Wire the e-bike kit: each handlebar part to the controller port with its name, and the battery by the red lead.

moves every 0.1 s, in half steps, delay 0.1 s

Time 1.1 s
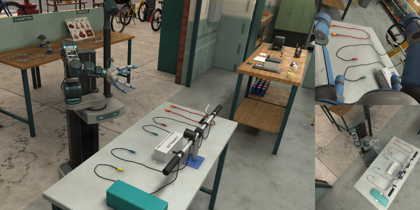C526 R468658658590529532529515405160t500407658i593500658m500593658r407500658e369623679

hold
B495500504
B482500515
B467499529
B455498539
B451498542
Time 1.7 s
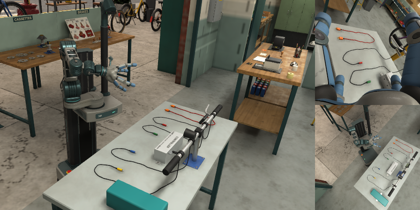C526 R464658673587529539536515408160t500407658i593500658m500593658r407500658e364623687

R499500502 B453498539
B462499531
B476499519
hold
R505502494
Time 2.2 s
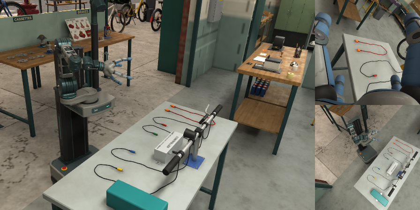C526 R455657693583529547545514412160t500407658i593500658m500593658r407500658e355623697

hold
hold
hold
R500500500
hold
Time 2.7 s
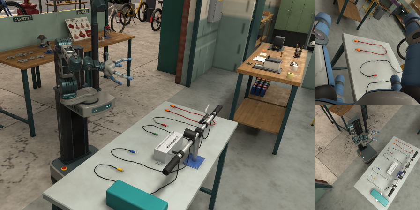C526 R456658692583529547545515412160t500407658i593500658m500593658r407500658e355623697

hold
hold
R508506494502504504500t500503500i497500500m500497500r503500500
R516512485505508507500t500512500i488500500m500488500r512500500
R529524472510514513500
R541534459513520519500t500511499i489500499m500489499r511500499
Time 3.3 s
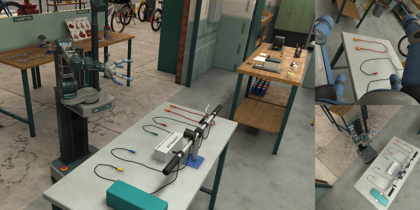C526 R459660689584532544539520410148t500417658i584500658m500584658r416500658e356623695

R555546445516530527500t500511499i490500499m500490499r510500499
R564556434520538533500t500512500i489500500m500489500r511500500
R568562427522544532500t500513500i488500500m500488500r512500500
R568566421521550531500t500513500i488500500m500488500r512500500
R565564418519556530500t500512500i488500500m500488500r512500500
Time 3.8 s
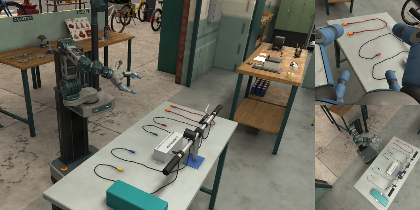C526 R475675671585548523500543410114t500435657i568500658m500568657r432500658e365623688

R560562417519558527500t500512500i488500500m500488500r512500500
R557556418519562521500t500512500i488500500m500488500r512500500
R552550418517564517500t500512500i488500500m500488500r512500500
R545540426512566513500t500512500i488500500m500488500r512500500
R539532430509564508500t500512500i488500500m500488500r512500500
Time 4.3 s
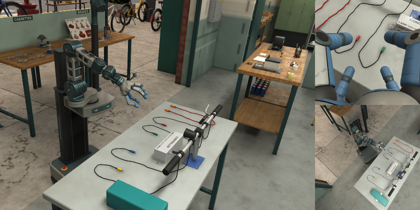C526 R490690647576563484443553437074t500456657i549500658m500549658r451500658e377622683

R530520444506556502500t500512500i488500500m500488500r512500500
R521510454504546498500t500512500i488500500m500488500r512500500
R512502471501532496500t500512500i488500500m500488500r512500500
R507500482500520497500t500505500i488500500m500488500r512500500
R504500493498510499500t500505500i489500500m500489500r511500500
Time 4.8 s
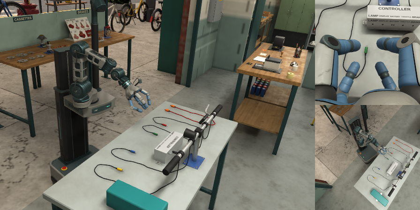C526 R494693638569563464428555459041t500471657i531500658m500531658r469500658e386622681

Rt500505499i493500498m500493498r507500498
R500500500t500517493i478500490m500478490r522500490
Rt500505498i491500497m500491497r509500497
Rt500511495i480500491m500480491r520500491
R500506500500502500500t500492504i509500505m500509505r491500505
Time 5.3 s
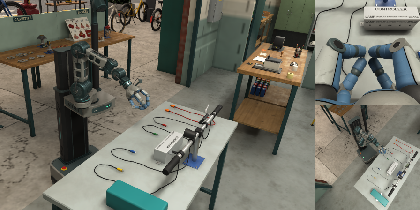C526 R494693638569563463427555459013t500483654i514500652m500514652r486500652e387622681

R502516501t500492504
R505534507500504500500i513500506m500513506r487500506
R508556509500506500500
R509578511498510499500
R512594513498512499500e578514495
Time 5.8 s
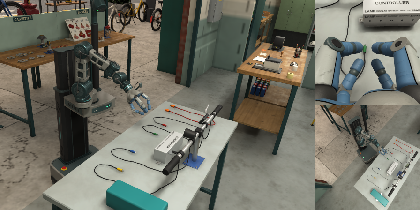C526 R495704639567563460426555462031t500475658i525500657m500525657r475500657e395623681

R511596515498510499500
R508586512498510499500
R509566511
R505542507500504500500
R500522503
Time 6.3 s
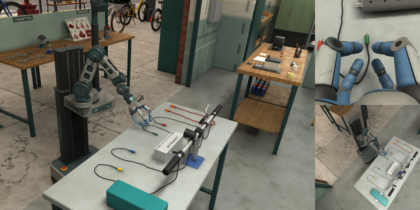C526 R498723642564562455424556467031t500475658i525500657m500525657r475500657e413628681

R499508502500502500500
hold
hold
hold
R508502494
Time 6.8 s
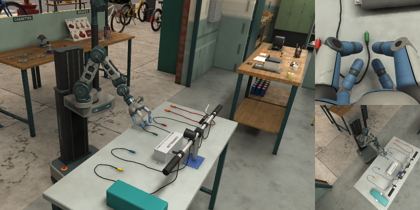C526 R498724642564562454423556468031t500475658i525500657m500525657r475500657e414628681

R519504487500498500500t500501500i499500500m500499500r501500500
R532508478500496500500t500504499i494500498m500494498r506500498
R540512471500496500500t500502500i498500500m500498500r502500500
R542516470500496500500t500506497i491500496m500491496r509500496
R538518474500496500500t500500501i501500501m500501501r499500501
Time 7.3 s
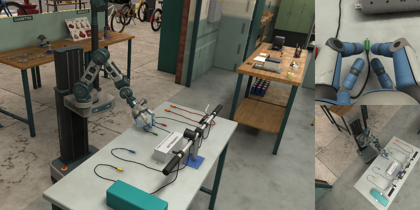C526 R506727636565562456424556466024t500478657i521500656m500521656r479500656e421631678

R526520482500496500500t500499501
R512522492
R504520495
R503514500t500505500i496500500m500496500r504500500
R502508501
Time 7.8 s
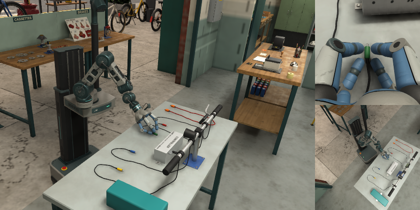C526 R510732634566562457425555465025t500478658i522500657m500522657r478500657e426635675

R500506500t500506500i495500500m500495500r505500500
R500508500t500506500i496500500m500495500r504500500
R500508500t500505500i496500500m500495500r504500500
Rt500506499i495500500m500496500r504500500
Rt500506499i495500500m500501500r499500500
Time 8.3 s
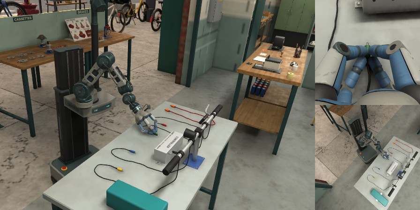C526 R510733634566562457425556465008t500487658i515500657m500515657r485500657e427635675

Rt500505500i495500500m500502500r498500500
Rt500505500i495500500
Rt500505500i494500500
Rt500507499i493500499
Rt500508499i492500499
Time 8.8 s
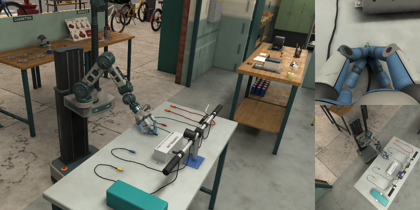C526 R510733634566561457425556465005t500491659i512500660m500515657r485500657e427635675

Rt500507498i490500498
Rt500505497i492500497m500501500r499500500
Rt500515491i479500487m500486493r514500493
Rt500528480i461500469m500468478r531500479
Rt500538469i449500449m500456461r544500461
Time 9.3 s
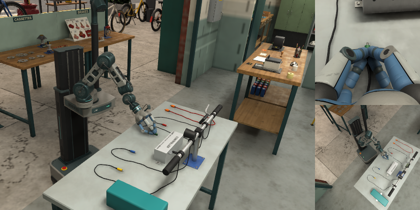C526 R510734634566562457425556465000t500493659i510500660m500512655r487500656e428635675

Rt500534474i453500458m500462469r538500469
Rt500528480i459500467m500471478r530500478
hold
R500498500
R500492497
R502480491
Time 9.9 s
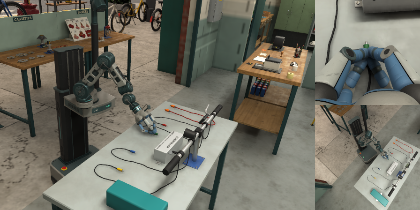C526 R510733634566562457425555465000t500494659i510500660m500510654r489500655e427635675

R506468484502500501500
R509462471502498504500
R513458454503498505500
R519466438505498507500
R524478426506498508500
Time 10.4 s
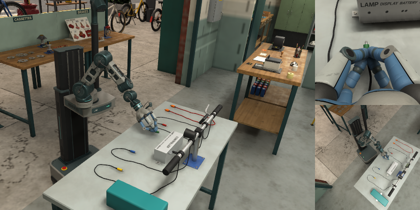C526 R512725626564564459423554465000t500494659i510500660m500510654r489500655e422633671

R524492426507498511500
R519502435506498508500
R513506454503498505500
R509506471t500530478i457500464m500469475r532500475
R506504487502500501500t500528480i459500467m500471478r530500478
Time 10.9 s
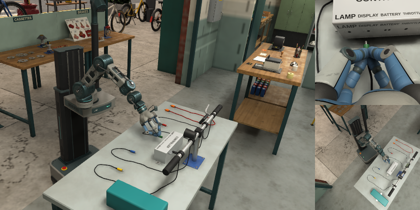C526 R517724610560571463420550466000t500494659i510500660m500510654r489500655e426637663

hold
hold
R500498500498500499500
hold
R500500500
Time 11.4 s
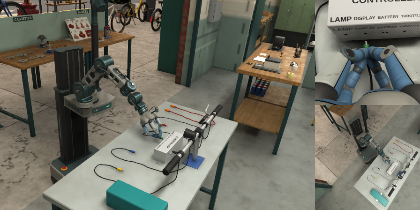C526 R517724609560571463420550466000t500494659i510500660m500510654r489500655e426637662

hold
R506500500
R511500496502502501500
R516502493
R519502490502502501500
R518500492
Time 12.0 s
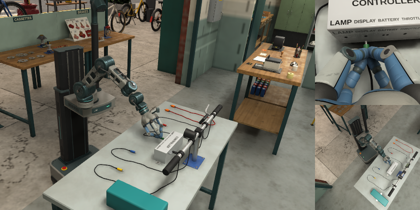C526 R520725608559572463419549468000t500494659i510500660m500510654r489500655e429639661

R516500493
R514498493
R514498493
R518498492t500531477i456500461m500467473r534500473
R519500490498500499500t500534473i452500455m500463468r538500468
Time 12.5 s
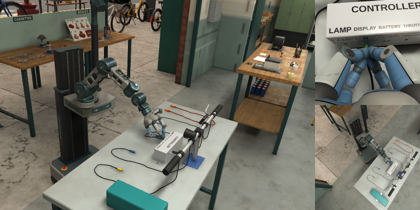C526 R523725606558573463419549468000t500494659i510500660m500510654r489500655e432640661

R519498490t500537470i449500450m500460463r541500463
R518500492
R515498492i450500450
hold
hold
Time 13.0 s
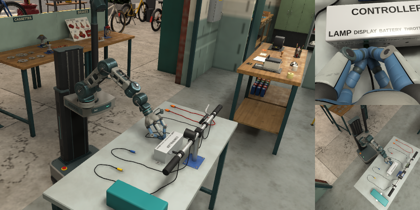C526 R524725606558573463418548468000t500494658i510500659m500510655r489500655e433641660

R511500493
R505500497
R501500498
R499500502t500536471i450500451m500461464r540500464
Rt500526480i460500466m500469476r532500476
Rt500506492i485500487m500489493r512500493
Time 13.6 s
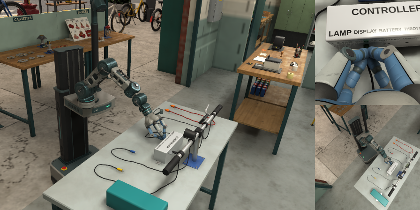C526 R524725606559572463419549468000t500494658i510500660m500510654r489500655e432640661

Rt500490499i505500497m500506502r496500502
Rt500489500i507500498m500508503r493500503
R500502500m500509503
Rm500508503
R498502499m500507503r499500501
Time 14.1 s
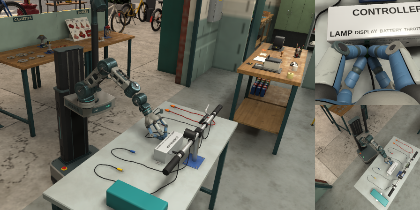C526 R524725606559572463419549468015t500483658i517500657m500518657r483500657e432640661

Rt500494500i507500500m500509501r494500500
R498496499t500492500i508500500r492500500
R498494499m500504499
R496490502
R493486505
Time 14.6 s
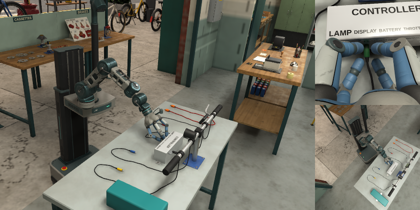C526 R523724606559572463419549468031t500475658i524500657m500525658r475500657e431640661

R489484501
R481480494
R456476486498496499500
R432474478498494496500
R402478466498494493500
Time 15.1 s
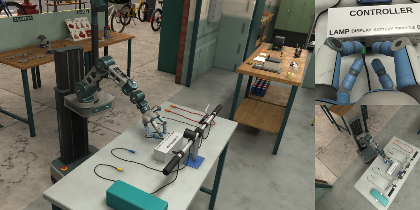C526 R516719604560571463420549466032t500475658i525500657m500525657r474500658e422635661

R385486459497492492500e401482484
R375494459497490492500e395490481
R372500459497490492500
R375508459497490492500
R382518460498492493500
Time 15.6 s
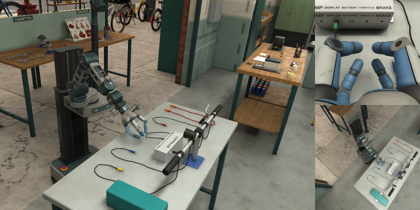C526 R486717595567565465426553458032t500475658i525500657m500525657r474500658e397632657

R397528464498494496500
R418534472498494496500
R447530481
R469524490500498497500
hold
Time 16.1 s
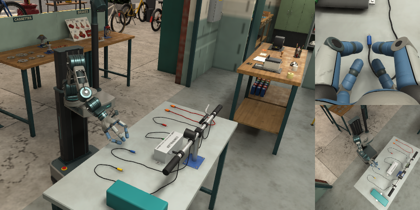C526 R464724588571562467431555454032t500475658i525500657m500525657r474500658e386636650

hold
R500500500
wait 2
R508502497500498500500r501500500
R521506491t500501500m500499500
R537510484500498500500t500505498i494500498m500493497r507500497
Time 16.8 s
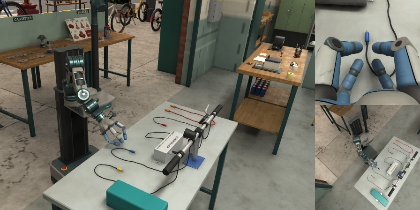C526 R464725587572561468431556453032t500475658i525500657m500525657r475500658e387637648

R548510481500498500500t500503500i498500500m500497500r502500500
R549514479500498500500t500506497i491500496m500491496r509500496
R543518481500498500500t500499501i502500501m500502501r498500501
R529522488i502500501m500502501r498500501
R514522493
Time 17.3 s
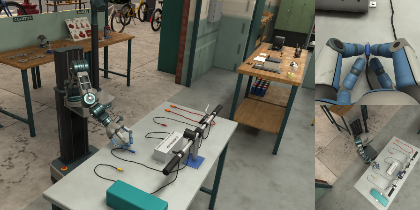C526 R476729582572562470432556452024t500478657i521500656m500521656r479500656e396642643

R505518497500500500500i501500501
R501514498t500505500i497500501m500497501r503500501
R500510500
R500506500t500505500i496500500m500496500r504500500
R500508500t500505500i495500500m500495500r505500500
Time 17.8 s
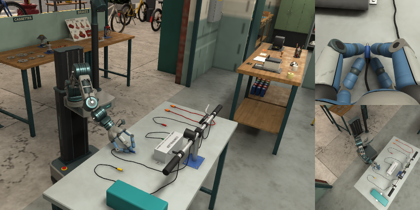C526 R477733582573562470432556452019t500481658i520500658m500519657r480500657e397644641

R500508500t500505500i495500500m500495500r505500500
Rt500505500i495500500
Rt500505500i495500500m500501501r498500501
Rt500505500i495500500m500502500r498500500
Rt500506500i495500500
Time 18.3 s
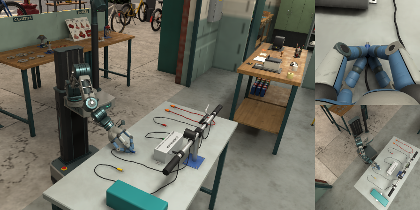C526 R477733581573562469432556452007t500489658i514500658m500515658r485500657e397644641

Rt500506499i494500499
Rt500507499i493500499
Rt500508499i492500499
hold
Ri490500498
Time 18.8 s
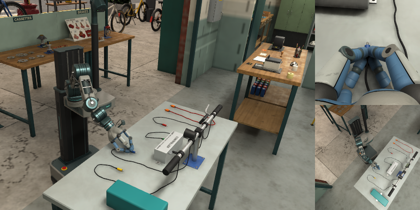C526 R477733581573562469432556452004t500492661i512500661m500515657r484500657e397644641

Rt500513493i483500491m500490496r510500496
Rt500526482i464500474m500472482r528500482
Rt500537470i450500453m500458465r543500465
R500502500t500537470i450500452m500458464r542500464
Rt500532477i456500462m500467474r534500474
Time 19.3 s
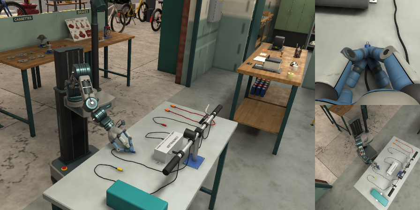C526 R477734582573562469432556452000t500494659i510500660m500510655r489500655e397645641

Rt500531477i457500463m500468475r533500474
Rt500534474i453500458m500465470r536500470
Rt500537471i450500452m500461465r540500465
Rt500537470i449500450m500460464r541500464
Rt500538469i449500449m500460463r541500463
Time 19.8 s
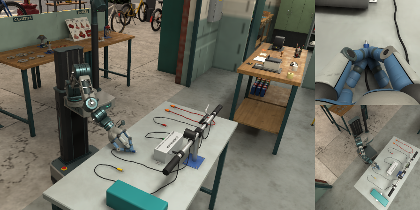C526 R477734582573562469432556452000t500494659i510500660m500510655r489500655e397645641

Rm500460462r541500462
hold
R502500501
R502494501
R505484504t500536471i451500453m500462466r539500466
R508468507t500531477i456500463m500468474r533500474e494486516
R515454513500502503500t500529479i459500466m500470477r531500477e497478529
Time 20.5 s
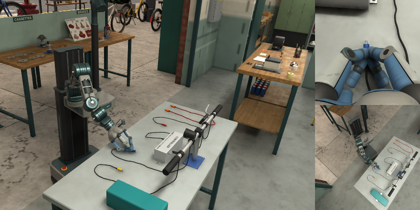C526 R477732582572562470432556452000t500494659i510500660m500510655r489500655e397643642

R529446525
R547448537502504504500
R564458552503506505500i458500466
R573470562502508507500
R578484572502508507500t500531477i456500463m500468474r533500474
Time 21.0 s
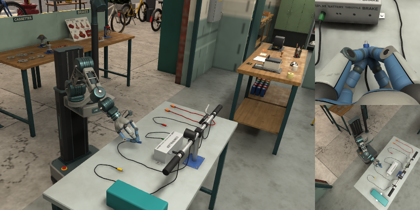C526 R488720591569565468429554456000t500494659i510500660m500510655r489500655e403635654

R581494575502508507500t500530479i458500466m500470477r531500477
R580500576503508508500
R577506576503508508500
R575512572502508507500
R571518561503508505500
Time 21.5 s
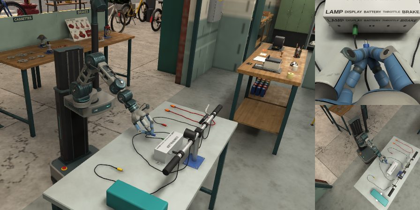C526 R509719610563570466422551462000t500494659i510500660m500510655r489500655e419633664

R563524546503506505500e555518518
R548524530502504504500
R528518516
R516510509
hold
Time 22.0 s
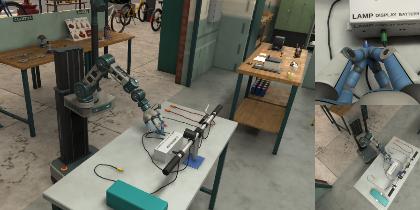C526 R522725619559573464419549466000t500494659i510500660m500510655r489500655e429637667

hold
R500500500
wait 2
R503500497500502500500
R507500495
R515500492500502500500
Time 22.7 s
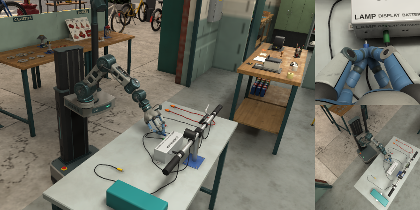C526 R523725619559573464419549467000t500494659i510500660m500510655r489500655e430637667

R519500490500502500500
R520500488
R516498490500502500500
R514500493
R514498493
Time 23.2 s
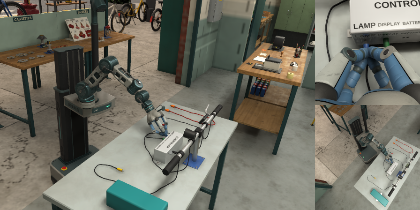C526 R527725617558573463419549468000t500494659i510500660m500510655r489500655e434639666

R516498490t500531477i456500463m500468474r533500474
R519498490t500534474i453500458m500464470r536500470
R520498488t500537471i450500452m500461465r540500465
R520500488498500499500t500538468i449500448m500459462r541500462
R515500492
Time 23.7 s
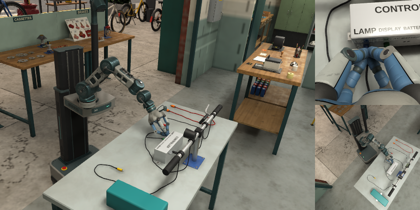C526 R529725616557574464418548469000t500494659i510500660m500510655r489500655e436640665

Rt500538469
Ri449500449
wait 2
R511500493
R507500495
R503500497
R500500500t500537470i449500450m500460463r541500463
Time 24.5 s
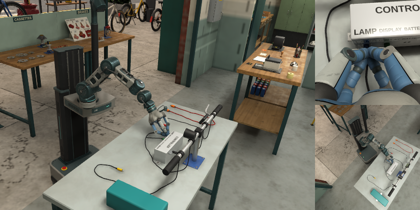C526 R529725616557573464418548468000t500494659i510500660m500510655r489500655e436640665

R500500500t500527479i459500465m500468475r533500475
Rt500506493i484500487m500489493r512500493
Rt500490498i505500497m500505502r496500502
Rt500489499i507500498m500508503r493500503
R501502498m500509503
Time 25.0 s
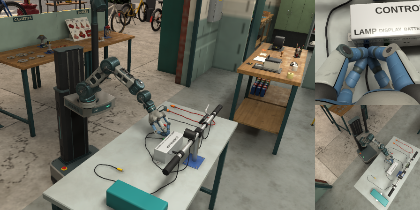C526 R529724616558573463419548468006t500487657i514500658m500512656r487500656e436640666

Rm500508503
R498502499m500506502
Rt500494500i506500500m500507500r493500500
R498498499t500492500i508500500m500507499r489500500
R500496500m500505499r491500500
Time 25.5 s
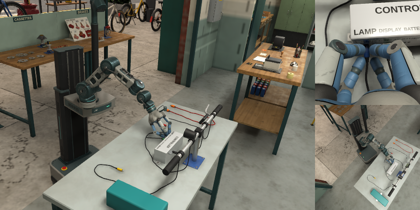C526 R529725615558573463418548468026t500478657i521500658m500523658r478500658e436640665

R497490503r496500500
R493484505i502500500
R489482498r501500500
R483480486
R466478469498498499500
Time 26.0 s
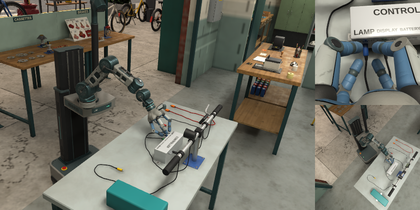C526 R527721615558573463418548468032t500475657i525500658m500526657r474500658e433638666

R447476452498498496500
R424480432498498496500
R411486419498496496500
R404494412498496496500
R401496410498496493500
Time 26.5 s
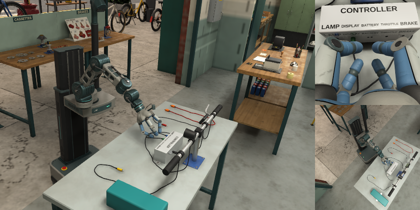C526 R505717595561570463421551465032t500475657i525500658m500526657r474500658e417635658

R401500410497496495500e428510454
R401500410498496496500
R401500410498496496500
R401500410498496493500
R401500410498496493500
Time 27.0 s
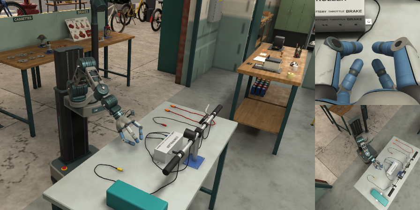C526 R481717574565566463425553461032t500474657i525500658m500526657r474500658e400638646

R401500410497496495500
R404510412497496495500
R410520418
R419530428498498496500
R439532445498498496500e460554458
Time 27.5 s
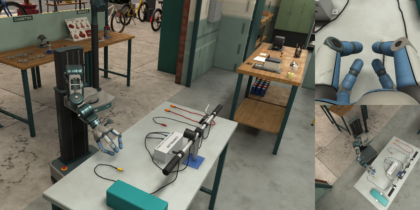C526 R457720553569563464428555458032t500474657i525500658m500526657r474500658e386648633

R460530463e472544471
R477522480500500497500e486526483
R491512492
hold
hold
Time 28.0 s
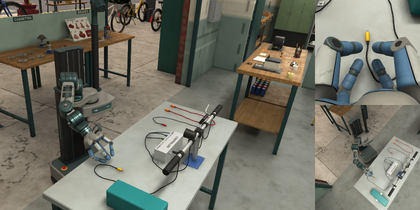C526 R450725547570561464429556457032t500474657i525500658m500526657r474500658e382655628

hold
hold
R508500497500498500500m500499500r501500500
R521502491i499500500
R536508483500496500500t500505498i492500497m500493497r508500497
R548510478499496502500t500503500i498500500m500497500r502500500
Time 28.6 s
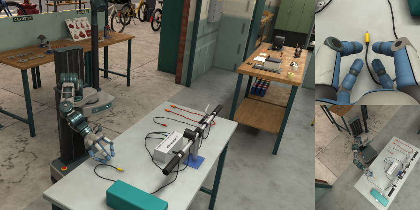C526 R453725546571561465430556456031t500475657i525500658m500525657r475500658e385657626

R548514475499496502500t500506498i490500496m500490496r511500496
R544516480500496500500t500500501i502500501m500501501r499500501
R529522485t500499501i502500501r498500501
R515524492
R505518497
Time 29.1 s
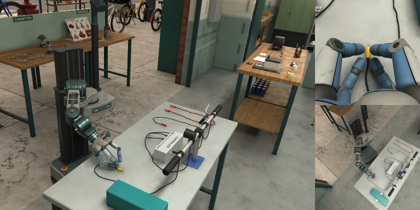C526 R463730541571562468431556454024t500478657i521500657m500521656r479500657e392666621

R503512500t500505500i496500501m500497501r504500501
R501508498r504500500
R500508500t500505500i495500500m500496500r505500500
R500508500t500505500i494500500m500495500r506500500
R499508502t500505500i494500500m500495500
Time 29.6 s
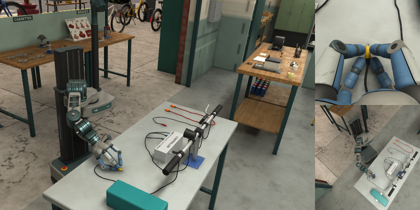C526 R464733541572562467431556454016t500483657i518500658m500519657r482500658e392668621

Rt500505500i495500500m500496500r505500500
Rt500505500i494500500m500501500r500500499
Rt500505500i494500500
Rt500506500i494500500
Rt500506499i493500499
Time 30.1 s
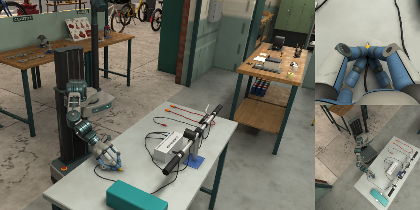C526 R464733541572562467431556454007t500489658i511500659m500516657r485500657e392668621

Rt500508498i491500498
Rt500506498i493500497
Rt500512493i482500489m500488494r513500494
Rt500517489i475500483m500481489r519500489
R500502500t500519489i472500482m500479488r522500488
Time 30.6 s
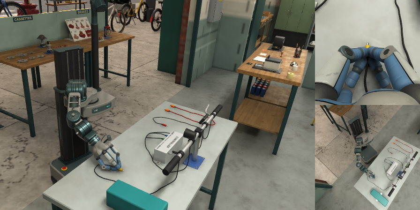C526 R464734541572562467431556454002t500492658i509500659m500513656r487500656e392668621

Rt500529479i457500465m500464474r536500473
Rt500536471i449500450m500456461r544500460
Rt500535472i451500452m500460464r540500463
Rt500530477i456500461m500466472r535500471
Rt500527482i460500468m500471478r531500477
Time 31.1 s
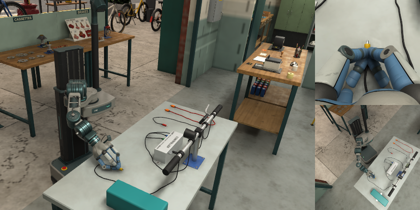C526 R464734541571562467431556454000t500493658i509500659m500510655r490500655e392668621

R502496501
R502490501
R506478508t500527481
R514466517500500503500
R526458531
R542458546503502505500
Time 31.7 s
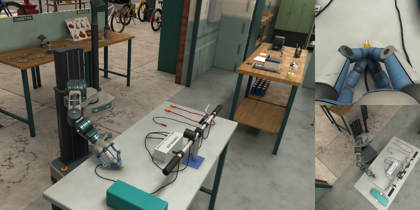C526 R467727544571563467430555454000t500492658i509500659m500510655r489500655e394661624

R553466561503504508500m500470477r531500476e529442546
R565476574503504508500t500529480i458500465m500468475r533500474
R569488580505504510500t500528480i458500466m500469476
R570496581505502510500t500527481i460500468m500470477r531500476
R570500584504502511500t500529480i458500465m500468475r533500474
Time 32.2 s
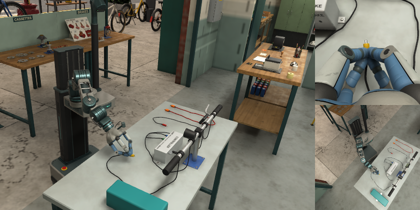C526 R481722560566568467425552458000t500492658i509500659m500510655r489500655e403648636

R568500584504504511500t500527481i460500468m500470477r531500476
R569500583505504510500
R570504581505504510500
R562508572503504508500e543492536
R554508560502502507500
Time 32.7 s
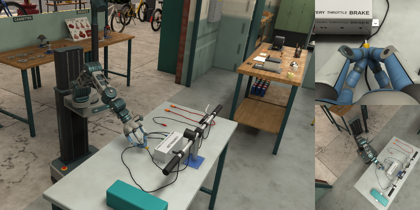C526 R499723582559575468420547462000t500492658i509500659m500510655r489500655e416642648

R539508541503502505500
R526508525
R512504510
R503500503
hold
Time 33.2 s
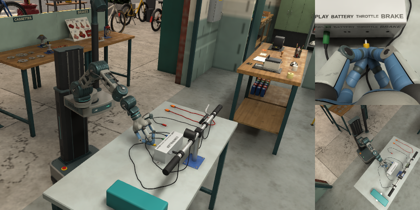C526 R507725590556577469418545464000t500492658i509500659m500510655r489500655e421642650

hold
hold
hold
R504500498502504504500
R510500495505506507500
R518500492505508510500
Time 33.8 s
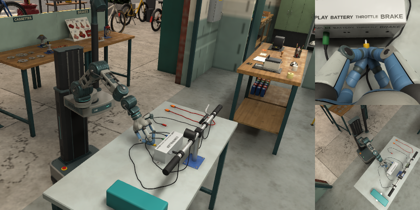C526 R508725589554579469417544467000t500492658i509500659m500510655r489500655e422642650

R520500486505510510500
R519500487505508507500
R515498492
R514500493
R514498493
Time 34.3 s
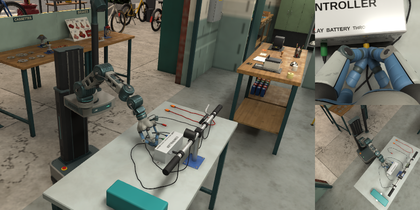C526 R512725587548582469413541472000t500492658i509500659m500510655r489500655e428645649

R518500492t500529480i458500465m500468475r533500474
R519500490t500531476i454500459m500464470r537500469
R518502492t500534473i451500453m500461465r540500464
R515502492t500535471i450500450m500460462r542500461
hold
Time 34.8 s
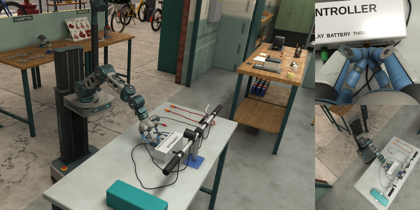C526 R513725586547583470413540473000t500493658i509500659m500510655r489500655e430647648

hold
R511500493
R507500495
R501500498
R499500502t500535472i451500451m500460463r541500462
Rt500525481i461500466m500468475r533500474
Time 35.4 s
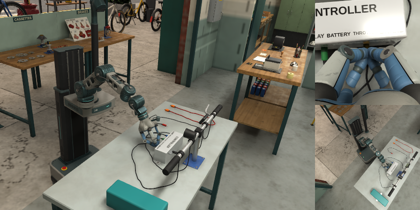C526 R513725586548582469413541472000t500493658i509500659m500510655r489500655e430646649

Rt500506493i486500488m500489493r512500492
Rt500492499i506500498m500505502r495500501
Rt500491500i508500499m500508503r493500502
R500500500m500508503r493500503
R498502499r496500502
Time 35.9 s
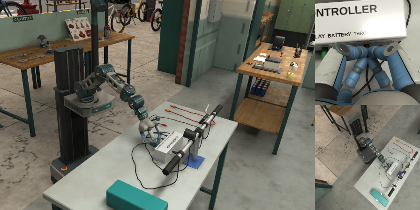C526 R513724586548582469413541472009t500485657i515500657m500514656r485500656e430646649

Rm500505502
Rt500494500i507500500m500508501r494500500
R498498499t500492500i509500500m500508500r492500500
R498494499m500506499
R497490500i504500500
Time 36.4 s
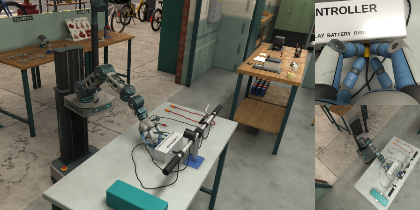C526 R513725586548582469413541472028t500477657i523500658m500524658r477500657e429646649

R495486506m500501500
R497484513
R497482521498500499500
R499480544497498497500
R498476570497498495500
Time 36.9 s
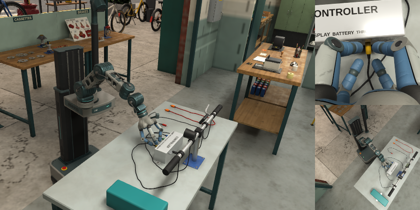C526 R512721589549581469413541472032t500475657i525500658m500526658r475500658e427642653

R499478597495498493500
R497486614494498492500
R497494624493498489500
R496498625493498489500
R496500625495496490500e470478556
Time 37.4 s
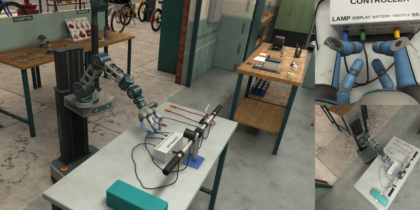C526 R512717620557574465418547467032t500475657i525500658m500526658r475500658e419631669

R497500626495496490500
R496500625493498489500
R499504628493498489500
R498512622494496492500
R496520615494496492500
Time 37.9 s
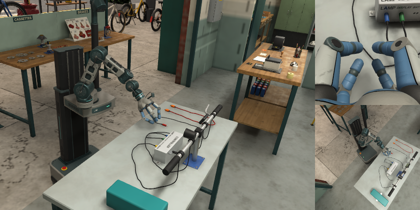C526 R512717650564567463424553463032t500475657i525500658m500526658r475500658e416627683

R498528598495498490500
R500534579e529520543
R500530550498500496500e511530530
R498522527e494530519
R498512511e492520509
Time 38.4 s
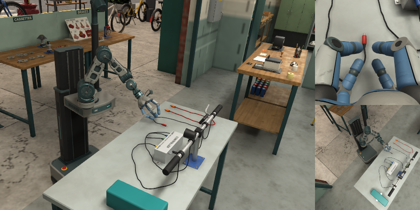C526 R512724670569562461427556460032t500475657i525500658m500526658r475500658e420632692

hold
hold
hold
R508500497m500499500
R518504492500498500500i499500499m500498499r501500499
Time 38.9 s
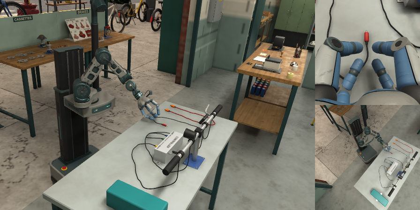C526 R512725671569562462427556460032t500475657i525500658m500526658r475500658e420633692

R533508483t500504498i493500497m500492497r507500497
R545510478t500502500i498500500m500497500r502500500
R549512476500498500500t500506498i490500496m500489496r510500496
R542516478t500514494i479500489m500479489r521500489
R526520485498498499500t500502500i496500499m500496499r503500499
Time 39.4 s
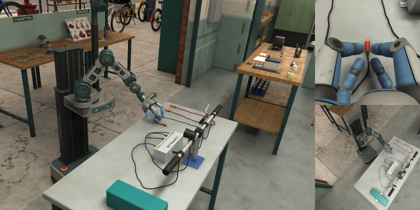C526 R522727666569562463428555459019t500480656i518500655m500518655r482500655e429637690

R514522493t500495503i508500504m500509504r492500504
R506520500r488500506
R503514500t500501502i502500504m500502503r497500504
R501508498i499500501m500498501
R498508499t500505500i496500501r504500501
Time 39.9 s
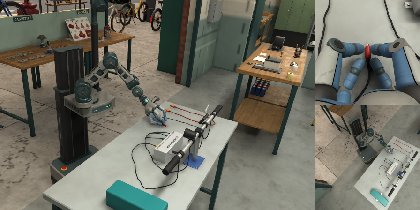C526 R525732664569561462428556458020t500480658i520500657m500519657r480500657e432640690

R498508499t500505500i495500500m500496500r505500500
R500506500t500505500m500496500r506500500
R500504500t500505500i495500500m500496500r505500500
Rt500505500i495500500m500501500r499500500
Rt500505500i495500500r499500499
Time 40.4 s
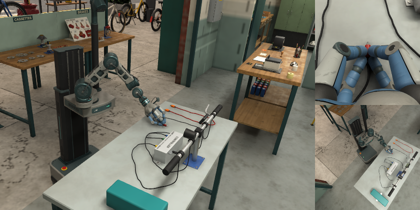C526 R525733664570561462428556458008t500488658i514500658m500515658r486500658e433641690

Rt500506500i494500500
Rt500506499i494500499
Rt500508499i492500499
Rt500508498i491500498
Ri490500498
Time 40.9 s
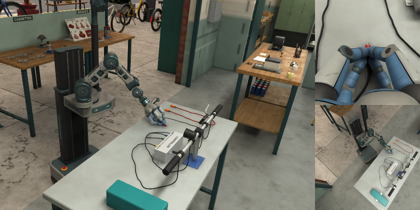C526 R525733664570561462428556458005t500491660i511500660m500516657r485500657e433641690

Rt500510495i487500494m500494498r507500498
Rt500521487i471500481m500478488r523500487
Rt500532477i456500463m500463473r538500472
Rt500536472i451500455m500459466r541500465
Rt500533475i454500459m500464471r535500471
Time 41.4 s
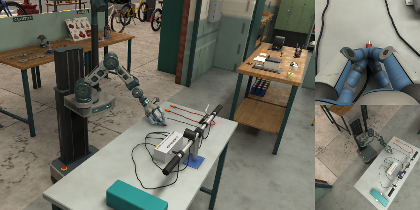C526 R525734664569561462428556458000t500494659i509500660m500511655r491500655e433641690

Rt500529480i458500466m500469477r531500477
hold
R500496500t500529479r531500476
R500488497
R498476493
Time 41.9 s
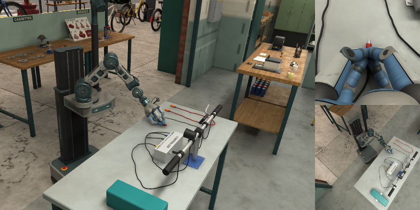C526 R525733664570561463428556458000t500493659i509500660m500510655r490500655e432640690

R495462485502500501500
R492450469502498501500
R488444450500498503500
R480452428502498504500
R477466410503496505500
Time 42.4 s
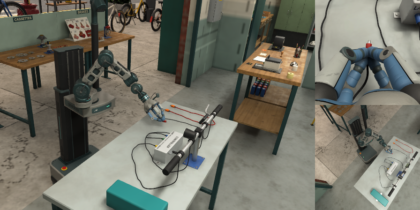C526 R521720652569563464428554458000t500493659i509500660m500510655r490500655e423634683

R473480396503496505500
R470490390503496505500t500531477i457500463m500467474r533500474
R469496389503496505500t500530479i458500466m500469477r531500476
R468498386503496505500
R467500388503496505500
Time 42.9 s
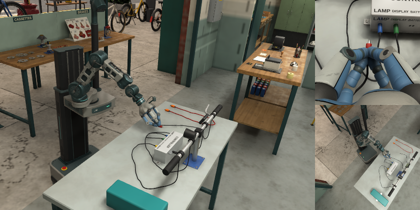C526 R513718623566568468426552457000t500493659i509500660m500510655r490500655e415633669

R466500389503496505500
R463500389503496505500e481524442
R463502389503496505500
R463506392503496505500
R472514397503496505500
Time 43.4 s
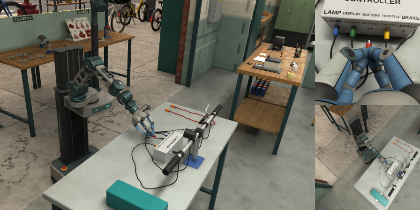C526 R504719597564572472425549455000t500493659i509500660m500510655r490500655e411639654

R483522409502498504500
R490524426500498503500
R498522451
R501516472502500501500
R500508487
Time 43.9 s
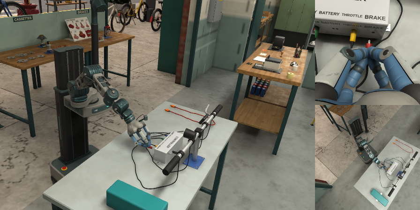C526 R501724580562574474425547455000t500493659i509500660m500510655r490500655e414647643

R501502496
hold
R500500500
hold
R500500500
R506500500
R511500496499502502500
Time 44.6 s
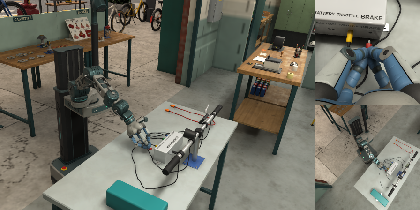C526 R502725580562574474424548455000t500493659i509500660m500510655r490500655e414648642

R516502493500502503500
R519502490500502503500
R519500490
R515500492
R514500493
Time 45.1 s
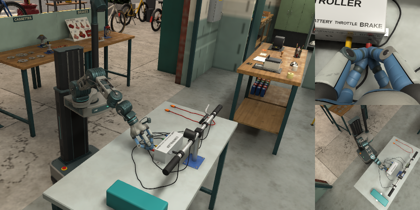C526 R506725578560575474423546456000t500493659i509500660m500510655r490500655e419650641

R513500490t500531477i457500463m500467474r533500474
R518498492t500534474i453500457m500464469r537500469
R521498491t500537470i450500451m500460464r540500463
R521498491t500538469i449500449m500459462r542500461
R521498491
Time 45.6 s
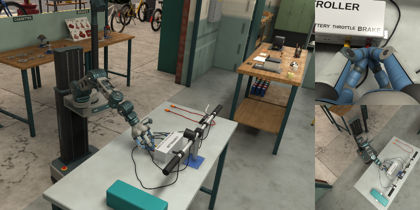C526 R507725576559576474422546456000t500493659i509500660m500510655r490500655e421652640

hold
hold
R511500496
R507500498
R503500500
R499500502498500499500i450500450r541500461
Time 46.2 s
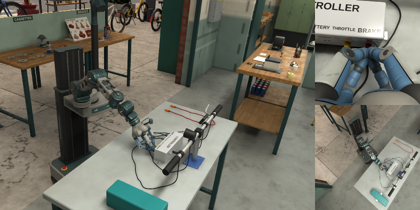C526 R507725576560576474423546456000t500493659i509500660m500510655r490500655e420651640

Rt500528479i460500465m500468475r532500474
R500500500t500507492i485500487m500488493r512500493
Rt500491498i506500496m500505501r494500501
R498500499t500490499i508500498m500508502r492500502
Rm500509503r491500503
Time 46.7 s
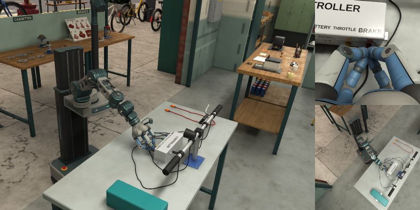C526 R507725576560575474423546456004t500488657i513500657m500512655r488500655e420651640

Rm500508503r494500502
Rm500503501
Rt500494500i506500500m500505500r493500500
R500498500t500492500i508500500m500506500r493500500
R500494500
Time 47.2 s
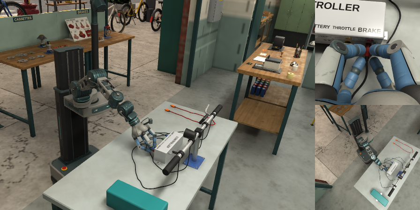C526 R507725576560575474423546456022t500480658i520500657m500521658r479500658e420651640

R499490502
R496484505t500497500i504500500m500504500r497500500
R492480506500502500500
R485474505t500495500i505500500m500505500r495500500e481488510
R468466510500506500500
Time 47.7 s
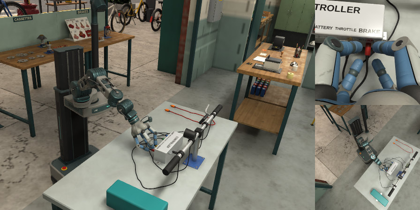C526 R506721577560575473422546457035t500473658i527500657m500527658r473500658e418649642

R444456516500510500500t500496500i504500500m500504500r496500500
R413456525498516499500
R387466530500520497500t500499500
R371480534501522498500
R365490537500524500500
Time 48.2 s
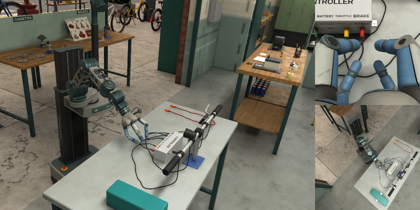C526 R481712583556574464418547469044t500468658i532500657m500532658r469500658e399635655

R363496540500524500500
R361498539500524500500
R360500538500524500500
R361500536500524500500
R362494538500526500500
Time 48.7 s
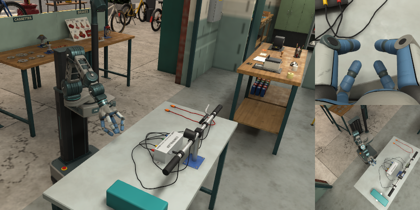C526 R449711593549573452414548485044t500468658i532500657m500532658r469500658e376625673

R361492536500526500500
R362488538500524500500e414490582
R362484538500524500500e416494586
R361480539500526500500e422498591
R364478536500526500500e431500593
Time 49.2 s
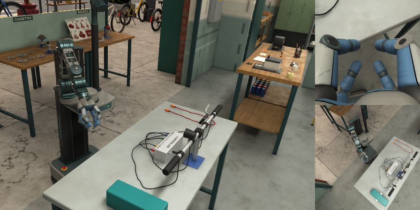C526 R412707603538572442413549504044t500468658i532500657m500532658r469500658e354622696

R364478536500524500500e441500594
R362478538498524499500
R364478539500524500500
R368478534500524500500
R379480531500522500500
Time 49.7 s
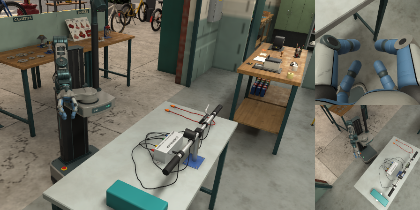C526 R373701614523571433417550524044t500468658i532500657m500532658r469500658e344623721

R394484528500520500500
R425488520500514500500
R453492512500508500500
R476496503500504500500
hold
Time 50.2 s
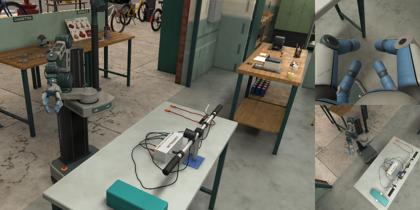C526 R355698619516570431420550533044t500468658i532500657m500532658r469500658e346624730

hold
hold
Re507506504
hold
Re516508503
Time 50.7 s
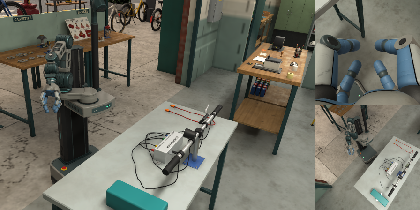C526 R355698619516570431420550533044t500468658i532500657m500532658r469500658e347625730

hold
hold
hold
hold
hold
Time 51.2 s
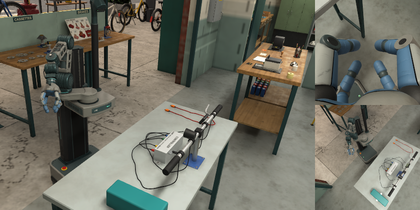C526 R355698619516570431420550533044t500468658i532500657m500532658r469500658e348626730

hold
B501500504
B504500512
B507500522
R503500500 B509500531
R503500500 B511500540
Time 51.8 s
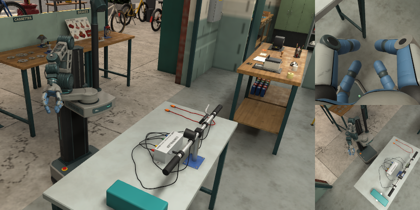C526 R361698617518570431419550530044t500468658i532500657m500532658r469500658e350626727

B514501547
B516501554
B518501561
B520502567
B522502574
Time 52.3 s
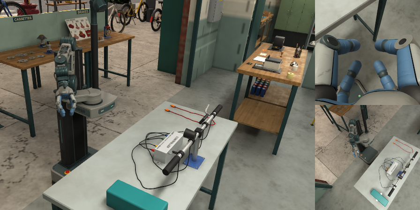C526 R392698611532570436415550513044t500468658i532500657m500532658r469500658e359626718

R503500500 B523502579
B524503582
B525503585
B526503586
B527503587
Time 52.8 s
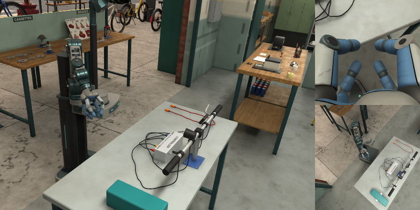C526 R433698613547570447414550491044t500468658i532500657m500532658r469500658e375626707

B528503588
B527503587
B527503585
B526503583
B525503579
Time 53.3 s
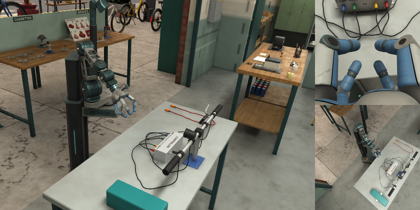C526 R484698632562570466422550462044t500468658i532500657m500532658r469500658e395626700

B524503575
B523503570
B522503565
B520503560
B518502553
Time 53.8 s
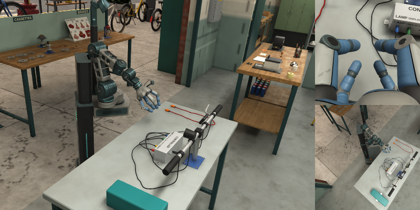C526 R517698658569571484436550442044t500468658i532500657m500532658r469500658e414626700

B516502547
R498500499 B514502541
B511502535
B509502527
B506502520
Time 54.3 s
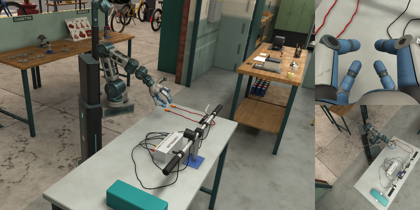C526 R532698675571571494444550434044t500468658i532500657m500532658r469500658e424626703

B504502513
R498500499
hold
hold
hold
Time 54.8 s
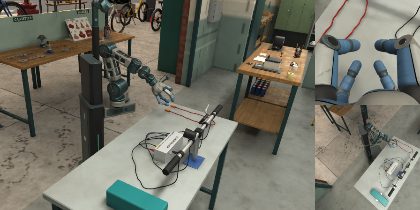C526 R534698679571570496446550432044t500468658i532500657m500532658r469500658e425626703

hold
R500500500499494502500t500495500i505500500m500505500r495500500 B500500500
R502500501496486505500
R508508518495470509500e530486481
R514516536494456513500
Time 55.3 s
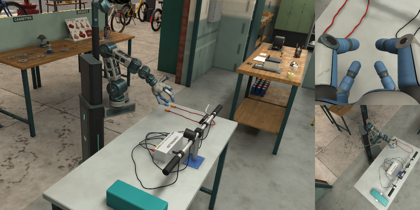C526 R535698679569572500450548428052t500464658i536500657m500536658r465500658e428624701

R518524555497444516500
R524528568497438516500
R524532573498436514500
R523532575500436513500
R518530574501436511500
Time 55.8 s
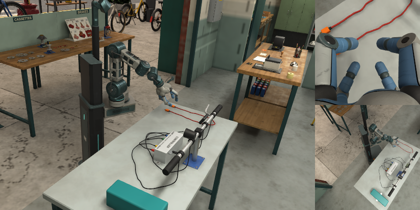C526 R540706696551581529488541409054t500463658i537500657m500537658r464500658e448623693

R517526572499436510500
R517518567499436507500
R518510565499436502500
R518504562497436500500
R516500561497436500500
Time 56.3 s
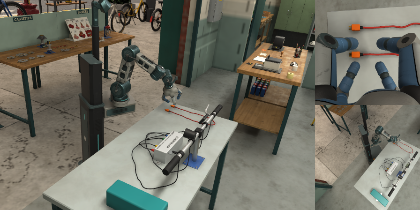C526 R544711716519584551543539419054t500463658i537500657m500537658r464500658e471626689

R516498558497436497500
R517500557497436497500
R516506556498436499500
R517514554499436502500
R514524549502436504500
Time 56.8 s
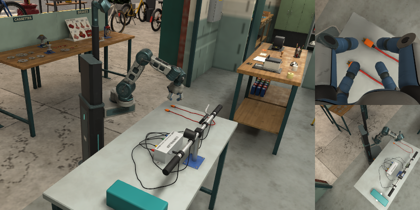C526 R547712731489585551582537456054t500463658i537500657m500537658r464500658e495632693

R510534543505438507500
R508542533508442509500
R506542524509448508500
R504538514510454506500e582540531
R500530506512462505500e563530528
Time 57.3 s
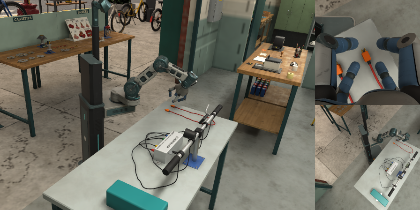C526 R549721738462581544590543499054t500463658i537500657m500537658r464500658e521645700

R500520503507474504500e543520521
R500510500506486502500e525510514
R498504499503494500500
R498502499
hold
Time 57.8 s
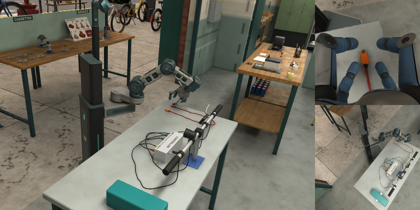C526 R549724739453578541588544518054t500463658i537500657m500537658r464500658e527647703

hold
hold
R498506499500494503500t500503499i496500499m500495498r504500499
R497512497503486505500t500508497i488500496m500487495r512500496
R496522499505482507500t500502499i497500499m500496499r504500499
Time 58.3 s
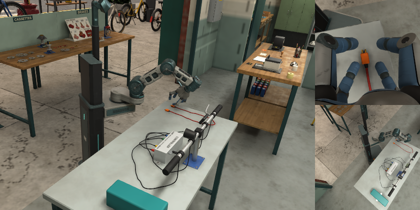C526 R548725738451577540587545520050t500465657i535500657m500535657r465500657e530648705

R494526500503482505500t500509497i487500495m500486495r514500495e528510532
R494524498502488504500t500500502i502500502m500503502r497500502e513506525
R497520500t500504499i493500498m500493498r507500498e502498513
R500514500t500496502i506500503m500506503r495500503e497494503
R501510498t500502501i500500502m500500502r500500502e496494502
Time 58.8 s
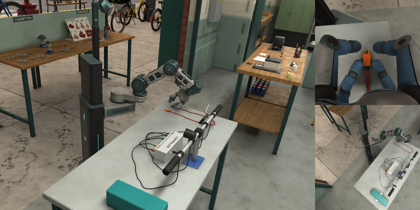C526 R547731738444574537582548530035t500471656i526500655m500525655r474500655e533650709

R503508500e499496502
R503506500t500503501i498500501m500503501r503500501e501502498
R504506498t500504501i496500501m500504501r499500501e504504498
R505506497t500505500i496500500
R504506498t500505499i495500500
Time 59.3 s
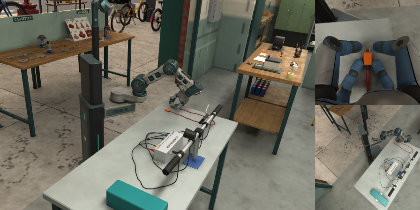C526 R547732737444574537583548530032t500475658i525500658m500526656r475500657e533650709

R504506498t500503498i496500498m500498500r504500499
R504506498t500509495i486500493m500488495r514500494
Rt500515491i476500486m500476488r526500486
Rt500518490i472500482m500470483r532500481
Rt500512493i481500487r531500481
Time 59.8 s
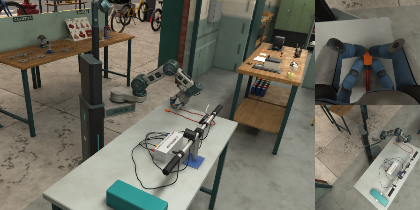C526 R548733737444574537583547530017t500488651i508500649m500524655r478500656e533650709

Rt500503499i494500497m500478489r524500487
Rt500497502i503500502m500486494r515500493
Rt500491504i511500505m500495498r506500497
Rt500489505i515500506m500501501r501500500
Rt500493503i510500504m500498500r504500499
Rt500506497i492500496m500484493r518500492
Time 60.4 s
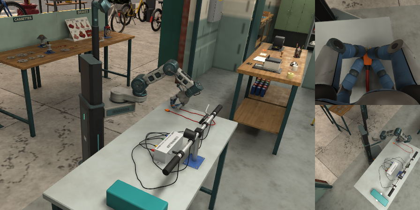C526 R548733737444574537583547530026t500479655i517500654m500524655r477500656e533650709

R503504500t500517491i476500486m500472485r529500483
Rt500518490i475500484m500470482r532500480
Rt500511494i484500490m500471483r531500481
Rt500504498i494500496m500476487r526500485
Rt500498501i502500501m500485493r517500491
Rt500492504i510500505m500494498r508500497
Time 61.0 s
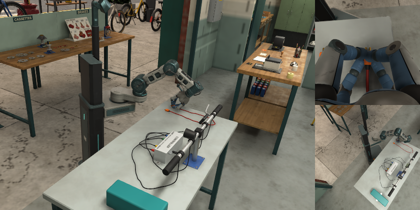C526 R548733737444574537583547530017t500487651i507500648m500523655r478500656e533650709

Rt500488506i517500508m500501501r501500500
Rt500492503i512500505m500498499r504500498
Rt500506497i494500496m500484493r518500491
Rt500518490i476500485m500472485r530500483
Rt500518490i475500484m500470483r532500481
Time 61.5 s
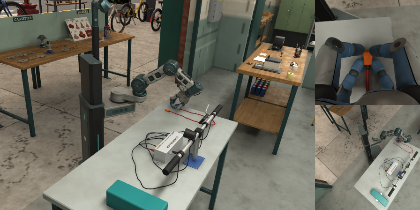C526 R548733737444574537583547530018t500486652i510500649m500524655r478500656e533650709

Rt500510494i484500490
Rt500502499i496500498m500479489r523500487
Rt500496502i505500503m500487494r515500493
Rt500490505i513500507m500496499r506500498
Rt500489506i516500508m500501501r501500500
Rt500496502i506500503m500494498r508500497
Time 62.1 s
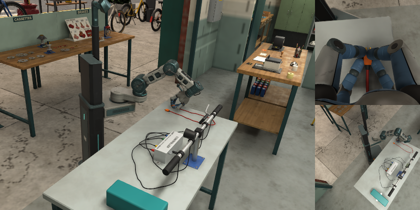C526 R548733737444574537583547530027t500478656i519500654m500524656r477500656e533650709

Rt500509495i487500493m500481491r521500489
Rt500519489i473500483m500470482r532500480
Ri477500485
Rt500508495i488500491m500471483r531500481
Rt500502499i497500498m500479489r523500487
Rt500496503i505500503m500487495r515500493
Rt500490505i513500507m500496499r506500498
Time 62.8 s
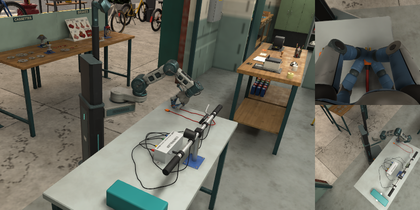C526 R548733737444574537583547530017t500487651i506500648m500523655r478500656e533650709

Rt500488505i516500507m500501501r501500500
Rt500496502i507500503m500494498r508500497
Rt500510495i488500493m500481491r521500489
Rt500520489i474500483m500470482r532500480
Rt500516491i477500485
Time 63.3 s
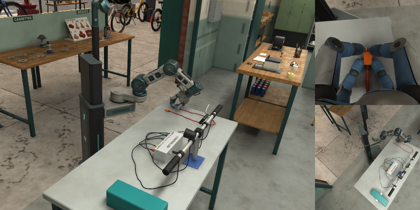C526 R548733737444574537583547530020t500484653i512500651m500524655r478500656e533650709

Rt500507496i489500493m500472484r530500482
Rt500500501i499500500m500480491r521500489
Rt500494503i507500504m500489496r513500494
Rt500489505i515500507m500498500r504500499
Rt500489505i515500507m500501501r501500500
Rt500499500i502500501m500491496r511500495
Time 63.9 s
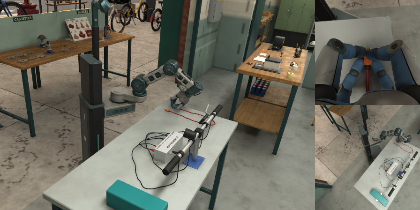C526 R548733737444574537583547530024t500480654i515500652m500524655r477500656e533650709

Rt500512494i484500491m500478489r524500487
Rt500519489i473500483m500470482r532500480
Rt500514493i479500487
Rt500506496i490500493m500472484r530500482
Rt500500501i499500500m500480491r521500489
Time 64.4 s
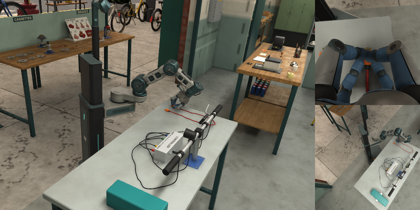C526 R548733737444574537583547530016t500488651i506500647m500523655r478500656e533650709

Rt500495503i507500504m500489496r513500494
Rt500489506i515500508m500498500r504500499
Rt500489505i516500507m500501501r501500500
Rt500499500i503500501m500491496r511500495
Rt500512493i484500490m500478489r524500487
Rt500519489i473500483m500470482r532500480
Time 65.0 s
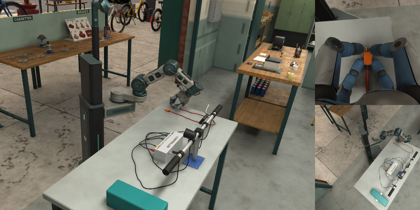C526 R548733737444574537583547530022t500482653i515500652m500524655r477500656e533650709

Rt500514492i479500487
Rt500506497i491500494m500473485r529500483
Rt500500501i500500501m500481491r521500489
Rt500494504i508500505m500490496r512500495
Rt500489505i516500507m500499500r503500499
Rt500489505i515500507m500501501r501500500
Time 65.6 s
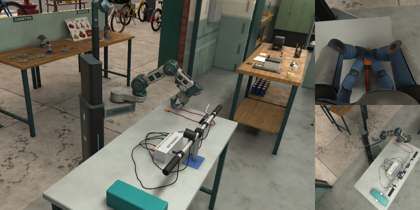C526 R548733737444574537583547530025t500480655i516500652m500524655r477500656e533650709

Rt500500499i501500500m500490496r512500495
Rt500513493i482500490m500477488r525500486
Rt500519489i473500483m500470482r532500480
Rt500514493i480500487m500470483
Rt500506497i491500494m500473485r529500483
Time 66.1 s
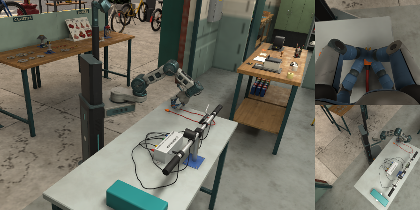C526 R548733737444574537583547530016t500488650i506500647m500523655r478500656e533650709

Rt500500501i499500500m500481491r521500489
Rt500494503i508500504m500490496r512500495
Rt500489505i516500507m500499500r503500499
Rt500489505i516500507m500501501r501500500
Rt500500501i501500500m500490496r512500494
Rt500513493i482500490m500477488r525500486
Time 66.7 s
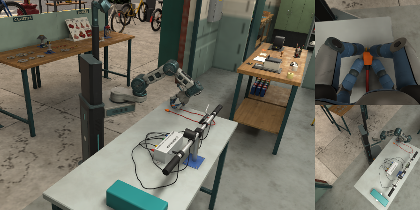C526 R548733737444574537583547530028t500477656i520500654m500524655r477500656e533650709

Rt500519489i473500483m500470482r532500480
Rt500514492i480500488m500470483r531500481
Rt500506497i491500495m500473485r529500483
Rt500500501i500500501m500481492r521500490
R500500500t500494503i508500504m500490496r512500495
R500494500t500489505i516500507m500499500r503500499
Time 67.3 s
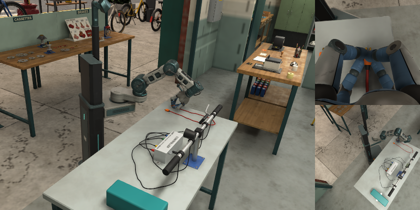C526 R548733737444574537583547530019t500486652i508500649m500524655r478500656e533650709

R501484498498502499500t500489505i515500507m500501501r501500500
R503470500495504493500t500497501i505500502m500493497r508500496e477466512
R501464498493506489500t500508496i490500495m500483492r517500491e463452513
R501466498492506488500t500513494i483500491m500478489r522500489
R501476498492506491500i486500493m500479490
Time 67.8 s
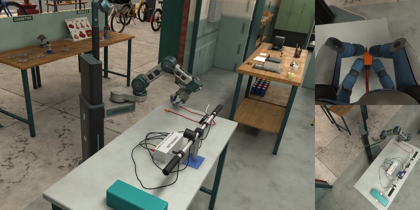C526 R549725737451580535587543524019t500487652i509500649m500525656r479500655e527642711

R501488498t500504498i493500497
Rt500498502i502500502m500485494r513500494
Rt500492504i511500506m500495498r504500498
Rt500490505i514500507m500499500r499500500
Rt500496501i506500503m500492497r507500497
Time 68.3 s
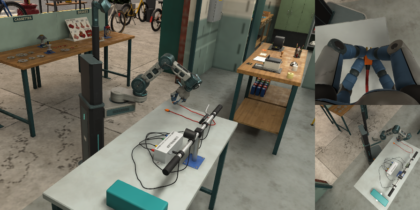C526 R549725737452581535588542523027t500481655i516500653m500527656r477500656e525640712

Rt500506496i492500495m500483492r517500492
Rt500511494i484500491m500478489r522500489
Rt500509496
Ri493500497r519500490
Rt500499501i501500501m500484493r514500493
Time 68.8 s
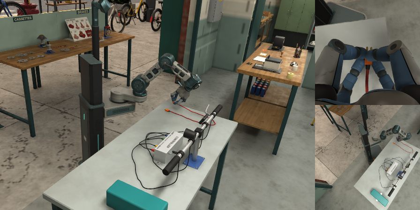C526 R549725737452581535588542523019t500487651i508500649m500526656r480500656e525640712

Rt500493504i510500505m500493498r505500498
Rt500490505i514500506m500499500r499500500
Rt500493503i511500505m500497499r501500499
Rt500503499i497500499m500487495r511500495
Rt500511494i485500492m500479489r520500489
Rt500511494i483500491m500478489r521500489
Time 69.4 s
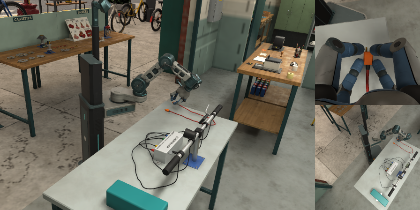C526 R549725737452581535588542523025t500481655i517500654m500526657r478500656e525640712

Ri489500494
Rt500502499i496500498m500480490r518500491
Rt500496503i505500503m500489496r510500496
Rt500490505i514500506m500498499r501500500
Rt500490504i513500506m500499499r500500501
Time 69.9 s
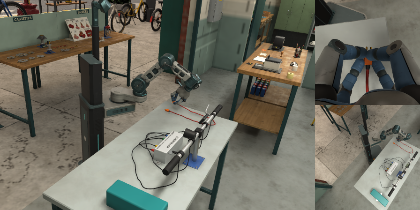C526 R549725737452581535588542523023t500483654i512500652m500526657r478500656e525640712

Rt500498500i503500501m500491496r508500496
Rt500509496i488500494m500481491r518500491
Rt500512494i483500491m500478489r521500488
Rt500509496i487500493r520500490
Rt500503499i494500497r519500490
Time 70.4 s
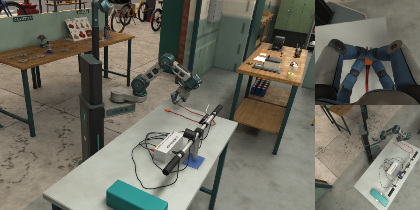C526 R549725737452581535588542523019t500488651i508500649m500526656r480500655e525640712

Rt500498501i502500501m500486494r512500494
Rt500492504i511500505m500495498r503500499
Rt500490504i514500506m500498499r499500500
Rt500495502i508500504m500495498r503500499
Rt500504498i495500498m500486494r513500494
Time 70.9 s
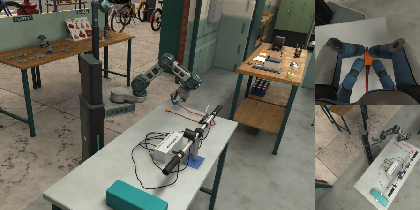C526 R549725737452581535588542523029t500479655i519500654m500527656r477500656e525640712

Rt500512494i483500491m500477489r521500489
Rt500510495
Ri491500495
Rt500501500i498500499m500481492r516500492
Rt500494503i507500504m500490497r507500497
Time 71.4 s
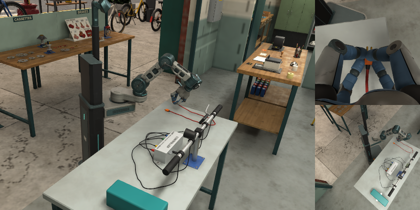C526 R549725737452581535588542523020t500487652i508500650m500526656r480500655e525640712

Rt500489505i514500507m500499500r499500501
Rt500491504
Rt500500501i501500501m500490496r508500497
Rt500510496i487500493m500481491r518500491
Rt500512494i482500490m500477489r521500488
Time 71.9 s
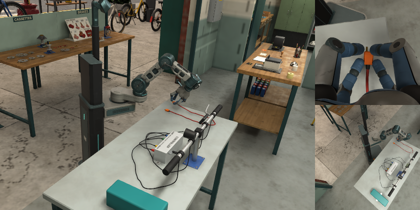C526 R549725737452581535588542523022t500485654i512500652m500526656r479500656e525640712

Ri487500492m500478489r520500489
Rt500502499i496500498m500480491r517500491
Rt500496502i506500503m500489495r508500496
Rt500490505i515500507m500498500r499500501
Ri513500506m500498499
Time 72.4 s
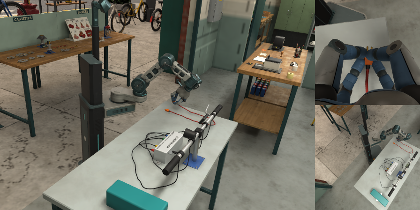C526 R549725737452581535588542523024t500483654i513500652m500527657r479500656e525640712

Rt500498500i503500501m500491496r506500497
Rt500508496i489500494m500482492r517500492
Rt500512494i483500491m500477489r521500489
Rt500509496
Rt500504498i493500496
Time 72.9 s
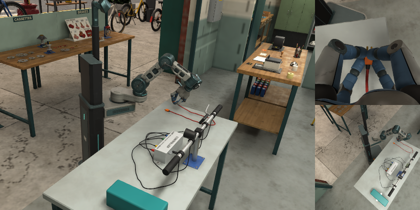C526 R549725737452581535588542523019t500488652i508500649m500526656r480500656e525640712

Rt500498501i501500501m500485493r513500493
Rt500493504i510500505m500494498r504500498
Rt500490504i514500506m500498499r499500500
Rt500494503i510500505m500496499r502500500
Rt500503498i496500498m500487494r512500494
Rt500511494i484500491m500478489r521500489
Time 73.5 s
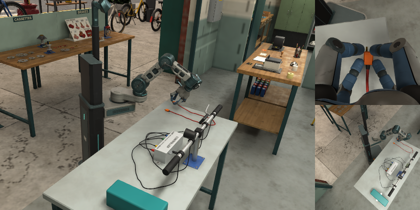C526 R549725737452581535588542523027t500480655i519500655m500526657r478500656e525640712

Rt500511495i484500491m500478489r521500489
Rt500506497i490500494
Rt500501500i497500499m500480491r517500491
Rt500495502i505500503m500489495r508500496
Rt500489505i514500507m500498500r499500501
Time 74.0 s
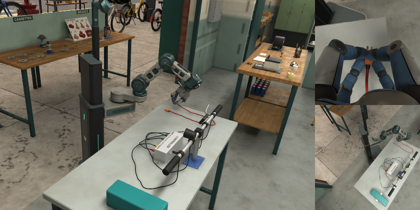C526 R549725737452581535588542523021t500486652i509500650m500526656r480500655e525640712

Rr499500500
Rt500499501i503500501m500491497r507500497
Rt500509496i489500494m500481492r517500492
Rt500513494i482500491m500477489r521500489
Ri486500493m500478489
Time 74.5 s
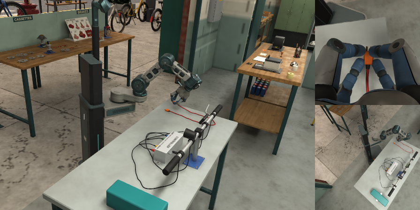C526 R549725737452581535588542523019t500488652i508500650m500526657r480500656e525640712

Rt500504498i493500496
Rt500498501i501500501m500485493r512500494
Rt500493503i510500504m500494497r503500498
Rt500490504i514500506m500498499r499500500
Rt500494502i510500504m500496498r501500499
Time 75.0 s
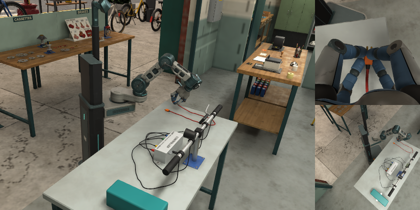C526 R549725737452581535588542523026t500482655i515500653m500527657r478500656e525640712

Rt500503499i496500498m500486494r512500495
Rt500511495i484500492m500478489r521500490
Ri484500491m500478489r521500489
Ri490500495r519500490
Rt500501499i497500498m500480490r516500491
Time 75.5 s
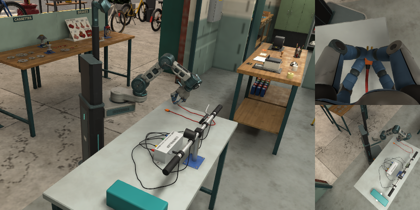C526 R549725737452581535588542523019t500487652i508500649m500526656r480500655e525640712

Rt500496502i506500503m500489495r508500496
Rt500490505i514500507m500498500r499500501
Ri513500506m500498499
Rt500498501i503500502m500491497r506500498
Rt500508496i489500494m500481492r516500492
Rt500512494i483500491m500477489r521500489
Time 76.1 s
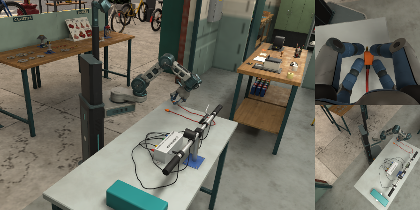C526 R549725737452581535588542523028t500480656i518500655m500527657r478500656e525640712

Rr520500489
Rt500504498i493500496
Rt500498501i501500501m500485493r513500494
Rt500493503i510500505m500494497r503500498
Rt500490504i514500506m500498499r499500500
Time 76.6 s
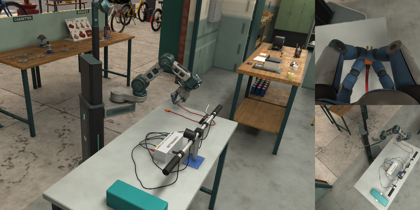C526 R549725737452581535588542523021t500486652i509500650m500526657r480500656e525640712

R499496502t500494503i510500504m500496498r501500499
R499486504498506496500t500503499i497500498m500487494r511500495
R497470503497514492500t500511495i485500492m500479490r520500490
R490452494495528488500t500509495i486500493r519500491
R481444476493542489500t500505497i492500496m500481491r517500491
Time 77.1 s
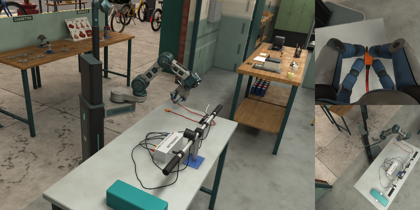C526 R549721737458583536591539516020t500486652i510500650m500526656r480500655e517634712

R471446454495554490500t500500501i499500500m500482492r514500493
R465458433498562496500t500494503i507500504m500492497r505500498
R460474418503564500500t500491504i513500506m500498499r499500500
R460486408506566502500t500493503i510500505m500496499r501500500
R463494402506566505500t500501499i499500499m500488495r510500495
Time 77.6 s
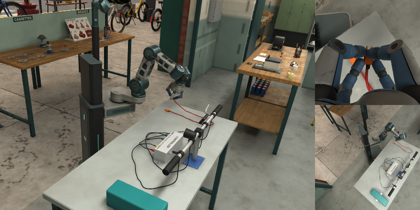C526 R541710722485586549588534467027t500481655i516500654m500527657r478500656e493625705

R461498398506566505500t500509496i487500493m500480491r519500491
R462500397506564502500
R461498395504564501500
R462498394504564501500t500501500i499500500m500483493r515500493
R463500395504564501500t500494502i508500504m500493497r506500497
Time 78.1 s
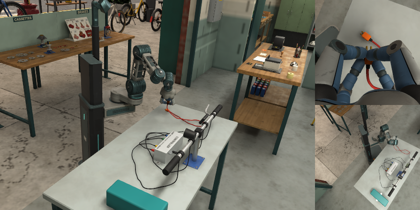C526 R530709693518582554549540423019t500487652i509500650m500526656r479500656e478624697

R465500394502562501500t500491504i513500506m500499499r499500500
R465498396500562500500t500493503i510500505m500497499r502500500
R468498396498560499500t500502499i498500499m500488495r511500495
R468500396498558499500t500509495i487500493m500480491r519500491e462498483
R468500393498558499500
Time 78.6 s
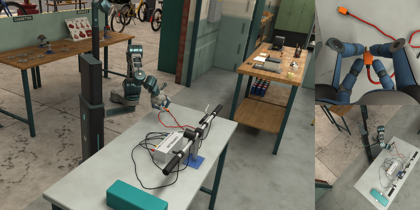C526 R523709667543582539506540409025t500481654i517500654m500526656r478500656e468624691

R469500395496556499500t500505498
R472500394496556499500t500501500
R473500396494554498500
R473500393494552498500
R475504394494552498500
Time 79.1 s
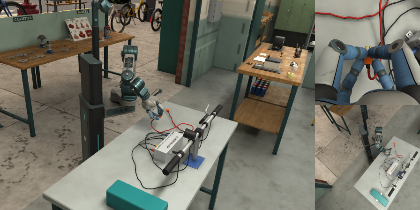C526 R515709639557581511462539416018t500487652i514500652m500525656r478500656e463624687

R480512394494552498500
R483522396494550498500
R491534400496550499500
R503542410498548499500
R514548428498542499500
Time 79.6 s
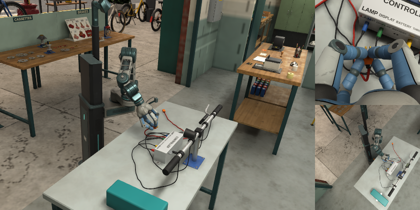C526 R510715611557580482429538441018t500487652i514500652m500525656r478500656e463627679

R519544450497532500500
R518532476497520500500
R516518493499510502500
R508510499499504502500
hold
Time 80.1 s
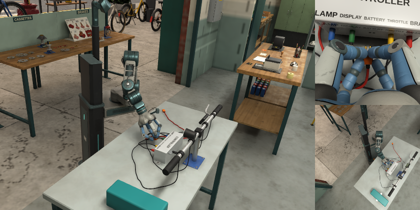C526 R513723601552580471418538457018t500487652i514500652m500525656r478500656e468629675

hold
hold
hold
R496506502501504496500
R490516502501506490500
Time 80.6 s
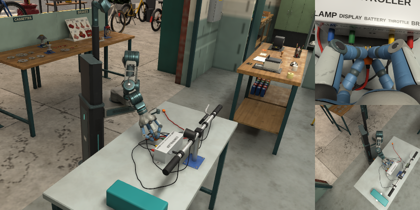C526 R513724601553579470418539458018t500487652i514500652m500525656r478500656e468629675

R483526504502508483500
R480530504503508481500
R485528503502506486500
R493526502
R499520502
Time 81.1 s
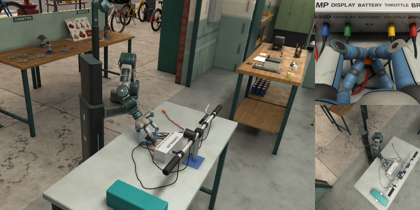C526 R510731602560573468421548462018t500488652i510500651m500525656r479500656e463632669

R500514500i494500497
Rt500502500i494500498m500480491r518500491
hold
hold
Rt500503499i494500497m500478490r517500492
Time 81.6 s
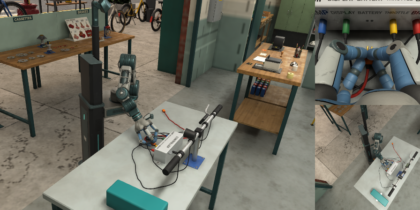C526 R510732602560573468421548462019t500488652i509500651m500527657r481500655e463632668

Rr517500492
Rm500477490
Ri493500496r517500491
Rt500501500i496500498m500479491r514500493
Rt500494502i505500502m500488495r504500497
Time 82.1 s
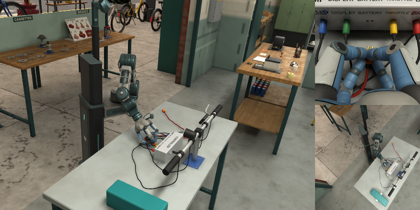C526 R510732602560573468421548462019t500488652i509500651m500527658r482500655e463632668

Rt500486504i515500505m500498499r494500501
Rt500485505i517500506m500501500r491500502
Rt500490503r492500502
Rr493500501
R500500500t500495500i507500500m500505500r490500501
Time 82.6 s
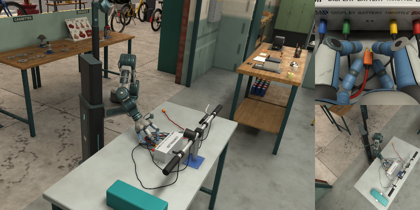C526 R510732602560573468421548462035t500473657i526500657m500527657r473500657e463632668

R502498501m500506500r491500501
R500496500500502497500i504500500m500507500r491500501
R496496502498502496500r492500501
R493496502497500495500
R495496503497500495500m500502501
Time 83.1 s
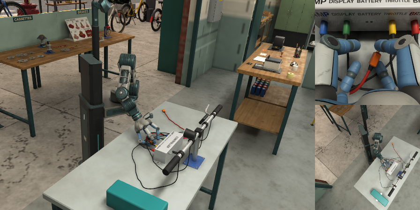C526 R509731602562571466422550462046t500469657i531500657m500534657r465500657e462632668

R497498503497500495500m500500501r497500501
R499498502r499500501
Rm500498500r500500501
Rm500498500r501500501
Rm500497499r502500500
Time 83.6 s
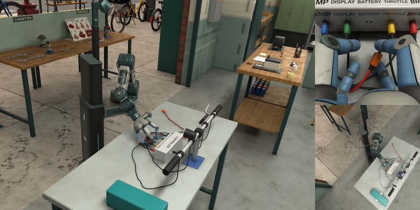C526 R509730602563569465423551462046t500469657i531500657m500534658r465500658e460632668

Rr503500500
hold
Rm500499500r503500499
hold
R499500502t500499500i501500500m500501500r501500499
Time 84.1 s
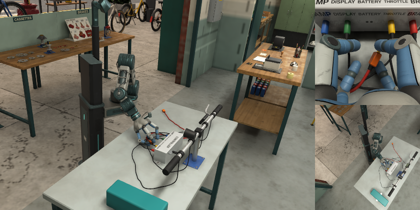C526 R509730602563569465423551461044t500469657i531500657m500532658r468500658e460632668

R496498502502502501500
R492498501502506501500t500497500i503500500m500502500r497500500
R486496501503510503500i503500500
R482494503502514504500t500497500i504500500m500503500r496500500
R482488503502518504500t500498500
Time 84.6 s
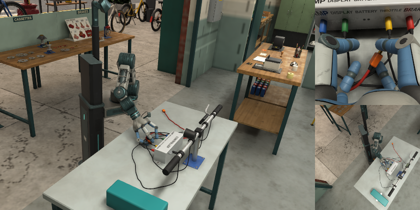C526 R505729602559571461419550469051t500465657i535500658m500535658r465500657e461631671

R486480504500524503500
R489472504502532501500
R492468506502536501500
R496472505500530500500m500499500
R497480503499522502500
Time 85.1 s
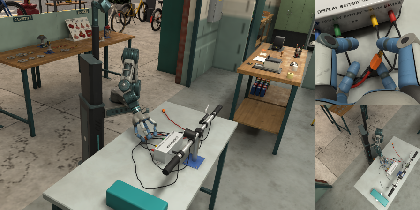C526 R503723603546572448414550491053t500464657i536500658m500537658r464500657e467626685

R497490500
R500496500500504500500
hold
hold
Rt500501500i499500500m500498500r501500500
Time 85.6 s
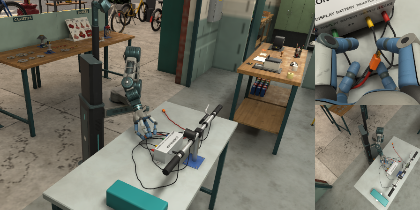C526 R503722603544572446413550495053t500464657i536500658m500536658r464500657e469625688

R498500499503506497500t500502500i496500499m500496499r503500500
R495502496507512495500t500505498i491500497m500491497r508500498
R494502495509514492500t500508497i486500496m500486495r513500496
R492502493508514491500t500507498i490500497m500489497r510500497
R492500493508514491500t500506499i491500497m500490497r509500497
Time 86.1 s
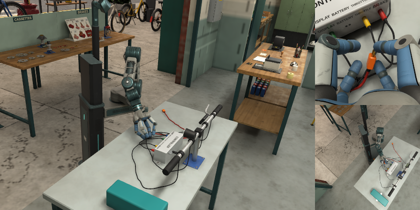C526 R501722602543572446417555506032t500473655i524500654m500524654r476500654e469625687

R493500496508512491500i497500499m500496499r504500499
R494502498508512491500t500505499i494500498m500494498r506500498
R493502496509514492500t500502500i498500500m500498500r502500500
R494502498508514494500t500498503i505500504m500504504r496500504
R494502498507512492500t500504503i499500505m500499505r501500505
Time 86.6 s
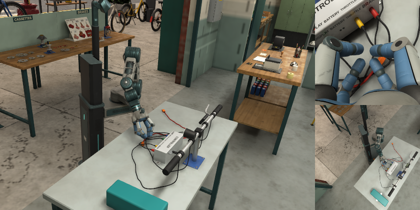C526 R500722601542573446422559519024t500476655i520500654m500520654r480500654e468626686

R496502499504508495500t500498501i504500502m500504502r496500502
R496502499t500504498i494500498m500494498r506500498
R499502502t500501500i501500500m500500501r501500500
R499502502500500500500t500504500i495500499m500495499r505500499
Rt500501502i500500502m500500502r500500502
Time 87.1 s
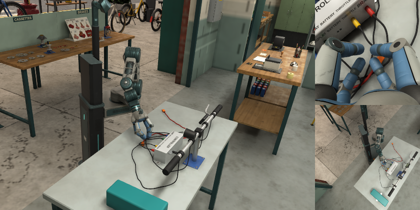C526 R499723601542573446424561523021t500479657i520500656m500519656r481500656e468626686

Rt500503501i499500502m500497501r502500502
Rt500503501i499500502r502500502
Rt500505500i497500501m500496501r504500501
Rt500505500i495500500m500495500r506500500
Rt500506500i494500500m500495500r506500500
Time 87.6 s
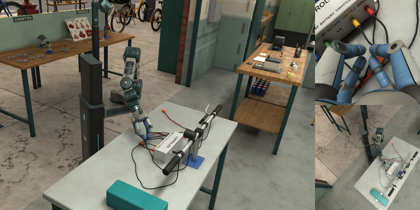C526 R499723601542573446424561523010t500485658i516500658m500514658r486500658e468626686

Rt500505500i494500500m500494500r506500500
Rt500506500i495500500m500495500r506500500
Rt500506499i494500499m500494499r507500499
Rt500506499i493500499m500494499
Rt500504498i495500498m500494497r507500497
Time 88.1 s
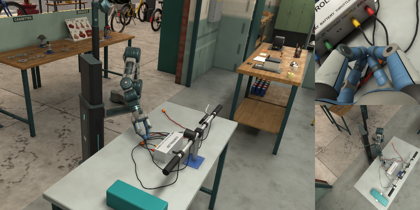C526 R499723601542573446424561523001t500490659i511500659m500510659r489500660e468626686

Rt500506497i492500496m500491496r510500495
Rt500507497
Ri492500496m500491496r510500495
Rt500506497
hold
Rm500492496
R498500499499504502500t500503497i495500497m500495496r506500496
R497500500496510505500t500491499i507500498m500507498r494500498
R499500502493516508500t500480499i519500499m500520499r480500498
R499500502491524513500t500476499i523500499m500524499r476500498
R499498502490528518500t500483500i518500500r481500500
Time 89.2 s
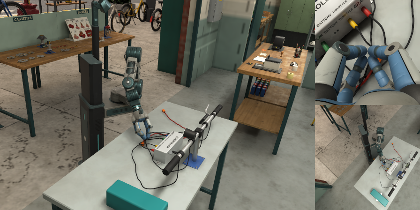C526 R498723601534573441424558527025t500477658i522500658m500521658r479500658e473625691

R499496502492530519500m500510500r490500500
R497496500493526518500t500498500i503500500m500503500
R498498499495522515500
R498498499497514510500t500501500r500500499
R500498500r501500500
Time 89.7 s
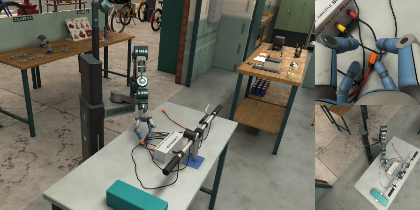C526 R497723601510572432424550541051t500465657i535500657m500535658r465500658e482626697

hold
hold
hold
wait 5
R498502499500506500500i499500500m500499500
R497504495500510500500r502500500
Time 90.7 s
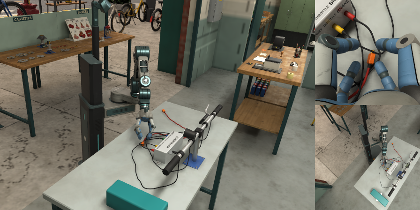C526 R497723601508572431424549542050t500466657i535500657m500535658r466500658e483626697

R497508492500518500500t500504499i494500498m500494498r507500498
R493512489500524500500t500504500i497500500m500497500r503500500
R493518489500526500500t500503499i495500499m500495499r505500499
R493520489500524500500t500501501i500500501m500500501r499500501
R497520492499516502500t500503499i496500499m500495499r505500499
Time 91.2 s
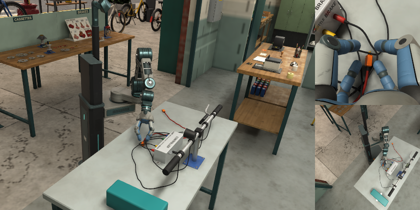C526 R495726598495572431433549556041t500469657i530500657m500530657r471500657e488629693

R498518496499508502500t500500501i501500501m500501501r498500501
R498516499r498500500
R500510500t500503501i498500501m500498501r501500501
R500508503t500503499i496500499m500496499r505500499
R500506506t500505500i495500500m500496500r504500500
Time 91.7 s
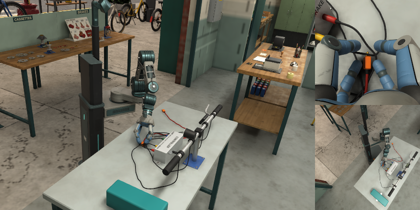C526 R494730597491572431436549559037t500471658i529500658m500528657r471500658e490631690

R499506504t500505500i495500500m500496500r505500500
R500506503t500510500i491500500m500491500r510500500
R502506504t500502499i496500499m500497499r504500499
R502504504t500506497i491500496m500492497r509500496
R499504504t500509496i487500494m500487494r515500493
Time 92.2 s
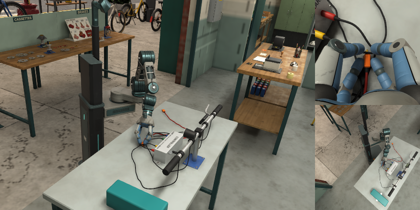C526 R495731598491572431436549559022t500479657i520500657m500520657r478500658e491631690

R500504503t500510496i486500494m500485494r517500493
Rm500486494r516500493
hold
Rt500503499i497500499
hold
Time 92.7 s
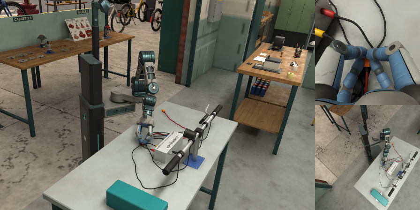C526 R495732599491572431436549559011t500487654i509500652m500517656r480500657e491631690

hold
Rm500487494r516500492
hold
hold
hold
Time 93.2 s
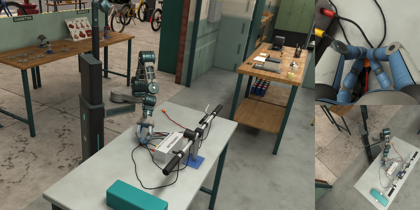C526 R495732599491572431436549559011t500487654i509500652m500517656r479500657e491631690

Rr517500492
Ri497500498
hold
Rr517500492
hold
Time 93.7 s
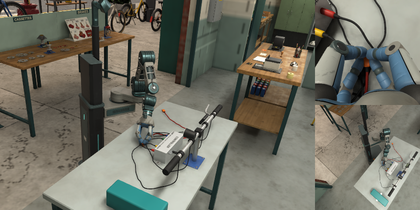C526 R495732599491572431436549559010t500487654i508500652m500516656r479500658e491631690

hold
hold
hold
hold
hold
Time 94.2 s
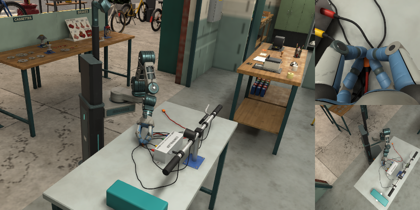C526 R495732599491572431436549559010t500487654i508500652m500516656r479500658e491631690

hold
hold
hold
Rt500503499
hold
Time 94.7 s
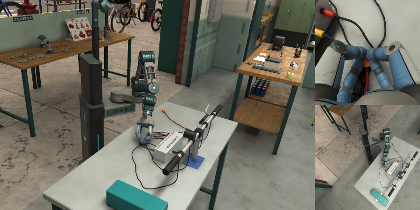C526 R495732599491572431436549559009t500487654i508500652m500516655r479500658e491631690

hold
Rt500503498
Ri496500498
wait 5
R500500506
R500498513
R497492519
R490484521500502500500
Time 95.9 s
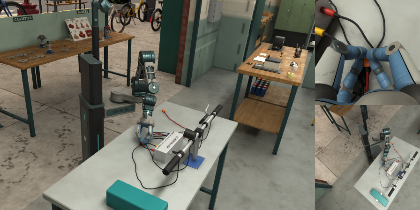C526 R494731601491572431436549559009t500487654i508500652m500515655r479500658e491630692

R476480516500508500500
R461478512500516500500
R448488503500528500500
R439498498500538500500
R434504494500542500500
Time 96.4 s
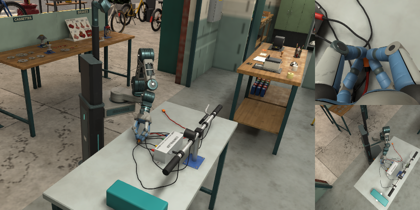C526 R485728603481572433446549568009t500487654i508500652m500515655r479500658e490629695

R437504494500540500500t500498502i505500503m500496499r509500497
R452510498500528500500t500496502i507500503m500499500r507500497
R466516503500516500500t500497502i506500503r507500497
R479518506t500499500i502500501m500495498r510500496
R488516505t500505498i494500497m500489495r516500493
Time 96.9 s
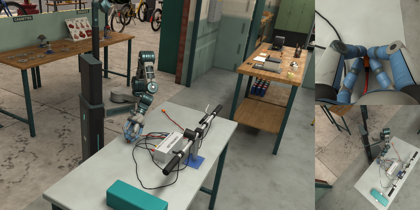C526 R472730603465572440465550580014t500484656i514500655m500517657r478500658e490632690

Rt500507496i490500495m500486493r519500491
Rt500506497r518500491
Rt500501500i498500500m500491496r514500494
Rt500496502i506500503m500498499r507500497
Rt500496502
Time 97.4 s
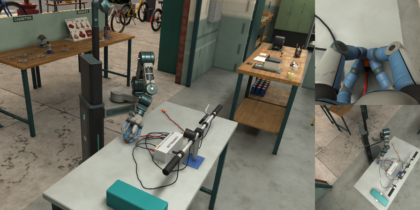C526 R471732604465572440465550580010t500487655i511500654m500517656r479500658e490632689

Rr507500497
Rt500501499i498500499m500493497r511500495
Rt500506497i492500496m500487494r517500492
Rt500506497i490500495m500486493r518500491
Ri493500496
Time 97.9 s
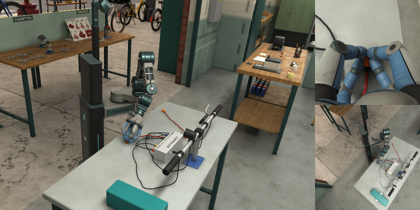C526 R471732604465572440465549580009t500488654i509500653m500516656r479500658e490632689

Rt500499501i501500500m500494497r511500495
Rt500496502i506500502m500498499r506500497
Rt500496502
Rt500498501i502500501m500496498r509500496
Rt500504498i494500497m500490495r515500493
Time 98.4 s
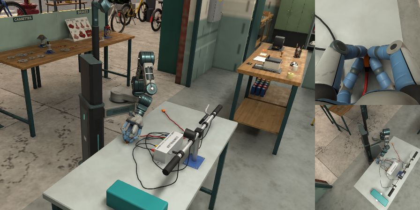C526 R471732604465572440465549580014t500484656i514500655m500517656r479500658e490632689

Rt500506496i490500495m500486493r518500491
Rt500506497
Rt500501499i497500499m500490495r515500493
Rt500496502i506500503m500498499r506500497
Rt500496502
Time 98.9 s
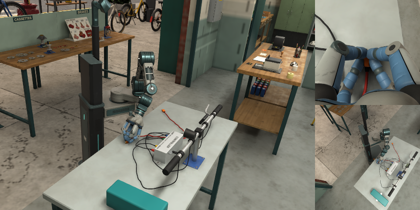C526 R471732604465572440465549580012t500486655i512500654m500517656r479500658e490632689

Rt500497502m500498499
Rt500502500i498500499m500492497r512500495
Rt500506497i491500495m500487494r517500492
Rt500506497i490500495m500486494r518500492
hold
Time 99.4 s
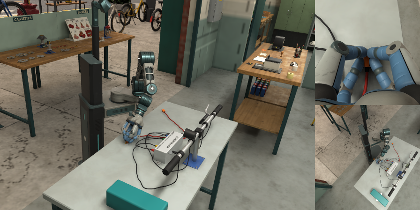C526 R471732604465572440465549580009t500488654i509500653m500516656r479500658e490632689

Rt500498501i502500501m500494498r510500496
Rt500496502i506500503m500498499r506500497
Rt500496502
Rt500499501i502500501m500495498r508500497
Rt500504498i494500497m500489495r514500493
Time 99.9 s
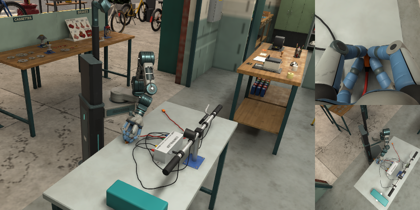C526 R471732604465572440465549579014t500484656i514500655m500518657r479500658e490632689

Rt500507497i490500495m500486493r518500492
Rt500505497
Rt500501499i497500499m500490495r515500493
Rt500495502i506500503m500498499r506500498
Rt500496502r506500497
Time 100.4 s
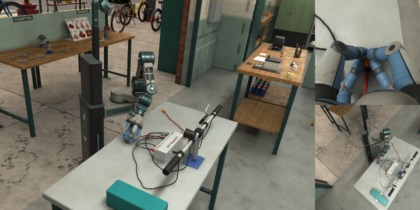C526 R471732604465572440465550579013t500486655i512500654m500518657r479500658e490632689

hold
Rt500502499i498500499m500492497r511500495
Rt500506497i491500495m500486493r517500492
Rt500506497i490500495m500486493r518500492
Ri493500496
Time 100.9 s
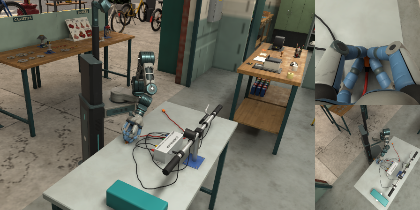C526 R471732604465572440465549580009t500488654i510500653m500517656r480500658e490632689

Rt500499500i501500500m500492496r511500495
Rt500496502i506500503m500498499r506500497
Rt500496502
Ri503500502m500496499r507500497
Rt500503499i496500498m500490496r513500494
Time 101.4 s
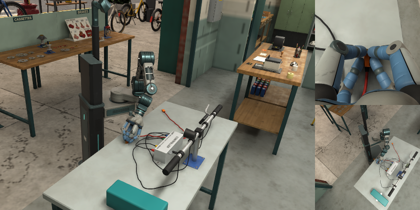C526 R471732604465572440465549580014t500484656i514500655m500518657r479500658e490632689

Rt500507497i490500495m500485493r518500492
Rt500506497
Rt500503498i495500497m500487493r516500492
Rt500496502i505500502m500497499r506500497
Ri506500502
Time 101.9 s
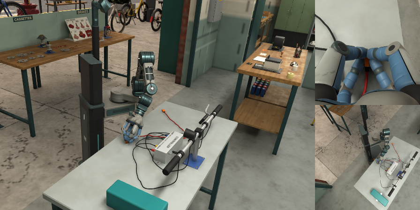C526 R471732604465572440465549580010t500487654i510500653m500517657r480500658e490632689

Ri505500502m500497499
Rt500501500i499500500m500493497r510500496
Rt500505497i492500496m500487493r516500492
Rt500506496i490500495m500486492r518500491
Rm500486493
Rt500499500i501500500m500492496r511500495
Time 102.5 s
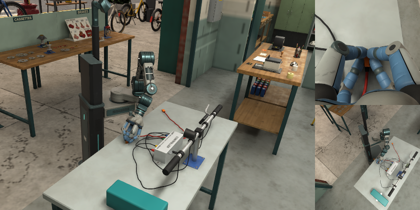C526 R471732604465572440465549580009t500488654i509500653m500517656r480500658e490632689

Rt500495503i506500503m500498499r506500498
hold
Rt500498501m500496498r507500497
Rt500503498i496500498m500490496r513500494
Rt500507496i490500495m500485493r518500491
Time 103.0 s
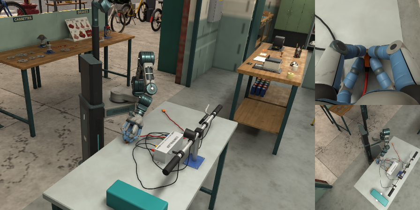C526 R471732604465572440465549580014t500485656i514500655m500518657r479500658e490632689

Rt500506497
Rt500503499i495500497m500487494r516500492
Rt500496502i505500502m500497498r506500497
Ri506500503m500498499r505500498
R501496496t500494502i507500503m500500499r503500498
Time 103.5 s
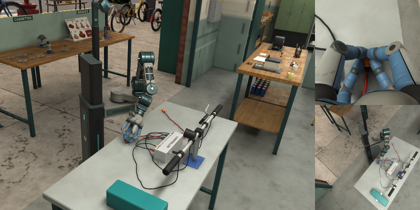C526 R471732604465572440465550579014t500485655i513500654m500518657r479500658e490632689

R502494494502498501500t500491502i511500503m500505500r497500499
R504492493t500490502i512500502m500507500r495500499
R504492493500498500500t500490501i511500501m500509500r493500499
R505492491t500492500i509500500m500509500r492500500
R507492492t500494500i507500500r493500500
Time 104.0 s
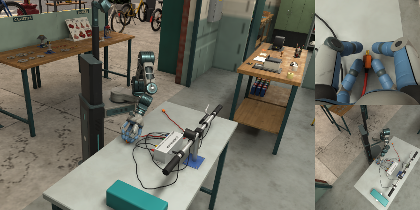C526 R472730602466572440464549579037t500472657i527500657m500528657r473500657e490632689

R508492494
R508492494
R508492494
R510490495
R511492493
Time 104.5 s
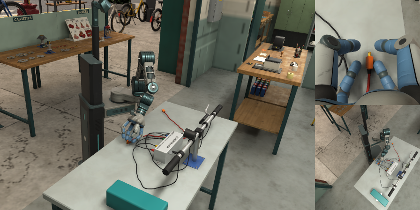C526 R474727600466572440464549579044t500469657i531500657m500532657r468500657e491632689

R514494493
R512498492
R515498492
R515502492
R515506492
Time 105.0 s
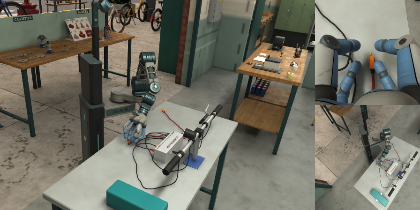C526 R478727598466572440464549579043t500469657i531500657m500531657r468500657e493633688

R514506493
R510506495m500501501
R508506497
hold
R504500498m500503502
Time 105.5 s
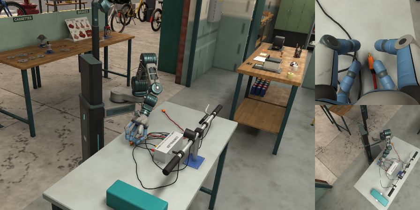C526 R479728597465572440464549579041t500469657i531500657m500529656r468500657e494634687

R501494498t500498500i502500500m500506502r498500500
R500486500m500506502
R492482506t500496500i504500500m500508501r496500500
R484480518497498500500m500504500
R478484529496496502500t500497500i503500500m500502499
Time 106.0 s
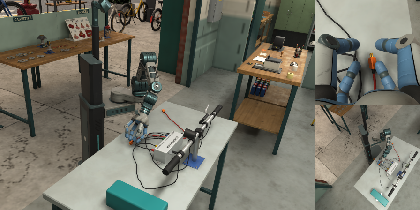C526 R478724598466572439463549579053t500465657i535500657m500537658r465500657e492632690

R480488530499494502500m500499499
R485494524499496502500
hold
R497500503500500500500
hold
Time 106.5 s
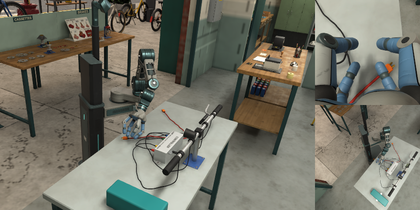C526 R475723603467571437460550577054t500463657i536500657m500537658r464500657e490629695

hold
R497500503500508500500
R498500506499516502500t500501500i499500500m500498500r501500500
R498502509499528502500m500499500r500500501e534530503
R495502512497536503500e547560519
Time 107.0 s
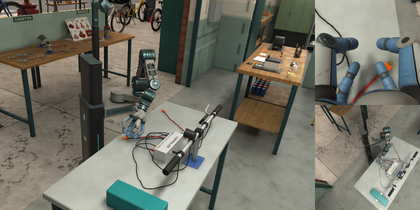C526 R474723604460570441469550581052t500464657i536500657m500536658r464500657e494632695

R490502518497542503500e544586522
R486504520496548505500r501500500e540598508
R486506520496552505500e540596487
R492506519496554505500e542580463
R492504519499554504500t500501500i499500500m500499500e541566443
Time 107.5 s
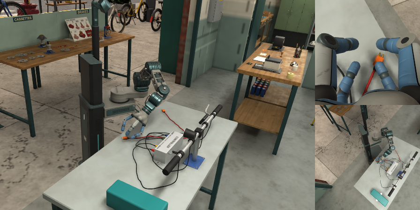C526 R471724610435567464508552585052t500464657i535500657m500536658r464500658e504654694

R489506516499552504500e536554431
R490506515499544504500e528544434
R494504510499532504500e519530447
R495500506500518503500
R497500503500508500500
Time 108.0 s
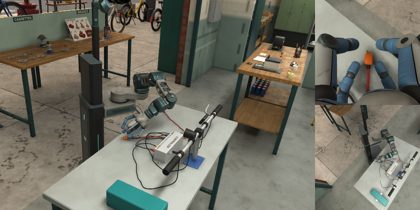C526 R469725613426566484530553579050t500465657i535500657m500535657r465500658e510663681

hold
hold
hold
R497508497499500504500r502500499
R494516498499500507500t500505498i492500498m500491497r510500497
R494526498500500506500t500503500i497500500m500497500r504500500
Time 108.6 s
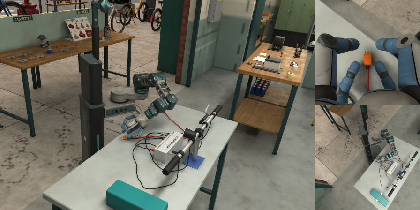C526 R468726613425565485531554578050t500465657i534500657m500534657r465500657e511665680

R494526498499500504500t500509497i486500495m500486495r514500495
R497522500t500500501i501500501m500502501r498500501
R500516500t500506498i489500496m500489496r511500496
R502512501t500515494i477500489m500477489r523500489
R502510501t500521490i469500483m500470483r531500483
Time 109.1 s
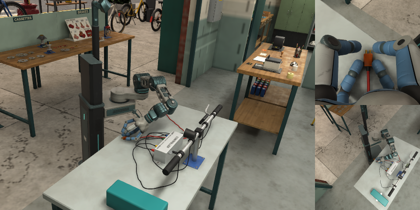C526 R468731613423562484529555578027t500477654i519500653m500523654r477500654e511670679

R504506501t500524486i467500477m500463474r538500474
R504508501t500515491i479500486m500463475r538500474
R503512500t500507497i492500496m500471483r530500482
R503514500t500501500i500500501m500478488r522500488
Rt500496503i507500505m500486494r515500493
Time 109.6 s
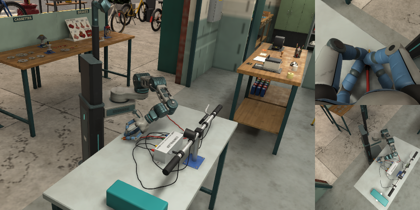C526 R468731613423562484529556578013t500487650i502500645m500520654r480500654e512671680

Rt500491505i514500508m500495499r506500498
Rt500487506i520500509m500503502r498500501
Rt500495502i509500504m500495499r506500498
Rt500513493i484500490m500477487r524500486
Rt500527482i464500472m500462471r539500470
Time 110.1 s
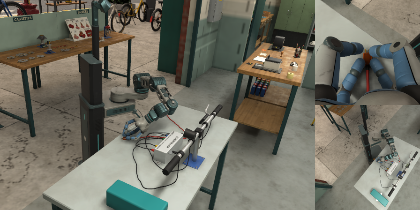C526 R468731613423562484529556577024t500477655i518500653m500520654r480500655e512671679

Rt500524484i466500473m500460469r541500468
Rt500512492i482500485m500462472r539500471
Rt500506497i491500494m500469479r533500478
Rt500501500i498500499m500476486r526500485
Rt500496503i505500503m500483492r518500491
Rt500491505i512500506m500492497r509500496
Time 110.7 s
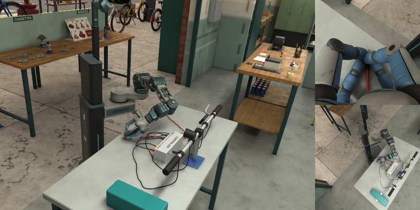C526 R468731613424562484529556577015t500486651i504500646m500520654r480500655e512671680

Rt500487506i519500509m500501501r500500501
Rt500491503i514500506m500499500r502500499
Rt500509495i489500493m500480489r521500488
Rt500525485i467500476m500465475r536500474
Rt500527483i464500472m500460469r541500468
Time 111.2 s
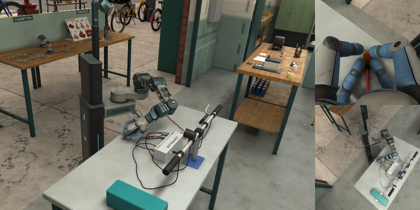C526 R468731613423562484529556578014t500487650i506500646m500520654r480500655e512671680

Rt500514491i480500484m500461470r540500469
Rt500507496i491500493m500467478r534500477
Rt500502499i498500498m500474484r527500483
Rt500497502i505500503m500482491r519500490
Rt500492505i511500507m500490496r511500495
Rt500487506i518500509m500499500r502500499
Rt500490504
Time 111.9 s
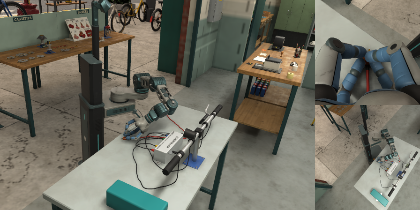C526 R468731613423562484529556578023t500477655i515500651m500520654r480500654e512671680

Rt500508495i491500494m500480489r521500488
Rt500524485i469500477m500465475r536500474
Rt500527483i465500472m500460469r541500468
Rt500515491i478500483
Rt500509496i488500492m500465475r536500474
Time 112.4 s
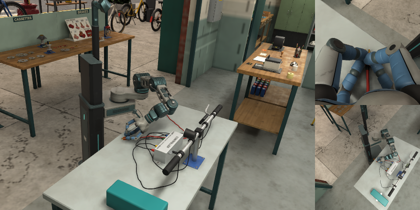C526 R468731613423562484529556577013t500487649i502500645m500520654r480500654e512671680

Rt500504499i495500497m500471482r530500481
Rt500499501i502500501m500479488r523500487
Rt500494503i508500504m500487494r515500493
Rt500489505i515500508m500495499r506500498
Rt500486506i521500509m500503502r498500501
Rt500501500i501500500m500487494r514500493
Rt500518490i477500484m500470481r531500480
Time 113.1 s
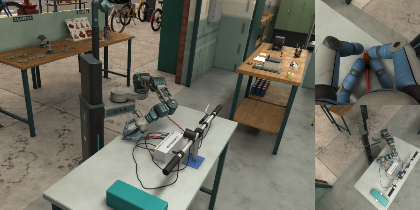C526 R468731613423562484529556578025t500475655i519500653m500520654r480500654e512671680

Rt500529482i462500471m500460469r541500468
Rt500520487i472500478
Rt500509495i487500491m500465475r536500474
Rt500504498i495500497m500471482r530500481
Rt500499501i502500501m500479488r523500487
Rt500494504i509500505m500487494r515500493
Rt500489505i516500508m500495498r506500498
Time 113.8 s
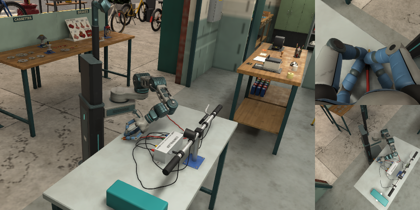C526 R468731613423562484529556577015t500485651i505500646m500520654r480500654e512671680

Rt500486506i521500510m500503502r498500501
Rt500502499i499500500m500486493r516500492
Rt500519489i475500483m500469480r532500479
Rt500528481i462500470m500460468r541500467
Rt500519487i473500478m500460469
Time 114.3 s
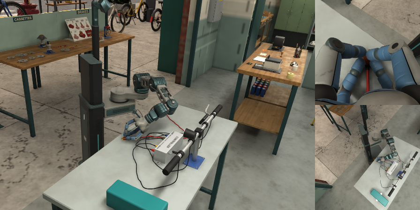C526 R468731613423562484529556578012t500488648i503500644m500520654r480500655e512671680

Rt500509495i488500491m500465475r536500474
Rt500503499i496500497m500472482r529500481
Rt500498502i503500502m500479489r522500488
Rt500493504i509500505m500487494r514500493
Rt500488506i516500509m500496499r505500498
Rt500486506i520500510m500503502r498500501
Rt500502499i499500499m500486493r516500492
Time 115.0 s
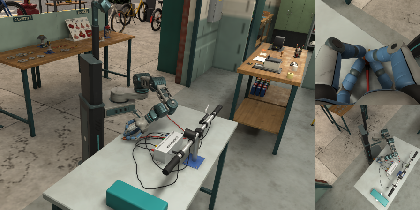C526 R468731613423562484529556578022t500478654i513500650m500520654r480500655e512671680

Rt500520488i474500482m500469479r532500478
Rt500529482i462500470m500460469r541500468
Rt500520487i473500479
Rt500509495i488500492m500465475r536500474
Rt500504499i496500498m500471482r530500481
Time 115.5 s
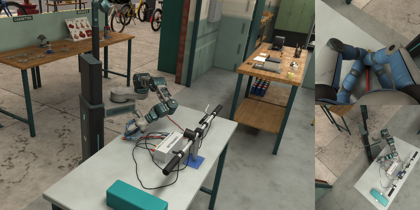C526 R468731613423562484529556577013t500487649i502500644m500520654r480500655e512671680

Rt500499501i502500501m500479488r523500487
Rt500494504i509500505m500487494r515500493
Rt500489505i516500508m500495498r506500498
Rt500486506i521500510m500503502r498500501
Rt500501499i501500500m500487494r514500493
Rt500519489i477500484m500470481r531500480
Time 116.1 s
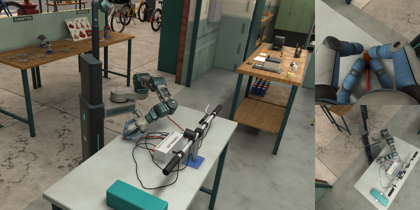C526 R468731613423562484529556578025t500475655i519500653m500520654r480500655e512671680

Rt500529482i462500470m500460469r541500468
Rt500520487i472500478
R500516500t500509495i487500491m500465475r536500474
Rt500504499i495500497m500471482r530500481
Rt500499501i501500501m500479488r523500487
Rt500494504i508500505m500487494r515500493
Rt500489506i515500508m500495499r506500498
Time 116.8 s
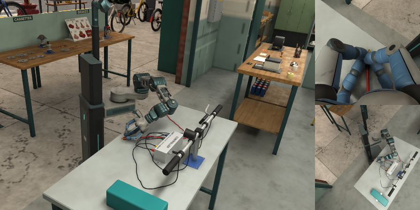C526 R468731613424562484529556577014t500486650i504500645m500520654r480500655e512671680

Rt500486506i521500509m500503502r498500501
Rt500500499i501500500m500487494r514500493
Rt500518489i477500484m500470481r531500480
Rt500529481i462500470m500460468r541500467
Rt500521486i472500477
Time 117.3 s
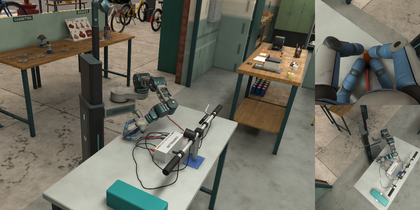C526 R468731613424562484529556577013t500487649i505500645m500519654r480500655e512671680

Rt500510494i486500490m500464473r538500472
Rt500505498i494500496m500470480r531500479
Rt500500501i501500501m500477487r524500486
Rt500495504i508500505m500485493r516500492
Rt500490505i515500508m500494497r508500497
Rt500486506i521500510m500503501r498500501
Rt500497501i505500503m500491496r510500496
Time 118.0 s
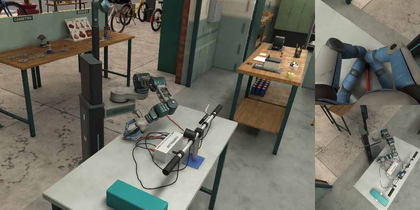C526 R468731613424562484529556577023t500478654i515500651m500520654r480500655e512671680

Rt500515492i481500488m500473484r528500483
Rt500529482i462500470m500460469r541500468
Rt500523485i469500475
Rt500510493i485500488m500464473r538500472
Rt500505497i494500495m500470480r531500479
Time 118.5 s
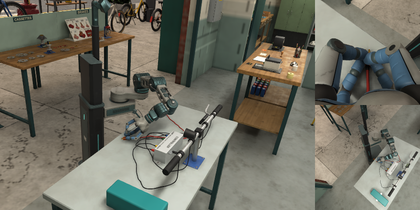C526 R468731613424562484529556577013t500487649i502500644m500520654r480500654e512671680

Rt500499500i501500500m500477487r524500486
Rt500494503i507500504m500485493r516500492
Rt500490506i514500508m500494498r508500497
Rt500486507i521500510m500503502r498500501
Rt500497502i506500504m500491497r510500496
Rt500515491i481500488m500473484r528500483
Rt500529481i462500470m500460469r541500468
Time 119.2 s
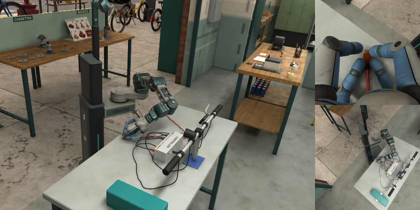C526 R468731613424562484529556577024t500476655i517500652m500520654r480500655e512671680

Rt500523485i469500475
Rt500510494i485500489m500464473r538500472
Rt500505498i494500496m500470480r531500479
Rt500500501i501500501m500477487r524500486
Rt500495503i508500504m500485492r516500492
Rt500490505i515500507m500494497r508500497
R500514500t500486507i521500510m500503502r498500501
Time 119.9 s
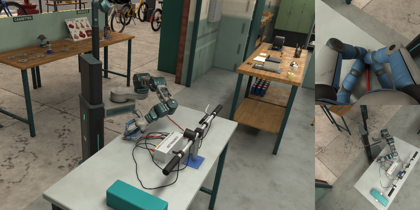C526 R468731613424562484529556577018t500482652i508500648m500520654r480500655e512671680

R500506500t500489505
R500500500m500504502r497500501
R500498500t500497501i506500503m500506503r495500502
R497498500t500496501i508500502m500510503r490500503
R493498499t500495501i508500502m500510502r489500503
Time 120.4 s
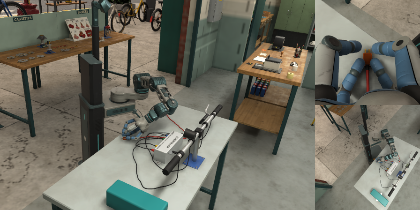C526 R468730613424563484529555578033t500471657i526500656m500523656r478500655e511670680

R491498498t500497500r490500502
R494500498r495500501
R498502499i501500500r498500500
hold
Rt500501500
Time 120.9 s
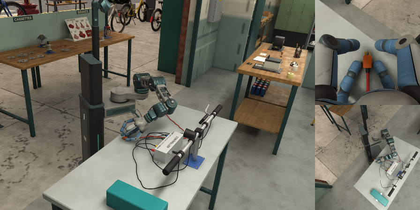C526 R467730613424563484529555578044t500468657i532500657m500532657r468500658e511670679

Rr501500500
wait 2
R499502502501500496500
R497504500502498491500i499500500
R496506499503498490500
R498506499502500489500
R500504497502500491500
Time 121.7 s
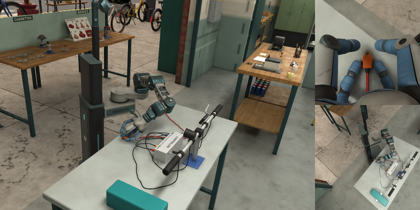C526 R467731613428568485532552579043t500468657i532500657m500531657r470500657e509669680

hold
R500502500
Rr498500500
Rr497500500
R502504501t500511500i490500500m500491500r510500500
R504506501t500512500i489500500m500489501
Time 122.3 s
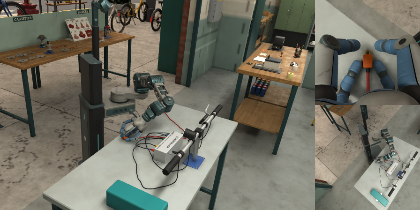C526 R467731613429569485533551580042t500469658i531500657m500530657r470500657e508668681

R504508501t500505500i495500500m500496501r504500501
R504506501t500506500i495500500m500502500r498500500
R504508501t500505500i495500500
hold
Rt500506499i495500500
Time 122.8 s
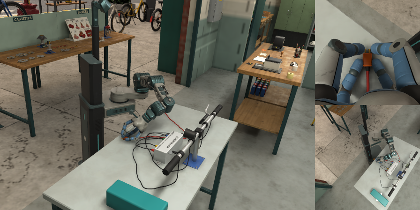C526 R467732613429569485533551579023t500482658i519500657m500525657r475500657e509669681

Rt500506500i495500500
Ri495500500
Rt500505500i495500500
Rt500505500i495500500
Rt500505500i495500500
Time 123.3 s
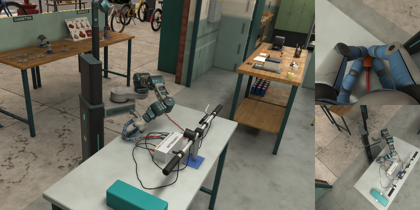C526 R467732613429569485533551579016t500489658i513500658m500525657r475500657e509669681

Rt500505500i494500500
Rt500504499i493500499
Rt500504498i495500497m500498500r502500500
Rt500505497i493500496m500497499r503500499
R503502500t500505497
R503498500501498498500t500504497i494500496r503500499
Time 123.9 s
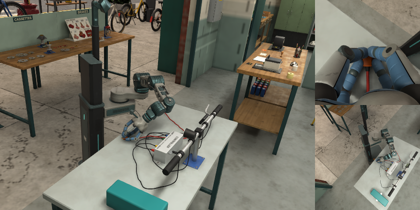C526 R468732613429569485533551579014t500492658i512500659m500525657r476500657e509669681

R500488500501494498500
R497478497500490497500
R497470495500482497500t500503498i495500497
R498468493500472497500e481480547
R500470494501460498500e472482566
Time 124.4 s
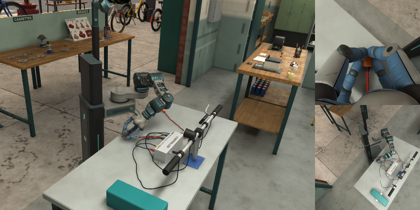C526 R467727611433571476523550584014t500491658i512500658m500525657r475500657e506664687

R499472492501452498500i495500497e458480577
R501476490501446498500i496500497e448472582
R505480488500442497500t500503498e438468581
R509488489501440498500e436462572
R511492491501440498500e434458562
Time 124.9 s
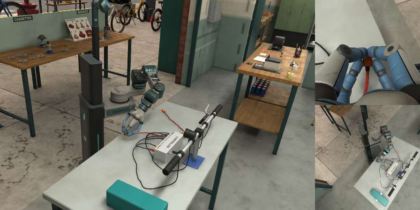C526 R469721608452572449481549585014t500492657i512500657m500525657r475500657e493657706

R513494490501442498500t500502499i496500498e437456552
R515494492500442497500e442454537
R519494493500440497500e447450528
R521496494501440498500e457450516
R524498494501440498500i497500498e466454503
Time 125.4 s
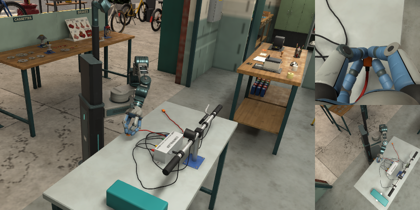C526 R474720605485572432441548565015t500491657i512500657m500525657r475500657e480646716

R526500494500442497500e471464491
R530502496500442497500e473474482
R531502498501440498500t500502499e476482469
R534502497501440498500e478488458
R535502496501440498500e480492446
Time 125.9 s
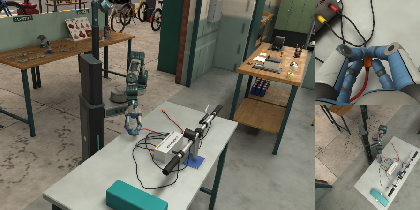C526 R484720604524572435415548522015t500491657i513500657m500525657r475500657e473639710

R541502495501440498500t500501499e480504438
R545504494501440498500e478518434
R553506493501440498500
R556508493501444498500
R556510490503452500500
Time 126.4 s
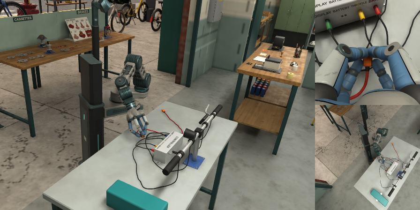C526 R496720604551572453414548481015t500491657i513500657m500525657r475500657e469643695

R554510489503460500500
R547508488503472500500
R540510487500484500500
R529506491500492500500i498500499
R521504494500494500500
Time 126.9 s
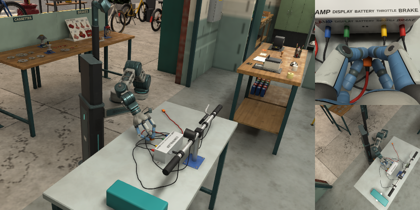C526 R508723601559573467420548463015t500491657i513500657m500525657r475500657e470649684

hold
hold
R502500501
Rt500501499
hold
hold
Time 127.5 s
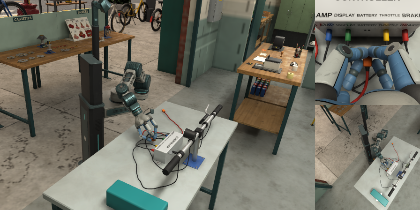C526 R509723600560573467421548462015t500491657i513500656m500525657r475500657e471649683

hold
Ri498500498
hold
hold
hold
hold
hold
Ri497500499
hold
hold
hold
hold
hold
hold
hold
hold
hold
hold
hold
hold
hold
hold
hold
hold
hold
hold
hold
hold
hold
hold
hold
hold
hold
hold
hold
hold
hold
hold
Ri498500499
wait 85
R508502497
R518504492501498498500
R527506487
R531508482501498498500
R531506485501498498500
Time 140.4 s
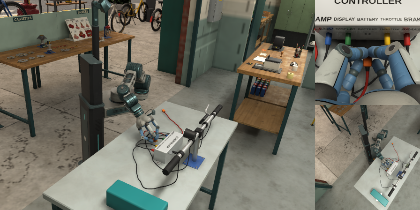C526 R514724598561573469421549462015t500491657i513500656m500525657r475500657e473651680

R527506487
R520502488
R515500492
R510500495
R508500497
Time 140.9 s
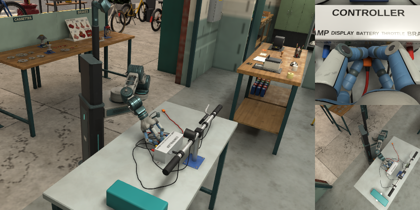C526 R519725595561573470422549462015t500491657i513500656m500525657r475500657e475652677

R507500498
R504500498
hold
hold
R503500500
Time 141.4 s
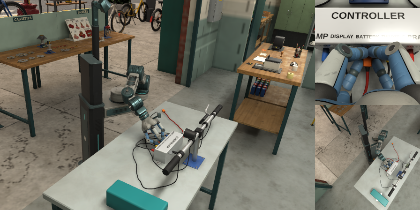C526 R520725595561573470422549462015t500491657i513500656m500525657r475500657e475653677

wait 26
R504500498
R505498497500498497500
R505498497497498495500
R504498498495500490500
R506496500495500488500
R506496500495500488500
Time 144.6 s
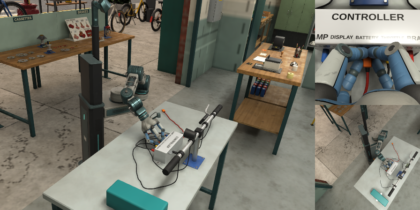C526 R520725594565569468425553460015t500491657i512500656m500525657r475500657e474653676

R504498498493500486500
R504496498493500486500t500500499
R504498498495500490500i500500499
R506498500t500509495i487500493m500484493r516500493
Rt500518489i475500483m500472485r528500484
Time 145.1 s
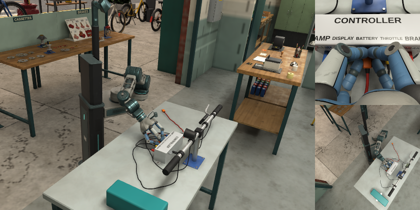C526 R521724594570562465429557459016t500490656i512500655m500525657r475500657e472655676

Rt500522486i469500478m500467480r533500480
Ri469500478
Rt500520487m500469481
hold
Rt500514492i477500486m500477488r524500488
Rt500508496i486500492m500485493r515500493
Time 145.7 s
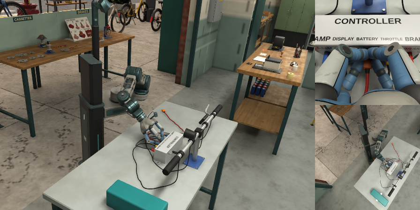C526 R521724594570562465429557459010t500493655i510500655m500523656r477500656e472655676

Rt500502499i495500498m500494498r506500498
Rt500499501i500500499m500499500r502500500
Rt500499500i501500500r502500499
hold
Rt500505497i493500497m500491496r509500496
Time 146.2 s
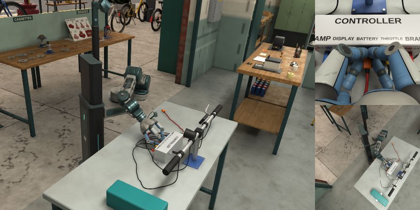C526 R521724594570562465429557459015t500491656i511500655m500525657r475500657e472655676

Rt500515492i480500488m500477489r523500489
R504500498498498499500t500524484i466500475m500464477r537500477
R503500500497498497500t500528479i460500466m500458470r542500469
R503500500497500495500i460500466m500459470
R502500501497500495500t500527480i460500466
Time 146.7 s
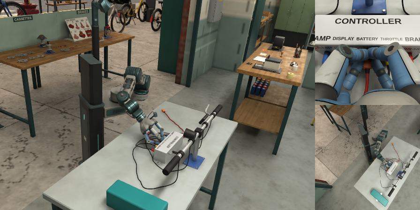C526 R521724594572560465431558458008t500495655i510500655m500522656r478500656e471655676

R504502498498500496500i459500466
R508502497498500496500e500514497
R512502495
R515502495t500527480i459500465
R519502493i458500465
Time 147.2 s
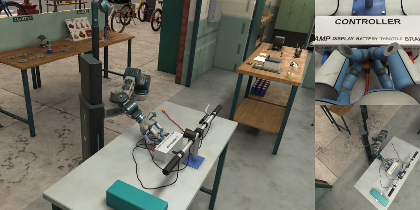C526 R521724594573559464431559457008t500495655i510500655m500522656r478500656e471657676

R522502490t500528480
R522504490
R522504490t500528479
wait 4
R503504497500500500500
hold
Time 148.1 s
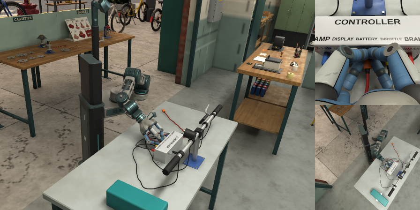C526 R521724594573559464431559458008t500494656i509500655m500522656r478500656e471657676

hold
R505502497
R505502497
hold
hold
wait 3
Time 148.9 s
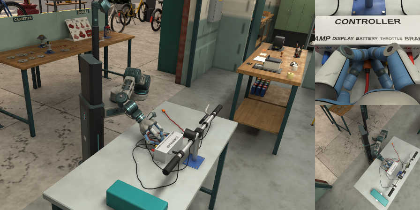C526 R521724594573558464432559457008t500495656i510500656m500522656r478500656e470657676

hold
hold
R505502497
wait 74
R505504497498500499500t500529477i456500461m500458467r543500467
R505504497498500496500t500530476i455500459m500457466r544500465
R505504497497500495500m500456465
R505504497497500495500i455500458
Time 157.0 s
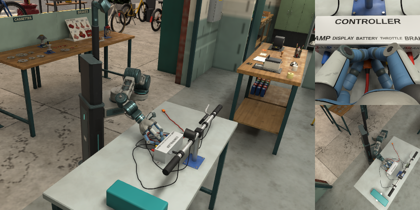C526 R521725594574556464433560457007t500495655i510500656m500522656r478500656e470658675

R508504497497500495500
R508504497498500496500
R508504497498500496500
R510504495498500496500
R511504493
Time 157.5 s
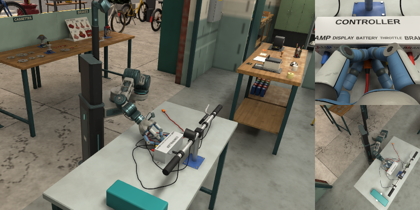C526 R521725594576553463435562456007t500495655i510500656m500522656r478500656e469659675

R515504492
R518504492
R522506490
R525506487
R527506487
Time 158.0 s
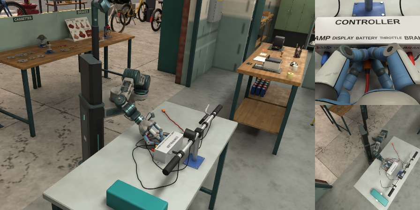C526 R521725594576553463435562456007t500495655i510500656m500522656r478500656e469659674

R530508483t500530476
R533508483
Ri455500459
hold
hold
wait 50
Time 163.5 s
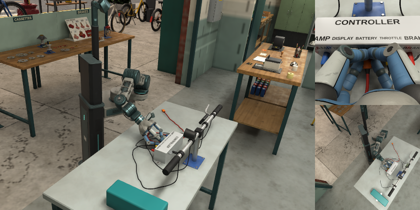C526 R521725594576554463435562456007t500495656i509500655m500522655r477500656e469659674

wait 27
R526506488498500499500
R519506490i456500460m500458467r544500466
R511504493500500500500t500529477i457500461m500458468r543500467
R503502497t500528478i457500463m500459469r542500468
R500502500i457500463
R493498502500502500500m500460470r542500469
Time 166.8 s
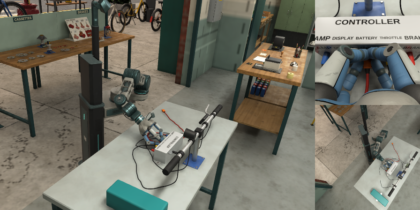C526 R520725594576554463435562457007t500495655i510500656m500522656r478500656e469658675

R480492512500504503500t500528479i457500463
R465484520502506507500t500527479r541500469
R455476528501512511500
R453474533502518513500i457500463r541500470
R451476539502528510500
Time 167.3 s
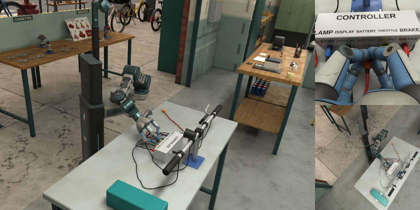C526 R513721598570558458428558462007t500496655i510500656m500522656r478500656e468650685

R445480540503540508500
R444484541505550507500t500522483i463500470m500466477r535500476
R445486545505554507500t500517488i470500478m500473484r528500483
R447490544505556504500t500512492i478500486m500481490r520500489
R451492539505556504500t500506496i487500492m500489495r512500494
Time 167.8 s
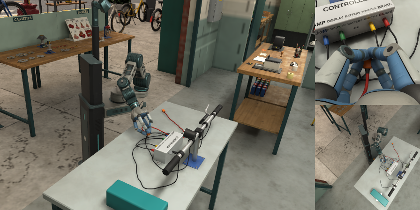C526 R497717610542563435416555499008t500495656i511500657m500522656r477500656e473636710

R456496533503556503500t500500499i496500498m500498499r503500499
R465500528503558503500t500499500i498500499m500499500r502500500
R472502526503558503500r503500499
R474502525500558503500i497500498
R472502523500558503500
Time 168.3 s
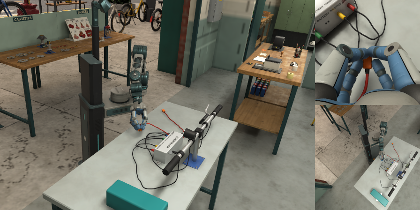C526 R487717617509565425424554538014t500492657i513500657m500525657r475500657e481630724

R475500523502556501500
R476500522502556501500
R477502520502552501500
R483500514500540500500
R489500509499526502500t500501499
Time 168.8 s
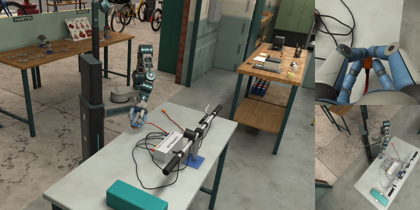C526 R479717623474566430450553568014t500492657i513500657m500525657r475500657e489631724

R495500503499514502500i497500498
hold
hold
hold
hold
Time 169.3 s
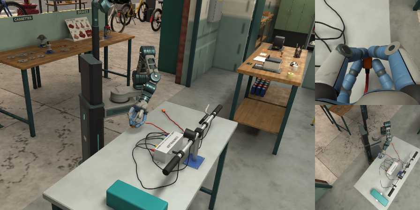C526 R478717624467565432456553572014t500492656i513500657m500525657r475500657e491631723

hold
B496500505
B487500517
B475499534
R499500502i497500499 B464498548
B456498558
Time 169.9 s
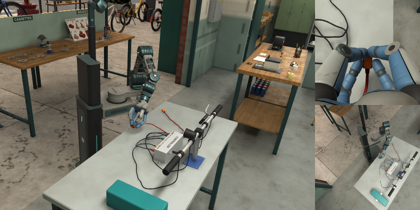C526 R480717624476565428448553566014t500492656i514500657m500525657r475500657e483631724

B451497563
R501500498 B449497568
B449497567
B453497562
B459498555
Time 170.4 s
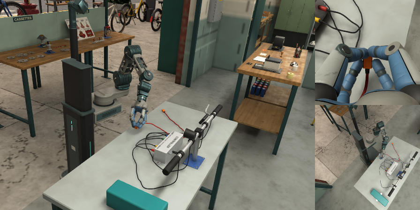C526 R484717622494565425433553551014t500492656i514500657m500525657r475500657e462632720

B468498542
R500500500 B478499528
Rt500500499 B490499512
R500500500 B494500502
B489500500
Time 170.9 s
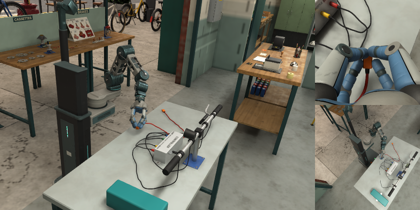C526 R485717621499565424429553546015t500491656i513500657m500525657r475500657e454631716

Rt500501500 B479500501
B470500501
R498500499 B461500499
B453500499
B446500499
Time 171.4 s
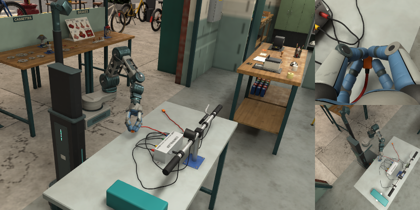C526 R475717606499565424429553546015t500491656i513500657m500525657r475500657e444632701

B441500499
B437500499
B434500500
B432500500
B432500500
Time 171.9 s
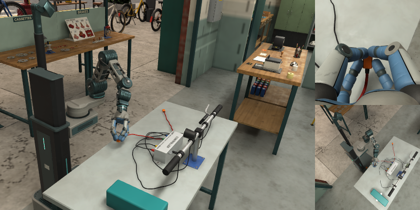C526 R457717576499565424429553546015t500491656i513500657m500525657r475500657e426631671

B433500500
B436500500
B440500500
B445500500
B452500500
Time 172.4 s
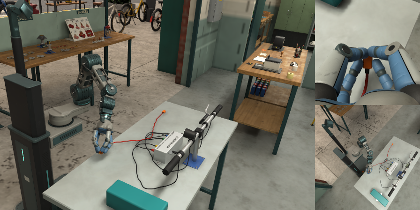C526 R438717547500565424429553546015t500491656i513500657m500525657r475500657e408631643

B459500500
B468500500
B477500501
B486500501
Ri498500499
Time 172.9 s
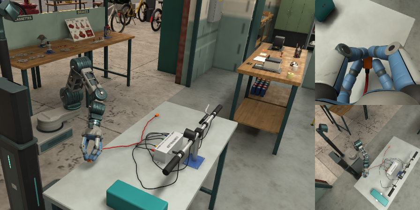C526 R430717534500565424429553547015t500491656i513500657m500525657r475500657e399631629

hold
hold
hold
hold
hold
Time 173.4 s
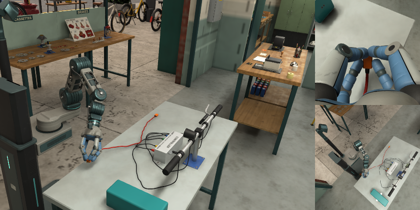C526 R430717534500565424429553546015t500491656i514500657m500525657r475500657e399631629

B500500500
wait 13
Ri497500499
hold
hold
hold
hold
hold
hold
hold
hold
hold
hold
R502504491
R507510480500502500500
R515520461498504499500
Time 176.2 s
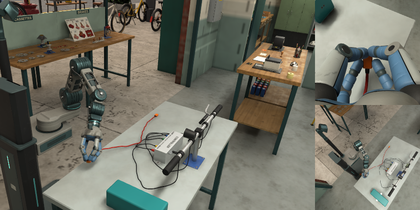C526 R430718532499565424429553547015t500491656i513500657m500525657r475500657e400632627

R521526447498504499500
R524532444497506500500
R521534447497506500500
R519534459497506500500
R515534468497504500500
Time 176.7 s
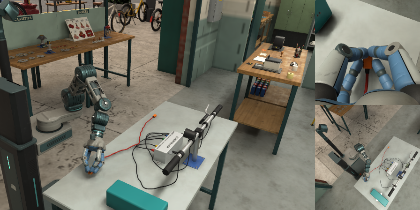C526 R436727518494564423432554550015t500491656i513500657m500525657r475500657e411640615

R511530481
R506524490498502499500
R501516496
R501510498
R500504500
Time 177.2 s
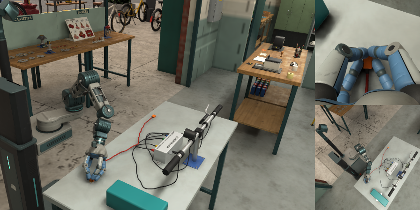C526 R437732516494563423433555550015t500491656i513500657m500525657r475500657e415644611

hold
hold
R500500500
R498498499t500498500i499500499r503500499
R500494497t500487502i511500501m500501500r498500500
R500492497t500485501i513500500m500497500r502500500
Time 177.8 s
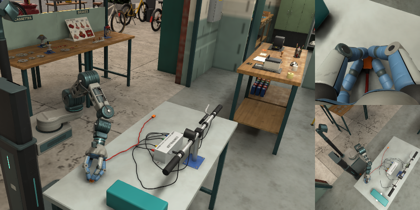C526 R437731515494563423433555550018t500488657i515500657m500526657r475500657e414644611

R500492500t500477501i521500501m500507501r493500501
R499494504t500484500i515500500m500508500r492500500
R501494508t500490500i509500500m500509500r491500500
R501496511t500498500m500503500r497500500
R501498508
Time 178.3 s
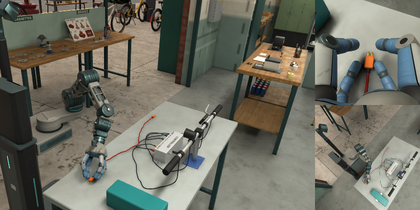C526 R437730517494563423433555550049t500466658i535500658m500534658r466500658e414643612

Ri499500500
Rm500499500r501500500
hold
Rt500501500i499500500
R499500502500504500500
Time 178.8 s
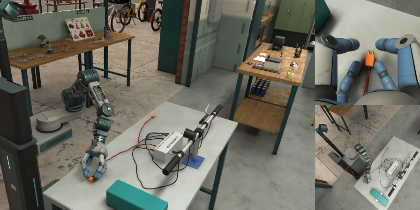C526 R437730517494563423433555550047t500467658i534500658m500533658r467500658e414643613

R495500503500510500500i499500500
R493498505500514500500
R493498505499516502500e509522511
R493500505499518502500
R493500508500518500500
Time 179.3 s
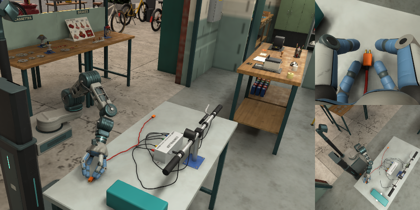C526 R435730518483563424441555559046t500467658i533500658m500533658r467500658e416647614

R496500505500516500500
R496500505500516500500
R496500505500512500500
R499500502
Re496524507
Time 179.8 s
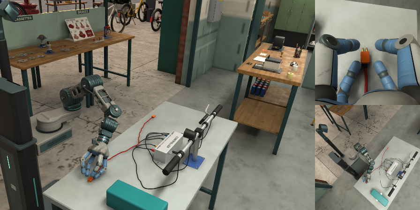C526 R434730519476563426447555564046t500467658i533500658m500533658r467500658e418652615

Re496520507
Re498516506
R500500500500502500500
R500500500
Re495510503
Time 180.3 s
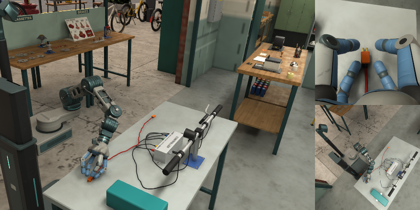C526 R434730519475563427447555565046t500467658i533500658m500533658r467500658e418653615

hold
hold
hold
R503506503500496500500t500501500i499500500m500499500r501500500
R505510507500494500500t500504499i494500498m500494498r506500498
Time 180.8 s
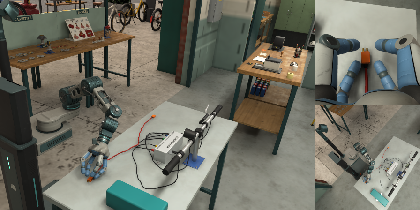C526 R435730520476563426446555564045t500468657i532500657m500532658r468500657e417655616

R506512508500494500500t500505500i495500500m500495500r505500500
R506510505500494500500t500505500i496500500m500495500r504500500
R503506500t500504501i497500501m500497501r503500501
Rt500505500i496500500m500496500r503500500
R500504500t500505500i496500500m500496500r504500500
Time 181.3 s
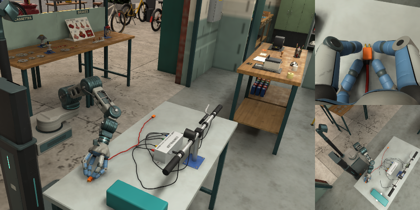C526 R436732520479563425444555562031t500474658i526500657m500525657r475500657e417655616

R500506500t500506499i490500500m500490500r509500500
R500506503t500505500i490500500m500496500r509500501
Rt500505500i495500500m500496500r503500501
R502502501t500504500i496500500m500496500r504500500
R500502500t500501500i498500499m500499500r502500499
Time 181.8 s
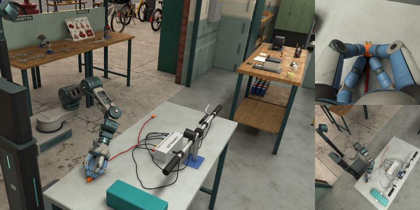C526 R436733521479563425444555562016t500482657i517500657m500518657r483500657e417655616

Rt500502498i494500497m500495497r506500497e495508503
Rt500504498i491500497m500493497r509500497
R500500500t500505498i492500497m500492497r509500496
Ri494500498m500492497r509500496
hold
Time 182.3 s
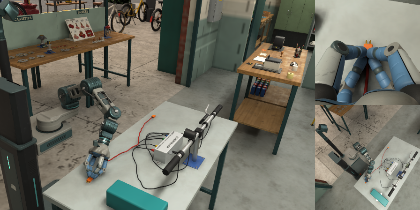C526 R436733521479563425444555562009t500487655i509500655m500515657r485500657e416657617

Rt500502499r509500496
Rm500492496
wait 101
R500494500499496502500t500503498i494500497m500490495r511500494
R500488500500492500500t500509495i486500491m500481489r520500488
R500478497500484500500t500514492i479500485m500473483r528500482
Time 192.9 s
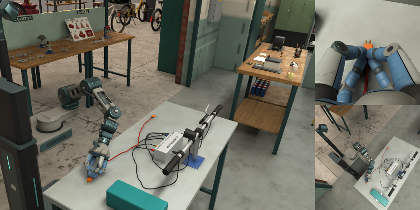C526 R436732521480563425442555561007t500488655i508500654m500515656r486500657e415655617

R499474492500476500500t500514492i479500485
R500476484501466498500i480500486m500474483r527500482
R503482479501458498500
R501484474503454500500
R502486473503452500500
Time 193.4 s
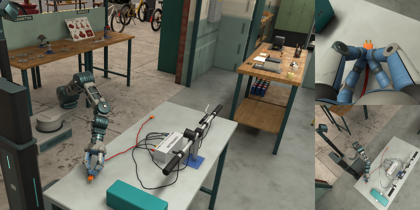C526 R437727516504564423426554541005t500489654i506500653m500514656r487500656e403647617

R502486473503450500500
R502486473503450500500
R502486470503450500500e460484461
R506490468503450500500e474484451
R507494467503450500500e481492439
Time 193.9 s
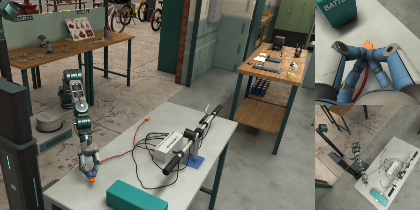C526 R439724509535565433415553507005t500489654i506500653m500514656r487500656e392643609

R510498467503450500500e483510430
R511500465501450498500e483524425
R513504466501450498500
R513504466503452500500
R510504469503456500500
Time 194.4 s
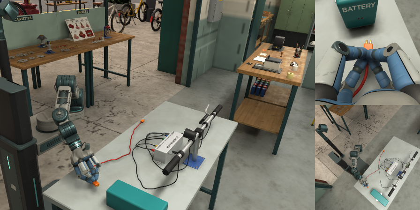C526 R443724501561567457421552469005t500489654i506500653m500514656r488500656e388648591

R507502477500464500500t500512493i481500487m500475484r526500483
R503502484500476500500t500510495i485500490m500478487r523500486
R502500491500488500500t500506497i490500494m500483491r517500490
Ri491500495m500485492r516500491
Rt500505498i492500496m500486493r514500492
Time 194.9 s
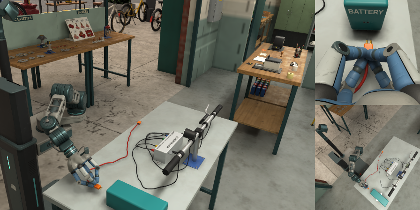C526 R444724498566567467426552457007t500488655i507500654m500514656r487500656e387653581

Rt500506497i491500494m500485491r516500491
Rt500507496i489500493m500483490r517500490
Rt500508496i488500493m500482490r518500490
Rt500509495i487500492m500481489r519500488
Ri486500491m500480488r520500488
Rt500510495i485500491m500479488r522500487
Rt500511494i485500490m500478487r523500486
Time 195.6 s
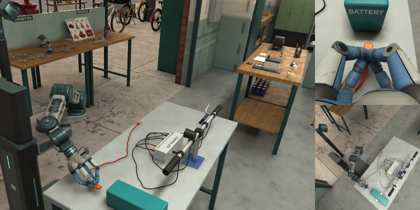C526 R443724498566567467426552457006t500489655i506500653m500514656r487500656e387653581

Ri484500489m500477486r524500485
Rt500509495i487500492m500480489r520500488
Rt500505497i493500495m500486492r514500492
Rt500501500i498500499m500492496r508500496
Rt500501500i499500500m500493497r507500497
Ri498500499m500492496r508500496
Rt500504498i496500498m500490495r510500495
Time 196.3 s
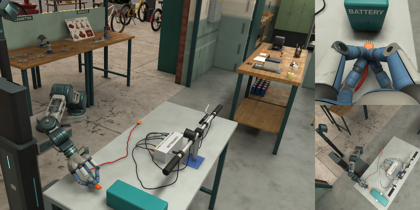C526 R443724498566567467426552457009t500487656i508500655m500515657r487500657e387653581

Rt500505498i494500497m500488494r512500494
Rt500505497i493500496m500487493r513500493
Rt500506497i492500496m500486493r514500493
Rt500507497i491500495m500485492r515500492
Rt500507496i490500494m500484491r516500491
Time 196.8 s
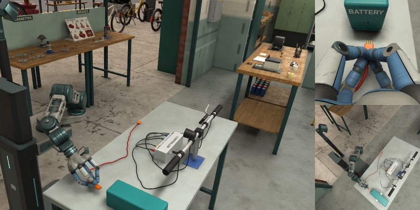C526 R443724498566567467426552457008t500488655i507500654m500515657r487500657e387653581

Rt500506497i491500495m500485492r515500492
Rt500503499i497500499m500491496r509500496
Rt500501500i499500500m500493497r507500497
hold
Ri498500499r508500496
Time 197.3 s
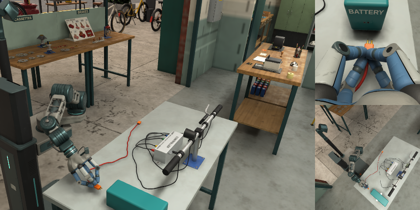C526 R443724498566567467426552457009t500487656i508500655m500515657r487500657e387653581

Rt500503499
hold
Rm500492496
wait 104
R510502498501498498500
R521502494501494498500
R532502488503492500500
R540502487504490498500
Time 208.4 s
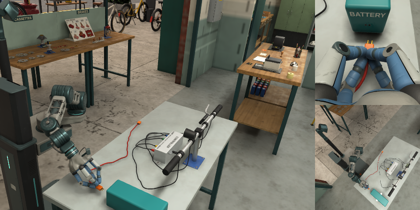C526 R448724496568567471428553455009t500487656i508500655m500515657r487500657e389655577

R539502486504490498500
R533502486
R525500490
R516500493
R511502493
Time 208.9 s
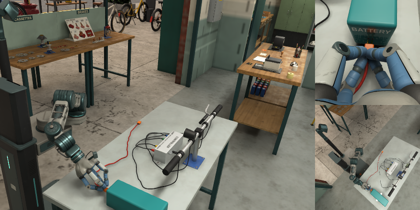C526 R455725494569567474430554453009t500487656i508500655m500515657r487500657e393658571

R510500495
R508500497
R507498498
R507500498
hold
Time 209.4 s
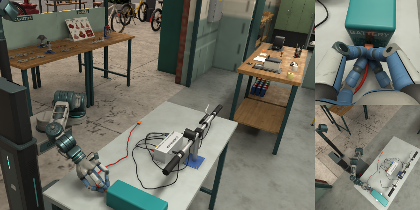C526 R456725493569567474430554454009t500487656i508500655m500515657r487500657e393658571

hold
hold
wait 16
R507500501
R508500499
R513500498
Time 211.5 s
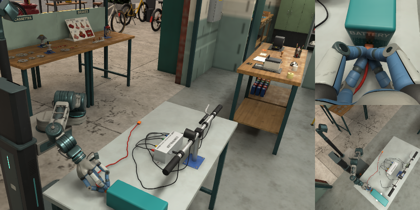C526 R456725493569567474430554454009t500487656i508500655m500515657r487500657e394658570

R515500495
R518500494498498499500
R520500496
R524500497
R525500495
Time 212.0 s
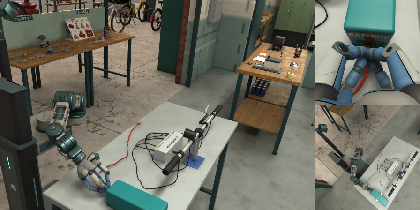C526 R458725492569568474430554454009t500487656i508500655m500515657r487500657e394659569

R522500495
Rm500491497
R522502495
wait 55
R518502497
R511502499
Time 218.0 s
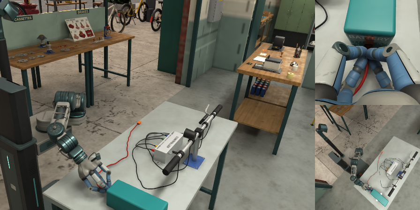C526 R458725492569568474429554454009t500487656i508500655m500516657r487500657e395659569

R503502500
R499502502e494510500
R496502502t500501499i501500500m500494497r504500498
Rt500496500i508500501m500501499r497500500
R496500502t500486501i518500502m500511500r486500501
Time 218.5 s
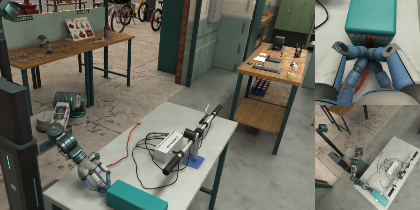C526 R457725492570567474430554453011t500486656i510500655m500516657r487500657e394660570

R493498502t500493501i511500502m500506500r491500501
R492492503t500488501i515500502m500513501r483500501
R490484505i509500501m500508500r491500500
R486482507t500494500i507500500
R484482510500498500500t500497500i504500500m500503500r497500500
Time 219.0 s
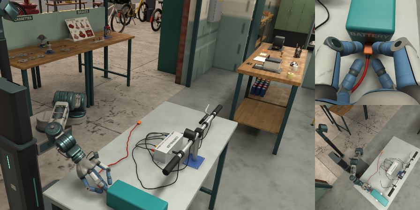C526 R455723493570567474431554453038t500471658i528500658m500528658r471500658e392658571

R476474516502494501500m500502500
R465464525502490501500t500498500i502500500m500502500
R455460543500486503500t500499500r499500500
R457462566499482504500
R466468589499476504500
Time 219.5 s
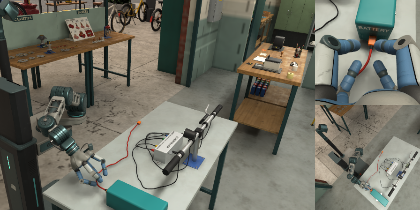C526 R446714503571568481434553447043t500469658i531500658m500531658r469500658e387651577

R473474608499472504500
R482480619502470504500e482472561
R491486627502466504500e488470561
R506492629500464503500e500458552
R517494631499460502500e508454552
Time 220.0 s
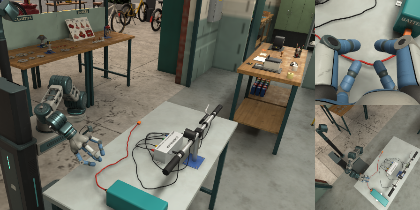C526 R442709530571570497447551432043t500469658i531500658m500531658r469500658e383641593

R530496634502458501500e516462543
R535498635502458501500e519468543
R537500635502458501500
R539500636502456501500
R537500635503456500500
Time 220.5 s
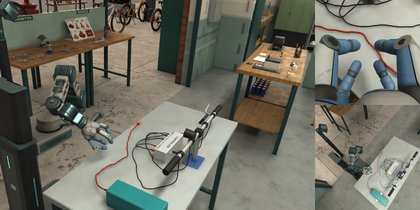C526 R450709565567571522474550417043t500469658i531500658m500531658r469500658e387634605

R537500632501458498500
R537502632501458498500
R538506630500458500500
R543512629503460500500
R544516627503460497500
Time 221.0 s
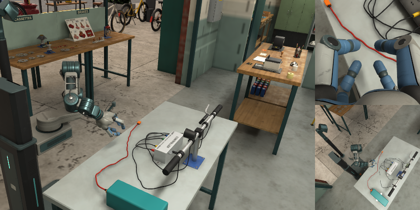C526 R462710604553570548510550414043t500469658i531500658m500531658r469500658e393632615

R545522626504460495500
R547524624505462497500
R549526621505464497500e549528516
R547526617505466497500
R542528607504472498500
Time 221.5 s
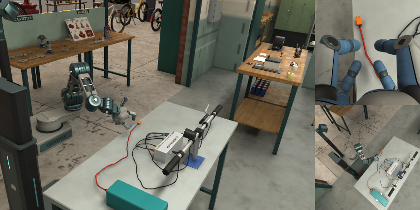C526 R473716633537567564537553424043t500469658i531500658m500531658r469500658e405638619

R537530592503480497500
R528530574501490498500
R521526555501496498500
R515520534
R509512521
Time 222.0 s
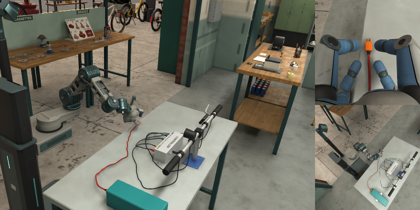C526 R481723654528565570548554431043t500469658i531500658m500531658r469500658e414642624

R504506511
hold
hold
hold
hold
hold
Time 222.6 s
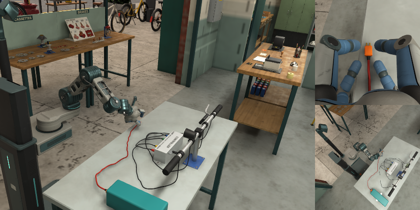C526 R482724656529565570548554430043t500469658i531500658m500531658r469500658e414643625

R503504503t500503499i496500499m500496499r504500499
R506510508501498498500t500505498i492500497m500492497r508500497
R508520515504498498500t500505500i495500500m500495500r505500500
R510526516504498498500i497500501m500497501r503500501
R507526514t500502501m500499501r501500501
R505524507t500502499i497500499m500497499r503500499
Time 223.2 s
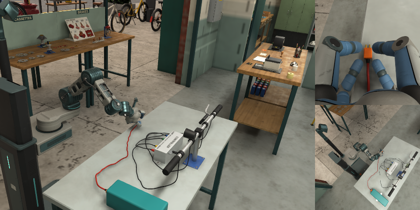C526 R484729659529563572549555432032t500474657i525500657m500526657r474500657e417646624

R502518504t500500501i499500500m500500501r501500500
R502512501t500503499i495500498m500496498r505500498
R500506500t500503501i497500501m500497501r503500501
R498504499t500505500i496500501m500491501r509500501
R498504496t500504500i497500501m500497501r503500501
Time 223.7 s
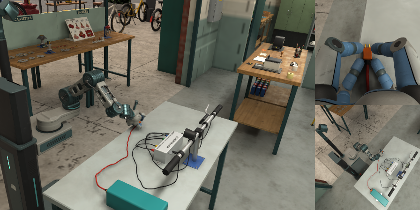C526 R484732660529563572549555432026t500477657i522500657m500522657r478500657e418648624

R500504497t500505500i495500500m500501500r499500500
Rt500505500i495500500
R500502500t500500499i499500499m500497499r502500499
Rt500502498i495500497m500491497r509500497
Rt500504498i492500496m500488496r512500496
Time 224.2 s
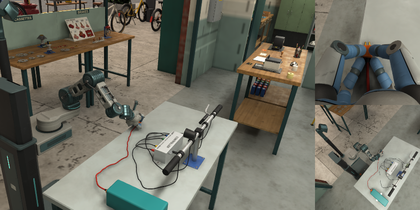C526 R484733659529563572549555432017t500483657i517500657m500519657r481500657e419648624

R498500499t500505498
Rt500503499
R500500500i498500499
Ri498500499
hold
hold
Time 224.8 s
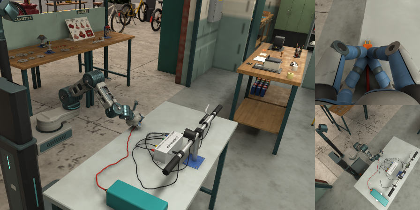C526 R484733659529563572549555432007t500486655i511500655m500512655r488500655e419648624

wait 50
R500494500500502500500t500505497i491500495m500489494r511500494
R501486498500504500500t500511494i482500489m500480488r520500488
R505474494500514500500t500511494
R510468488500524500500t500504499i493500496m500488494r512500494
R516468482499536502500t500497502i503500501m500497499r503500499e457470526
R519472474496544502500t500499501i501500500m500495498r505500498e446472535
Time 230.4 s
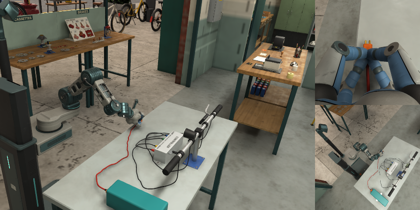C526 R485728657538563567540555426005t500488654i509500653m500513655r488500655e412643627

R522474469496550502500t500507496i489500493m500484491r515500491e445468540
R520476464496554502500t500514491i478500485m500475483r524500483
R521484457499554502500i479500486r524500484
R519490453499554502500t500507496i488500493m500482489r517500490
R516494448499554502500t500511493i482500487m500475483r524500484
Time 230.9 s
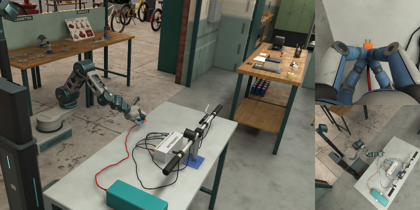C526 R492722647562565543502554416004t500489654i507500652m500512656r489500655e401635637

R514494446499554502500t500512493i481500487
R516496445499556502500
R517496446499556502500i482500488
R517498443499554502500
R517500441499554502500
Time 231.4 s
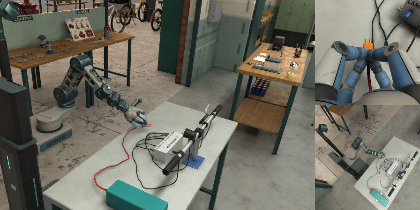C526 R496721632574566509461553425004t500489654i507500652m500512656r489500655e396632644

R518502436497554500500
R518504433497554500500
R520506433497552500500
R521508436499548502500
R523508446499538502500
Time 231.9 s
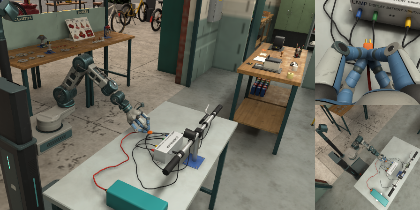C526 R501722612569567471429553454004t500489654i507500652m500512656r489500655e401634648

R523508454500526500500
R520508467500516500500
R514506480500510500500
R505502491
hold
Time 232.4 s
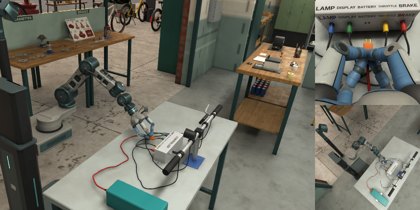C526 R505723604563567462423553465004t500489654i507500652m500512656r489500655e408638648

R500500500
hold
hold
hold
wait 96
R510500495499498504500
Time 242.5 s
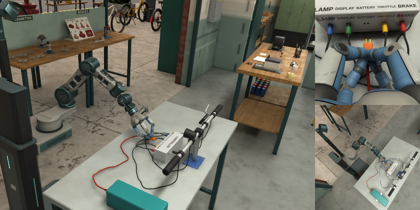C526 R505723604564567462423553464004t500489654i507500652m500512656r489500655e408638648

R519502490499496510500
R531504482500496516500
R537506479502494520500
R538506480501494517500
R533502483501496511500
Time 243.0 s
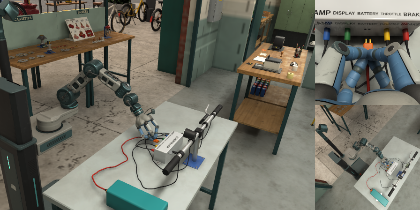C526 R512725600556575464418542461004t500489654i507500652m500512656r489500655e416641643

R523500488
R516500490502498501500
R511502493
R510500495
R507500498
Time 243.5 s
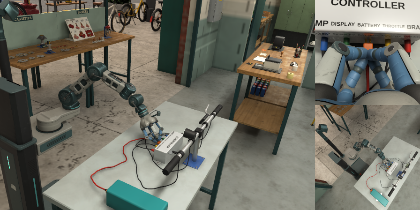C526 R516725597554577466417540460004t500489654i507500652m500512656r489500655e420643641

R507498498
hold
R505498497
hold
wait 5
R507500495
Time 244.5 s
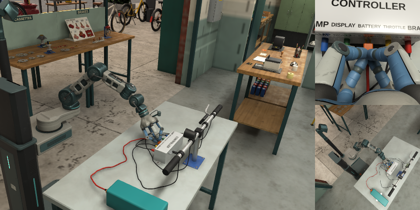C526 R516725597554577466417540461004t500489654i507500652m500512656r489500655e421643641

R511500493
R515500492
R516498490
R519498487
R523498485
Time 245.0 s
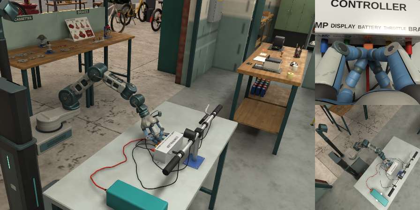C526 R517725597553578466417539461004t500489654i507500652m500512656r489500655e422643640

R523498485
R526496482
hold
hold
R526496482
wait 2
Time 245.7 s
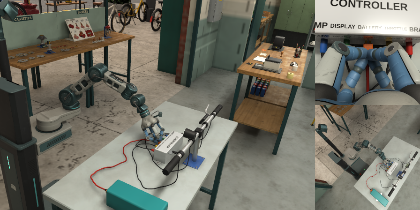C526 R517726597552579467416538461004t500489654i507500652m500513655r489500655e423644639

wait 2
R523494483
R521492484
R523490485
R523490485
R524492484m500475484
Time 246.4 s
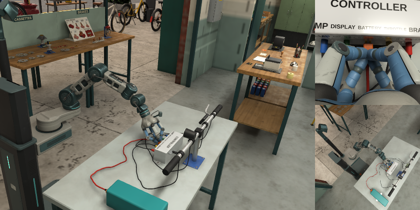C526 R518725597553578466417539461004t500489654i507500652m500512655r489500655e423643639

hold
R517498486
hold
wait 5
R513498490
R508498494t500508496i488500493m500481489r517500489
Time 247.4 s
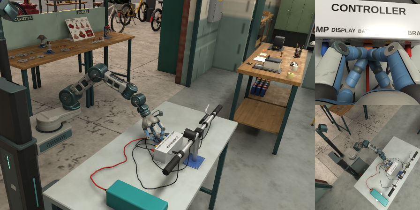C526 R518724597553578466417539461004t500489654i507500652m500513655r489500655e423644639

R504500498t500504498i492500496m500486492r513500493
R499500502t500503499i494500497m500488494r511500494
R497500503t500501500i498500499m500492496r506500497
R496500502t500494502i508500502m500503500r496500500
R495500503t500485503i518500504m500514502r485500502
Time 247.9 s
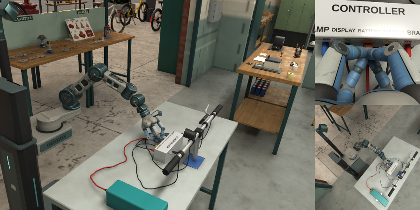C526 R518724597554577465418541461009t500485656i512500654m500514655r488500655e421643640

R495498503t500490502i513500504m500510502r488500502
R493492505t500489501i515500503m500514502r485500502
R489484507t500495500i507500501m500507501r492500501
R486478507498500499500t500494500i507500500m500507500r493500500
R484472507t500495500i506500500m500506500r495500500
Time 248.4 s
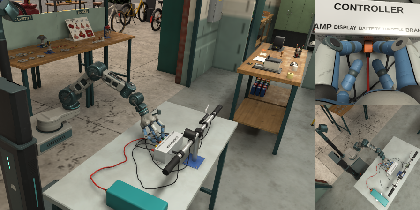C526 R516721598555576465418541460037t500471657i528500658m500528658r471500657e419641642

R475460513498500496500t500496500r496500500
R466440518497500495500t500495500i506500500m500506500r495500500
R455424525495500493500t500496500r495500500
R450416528495500493500t500495500i505500500m500505500r494500500
R452420525495502493500t500496500i504500500m500504500
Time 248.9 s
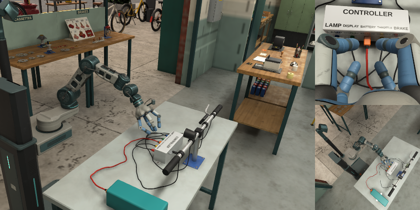C526 R507705604559572463420544458052t500464657i536500658m500536658r464500657e404632648

R458430522497502495500t500496500i504500500m500504500r496500500
R470450517
R482468508498500499500
R493486505
hold
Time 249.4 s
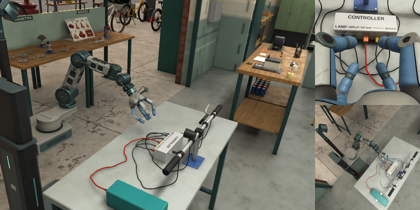C526 R499693607561569461421545458060t500460657i539500658m500539658r460500658e394628652

hold
R500500500
hold
hold
hold
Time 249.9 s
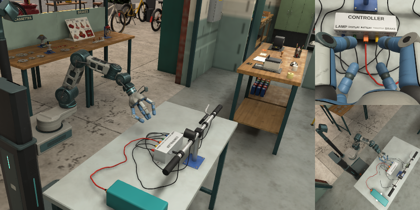C526 R499693607561570461421545458060t500460657i539500658m500539658r460500658e394628652

hold
hold
hold
hold
hold
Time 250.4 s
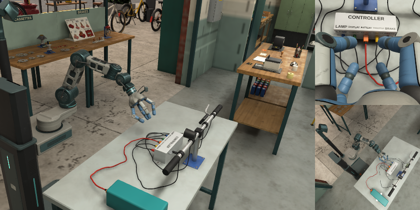C526 R499693607561570461421545458060t500460657i539500658m500539658r460500658e394628652

done
